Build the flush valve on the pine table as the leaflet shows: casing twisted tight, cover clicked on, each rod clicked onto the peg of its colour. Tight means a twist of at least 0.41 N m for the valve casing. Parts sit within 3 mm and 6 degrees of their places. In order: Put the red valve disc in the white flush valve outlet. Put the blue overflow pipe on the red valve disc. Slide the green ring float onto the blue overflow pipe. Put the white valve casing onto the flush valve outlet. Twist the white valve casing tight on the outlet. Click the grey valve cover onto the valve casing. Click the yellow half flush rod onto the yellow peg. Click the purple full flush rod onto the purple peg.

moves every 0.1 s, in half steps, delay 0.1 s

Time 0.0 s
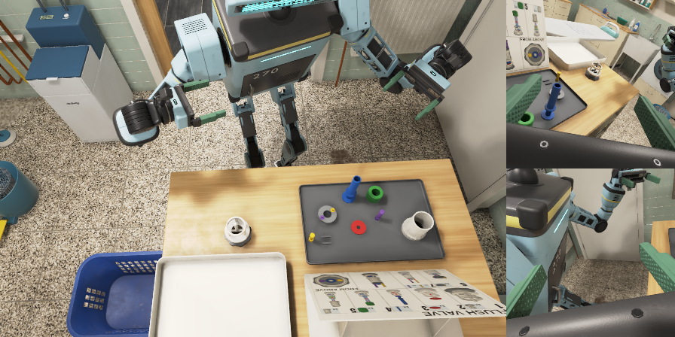C561 R467683410588518544544503410110e390737421 L596693406424517437435484574110e625748482

hold
R500492500 L500492500e511486514
R499476503499500498500e508484497 L499474503497500499500e530456536
R499458506497500499500e511470495 L499454506e538428549
R499448506497500499500e511458495 L498444504e534416547
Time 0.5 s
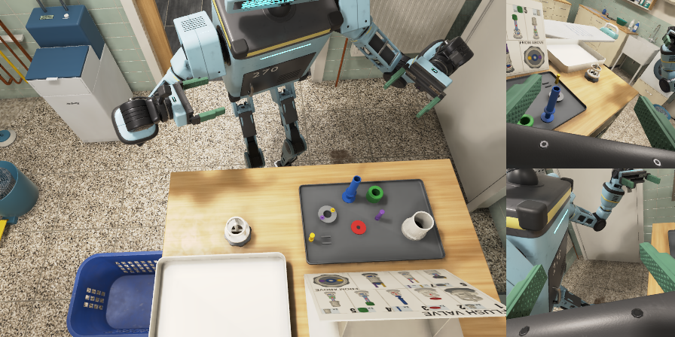C561 R467679410588517544544502410110e391735421 L596689406424517437435485574110e628744485

R498446501e508452497 L498444501e528414541
R499458498e508456505 L500456500500500500500e516426537
R501470497e509464511 L502470499500500500500e507434538
R504486495503500501500e511476517 L502492496503500501500e506446539
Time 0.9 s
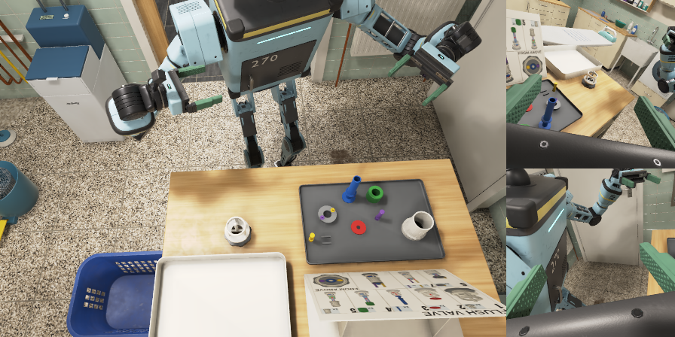C561 R467669411588518543544501410110e393725421 L596678407424516437435486575110e634727494

R504500495504500502500 L504508495e505468527
L502510496503500501500e503490512
R499502498 Le504500502
hold
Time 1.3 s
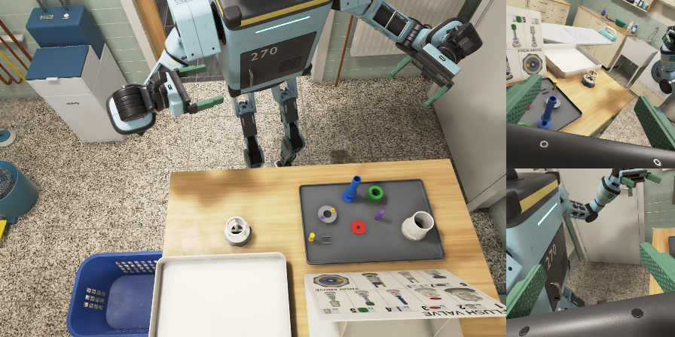C561 R467669410588517544544504410110e394722423 L596679406424517437435484574110e635719500

hold
B500499499
B499495494
B498490487
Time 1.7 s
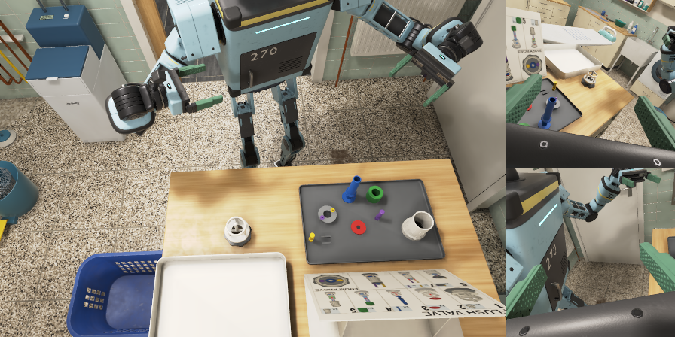C561 R466668410588518543543503410110e393722423 L595679405424517438435484575110e634719499

B497484480
B497479473
B496474467
B495471462
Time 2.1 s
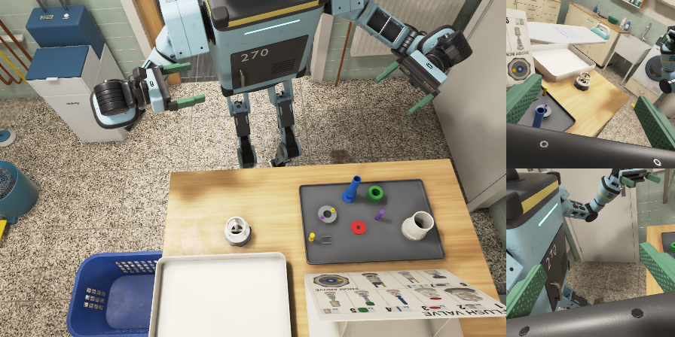C561 R454668411591518538538503407110e384722428 L582678398420517443440484579110e629719491

B494468459
B493465456
B492464454
B493464453
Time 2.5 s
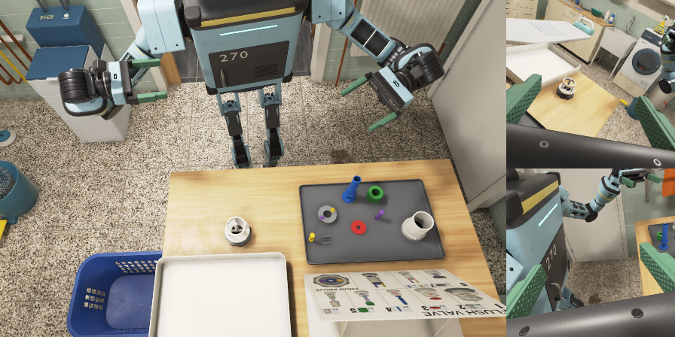C561 R426668417595518524524503403110e357722445 L551678386413517455452484586110e609719469

B493464454
B493465456
B494468459
B495472463
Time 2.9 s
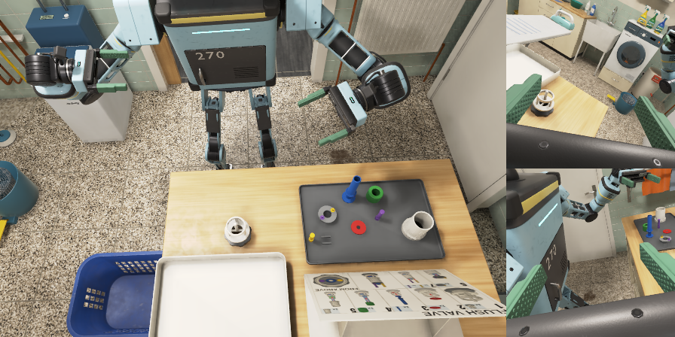C561 R404668425598518513512503401110e341722459 L525678379408517465463484591110e594719457

B495475467
B496480473
B498485480
B499490488
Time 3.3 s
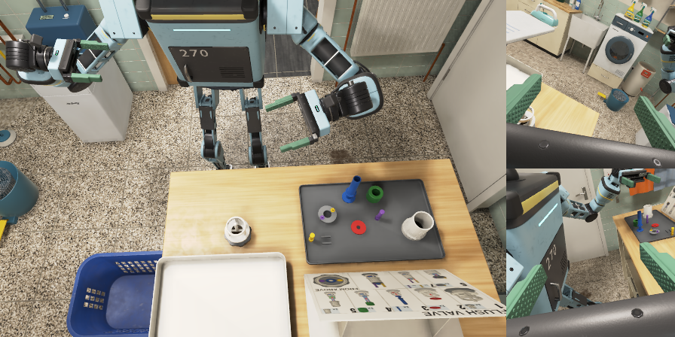C561 R387668433598518504503503400110e327722474 L504678376405517474471484594110e579719446

B499495495
hold
hold
hold
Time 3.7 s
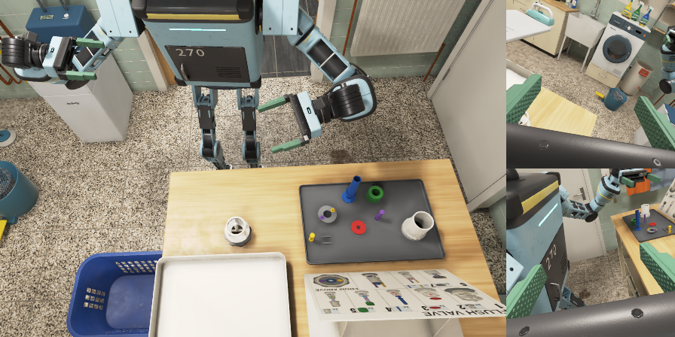C561 R385668434598518502502503400110e324722477 L500678376405517475473484595110e575719444

hold
hold
hold
hold
L505506497501492497460
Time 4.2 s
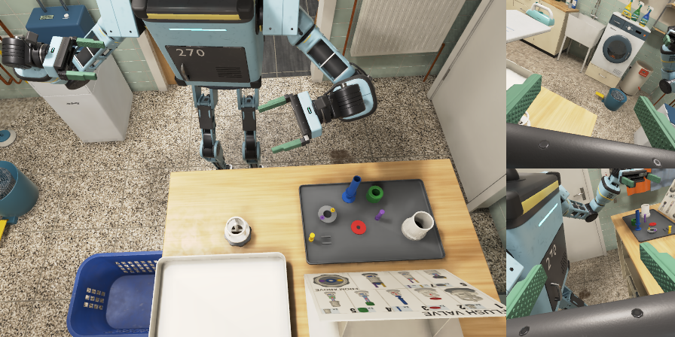C561 R385668434598518502502503400110e324722477 L500678376405517475473484595110e575719444

L511512491501484494460
L520524483502470489460
L529534475505456485472
L537540472506446484500
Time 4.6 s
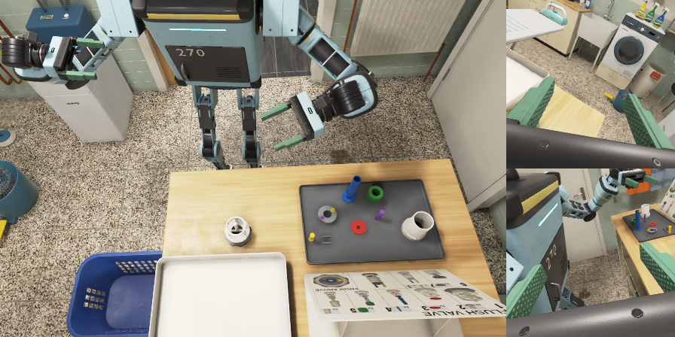C561 R385668434598518502502503400110e324722477 L503682373411523460456484589067e581717451

L541544472508442483500e536474546
L543546470510440482500e524478530
L543544470511440484500e512488511
L547544473514440484500e498500494
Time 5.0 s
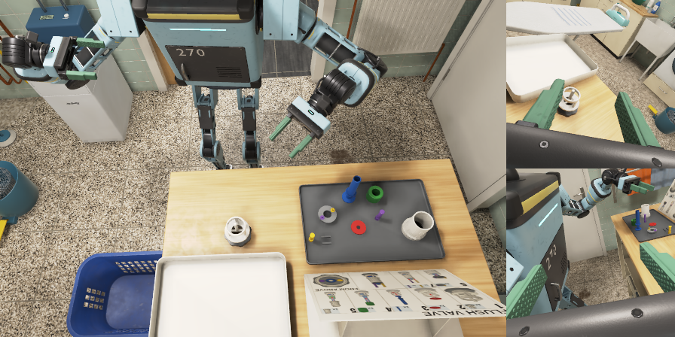C561 R385668434598518502502503400110e324722477 L511690368435535433426487566061e586713458

L548546474516438488500
L549540476515438490500
L550544478518438491500
L548544479519438493500
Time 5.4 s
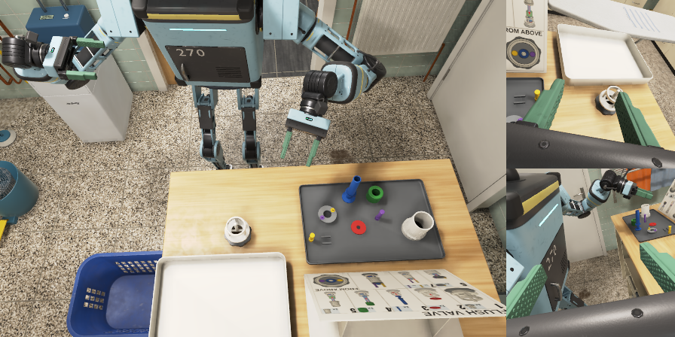C561 R385668434598518502502503400110e324722477 L522701362477549416403490520061e582716452

L548544482520438494500
L544546484521438496500e460506445
L544546487522438498500e475482445
L544546487522440501500e485466446
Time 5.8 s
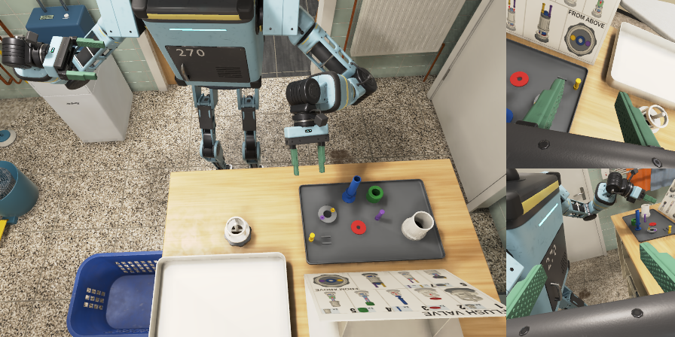C561 R385668434598518502502503400110e324722477 L531709359512560421402492480061e576718444

L546550487521442503500e489464453
L554560480517450504500e502464473
L563572472512460504500e512464490
L568582469510468505500e517468497
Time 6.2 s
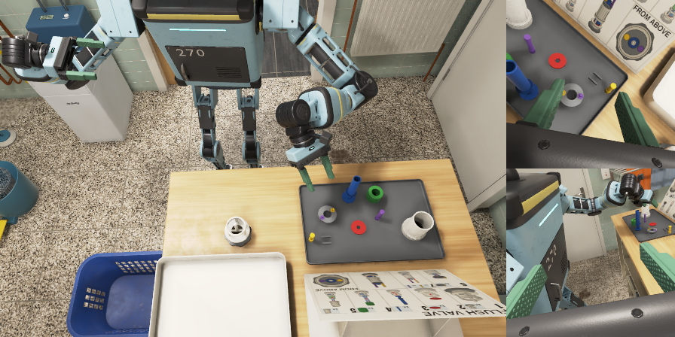C561 R385668434598518502502503400110e324722477 L541720355540570441419496441061e574711435

L568584469509470506500e513470494
L568584469509470506500e501484490
L567580467509470506500e487502487
L561578469509472506500
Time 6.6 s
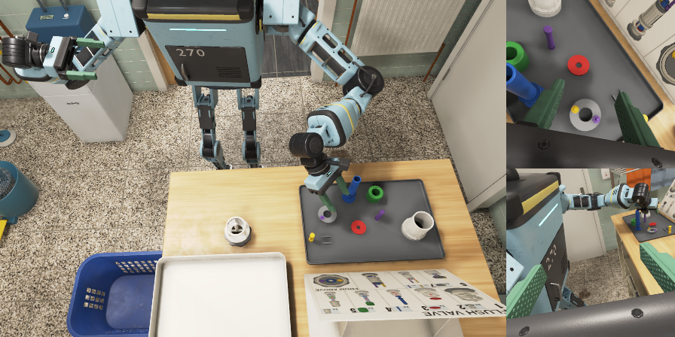C561 R385668434598518502502503400110e324722477 L558740348550576459439498421061e575706432

L555570470506476506500
L539552480503484505500
L523532488502490503500
L508514495
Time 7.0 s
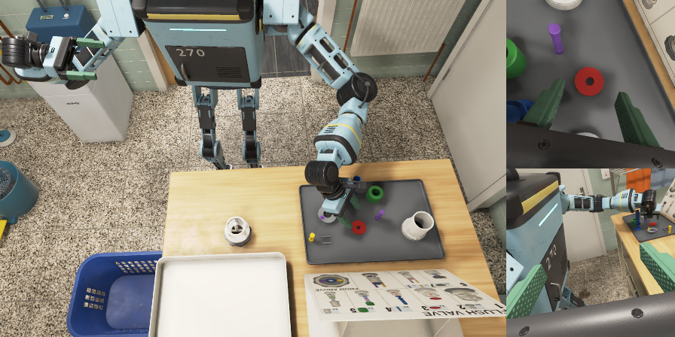C561 R385668434598518502502503400110e324722477 L568753343553579470451500413061e571708430

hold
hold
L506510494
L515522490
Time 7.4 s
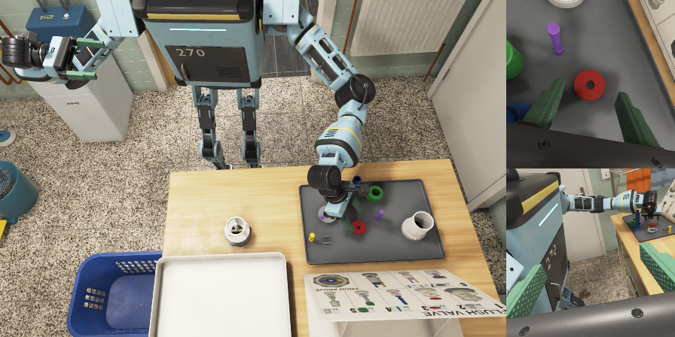C561 R385668434598518502502503400110e324722477 L569754342553580472453500412061e570709429

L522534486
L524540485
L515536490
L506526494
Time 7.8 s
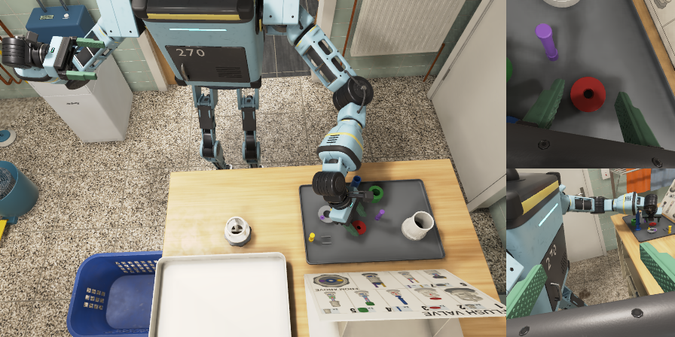C561 R385668434598518502502503400110e324722477 L574761339553580472453500412061e568710428

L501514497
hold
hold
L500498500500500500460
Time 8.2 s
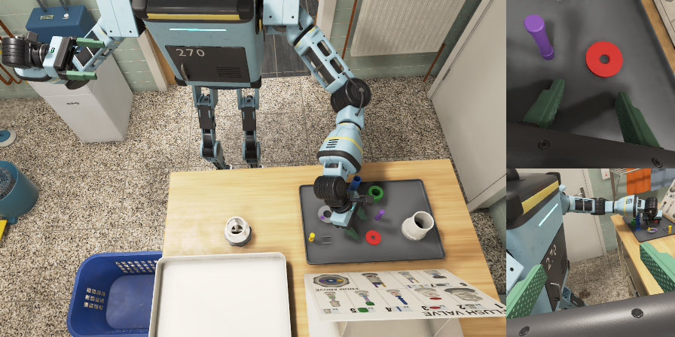C561 R385668434598518502502503400110e324722477 L574765339553580472453500412061e567711428

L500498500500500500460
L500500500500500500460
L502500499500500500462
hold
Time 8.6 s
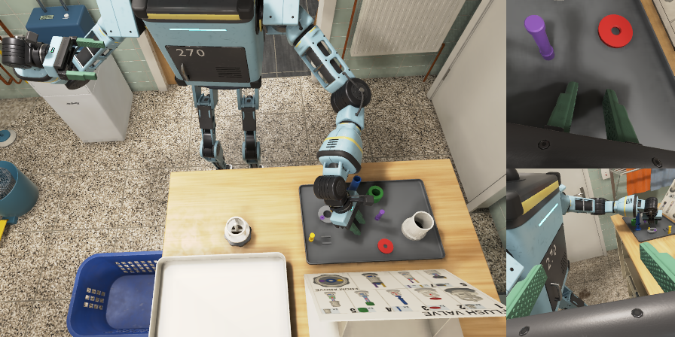C561 R385668434598518502502503400110e324722477 L574764339553580472453500412016e567711428

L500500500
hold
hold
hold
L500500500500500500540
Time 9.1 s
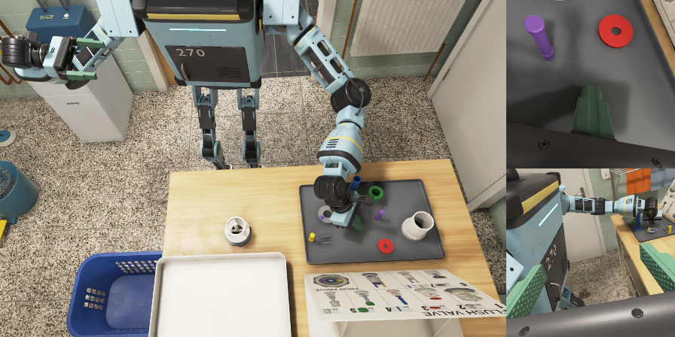C561 R385668434598518502502503400110e324722477 L574764339553580472453500412000e567711428

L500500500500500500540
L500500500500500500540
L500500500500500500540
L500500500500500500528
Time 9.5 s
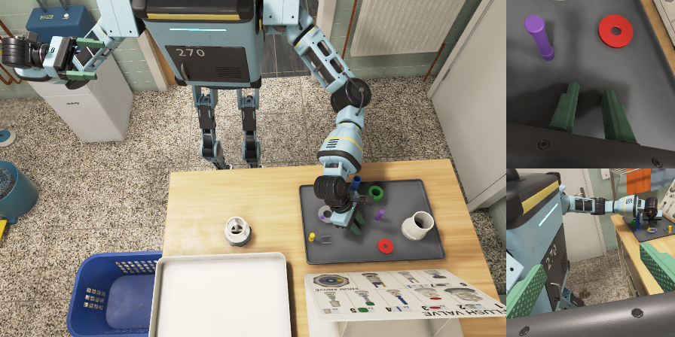C561 R385668434598518502502503400110e324722477 L574764339553580472453500412035e567711428

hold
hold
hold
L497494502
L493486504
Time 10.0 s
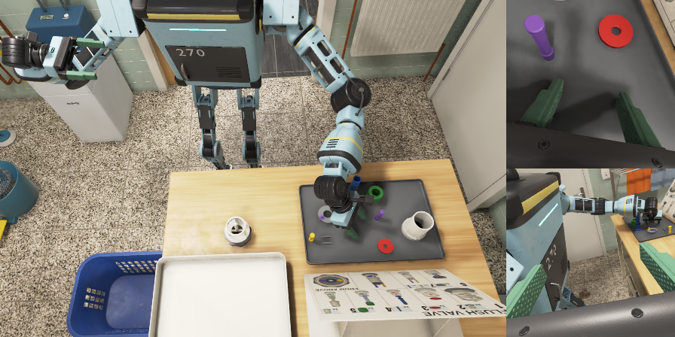C561 R385668434598518502502503400110e324722477 L574764339553580472453500412063e567711428

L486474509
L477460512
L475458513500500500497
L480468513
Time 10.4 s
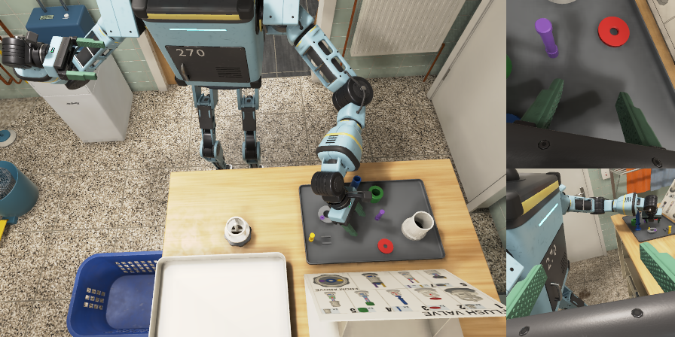C561 R385668434598518502502503400110e324722477 L571758341553580471453500412063e569709429

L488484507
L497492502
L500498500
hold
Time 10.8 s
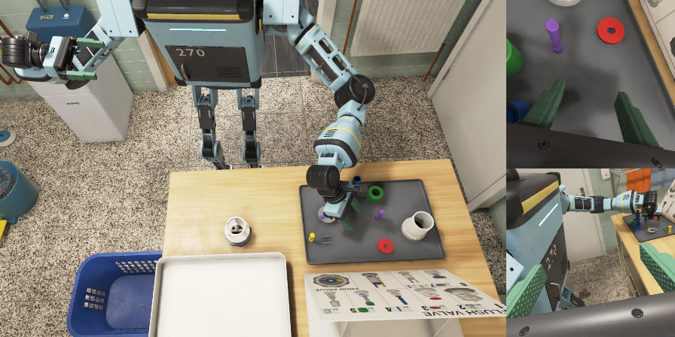C561 R385668434598518502502503400110e324722477 L569754342553580472453500412060e570709429

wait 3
L500488500
L502470499
L508442495
L517428489500504500500
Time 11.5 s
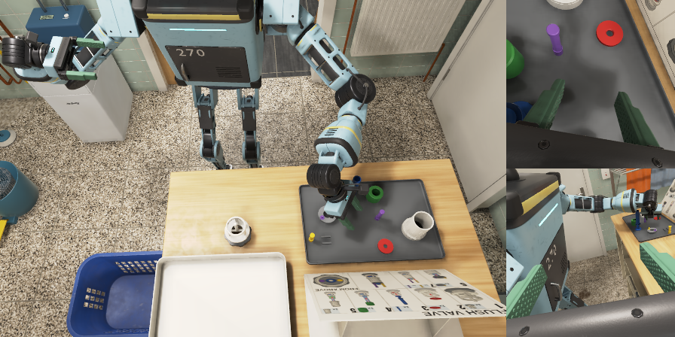C561 R385668434598518502502503400110e324722477 L569750342553580472453500412060e571707428

L531448478502526503500
L546482468504548507500
L563518460504556507500
L568540457504556507500
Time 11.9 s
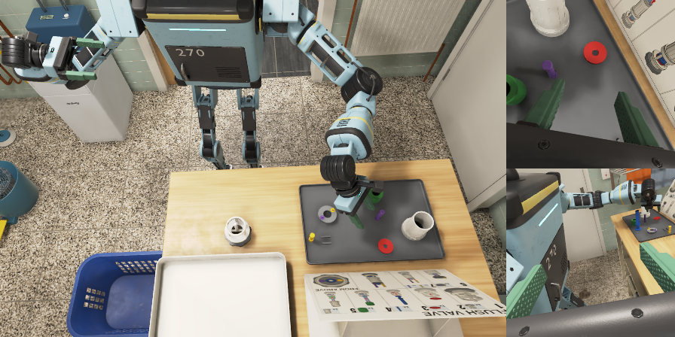C561 R385668434598518502502503400110e324722477 L577741337543582462434500425060e577701432

L560550460506556506500
L546548468505552504500
L526540481501534502500
L512532493
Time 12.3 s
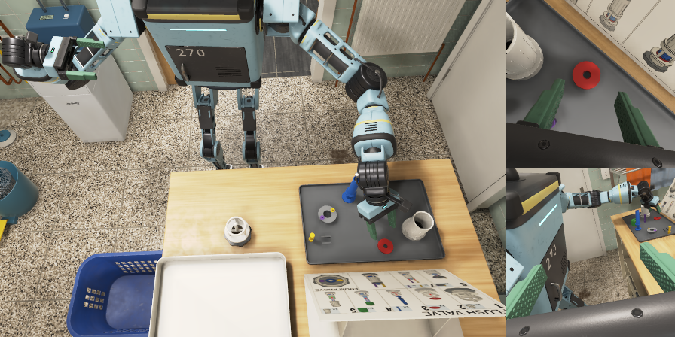C561 R385668434598518502502503400110e324722477 L588750330525585454412500452060e577701433

L503518498
hold
L500502500
hold
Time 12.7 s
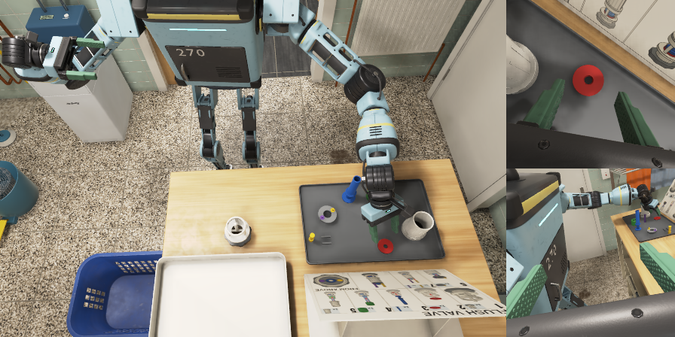C561 R385668434598518502502503400110e324722477 L589754329523585452410500457060e576703432

hold
hold
L501506494
L505512490
L510524479
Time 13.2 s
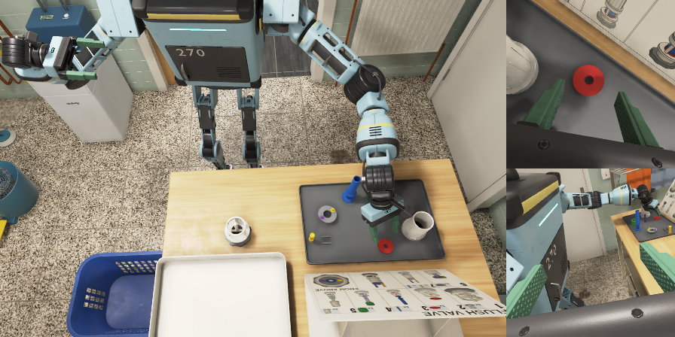C561 R385668434598518502502503400110e324722477 L589755328523585452410500457060e575703431

L513532473
L511534476500502500500
L509530485
L505522492
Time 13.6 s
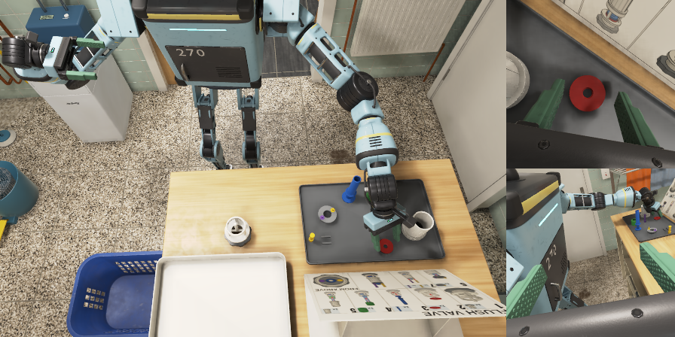C561 R385668434598518502502503400110e324722477 L592762323522585452409500458060e569705425

L502516496
L502510499
hold
hold
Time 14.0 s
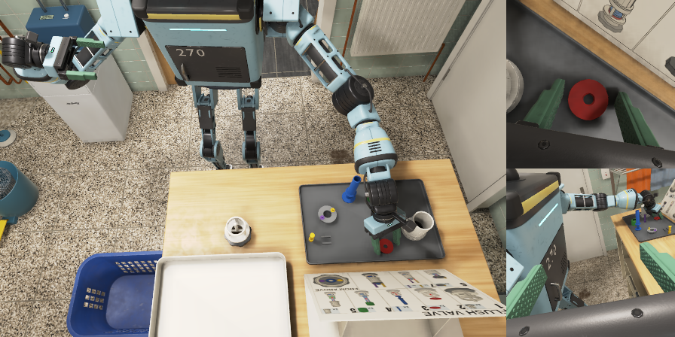C561 R385668434598518502502503400110e324722477 L592765322522585452409500458060e567705424

L500500500500500500460
L500500500500500500460
L500500500500500500460
L500500500500500500490
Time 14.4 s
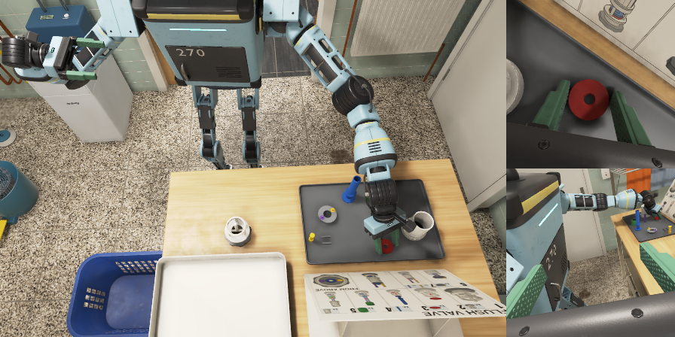C561 R385668434598518502502503400110e324722477 L593765323522585452409500458046e567705424

L500500500500500500490
L500500500500500500490
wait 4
L497488499500502500500
L489474502500508500500
L467460507500514500500
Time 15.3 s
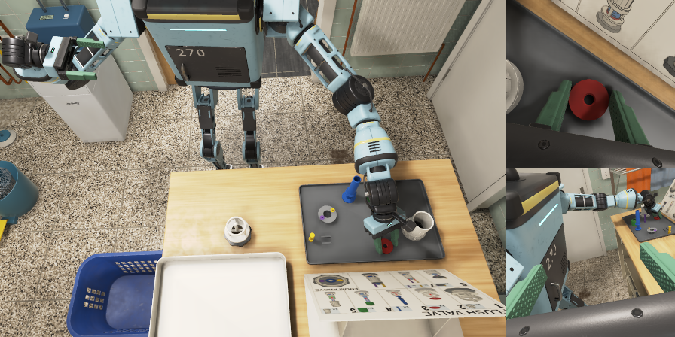C561 R385668434598518502502503400110e324722477 L592763322522585451409500459046e567705424

L440456514500518500500
L415458519500520500500
L401466523500518500500
L395474524500516500500
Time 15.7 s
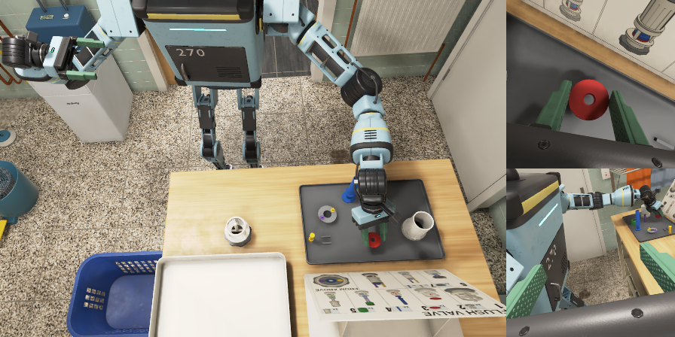C561 R385668434598518502502503400110e324722477 L575754326515584448404501473046e575704431

L392478524501516502500
L390482525501516502500
L390482525500518500500
L392482524500518500500
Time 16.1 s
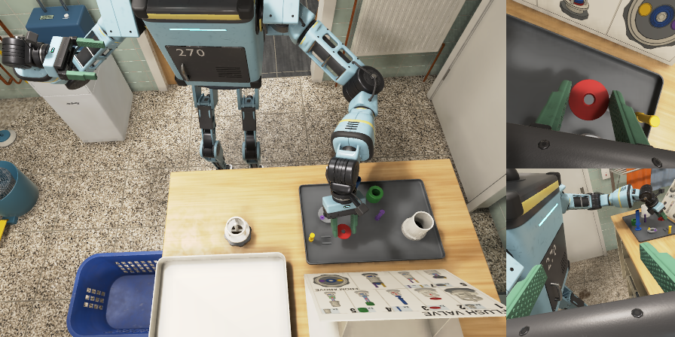C561 R385668434598518502502503400110e324722477 L552749331509584447401501484046e575705432

L392482524501518502500
L392482524501518502500
L392482524500518500500
L392482524500518500500
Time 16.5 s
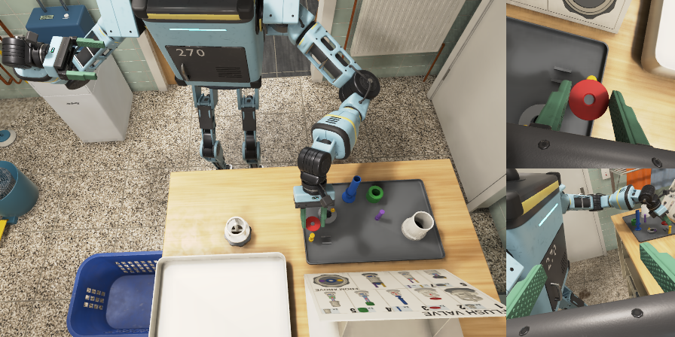C561 R385668434598518502502503400110e324722477 L529745336502584446400500498046e572707429

L390482525498518501500e470504474
L392482524498518501500
L395480524500518500500
L393482525501518502500
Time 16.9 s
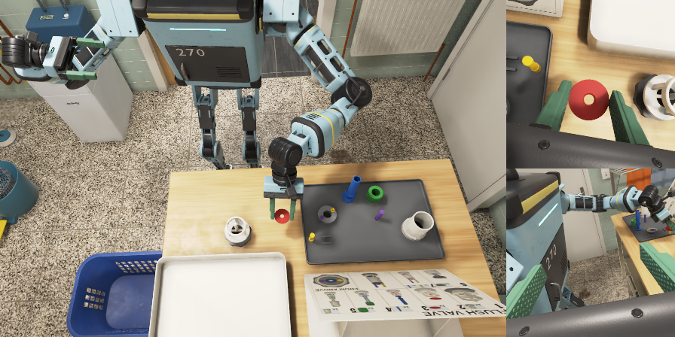C561 R385668434598518502502503400110e324722477 L508742340495584446400500509046e566707425

L393482525500518500500
L401484523500516500500
L413486520500514500500
L438488514498512501500
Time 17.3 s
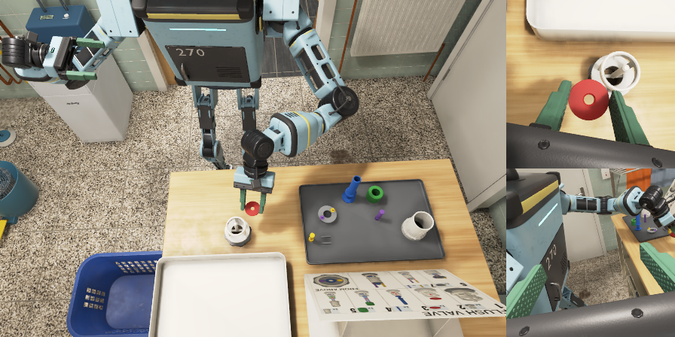C561 R385668434598518502502503400110e324722477 L486738345488584447402500522046e556709418

L461492510500508500500
L482498505501504502500
hold
hold
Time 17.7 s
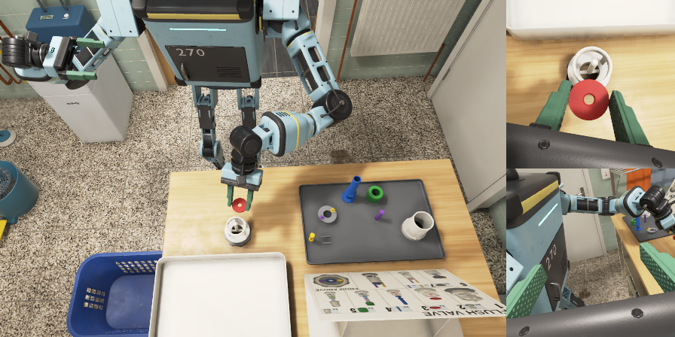C561 R385668434598518502502503400110e324722477 L479737347485584447404500526046e551710416

hold
L498500489
L495502477
L488506458502500499500
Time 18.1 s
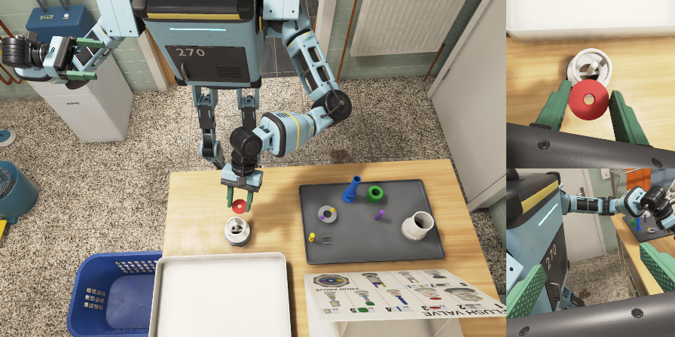C561 R385668434598518502502503400110e324722477 L479737345485584447404500526046e550710415

L484510444
L485516450
L491522468500500500500
L497526483
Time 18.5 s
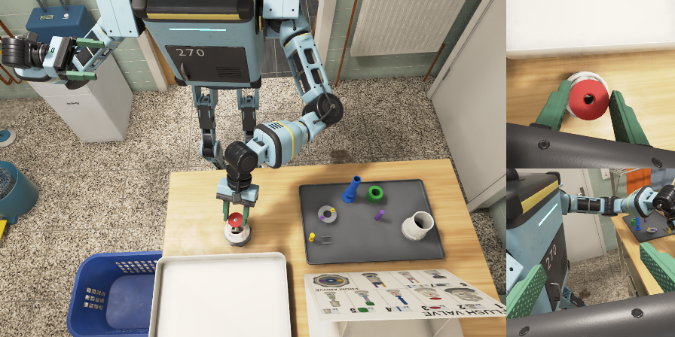C561 R385668434598518502502503400110e324722477 L476741335486585449404500526046e542709412

L500526496
L500526500
L500522500
L498512501
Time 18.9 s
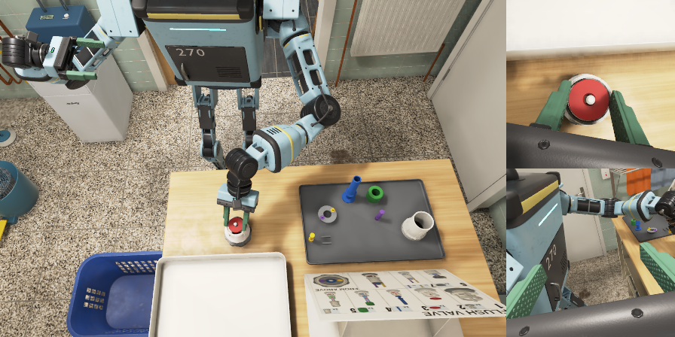C561 R385668434598518502502503400110e324722477 L476746334486584448404500526046e542711412

hold
hold
hold
L502500499500500500518
hold
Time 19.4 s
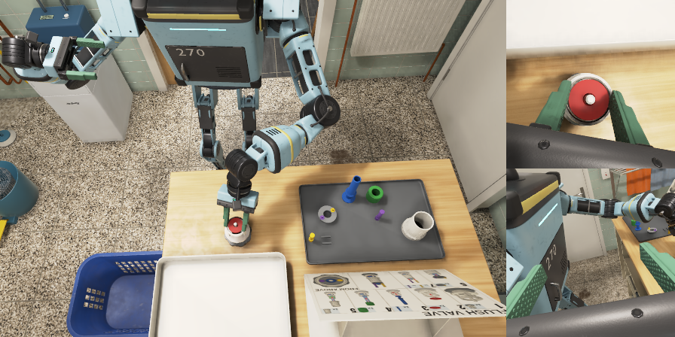C561 R385668434598518502502503400110e324722477 L476746334486584448404500526050e542711412

hold
hold
L500494504500498500500
L504484510500496500500
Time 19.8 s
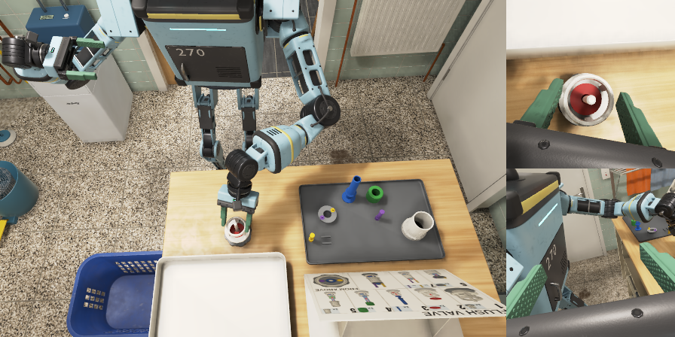C561 R385668434598518502502503400110e324722477 L476746334486584448404500526064e542711412

L514472522500492500481
L532460539500486500500
L551458558500484500500
L567464569500484500500
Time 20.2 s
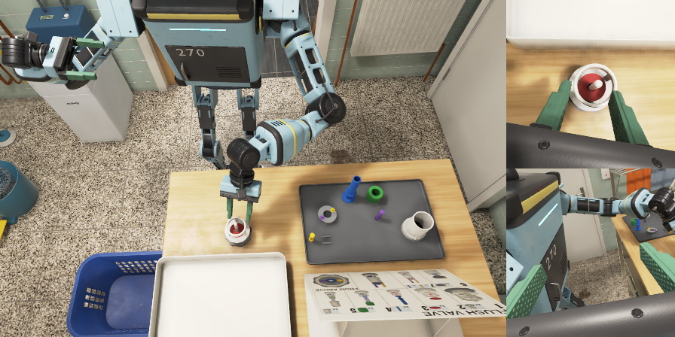C561 R385668434598518502502503400110e324722477 L480739341489584447402500519045e546710414

L577474572500484500500
L579482573500484500500
L584488570500484500500e580486551
L592490563499482498500e580480556
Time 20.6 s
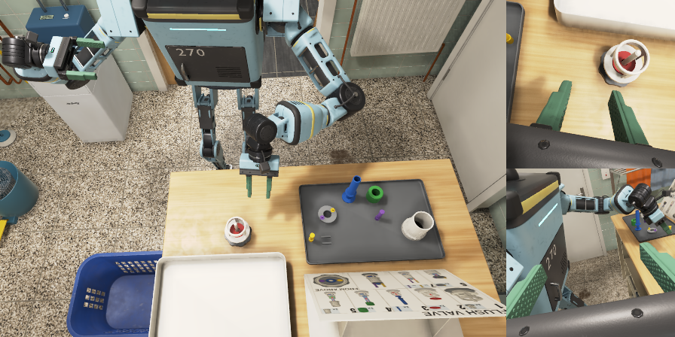C561 R385668434598518502502503400110e324722477 L496734356495584445400499507045e561709422

L600492553499478498500e576476561
L602490542500478500500e573470563
L606490532500480500500e569462568
L609492526499480498500e566456570
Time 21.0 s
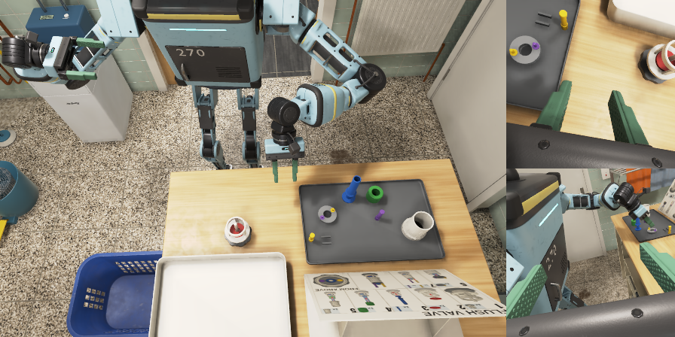C561 R385668434598518502502503400110e324722477 L520732368505583444400499491045e581702439

L611490518499480498500e559448571
L610492513500482500500
L610488509500484500500
L610492506500484500500
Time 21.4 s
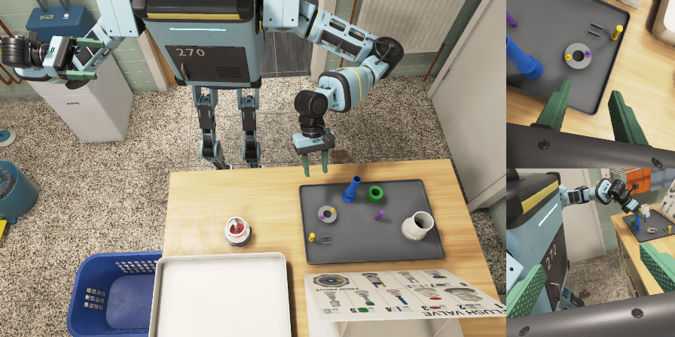C561 R385668434598518502502503400110e324722477 L541730371512582445402499479045e591693450

L605490502499484498500
L598492497499486498500
L578494496499490498500
L553496497500494500500
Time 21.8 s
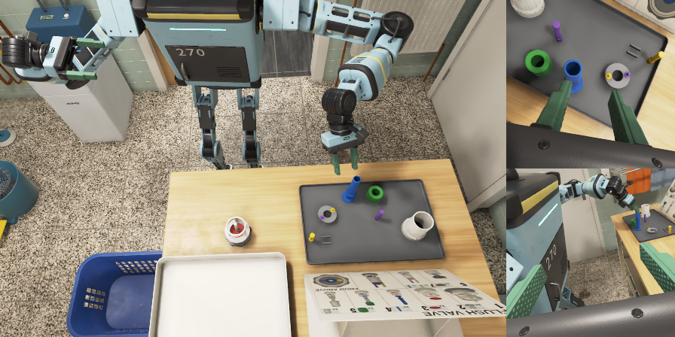C561 R385668434598518502502503400110e324722477 L563728371518582446405500468045e597681463

L528498499500496500500
L512498500
hold
hold
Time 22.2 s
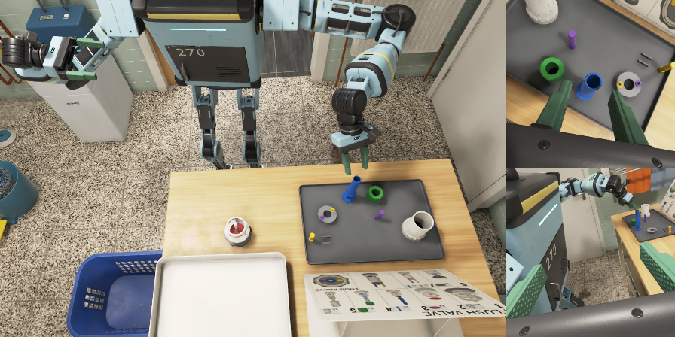C561 R385668434598518502502503400110e324722477 L568727371520582446406500466045e598677466

hold
L500510496
L501522490
L503542479
L505556473
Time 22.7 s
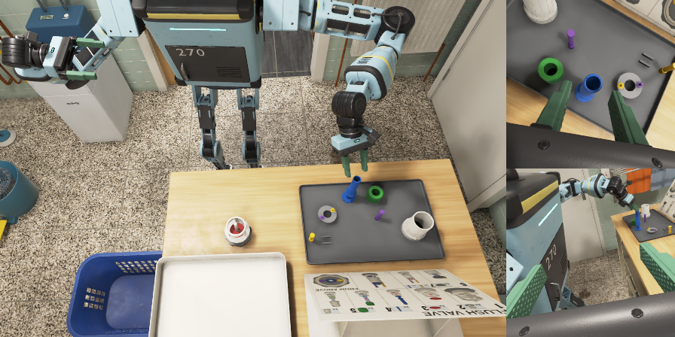C561 R385668434598518502502503400110e324722477 L568732368520582446406500466045e597680464

L504558476
L504546481499502498500
L502534489
L501524497
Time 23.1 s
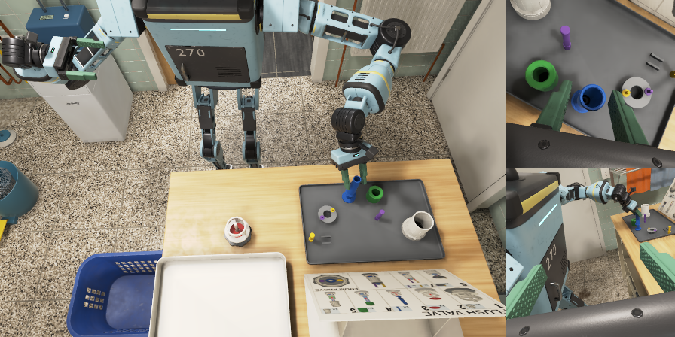C561 R385668434598518502502503400110e324722477 L569742364520582446406501467045e596686461

L500512500
hold
hold
L500500500500500500460
L500500500500500500460
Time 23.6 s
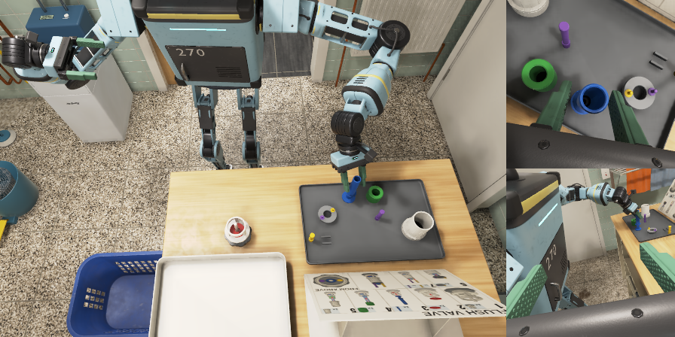C561 R385668434598518502502503400110e324722477 L569744364520582446406501467045e596687461

L500500500500500500462
hold
hold
hold
L497486499500504500500
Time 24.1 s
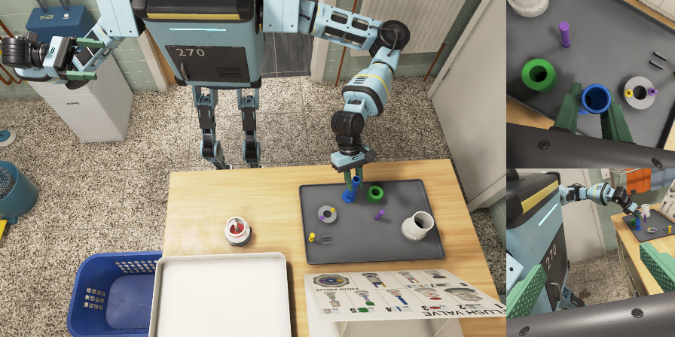C561 R385668434598518502502503400110e324722477 L569744364520582446406501467023e596687461

L489472502500508500500
L465458508498512501500
L436452515498516501500
L412454522500518500500
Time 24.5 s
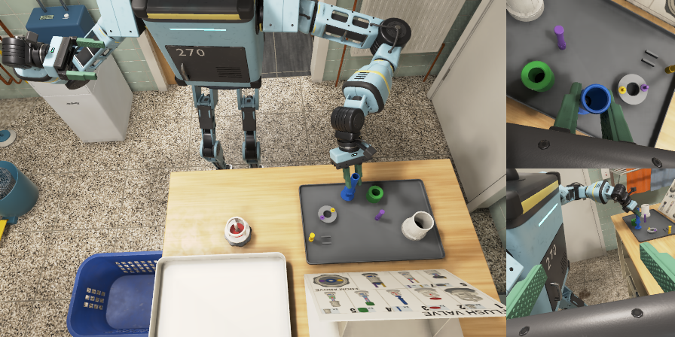C561 R385668434598518502502503400110e324722477 L566739365516581444404500472023e596685461

L397464525502516499500e489518471
L392472524500518500500
L390476517500520500500
L388480507501520502500
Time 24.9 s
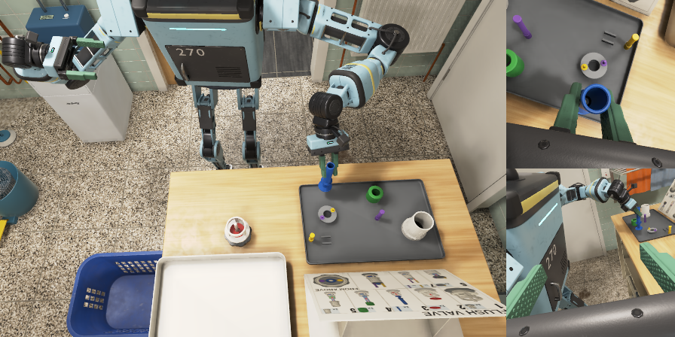C561 R385668434598518502502503400110e324722477 L545730370510581442401501485023e594688456

L387478493501522502500
L387478479500524500500
L389478471500522500500e435534416
L394478463500520500500
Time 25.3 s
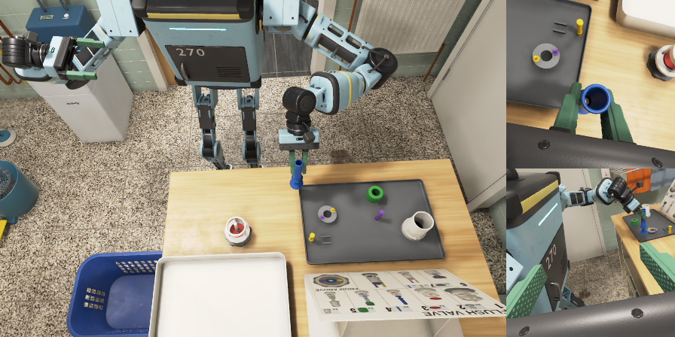C561 R385668434598518502502503400110e324722477 L518725368499582442400500503023e581700437

L395476458498520501500
L396478452499520503500
L401478449498518501500
L409480449500516500500
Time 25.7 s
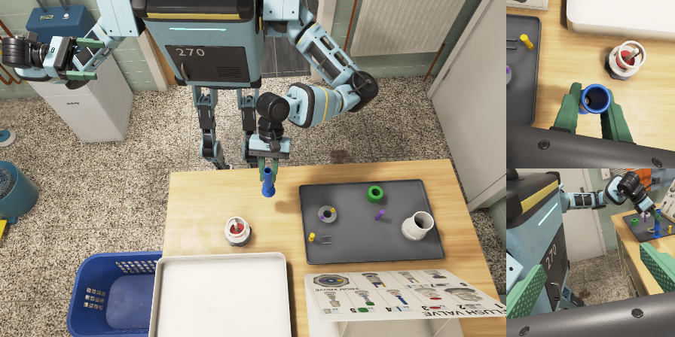C561 R385668434598518502502503400110e324722477 L496720358490582443402500517023e563703421

L419482454500514500500
L441488466498510501500
L464492478
L486496490
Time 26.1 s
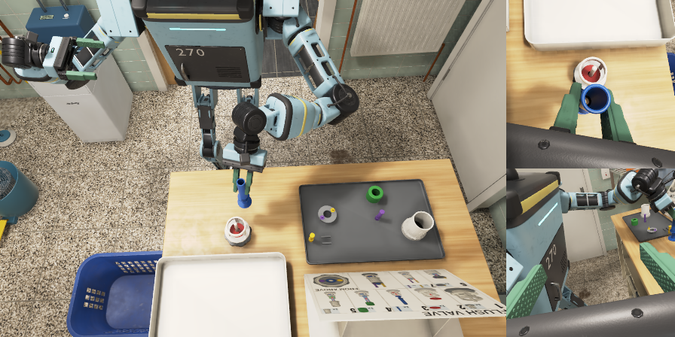C561 R385668434598518502502503400110e324722477 L481717350485582444403500526023e553702413

L496498498500502500500
hold
L502500499
L501500497
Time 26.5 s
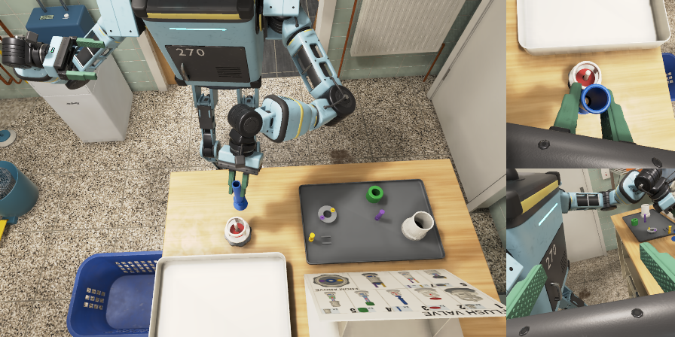C561 R385668434598518502502503400110e324722477 L479717349485581444404500527023e551702412

L497500488
L491500475
L486502452
L482506438
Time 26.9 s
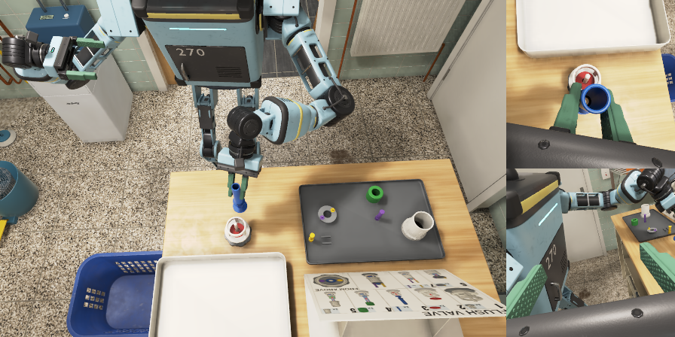C561 R385668434598518502502503400110e324722477 L478717345485582444404500527023e548701410

L484512444
L488520463
L494524483
L500528496
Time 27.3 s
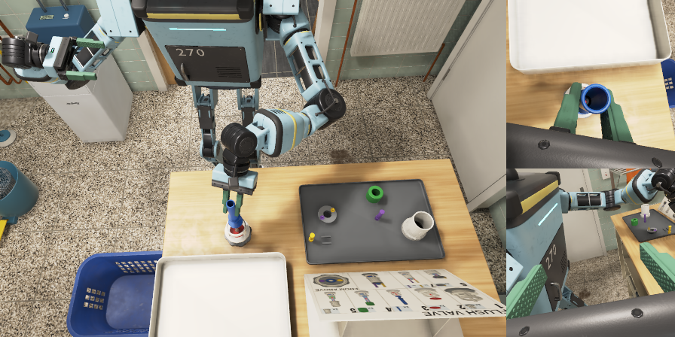C561 R385668434598518502502503400110e324722477 L475719335485582444404500527023e543701408

L501538502
L500546500
L500548500
L500542500
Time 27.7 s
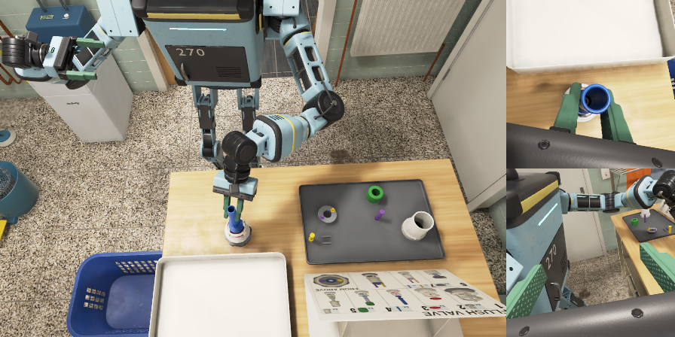C561 R385668434598518502502503400110e324722477 L475727334485581444404500527023e543704410

L501532502
L500522500
L500510500
hold
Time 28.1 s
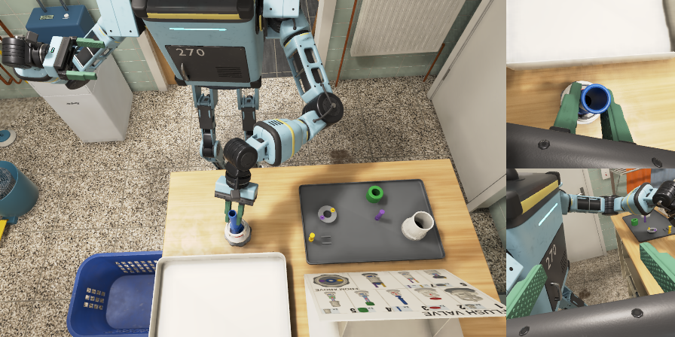C561 R385668434598518502502503400110e324722477 L475734334485581444404500527023e543707411

hold
L500502500500500500523
hold
hold
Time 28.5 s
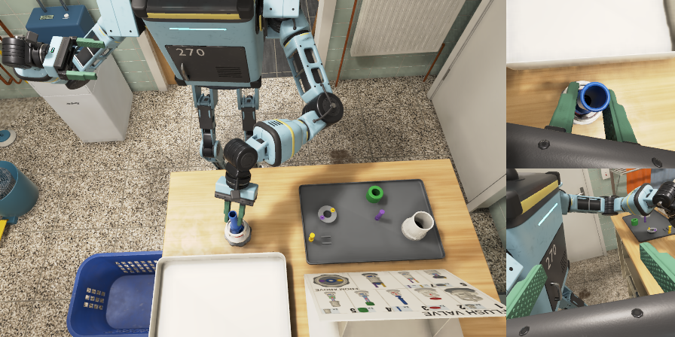C561 R385668434598518502502503400110e324722477 L475735334485581444404501527043e543708411

hold
L502494503501498502500
L505484511500494500500
L517476530500490500518
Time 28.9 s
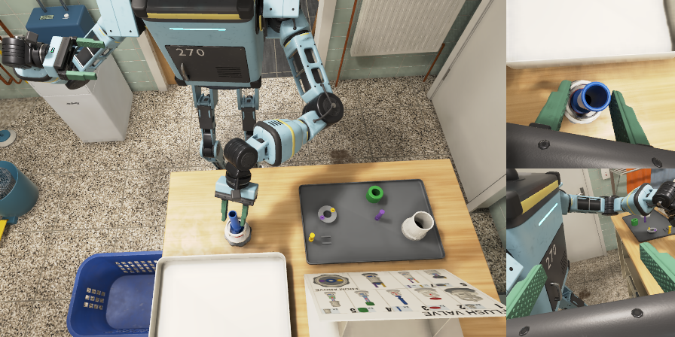C561 R385668434598518502502503400110e324722477 L476733335486582444403500525046e544707411

L533470552500486500500
L550478572500484500500
L561490585500484500500
L567506590500486500500
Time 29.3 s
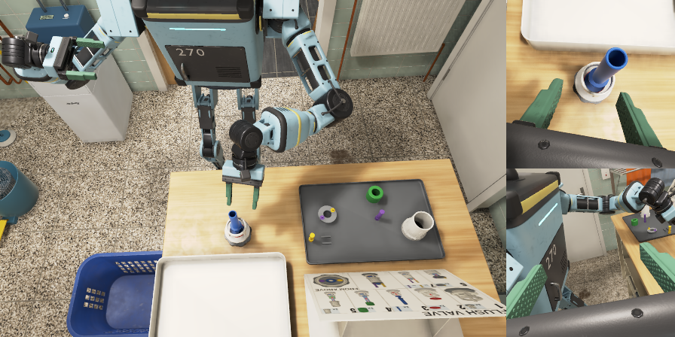C561 R385668434598518502502503400110e324722477 L483729347491581442401500516064e551707415

L568514589500488500500
L572520587502486499500
L577522584502482499500e572494558
L583524575502478499500
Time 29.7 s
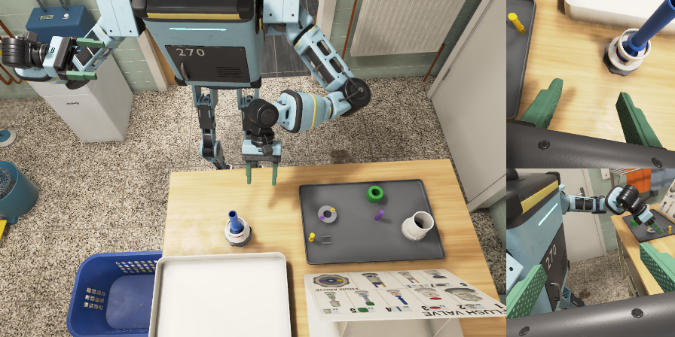C561 R385668434598518502502503400110e324722477 L500732368498581441400500503064e570709429

L593528564502478499500
L599526548500478500500
L607528534500478500500
L611526522502478499500
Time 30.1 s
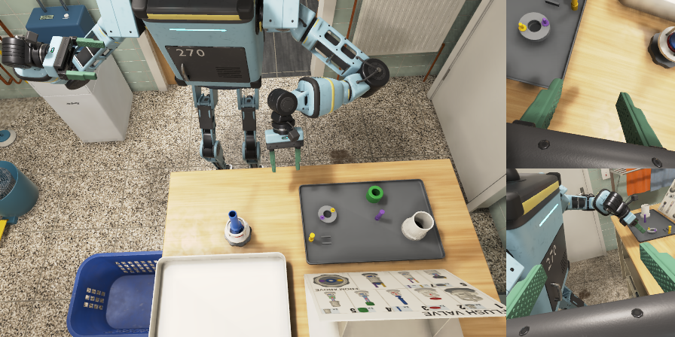C561 R385668434598518502502503400110e324722477 L518738378506581441401500489064e582705442

L612528512503478501500
L611526503500480500500
L610526494500482500500
L610524487500482500500
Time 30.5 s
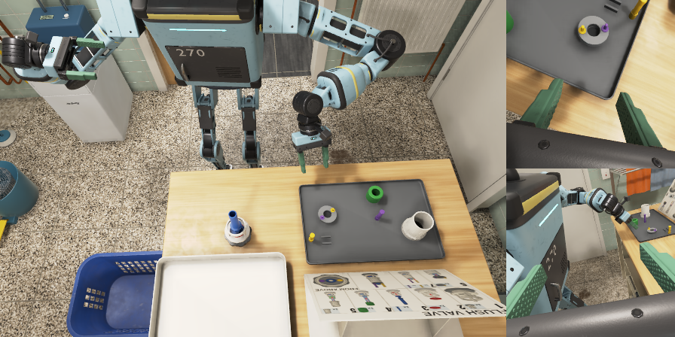C561 R385668434598518502502503400110e324722477 L545744380516581444404500472064e595690460

L612524483500484500500
L610524480500484500500
L610524475500484500500
L603522472500486500500
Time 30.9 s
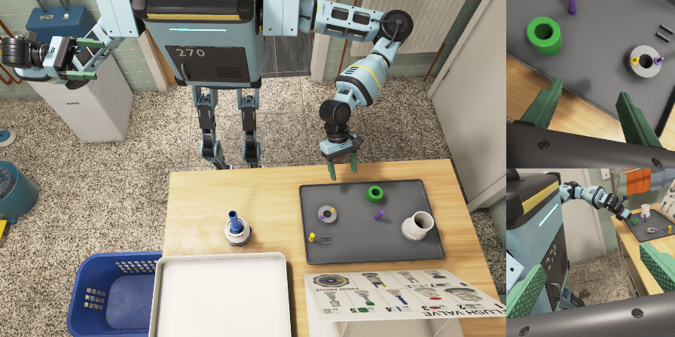C561 R385668434598518502502503400110e324722477 L569749376522581446408499461064e598681467

L594520473500488500500
L578516477500492500500
L552510486499494498500
L528504492
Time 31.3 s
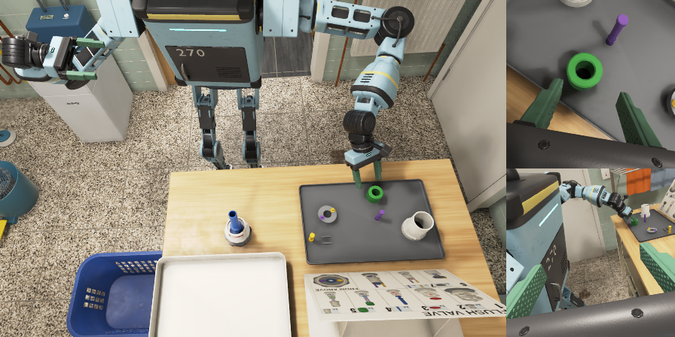C561 R385668434598518502502503400110e324722477 L585752372525581448411499455064e598680467

L510502496
hold
hold
L501506494
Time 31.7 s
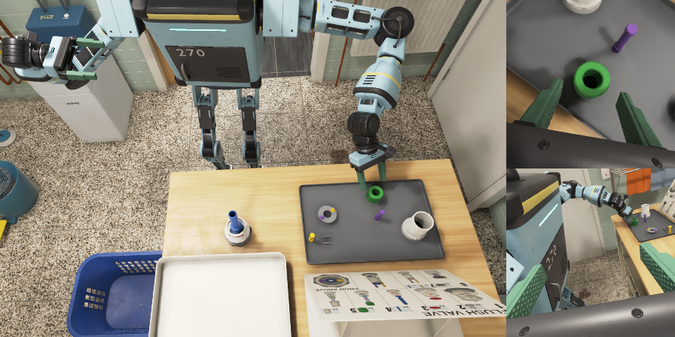C561 R385668434598518502502503400110e324722477 L587753371526581447411499454064e598680467

L505512490
L509524480502500499500
L511532472
L510534475
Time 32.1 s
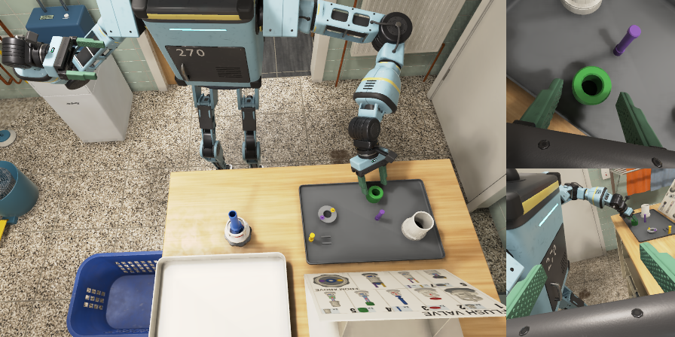C561 R385668434598518502502503400110e324722477 L589757367527581448411500454064e597686464

L508528483e492520484
L505524492
L501516494
L500512500
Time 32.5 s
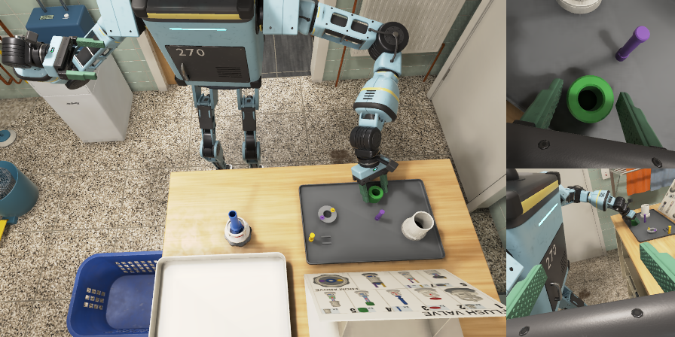C561 R385668434598518502502503400110e324722477 L590762365527581448411500454064e596689462

hold
hold
L500500500500500500460
L500500500500500500460
L500500500500500500460
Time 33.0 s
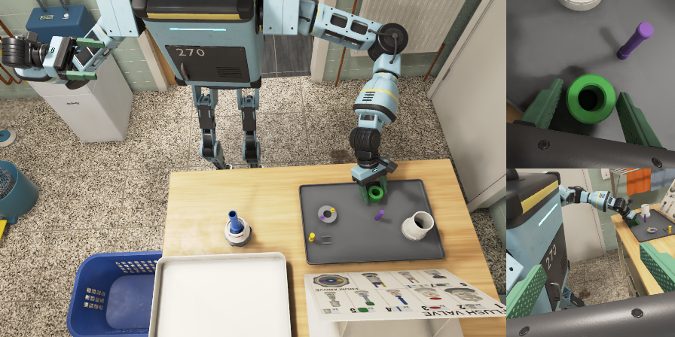C561 R385668434598518502502503400110e324722477 L590763364527581448411500454058e595690462

L500500500500500500460
L500500500500500500490
L500500500500500500490
L500500500500500500490
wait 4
L497488499500502500500
L492474498500508500500
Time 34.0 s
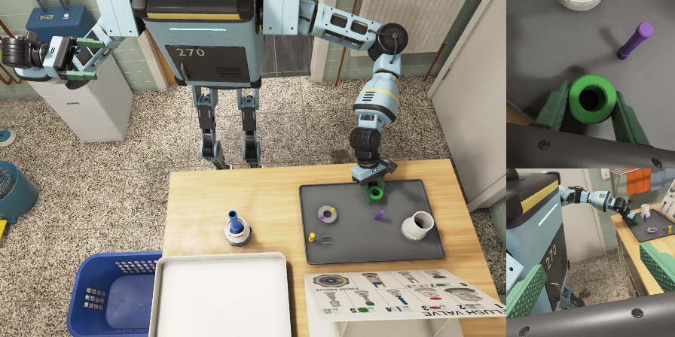C561 R385668434598518502502503400110e324722477 L590763365527581448411500455047e595690462

L470456493500516500500
L441446490500520500500
L419444488500520500500
L405450484500518500500
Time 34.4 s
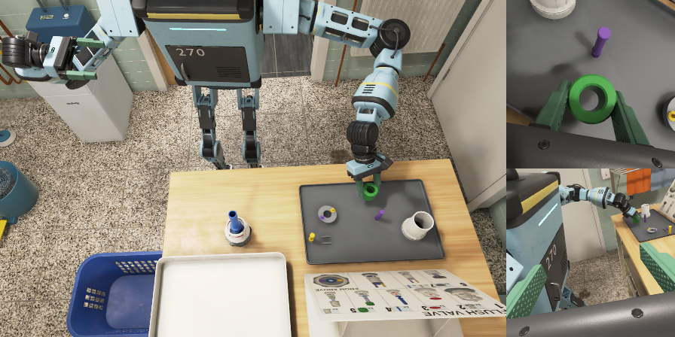C561 R385668434598518502502503400110e324722477 L579752363520581445406500467047e596687462

L397456483500516500500
L397460483500516500500
L395462484500516500500
L394464482500518500500e473530451
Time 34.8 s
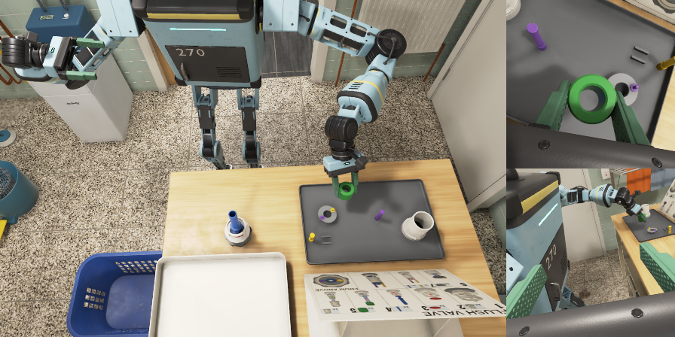C561 R385668434598518502502503400110e324722477 L557743359513581443402501478047e592694454

L394464482500520500500
L395464484500520500500
L393464485500518500500
L392464483500518500500
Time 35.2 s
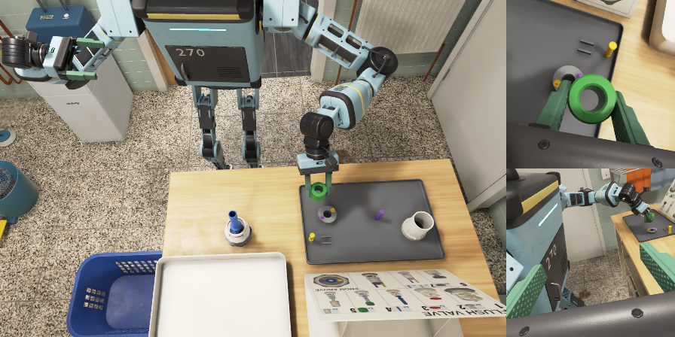C561 R385668434598518502502503400110e324722477 L534735355505581442400501493047e584700442

L392464483500520500500
L394464482500520500500
L395464484500518500500
L393464485500518500500e436500436
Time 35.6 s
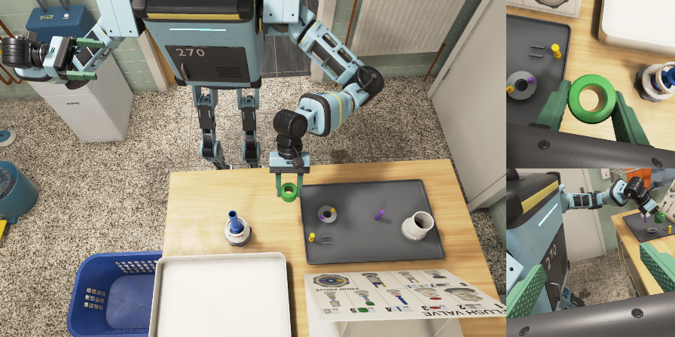C561 R385668434598518502502503400110e324722477 L513728352498581442400501505047e575703432

L393464485498520501500
L395464484498520501500
L403468486500518500500
L412470487500516500500
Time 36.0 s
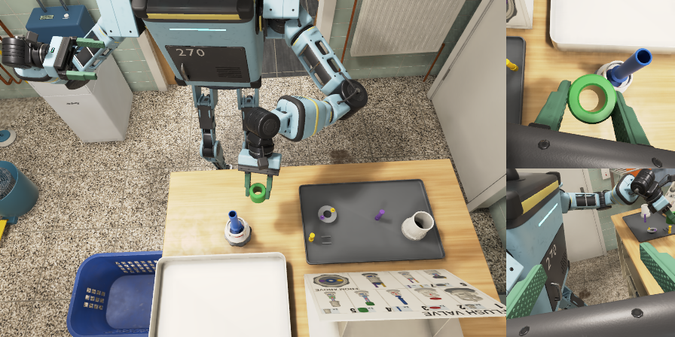C561 R385668434598518502502503400110e324722477 L488720348489581442402502521047e557702416

L437478490500510500500
L461486494500506500500
L483494499
L496498500
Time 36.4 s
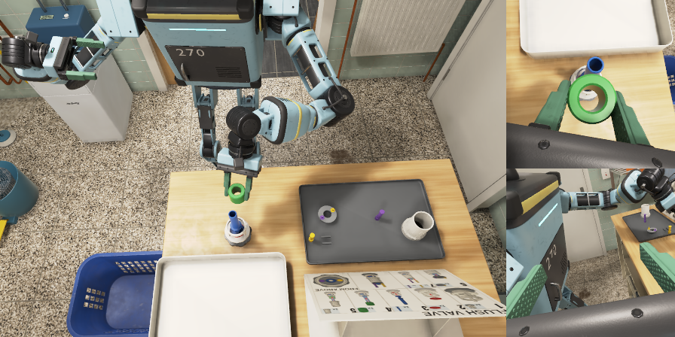C561 R385668434598518502502503400110e324722477 L479716347486581443403502526047e550701411

hold
hold
L497500488
L493500474
L486500455
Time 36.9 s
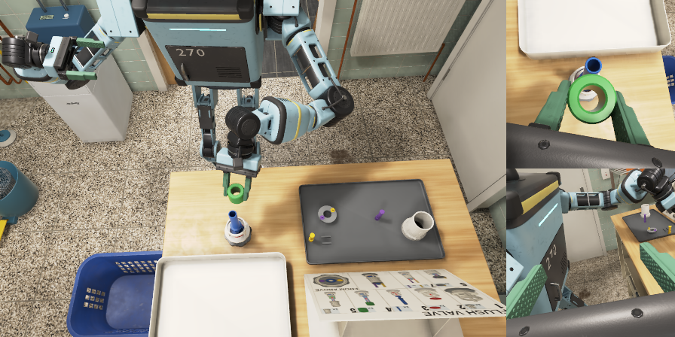C561 R385668434598518502502503400110e324722477 L478716346486581443403502526047e549701411

L482504442
L484514453501502502500
L493522474
L499526491500500500500
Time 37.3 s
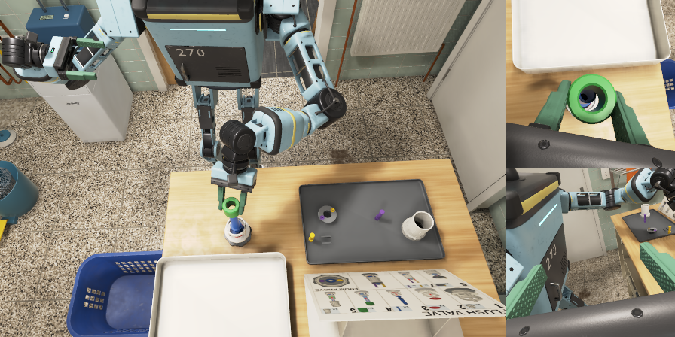C561 R385668434598518502502503400110e324722477 L475718335485582444404501527047e543700408

L499530498
L498544501
L500560500
L502566499
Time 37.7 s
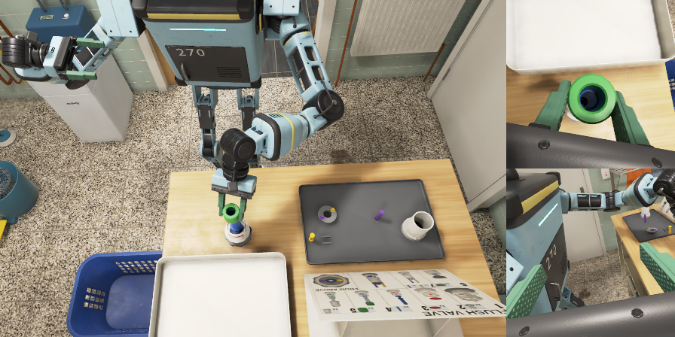C561 R385668434598518502502503400110e324722477 L475725334486582444404501527047e543703409

L500562500
L501554502
L498544501
L500532500
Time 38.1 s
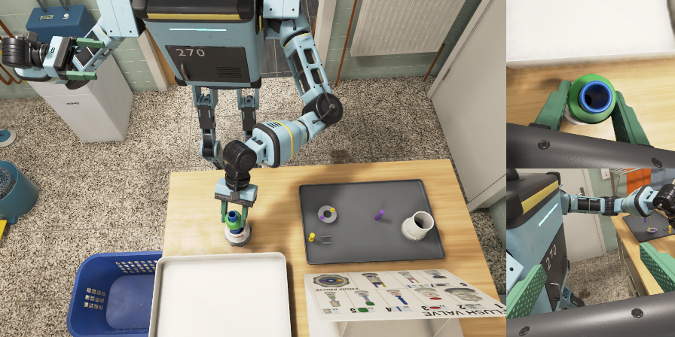C561 R385668434598518502502503400110e324722477 L475738334486582444404501526047e543709412

L500520500
L500510500
hold
hold
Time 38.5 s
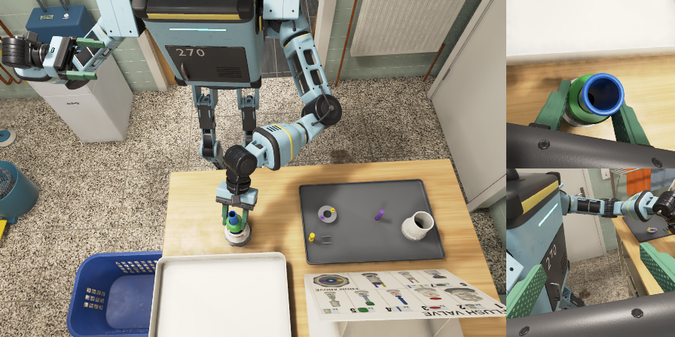C561 R385668434598518502502503400110e324722477 L475743334486581444404501526047e543711413

hold
L501500502500500500520
hold
hold
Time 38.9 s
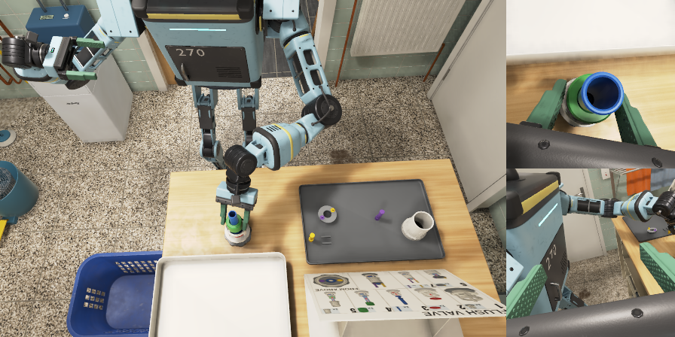C561 R385668434598518502502503400110e324722477 L475743334486581444404501526067e543711413

hold
R504504495500500500494 L501494502
R510510489500502500500 L503484508
R521520477501506502500 L511470521500498500514
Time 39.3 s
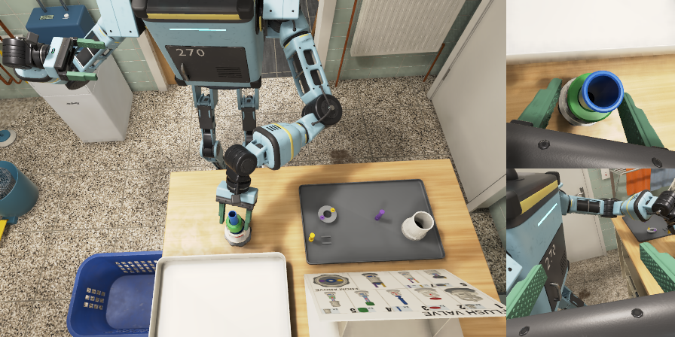C561 R386669433598518502501503400104e325723477 L475741335486581444404501526067e544710413

R536534463499510503500 L526458538500494500500
R549546450499514503500 L550462549500490500500
R557554440499516503500 L576480556500488500500
R558558435500516504500 L591496558500486500500
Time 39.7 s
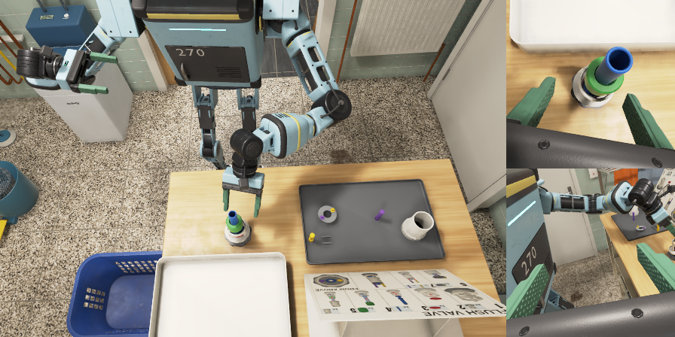C561 R394677425598519494494503400104e327725476 L483734343488581443402501522081e550709415

R560558434500516504500 L596502558500484500500
R560558434500518504500 L596506558500482500500
R560558434499518506500 L596506558500480500500
R560560434500518504500 L598506554500478500500e578474567
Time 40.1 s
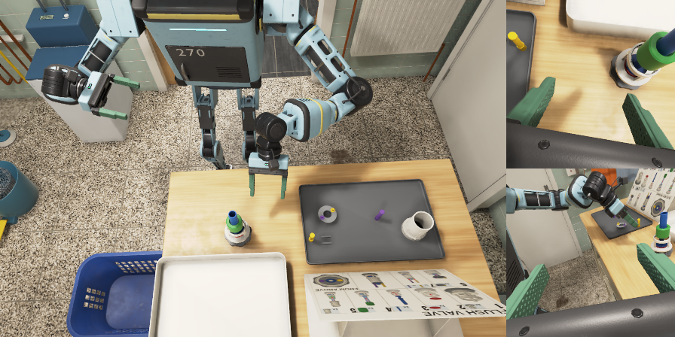C561 R408691409596522482481502402104e333731472 L506735357496581441400501507081e571708430

R560560434500518504500 L602506549500476500500
R558560435500518504500 L605506538500476500500
R558560435500518504500 L610508528500474500500
R558560435500518504500e551530472 L611506515498476501500
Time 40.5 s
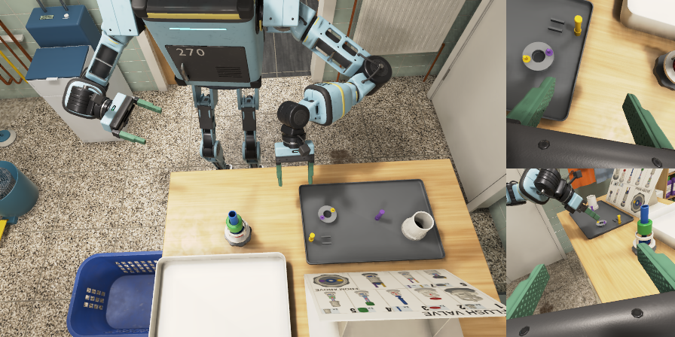C561 R421703395592525470469502405104e341736467 L528736366507580441401501489081e586700445

R560558434500518504500 L611506503498476501500
R560560434502518503500 L612506493499478498500
R558560435502518503500 L612506486499480498500
R558560435500518504500 L610506480500480500500
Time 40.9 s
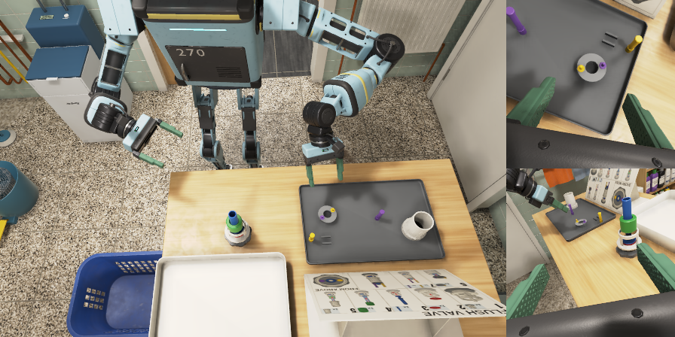C561 R434716382587527459457502410104e353742461 L552738366516580442404500473081e593691456

R558560435500518504500 L609504474500482500500
R558560435502516503500 L606506469500482500500
R558560435502516503500 L605506464497482499500
R558560435502516503500 L603506461497484499500
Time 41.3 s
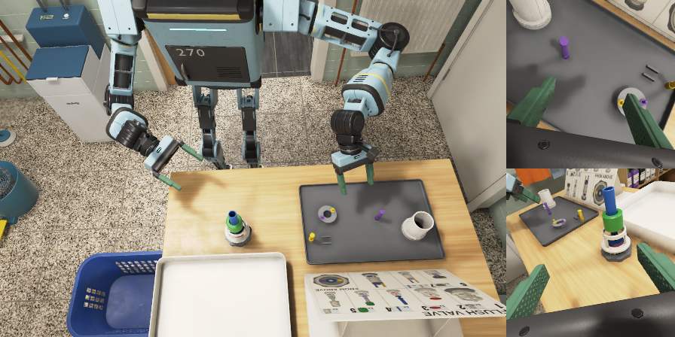C561 R447728368581530450447501415104e367745456 L575739359524579444408500460081e595688459

R559564436502516503500 L604504458499484498500
R556566439502516503500 L599504454499486498500e491510478
R554566440502516503500 L599504451499486498500
R549564443502516503500 L594504450498486501500
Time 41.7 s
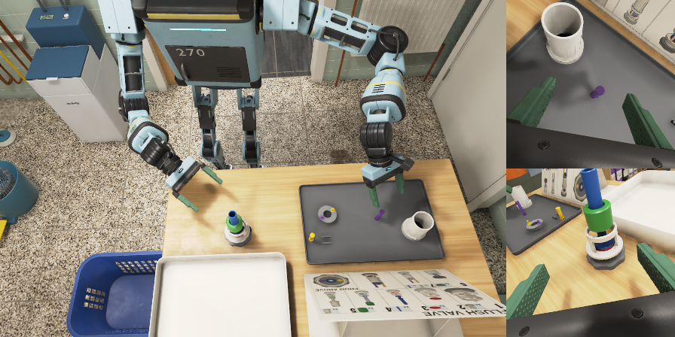C561 R459742355575532442438501421104e381745451 L597739350530579447413500450081e593690455

R543564449502518503500 L586506453500488500500
R533552462502516503500 L568504462499490498500
R522536474501512502500 L543502475499492498500
R509520485 L522500486
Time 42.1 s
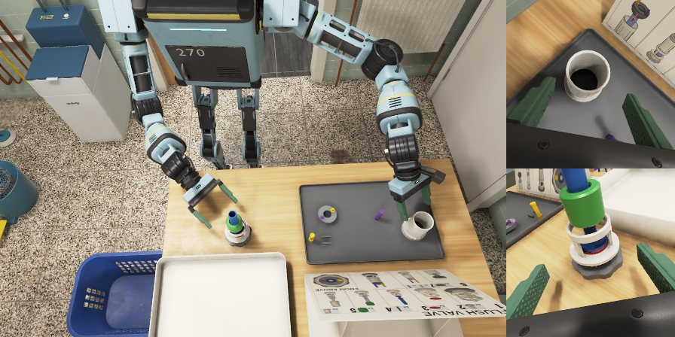C561 R466752346568534435430500428104e392745449 L612741342534579449417500444081e589694447

L507498493
R500502500
R500500500501500502500
R500500500
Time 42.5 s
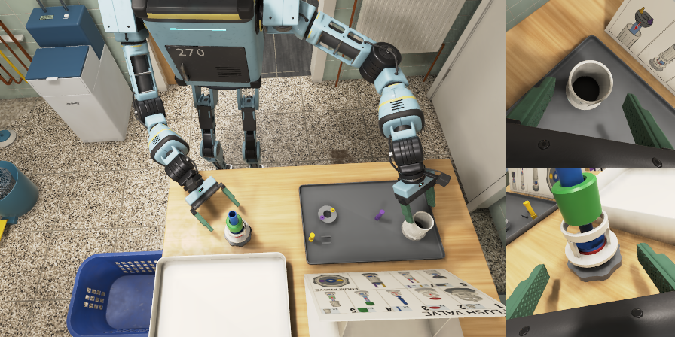C561 R467754345567534434430500429104e393745449 L613740341535579449418500443081e588695446

R500500500
R503504498 L502504499
R509506492 L504512495
R519510481 L509526487
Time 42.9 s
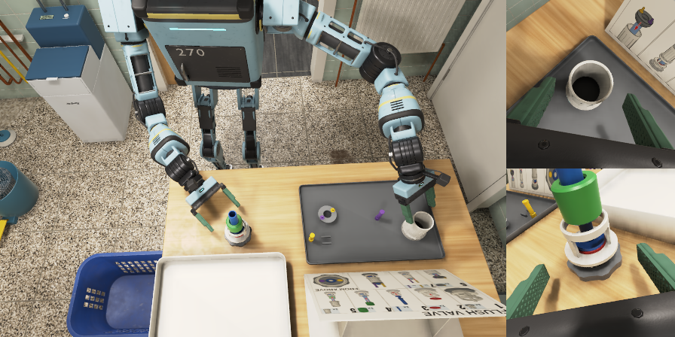C561 R468754344567534434430500429104e394744448 L614742341535579449418500443081e588695446

R528516473500502500500 L514542477499500498500
R532518468 L514548474
R532516468 L512544481
R527512471 L507532489
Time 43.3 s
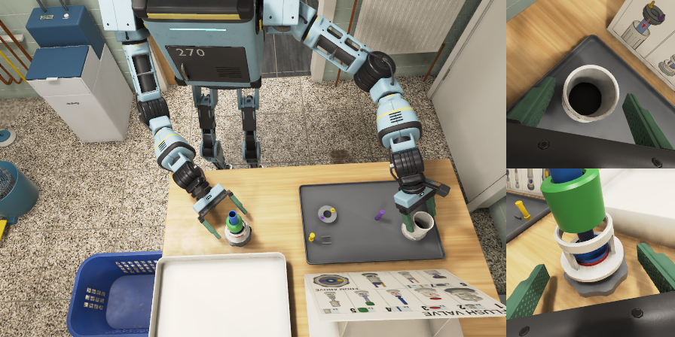C561 R473757339566534433429500430104e399741444 L616750337535578449418500443081e584699441

R522512479 L502526496
R514508489 L502516499
hold
R502500499
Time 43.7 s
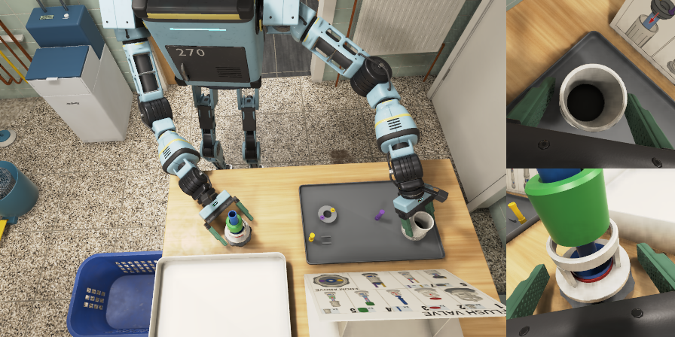C561 R477759335566534433429500430104e403736439 L617754336535578449418500443081e582701439

R500500500500498500460 L500500500500500500460
R500500500500498500460 L500500500500500500460
R500500500500500500460 L499500498500500500460
R500500500500500500460 L500500500500500500460
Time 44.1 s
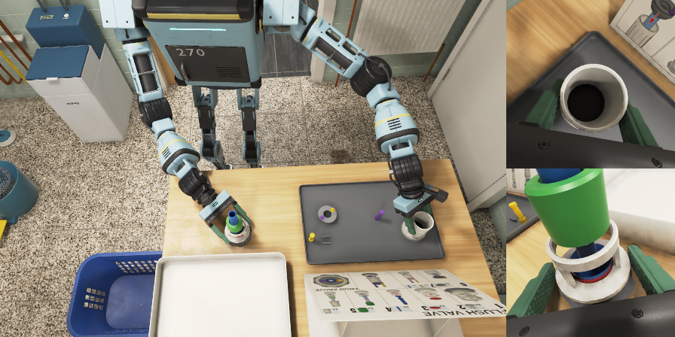C561 R477759335566534434429500429080e403736439 L617754336535578449417500444058e582701439

R500500500500500500490 L500500500500500500490
R500500500500500500490 L500500500500500500490
R500500500500500500490 L500500500500500500490
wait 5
L497490499500504500500
L492478498500508500500
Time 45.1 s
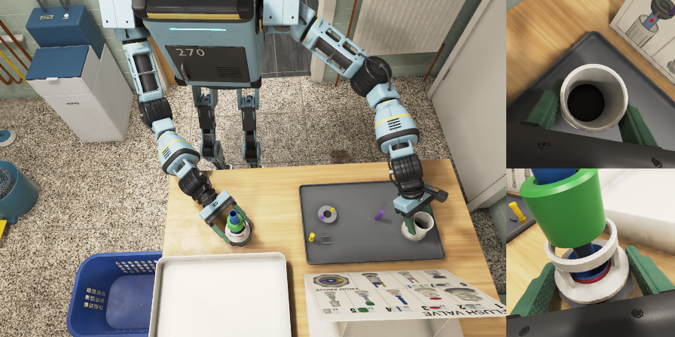C561 R477759335566534434429500429079e403736439 L617754336535578449417500444058e582701439

L474460488500516500500
L449448480500524500500
L425446472500526500500
L409450465500522500500
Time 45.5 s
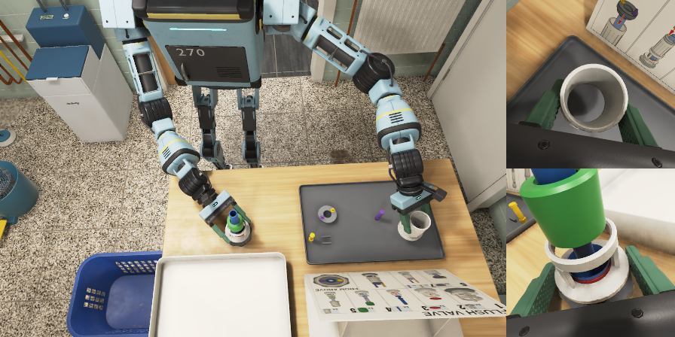C561 R477759335566534434429500429079e403736439 L607744332527578444410501457058e583698440

L402458461500520500500
L399464460500520500500
L398466463500520500500
L397468464500522500500
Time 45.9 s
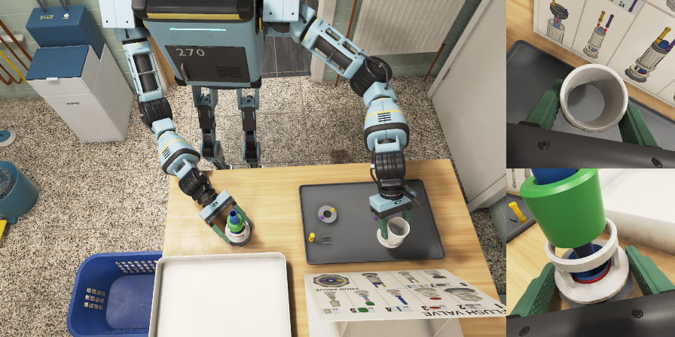C561 R477759335566534434429500429079e403736439 L586736324519578441404501471058e579698433

L398468465500524500500
L396468471501524502500
L395466479501524502500
L392466483500524500500
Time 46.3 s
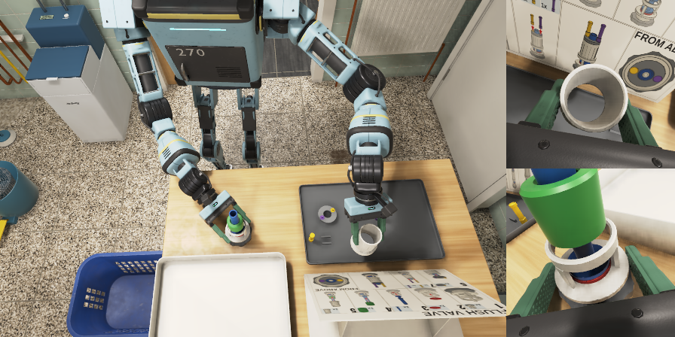C561 R477759335566534434429500429079e403736439 L566730318509579439401501486058e574698428

L392466490498526501500
L392466497500526500500
L393466504500526500500
L392466509500526500500
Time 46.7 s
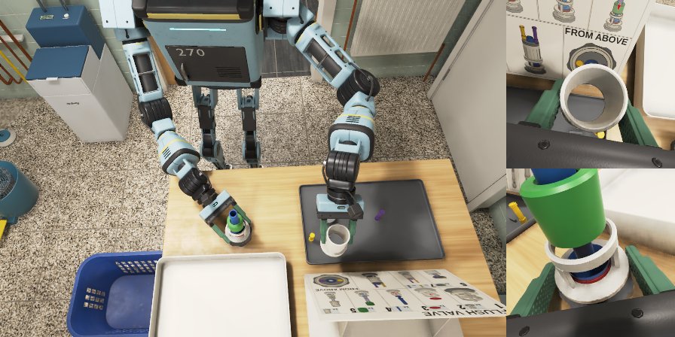C561 R477759335566534434429500429079e403736439 L540721316496578438400501508058e568697421

L394466515500526500500
L394466522500526500500
L396468530500524500500e482490483
L398466534500524500500
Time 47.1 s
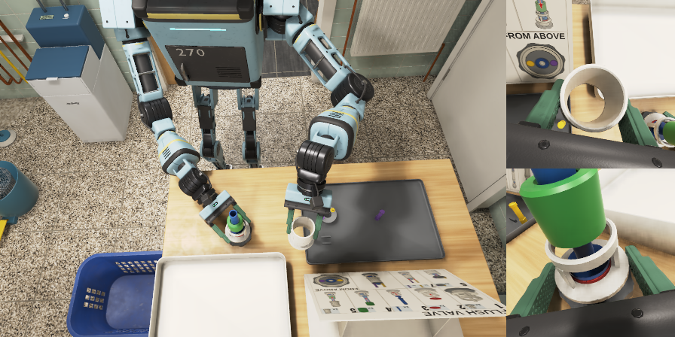C561 R477759335566534434429500429079e403736439 L517714320485578439403502526058e563695417

L398468536501522502500
L399470538501520502500
L397472539500520500500
L399474538500522500500
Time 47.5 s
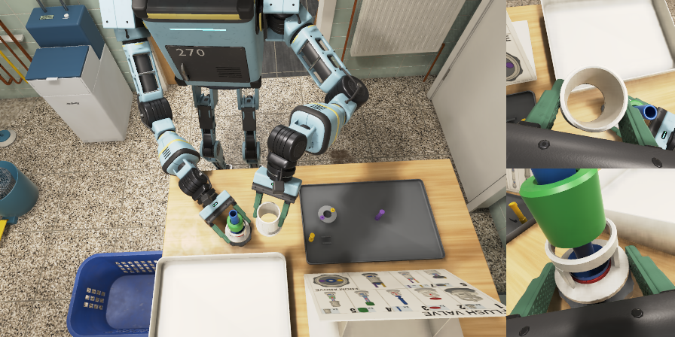C561 R477759335566534434429500429079e403736439 L498709327477578442408501539058e559694414

L410484533500524500500
L427498527500526500500
L454506517500522500500
L482510509500514500500
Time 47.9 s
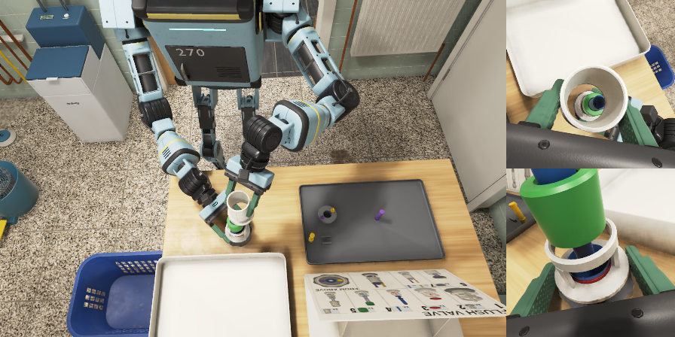C561 R477759335566534434429500429079e403736439 L480706334467578447416502555058e552694410

hold
L502504499
hold
L500500500
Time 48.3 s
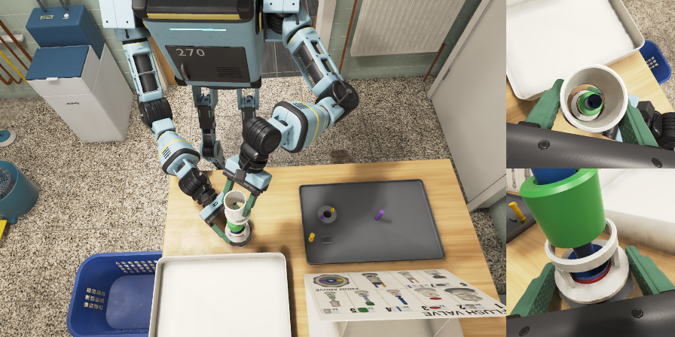C561 R477759335566534434429500429079e403736439 L479707334465578449419502558058e552695410

L498500501
L489500502
L480506506
L480526506
L484550505
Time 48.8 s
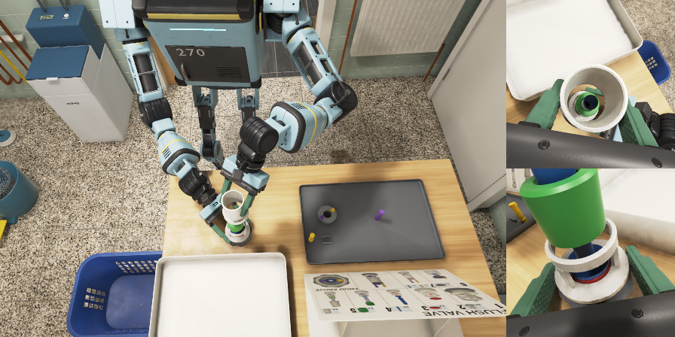C561 R477759335566534434429500429079e403736439 L476708335465578448419502558058e550696410

L489564502
L496564500499500503500
L500562500
L503558501
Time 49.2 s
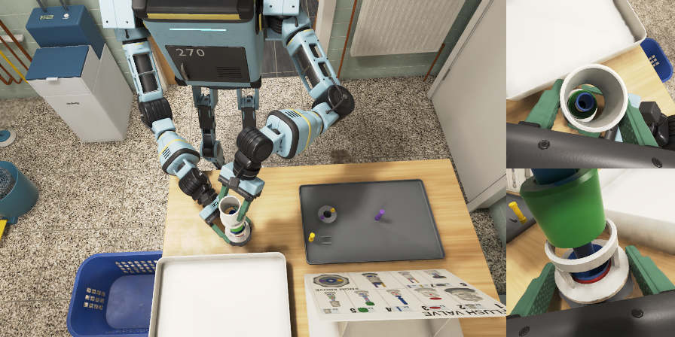C561 R477759335566534434429500429079e403736439 L474720335465578449419501558058e550701411

L501556502
L501552502
L500542500
L500530500
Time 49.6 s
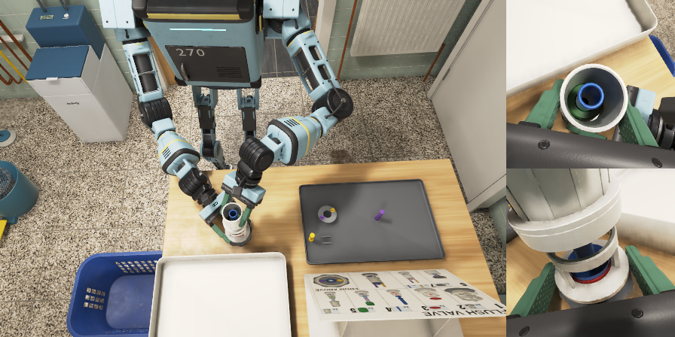C561 R477759335566534434429500429079e403736439 L475732335464578448419501558058e551707414

L498522501
L500518500
L501512502
hold
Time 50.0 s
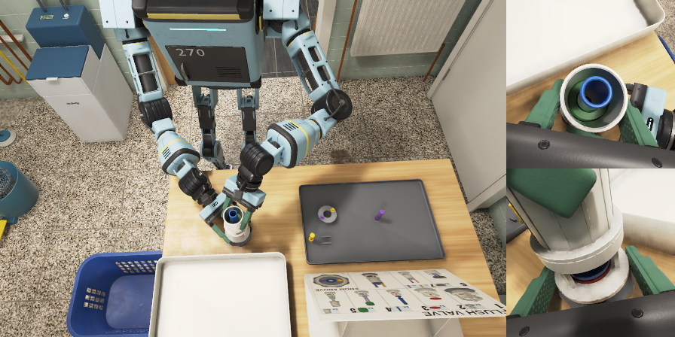C561 R477759335566534434429500429079e403736439 L475738335465578448419502558058e550709415

L498502501
hold
L500500500500500500500
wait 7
L500500500500500500518
hold
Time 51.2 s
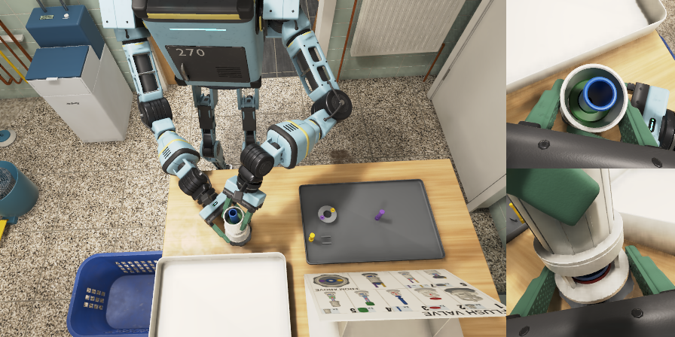C561 R477759335566534434429500429079e403736439 L475738335465578448419502558058e550709415

hold
hold
hold
L500500500503500498500
L500502500508498495500
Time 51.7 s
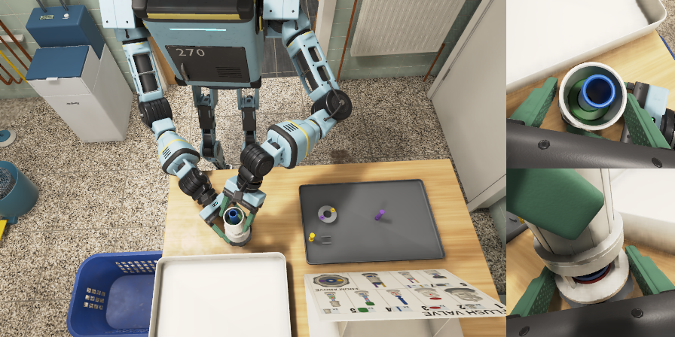C561 R477759335566535434429500429079e403736439 L475738335465579449419502558076e550709415

L499502503519496488500
L500504504530496481500
L502502503539494473500
L502500503546492468500
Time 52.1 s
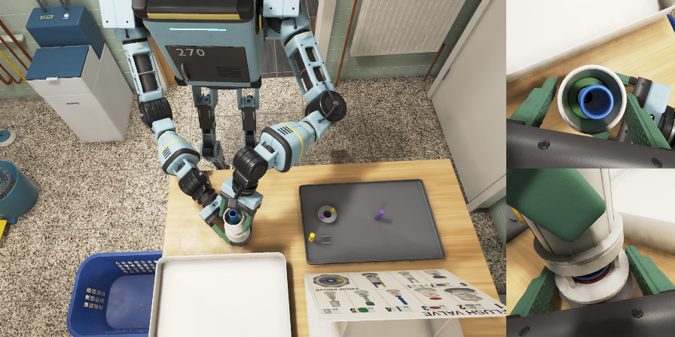C561 R477759335566535434429500429079e403736439 L475739336478591465417501555076e541703409

L503496505547494470500
L503496505544494472500
L503498505534494479500
L500498504522496486460
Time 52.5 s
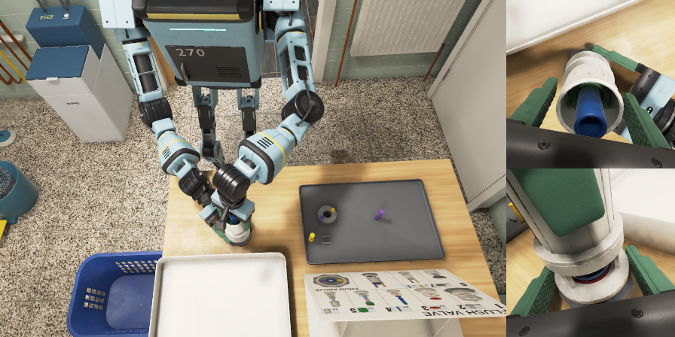C561 R477759335566535434429500429079e403736439 L476738337496600493414500552076e527695403

L501498502510498494460
L503500501503500498460
L500502500502500499460
L500500500500500500490
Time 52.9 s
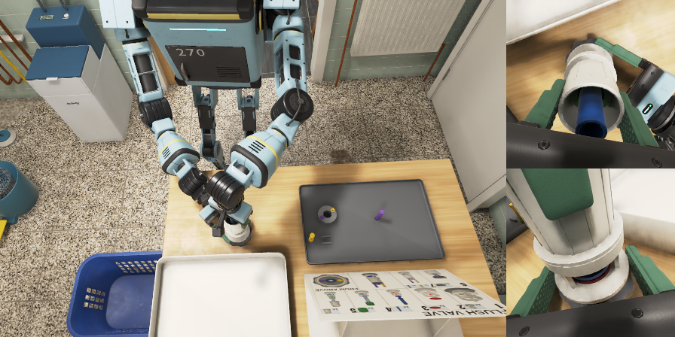C561 R477759335566534434429500429079e403736439 L476738337500600500414500551059e519691401

L498502501500504500490
L498502501500512500490
L498502501500522500500
L498504501501532502500
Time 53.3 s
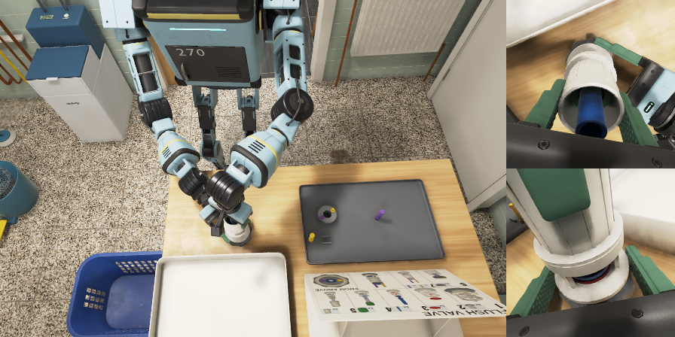C561 R477759335566534434429500429079e403736439 L476738337500600500418500558059e519691401

L500504500501538502500
L498504501501540502500
L498504501501540502500
L498504501501540502500
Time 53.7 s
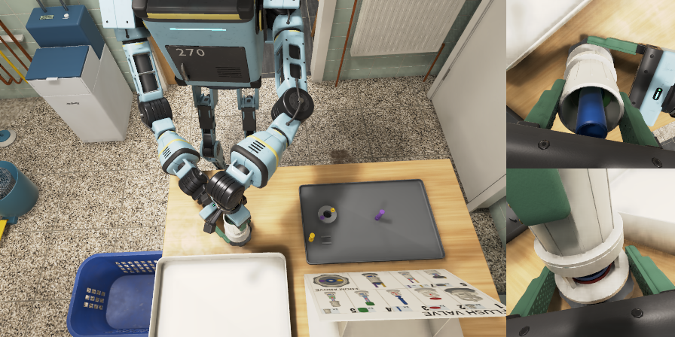C561 R477759335566534434429500429079e403736439 L476738337501600500437500578059e519690401

L498504501501540502500
L498504501501540502500
L497504502501540502500
L497504502501540502500
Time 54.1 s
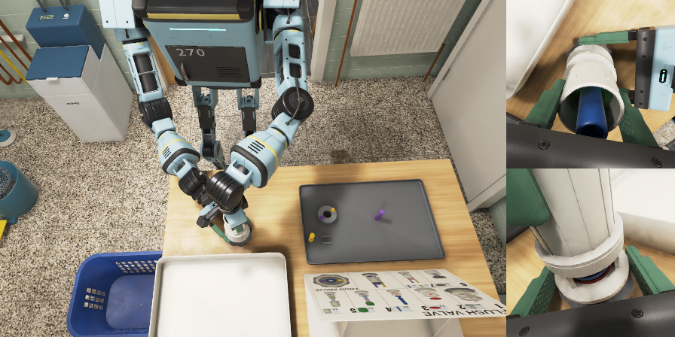C561 R477759335566534434429500429079e403736439 L476738337501600500459501591059e519689401

L497504502502540503500
R502500499500500500500 L497504502502540503500
L497504502502540503500
L497504502502542503500
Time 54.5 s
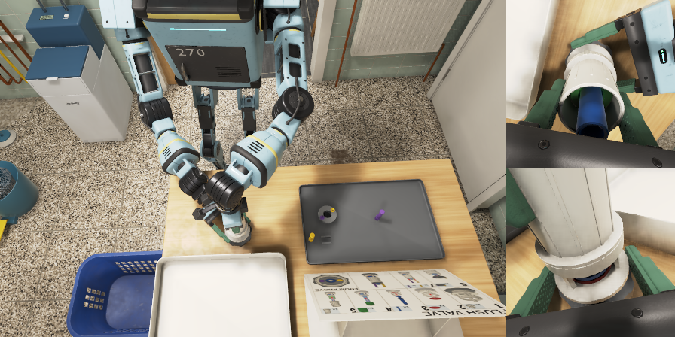C561 R477759335566534433429500429079e403736439 L476738337501600500487501599059e519689401

L497504502502542503500
L497504502502540503500
R502500499 L497504502502540503500
L497504502502540503500
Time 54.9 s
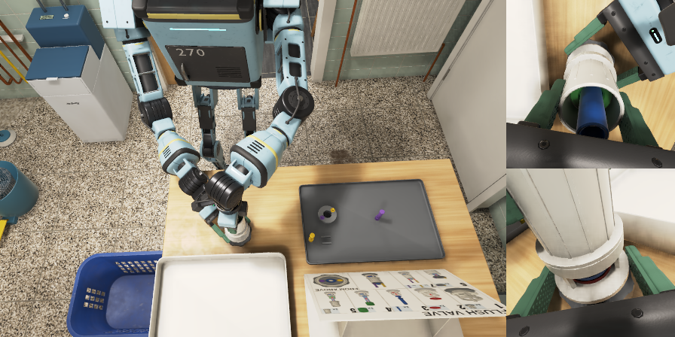C561 R477759335566535433429500430079e403736439 L476738337502600499516500599059e519688401

L497504502502540503500
L498504504502542503500
R502500499 L498504504502538503500
L498504504504530502500
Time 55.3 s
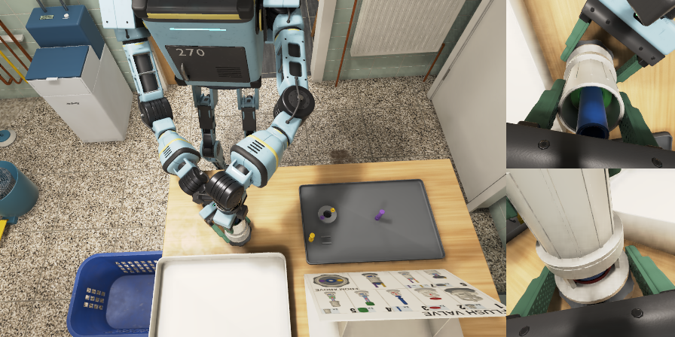C561 R477759335566535433429499430079e403736439 L476739337501600499542500591059e520688400

L497502502504520502500
L496502505
hold
hold
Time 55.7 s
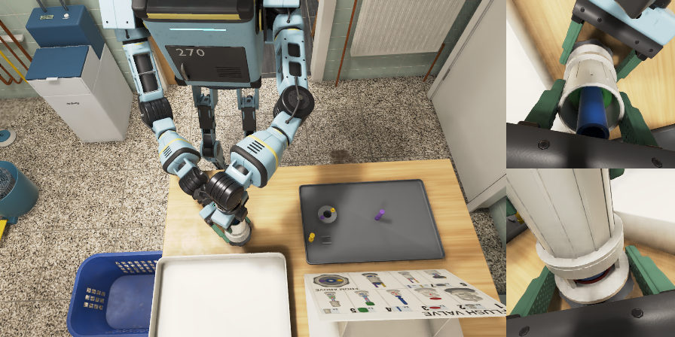C561 R477759335566534433428500430079e403736439 L476739337502600499551500586059e520688400

hold
L498502504504506502500
L498502504504508502500
L498502504502510503500
L496502505502512503500
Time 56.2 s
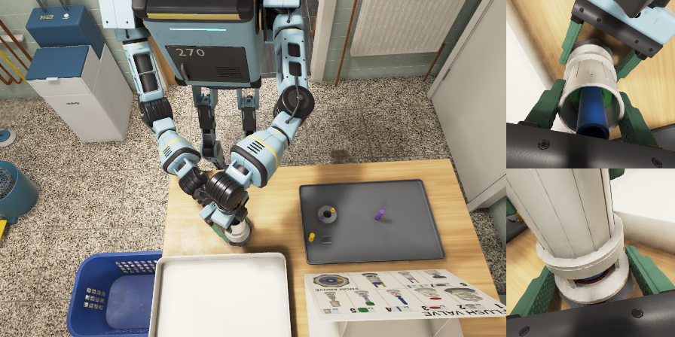C561 R477759335565534433428500430079e403736440 L476739337501600499552500585059e520688400

R500500500500500500500 L500500500500500500500
hold
hold
hold
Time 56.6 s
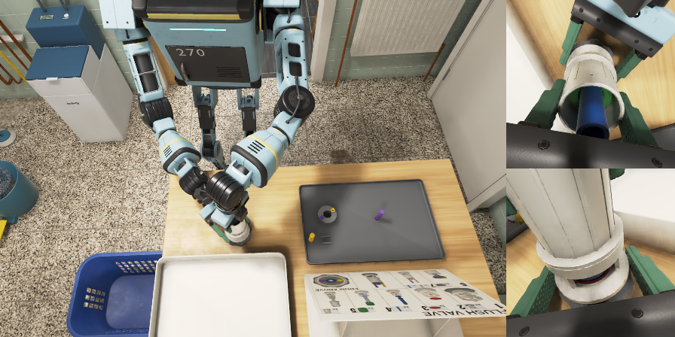C561 R477759335565534433428500430079e403736440 L476739337501600499552500585058e520688400

hold
L500500500500500500524
hold
hold
hold
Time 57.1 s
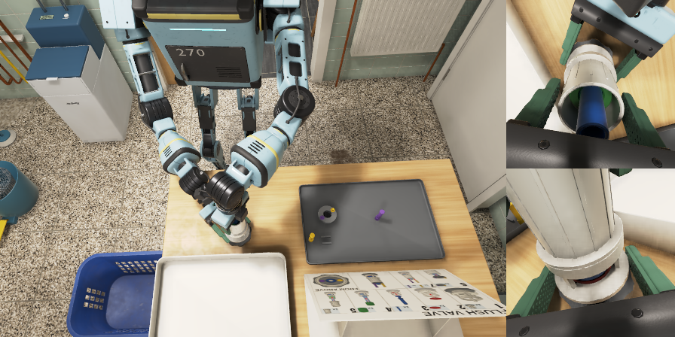C561 R477759335565535432428500430079e403736440 L476739337501600499553500585082e520688400

hold
L500492500
L500478500
L502454499
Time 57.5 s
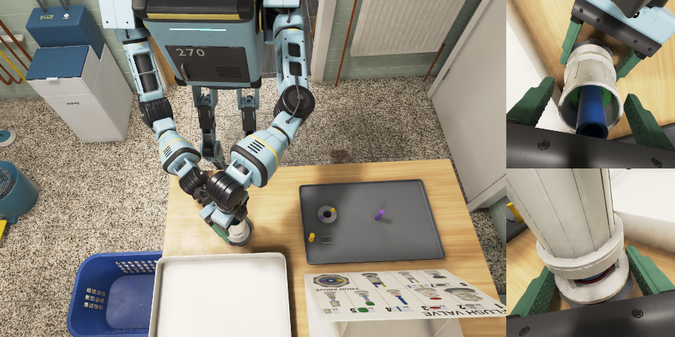C561 R477759335565535433428500430079e403736440 L476736337501600499552500585082e520687400

L506434498500498500493
L523442492502482503500
L545470488506462510500
L566502482507448515500
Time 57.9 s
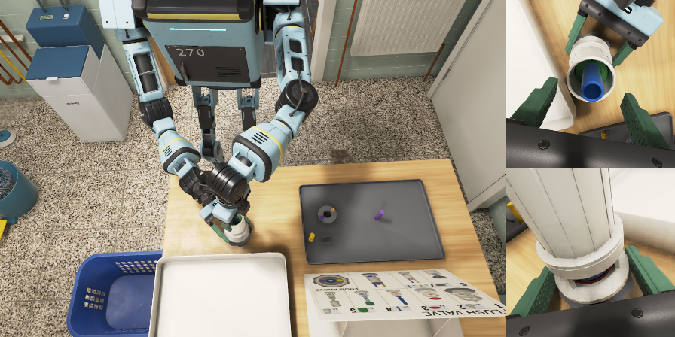C561 R477759335565535432428500431079e403736440 L479726336499600500545500590075e521682400

L580518477505444516500
L580528477503444517500
L573526477501444516500
L563524484499444517500
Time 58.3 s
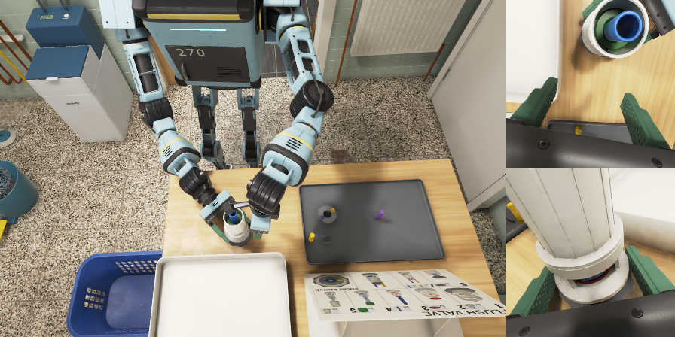C561 R477759335565535433428500430079e403736440 L496730331486599500505500600075e532684401

L556522491499442517500
L556524498496442517500
L557524504494444516500
L560524512492444514500
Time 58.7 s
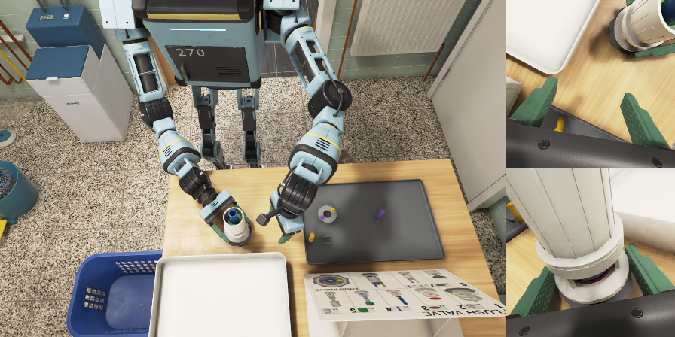C561 R477759335565535433428500430079e403736440 L508735330476597490463500593075e545690406

L560524516491442515500
L563528524490442514500
L565530532489444512500
L567530538486444511500
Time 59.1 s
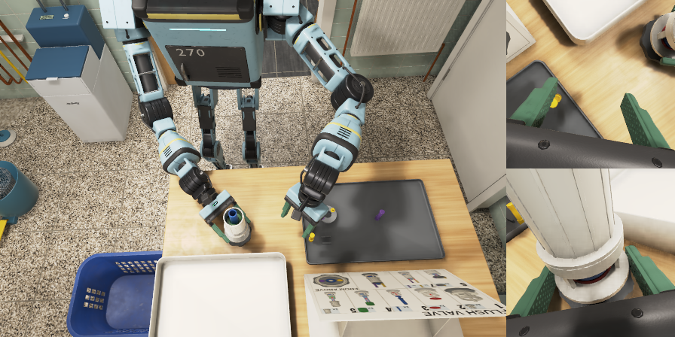C561 R477759335565535433428500430079e403736440 L522740334474592472428501569075e564697418

L568530544486442511500
L574532553486442509500
L574532557485444507500
L569532560484448505500
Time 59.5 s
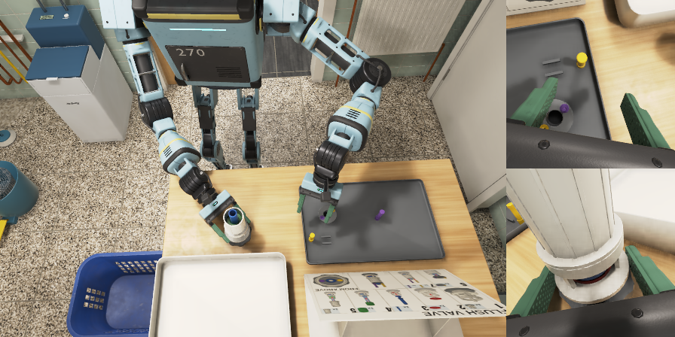C561 R477759335565535433428500430079e403736440 L537747344484587453406501533075e580700436

L560528557488454503500
L544520543491466501500
L527514528494480502500
L514508515497490499500
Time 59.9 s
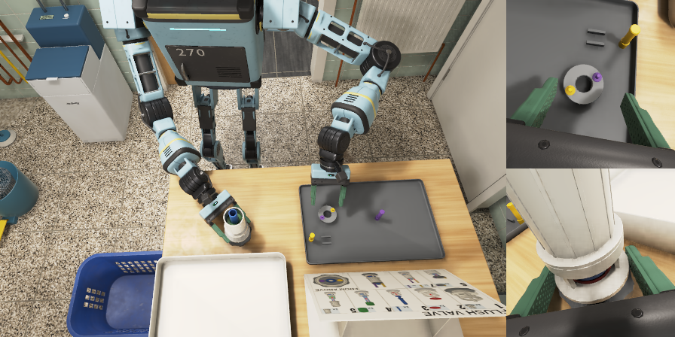C561 R477759335565535432428500430079e403736440 L548752355498581442400500503075e590696452

L506504506500496500500
hold
hold
L500504493
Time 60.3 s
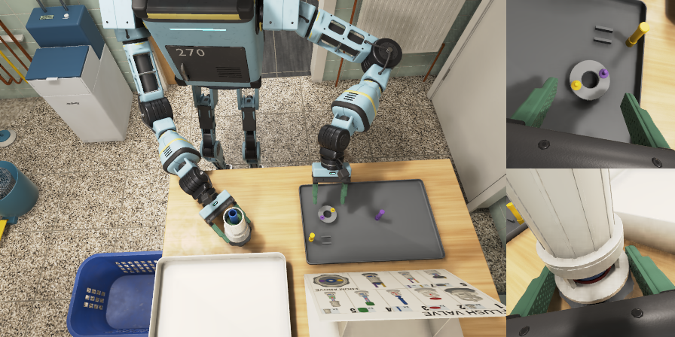C561 R477759335565535432428500430079e403736440 L549753356499581442400500502075e591696452

L499512487
L499522477
L500530469
L499532472
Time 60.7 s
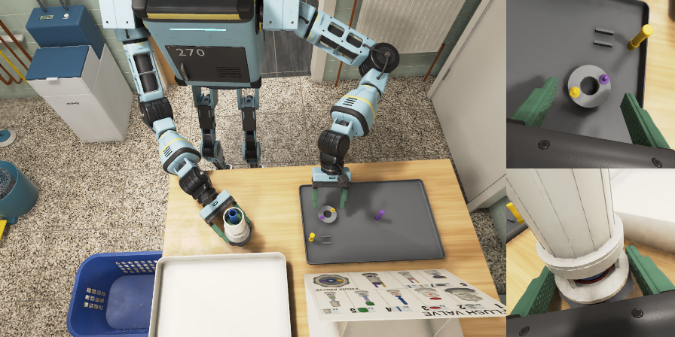C561 R477759335565535432428500431079e403736440 L549757351499581442400500502075e588700449

L497530481
L498522489499500498500
L501516494
L500510500
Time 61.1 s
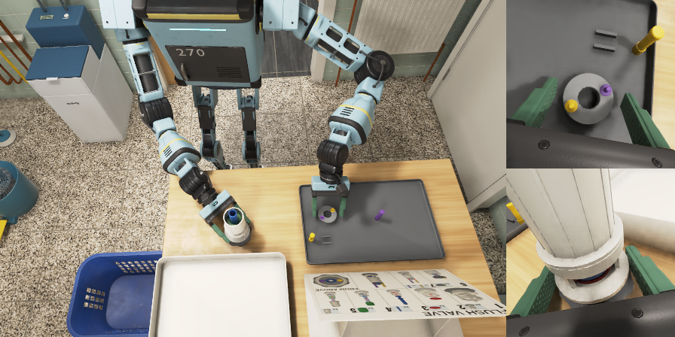C561 R477759335565535432428500430079e403736440 L549762348499581442400501502075e586703447

hold
hold
L502500499500500500460
L500500500500500500460
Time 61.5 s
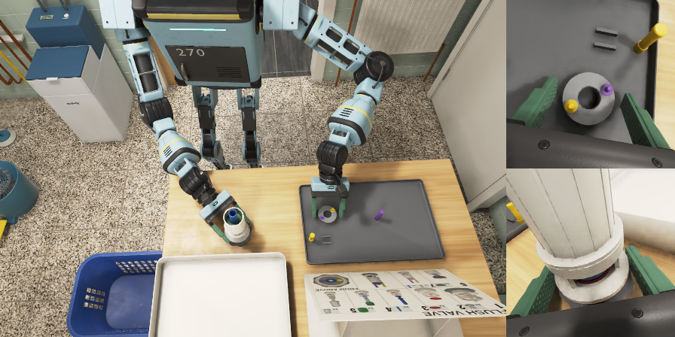C561 R477759335565535432428500430079e403736440 L549763349499581442400501502073e586703447

L500500500500500500460
L500500500500500500490
L500500500500500500490
L500500500500500500490
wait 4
L498490501500504500500
L494478499500508500500
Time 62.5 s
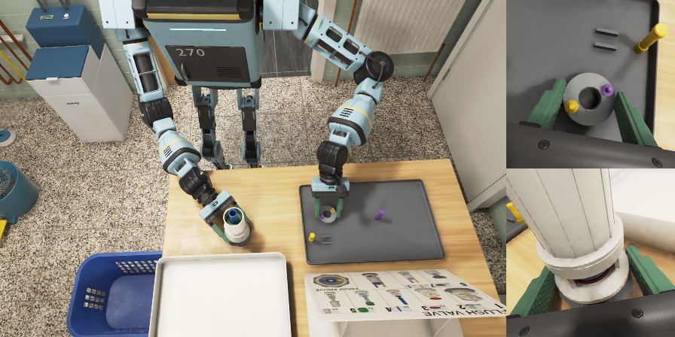C561 R477759335565535432428500430079e403736440 L549763349499581442400501502058e586703447

L482460497500516500500
L462444496500522500500
L442434494500522500500
L429432493500522500500
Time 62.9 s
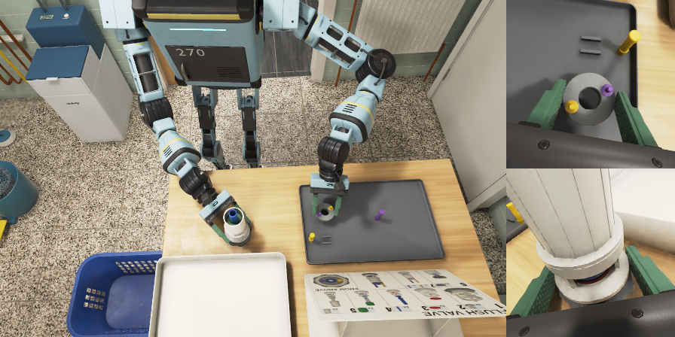C561 R477759335565535432428500431079e403736440 L543753348492581442401501514058e586700445

L421436491500520500500
L416438491500518500500
L412442492500518500500
R500500500 L412442492500520500500
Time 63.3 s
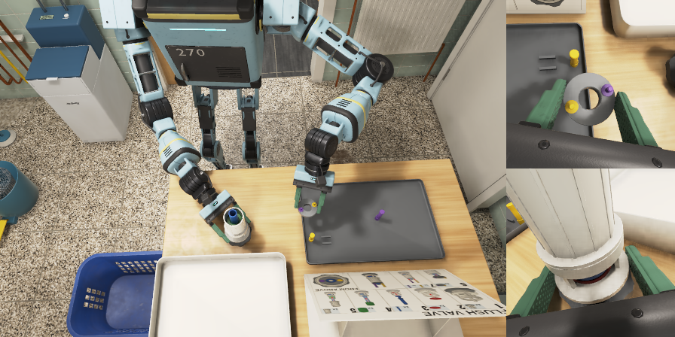C561 R477759335565535432428500431079e404736440 L528741346485581443404501527058e583700440

L412444492502520499500
L414444491500522500500
L414444491500522500500
L415446492500522500500
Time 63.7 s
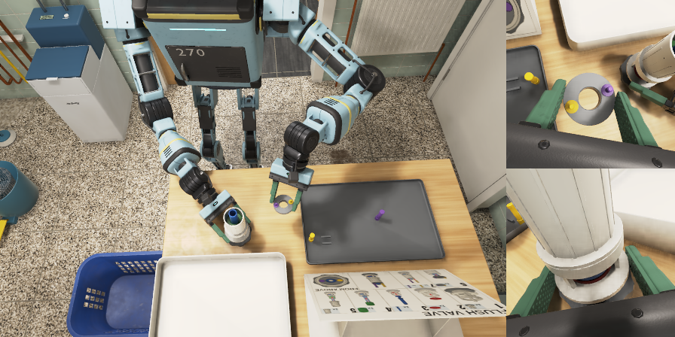C561 R477759335565535432428500431079e404736440 L509729344477581447409501541058e574700429

L419450492500520500500
L432456493500516500500
L452468495500512500500
L472480497500508500500
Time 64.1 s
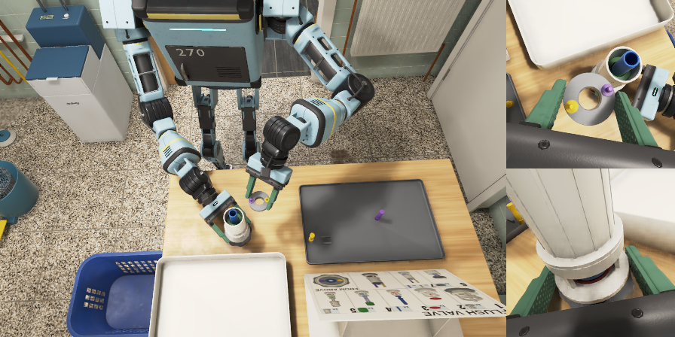C561 R477759335565535432428500431079e404736440 L493718343470582451416501554058e564698419

L487492499
hold
L500500500
hold
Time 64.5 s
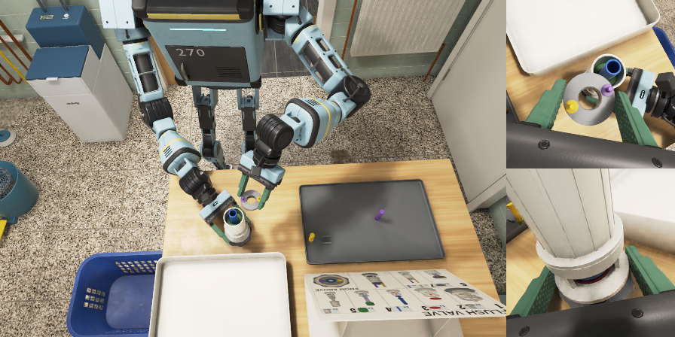C561 R477759335565535432428500431079e404736440 L489715342468582452418501557058e561697416

L497500499
L490500495
L476500489
L457500477
L443502470
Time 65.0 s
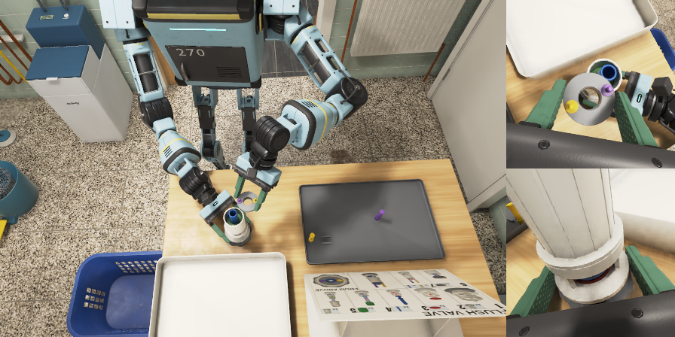C561 R477759335565535432428500431079e404736440 L484715340468582452418501557058e557697413

L445510473
L460518482
L482524490
L496528498
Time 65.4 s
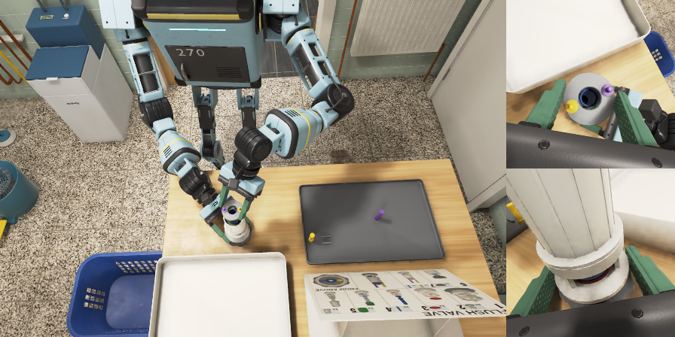C561 R477759335565535432428500431079e404736440 L475719335468582452418502557058e548698410

L500530500
L500530500
L500524500
L501520502
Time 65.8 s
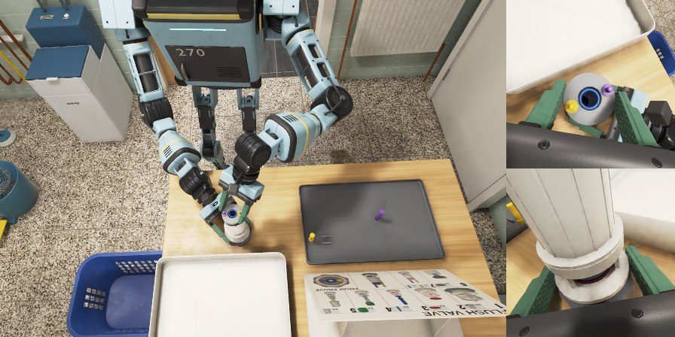C561 R477759335565535432428500431079e404736440 L475725335468582452418501557058e549701411

L500516500
L500516500
L499518498
L500524500
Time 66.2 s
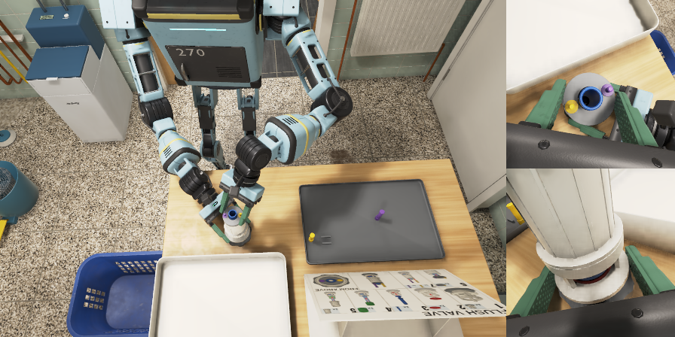C561 R477759335565535433428500431079e404736439 L475727335468581451418502557058e549702411

L500532500
L499538498
hold
hold
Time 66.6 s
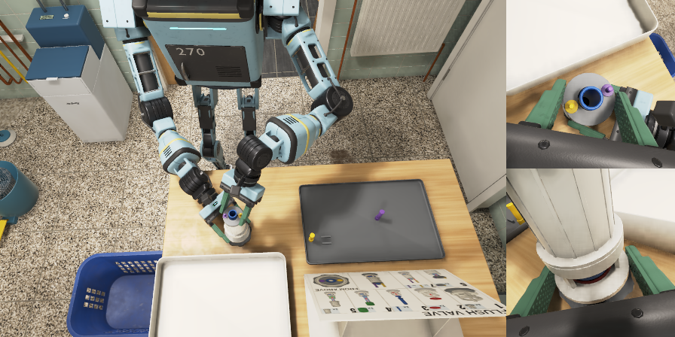C561 R477759335565535432428500431079e404736439 L475727335467580450418502557058e549703412

L500526500
L500514500
L501502502
L501494502
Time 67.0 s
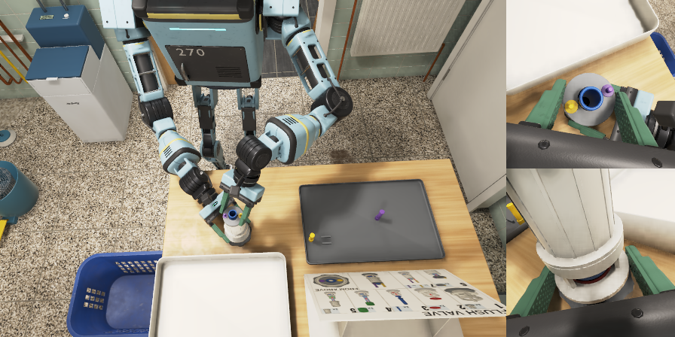C561 R477759335565535432428500431079e404737439 L475728335468581451418502557057e549703411

L499492503
L498490501501502502500
L498492501
hold
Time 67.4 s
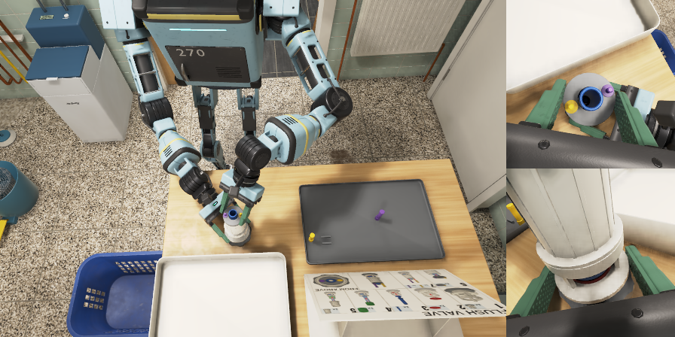C561 R477759335565534432428499431079e404737440 L475727335469582451418502557057e549702411

L500500500500500500500
hold
hold
hold
L500498500500500500520
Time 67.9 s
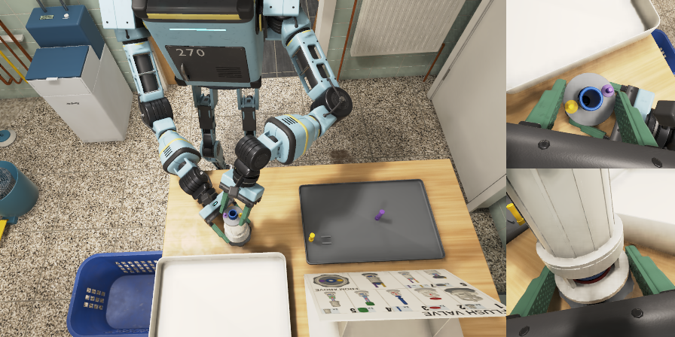C561 R477759335565534432428500431079e404736440 L475727335469582452418502557057e549702411

hold
L501500502
hold
hold
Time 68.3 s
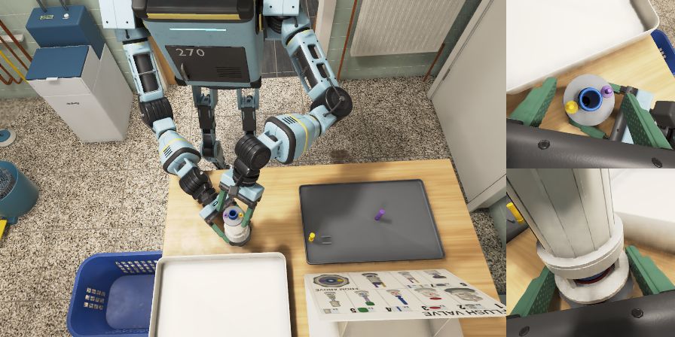C561 R477759335565534432428500431079e403736440 L475727335469582451418502557077e549702411

L502492503501498502500
L505478508501496502460
L518462517501490502460
L534454531501484502466
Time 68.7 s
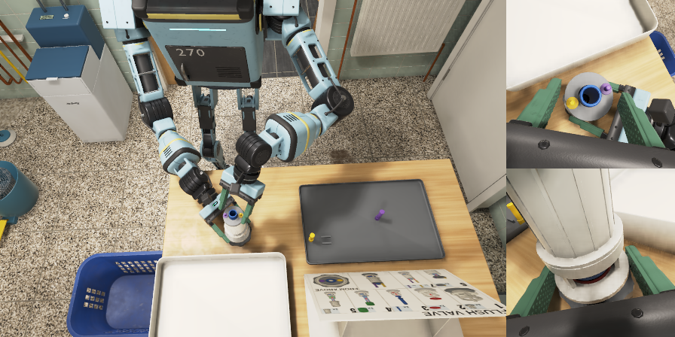C561 R477759335565535433428500430079e403736440 L477722337470582451416501554053e551700411

L556468543498480501500
L574496553500478500500
L583526552500476500500
L582542543500476500500
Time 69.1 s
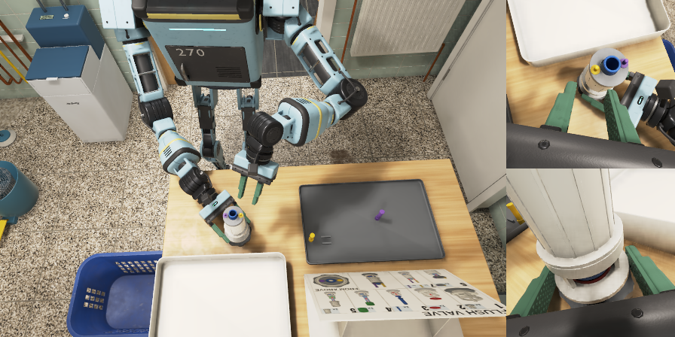C561 R477759335565535432428500430079e403736440 L491720347477581446408501540034e564700419

L584552525501474502500
L588556504501472502500
L589558487500472500500
L587556473500474500500
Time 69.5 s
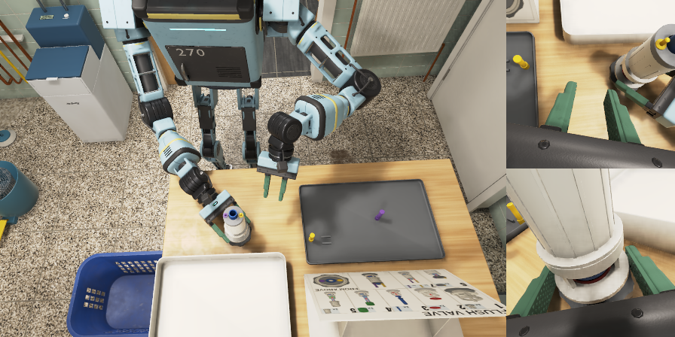C561 R477759335565535432428500430079e403736440 L507730350486581443403500523034e572703428

L582554462500476500500
L581552456500476500500
L573548454498478501500
L563540458498482501500
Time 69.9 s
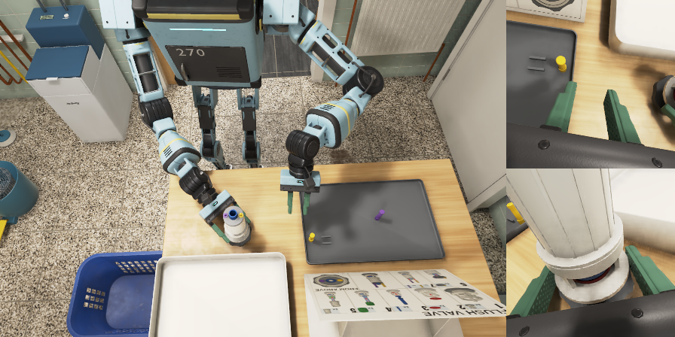C561 R477759335565535433428500430079e403736440 L525741342497581441400499505034e576705433

L545530467500488500500
L528518477499494498500
L514508489
hold
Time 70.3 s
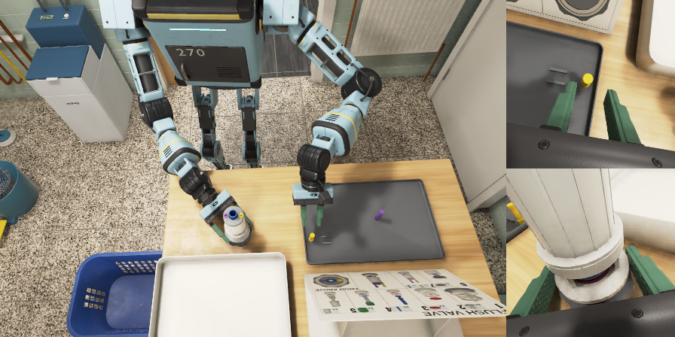C561 R477759335565535432428500430079e403736440 L534747335501580440400499497034e575707433

L501502502500498500500
hold
L500500500
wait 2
L498510489
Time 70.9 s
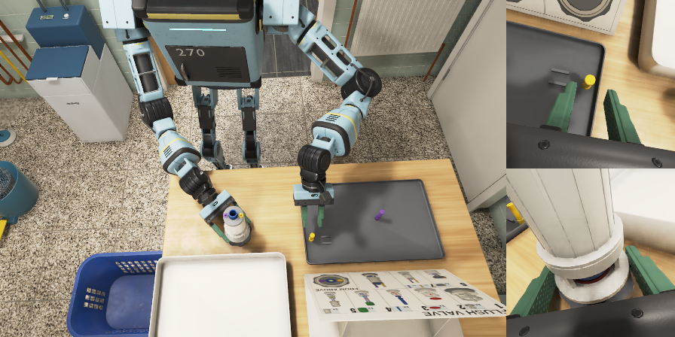C561 R477759335565534432428500430079e403736440 L534747335501580440400499497034e575707433

L499520479
L500532469
L502538466499502498500
L501536476
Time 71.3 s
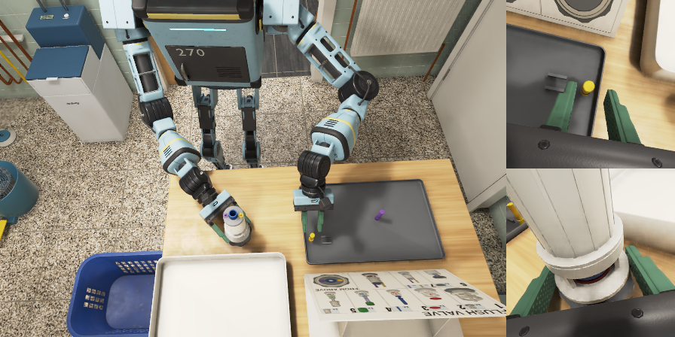C561 R477759335565535432428500430079e403736440 L534752330501580441400499497034e571709430

L501526490e494504494
L499514498
hold
hold
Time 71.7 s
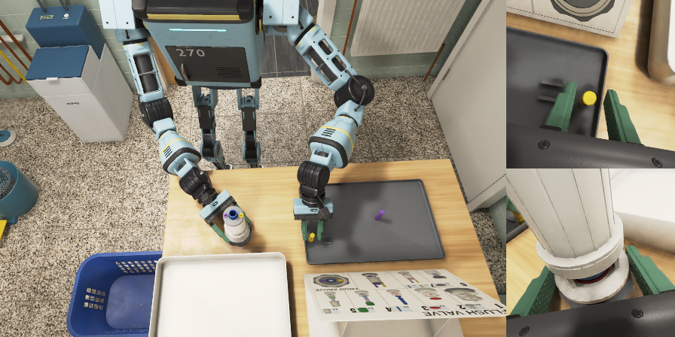C561 R477759335565534432428500430079e403737440 L534757328502580440400500498034e570710429

L500500500500500500466
hold
hold
hold
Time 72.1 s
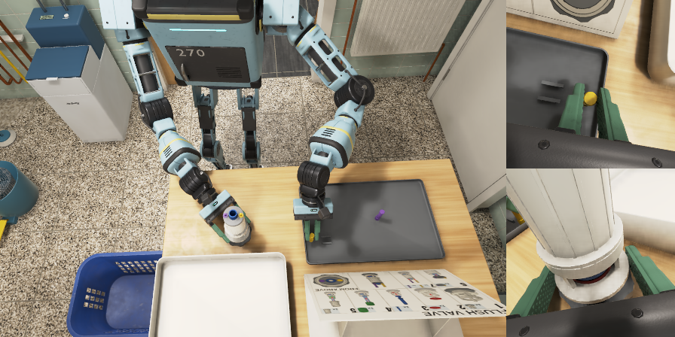C561 R477759335565534432428500430079e403737440 L534757328502580440400500498014e570710429

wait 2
L498490501500502500500
L495476503500504500500
L483454506500508500500
L469438510500512500500
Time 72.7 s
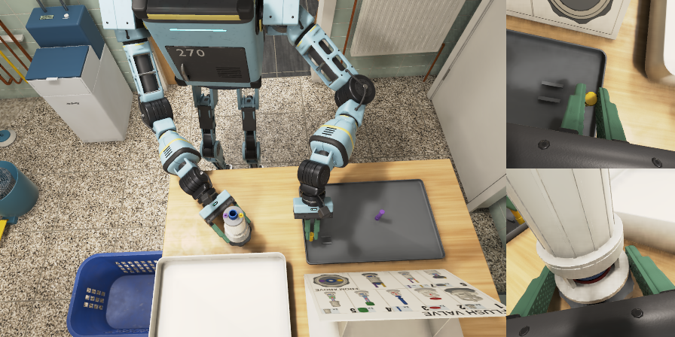C561 R477759335565534432428500430079e403737440 L533754329500580440400500500014e571708429

L450428515500514500500
L437426521500512500500
L431428525500510500500
L429430526500510500500
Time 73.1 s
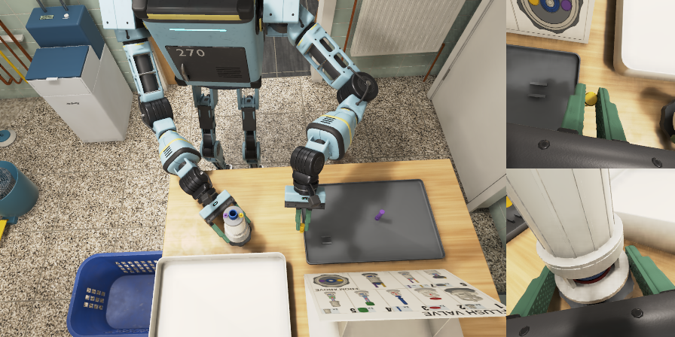C561 R477759335565534432428500431079e404737440 L522738332495580440400500509014e570704427

L424432527501512502500
L424434527503512501500
L424434527502512499500
L426436525500512500500
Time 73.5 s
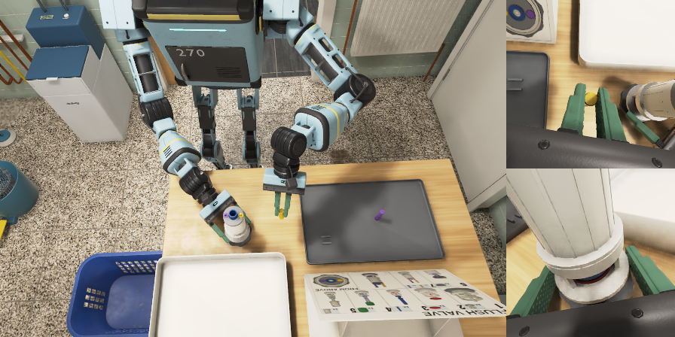C561 R477759335565534432428500431079e404737440 L506724338490580441401500517014e565701420

L432442524500512500500
L440448521500510500500
L457462515500508500500
L475478509
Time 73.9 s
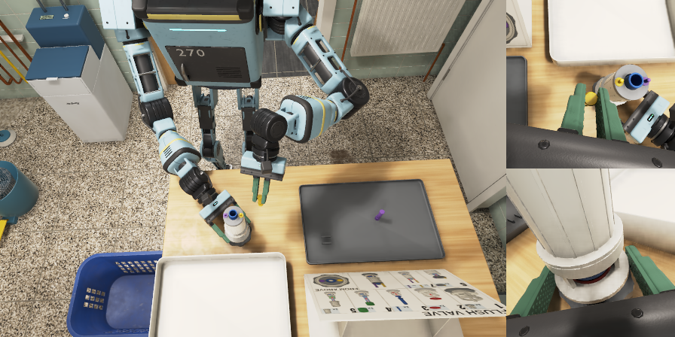C561 R477759335565534432428500431079e404737440 L492712343485580442403500525014e559698415

L489490505
hold
hold
hold
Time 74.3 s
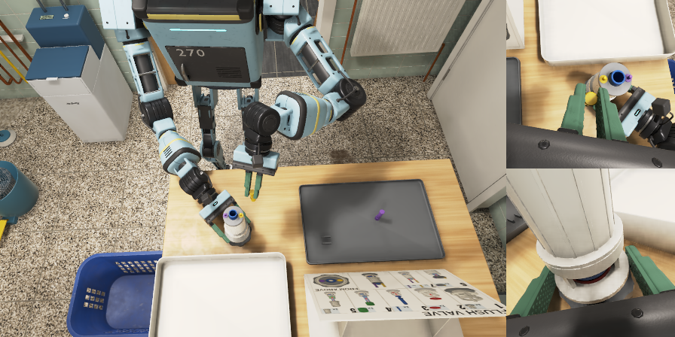C561 R477759335565534432428500431079e403737440 L490710344485580442403500526014e558697414

L492500491
L482500478
L466502465
L457506458
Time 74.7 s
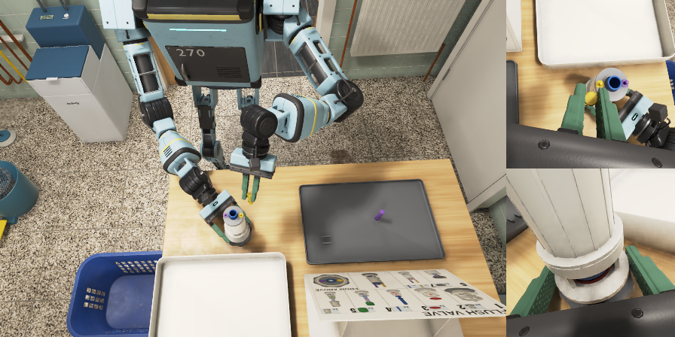C561 R477759335565534432428500431079e403737440 L487710341485580442403500526014e556697413

L464514466498500501500
L480518480
L493520493
L497518499
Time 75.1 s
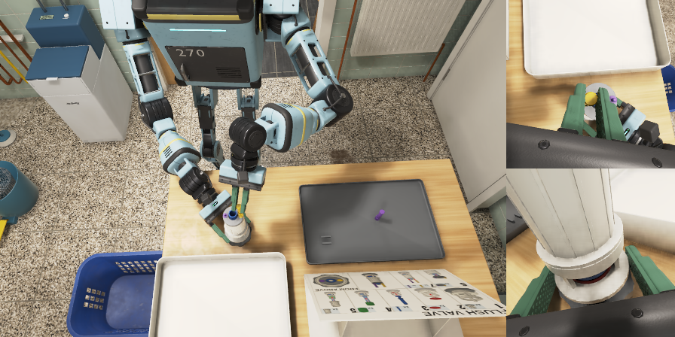C561 R477759335565534432428500431079e403737440 L481713335484580442403500526014e548698409

L500518500
L500518500
L502524499
L501520497
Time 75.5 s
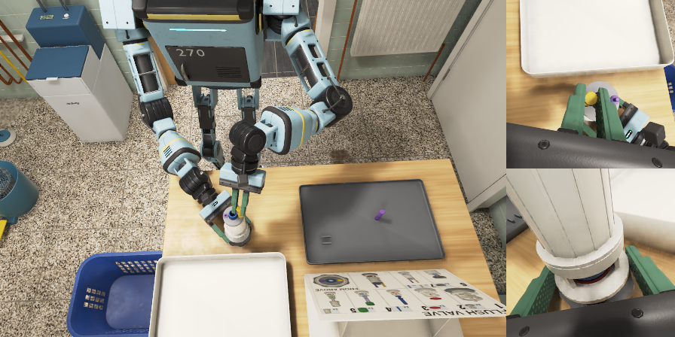C561 R477759335565534432428500431079e404737440 L481717335484580442403500526014e548699410

L502524499
L501530497
L501530497
hold
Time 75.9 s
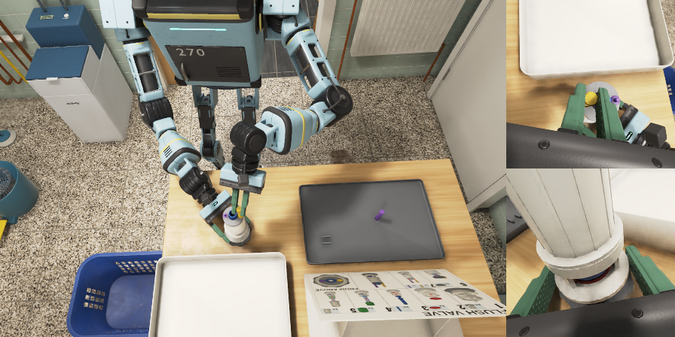C561 R477759335565534432428500431079e404736439 L481717334484578440403500526014e548700410

L502522499506500498500
L502512499
L502504499
L502496499
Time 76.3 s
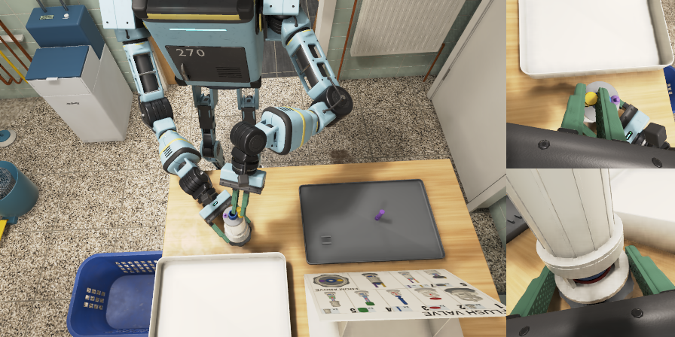C561 R477759335565534432428500431079e404737440 L481717335484579442403499526014e548700410

L500494500
L500494500
hold
hold
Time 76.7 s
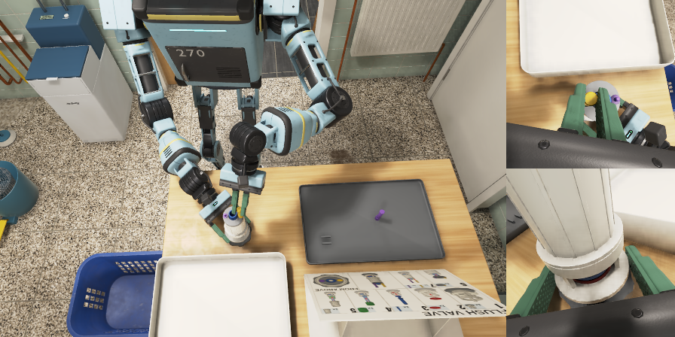C561 R477759335565534432428500431079e403737440 L481717335484580442403500526014e548699410

L500500500
hold
hold
hold
L500498500500500500523
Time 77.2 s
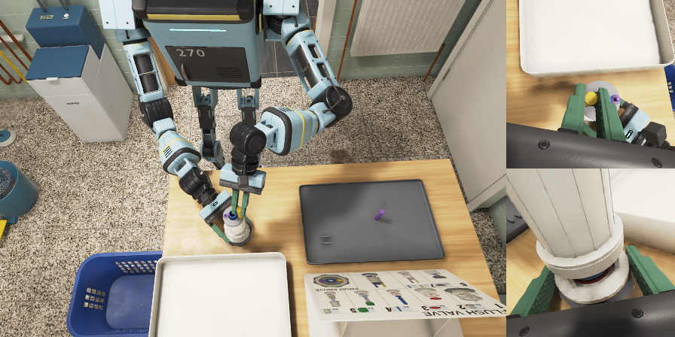C561 R477759335565535432428500431079e403737440 L481717334484580442403499526014e548700410

hold
hold
L501504502
hold
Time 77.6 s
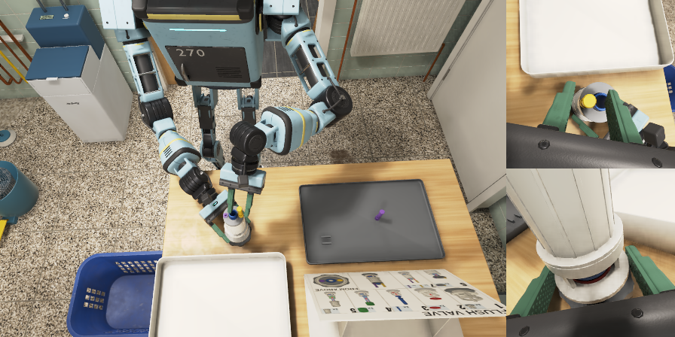C561 R477759335565534432428500431079e403737440 L481716334484580442403499526037e548699410

L502492503500498500500
L505478508500496500500
L523462518500490500497
L546456528500482500500
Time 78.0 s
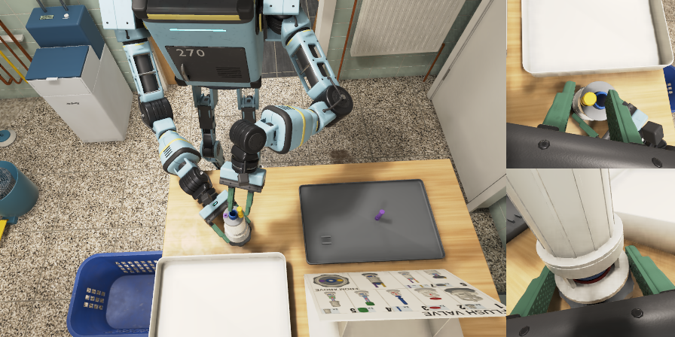C561 R477759335565534432428500430079e403737440 L482713336485580442403499524036e549698410

L575472528500478500500
L595496523500480500500
L604520519502482499500
L604530515502484499500
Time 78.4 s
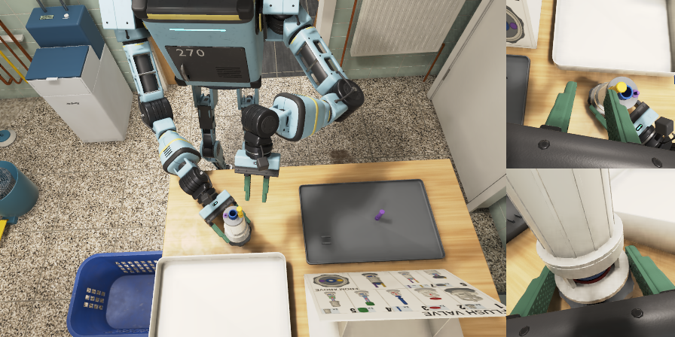C561 R477759335565534432428500430079e403737440 L496709341493580440401499511034e558697414

L602538511502484499500
L601540510500484500500
L601542510500484500500
L602540511500484500500
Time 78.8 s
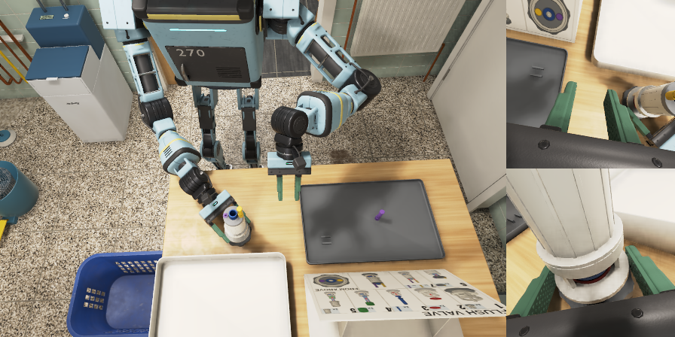C561 R477759335565534432428500430079e403737440 L518716344500580440400499499034e572698425

L604540510500484500500
L602542508500482500500
L601542510502482499500
L601542510501484497500
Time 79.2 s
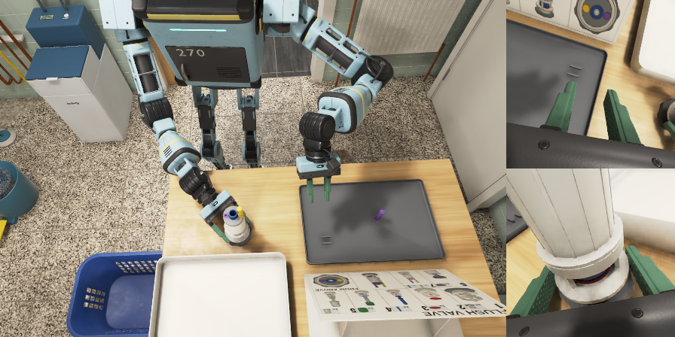C561 R477759335565534432428500430079e403737440 L543726346508580441401499485034e585697441

L602540511499484498500
L602540511500484500500
L602540511500484500500
L599540511500484500500
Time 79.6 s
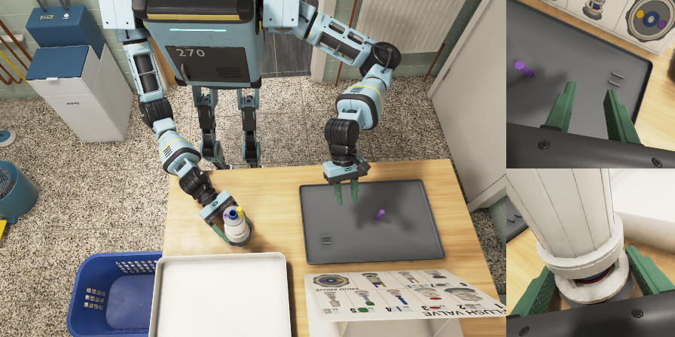C561 R477759335565534432428500430079e403737440 L562734348515580442403500474034e590695448

L594538509500484500500e517480527
L584534509500486500500
L564526507500490500500
L541516505500492500500
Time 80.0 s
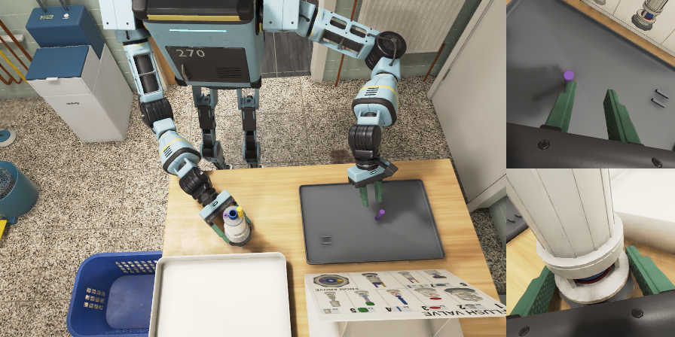C561 R477759335565534432428500430079e403737440 L582742350521580444407500464034e593691455

L520508502
hold
hold
hold
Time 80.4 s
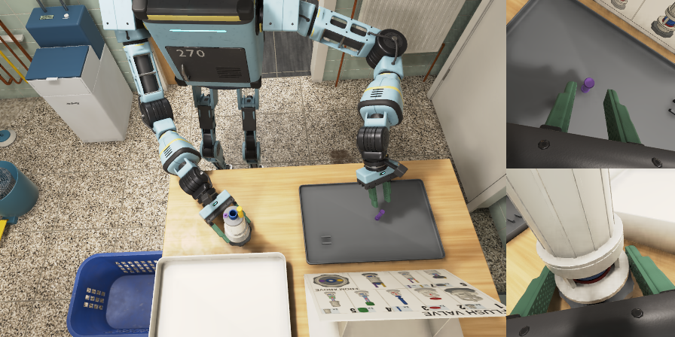C561 R477759335565534432428500430079e403737440 L587744351523580445408500461034e594691456

L503510493
L506522484
L508536476
L512540474499500498500
L509536480
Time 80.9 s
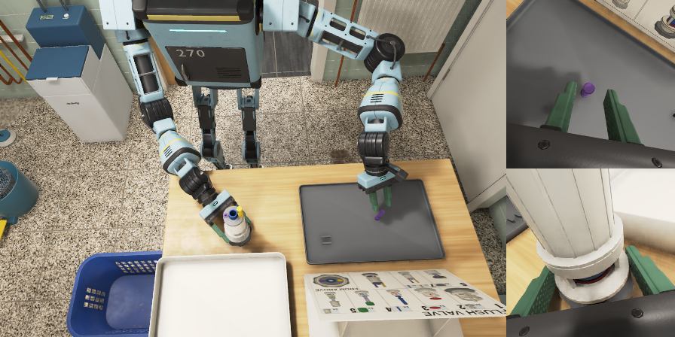C561 R477759335565534432428500430079e403737440 L589749347523580445408500461034e591695452

L504526491
L502514499
hold
hold
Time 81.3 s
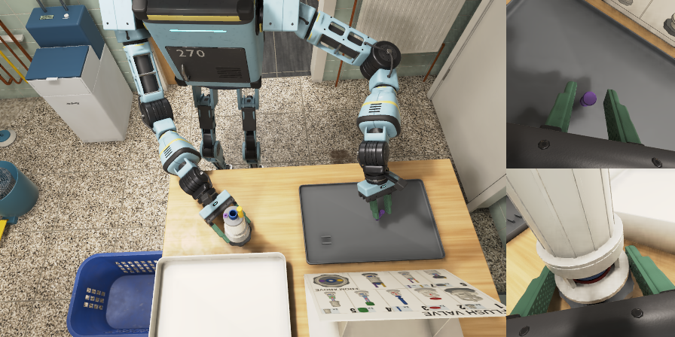C561 R477759335565534432428500430079e403737440 L590754345524580445408500461034e590697451

L500500500500500500467
hold
hold
hold
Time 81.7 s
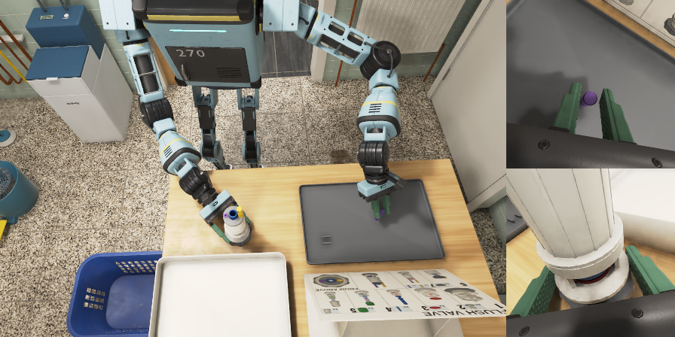C561 R477759335565534432428500430079e403737440 L590754345524580445408500461017e590697451

hold
hold
L498492501500504500500
L494480502500510500500
L475464506500520500500
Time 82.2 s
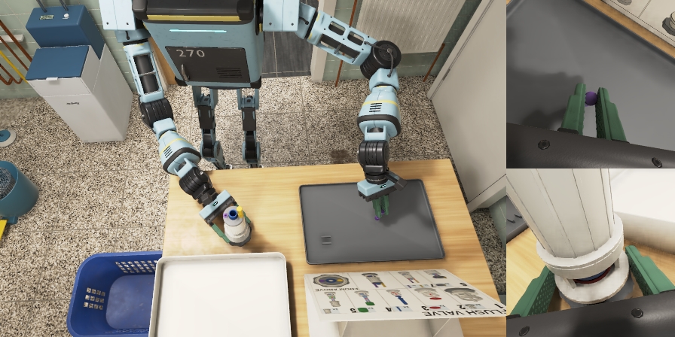C561 R477759335565534432428500430079e403737440 L590753346523580444407500463014e590697451

L454452513500528500500
L430448523500530500500
L411448531501530502500
L399456535501528502500
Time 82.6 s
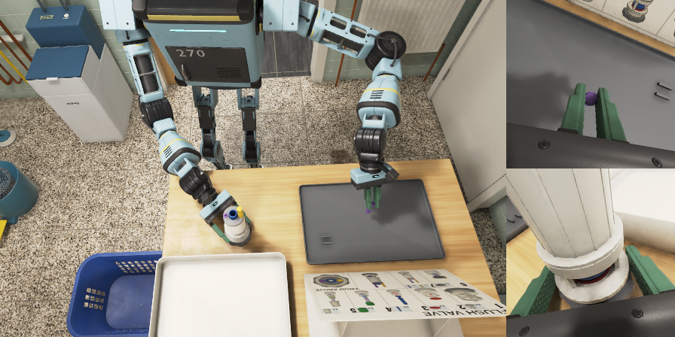C561 R477759335565534432428500431079e403737440 L578743349512580441402501481014e593692455

L397462535500526500500
L395466533500528500500
L398468529501534502500
L395468521501538502500
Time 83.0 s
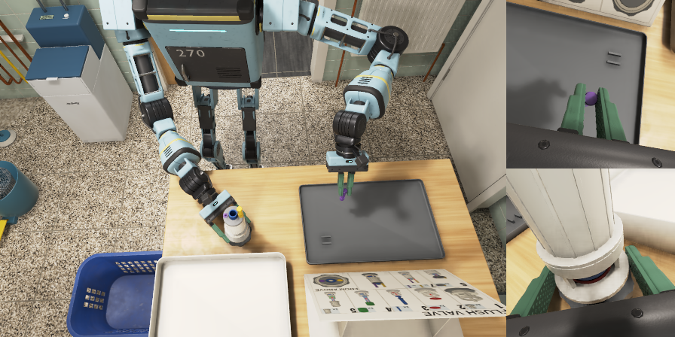C561 R477759335565534432428500431079e404737440 L553734357497580440400501506014e594689457

L392466516501540502500e487510473
L388466510501538502500e479516459
L386466503500538500500e472522449
L387468498500538500500
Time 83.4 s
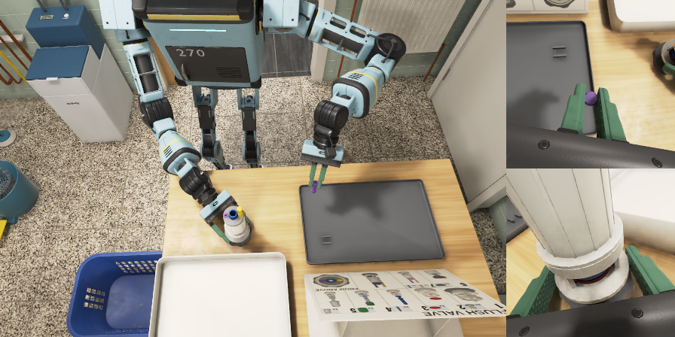C561 R477759335565534432428500431079e404737440 L530727359480580443406500533014e590692449

L390466494500538500500
L389464490501536502500
L389464485501534502500
L389466482500532500500
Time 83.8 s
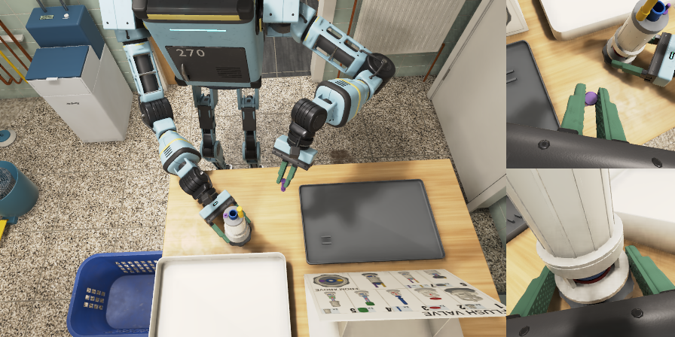C561 R477759335565534432428500431079e404737440 L506719357466580451418500558014e579698433

L391466481500530500500
L392466479500528500500
L395466476498528501500
L401470475498526501500
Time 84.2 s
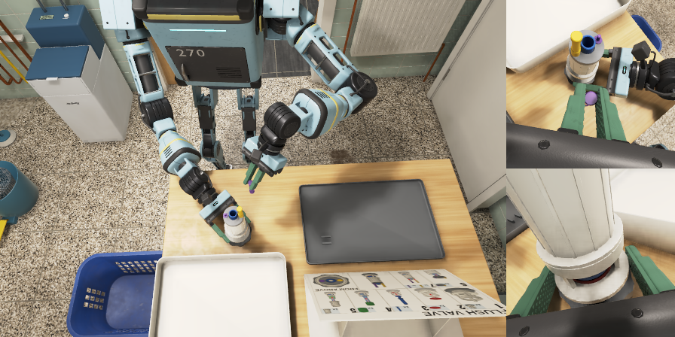C561 R477759335565534432428500431079e404737440 L485713353457580459431500572014e567699421

L412472477500522500500
L435478484500516500500
L462486489498510501500
L484494494
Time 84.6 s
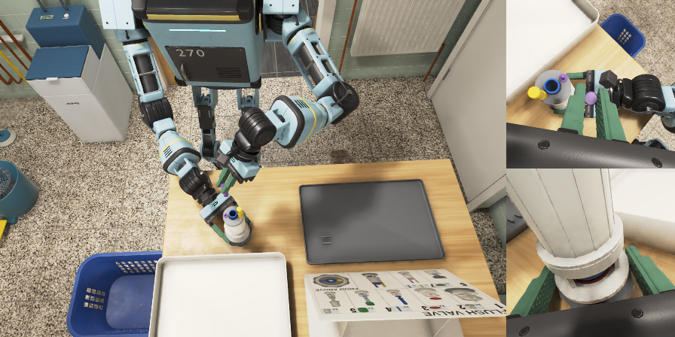C561 R477759335565534432428500431079e404737440 L469708349452581466442500582014e552696410

hold
hold
L502500489
L503500475
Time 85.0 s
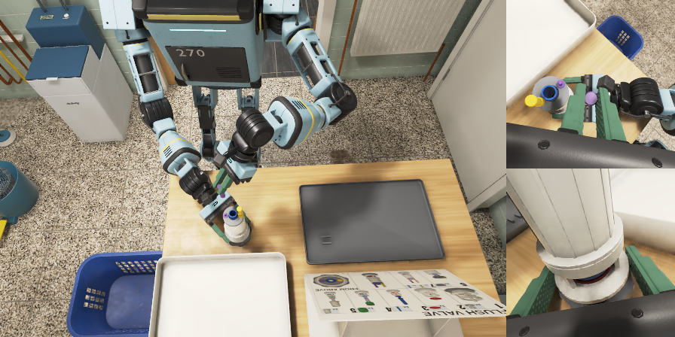C561 R477759335565534432428500431079e403737440 L467707348451580465443501582014e550696410

L504502455
L506506442
L506512454501500502500
L505518473
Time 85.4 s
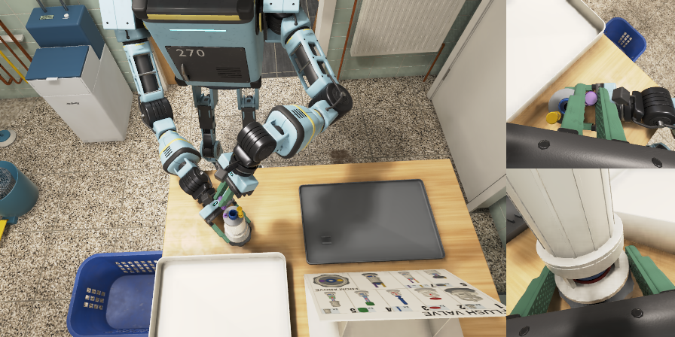C561 R477759335565534433428500430079e403737440 L469709337450580466443499582014e546694407

L502520489
L501518497
L500518500
L500518500
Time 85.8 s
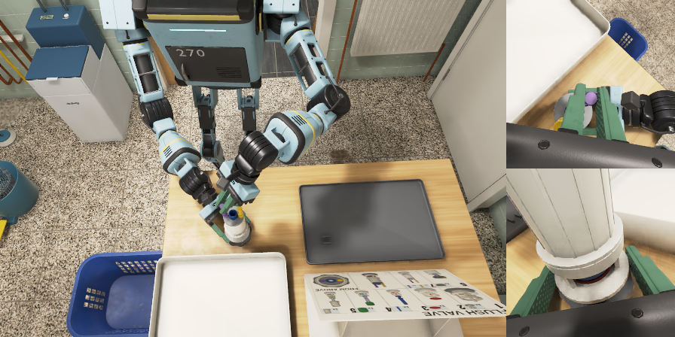C561 R477759335565534432428500431079e403737440 L469712336450580466443499582014e545696407

L500520500
L498522501
L500528500
L500534500
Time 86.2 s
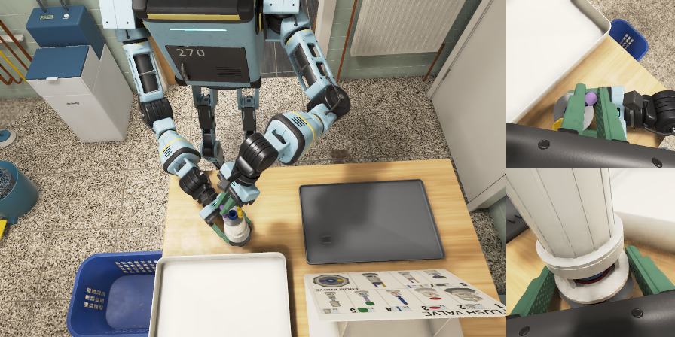C561 R477759335565534432428500431079e403737439 L469714336450579465443500582014e546697408

L500534500
L500532500
L500524500
L501516502
L501506502
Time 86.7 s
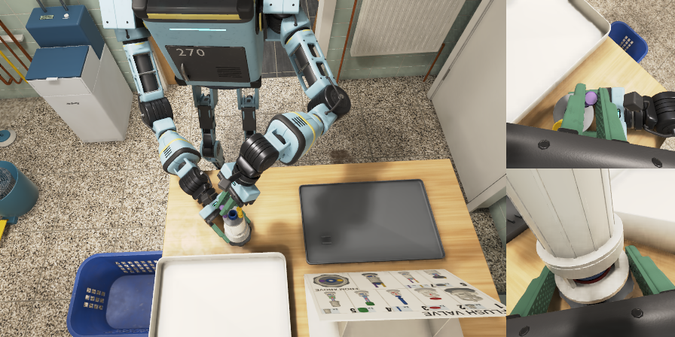C561 R477759335565534432428500431079e403737439 L469714336449578465443500582014e546698408

L501498502
L501496502
hold
hold
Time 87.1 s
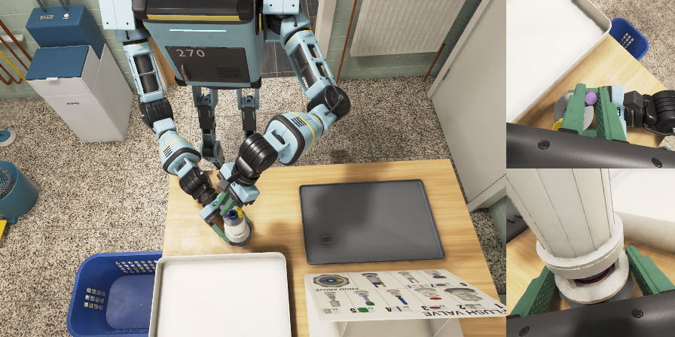C561 R477759335565534432428500431079e403737440 L469714336450580466443500582014e546697408

R500500500500500500525 L501498502500500500523
hold
hold
L500502500
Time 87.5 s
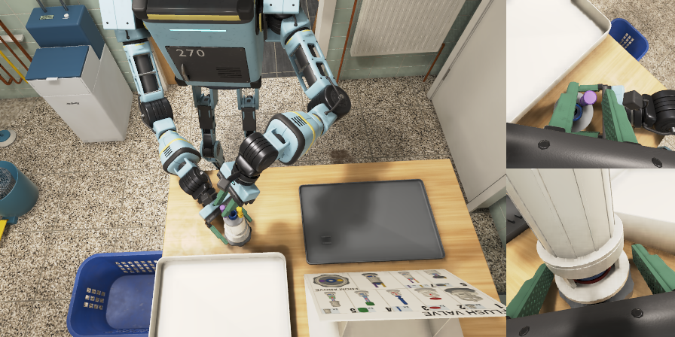C561 R477759335565534432428500431101e403737440 L469713336450580466443500582036e546697408

R497500502 L501498502
R491496508 L505490504
R478490521 L515478509
R465482534 L524462516
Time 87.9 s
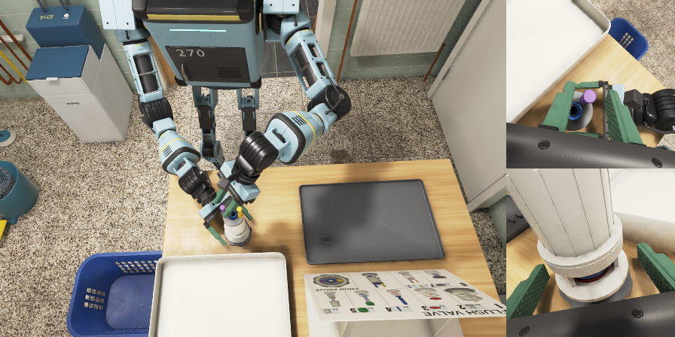C561 R476759336565534432428500430104e403738440 L469713336450580466443500582037e546696408

R453474546 L537450524
R446464553 L549446533
R446458553 L554450537
R453456546500500500500 L550458534
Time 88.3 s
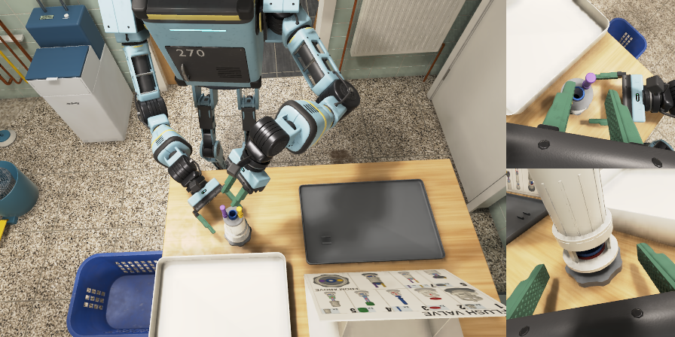C561 R467753345565534433428500430104e395745449 L477703341450580466443500582037e553693410

R466464533 L539472528
R481476522 L527484516
R490486511500500500500 L514492508
hold
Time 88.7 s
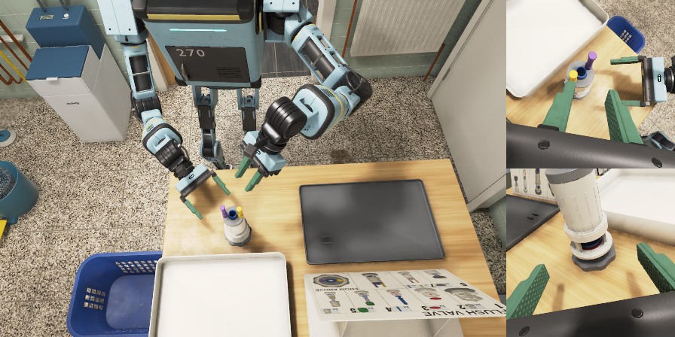C561 R459745353565534433428500430104e388749455 L486696347450580466443500582037e561690414

hold
hold
hold
hold
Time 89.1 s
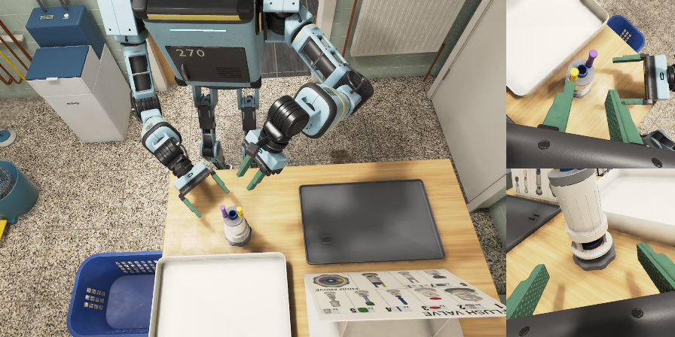C561 R459745354565535433428500430104e388749456 L486695348450580466443500582037e561690414

hold
hold
hold
hold
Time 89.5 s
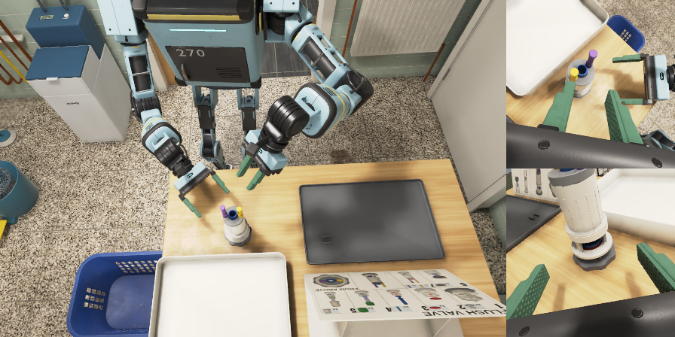C561 R459745353565534433428500430104e388749456 L486695348450580466443500582037e561690414

hold
hold
hold
hold
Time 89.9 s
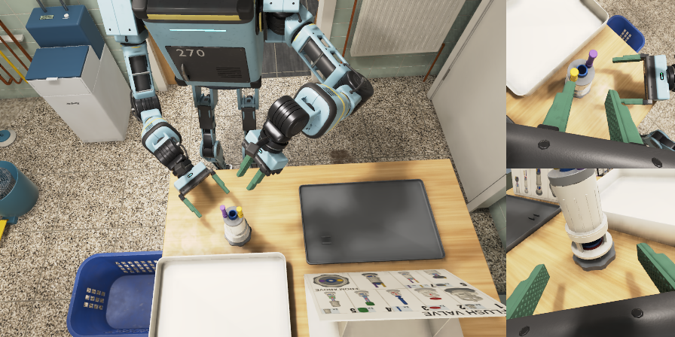C561 R459745353565534433428500430104e388749456 L486695348450580466443500582037e561690414

done
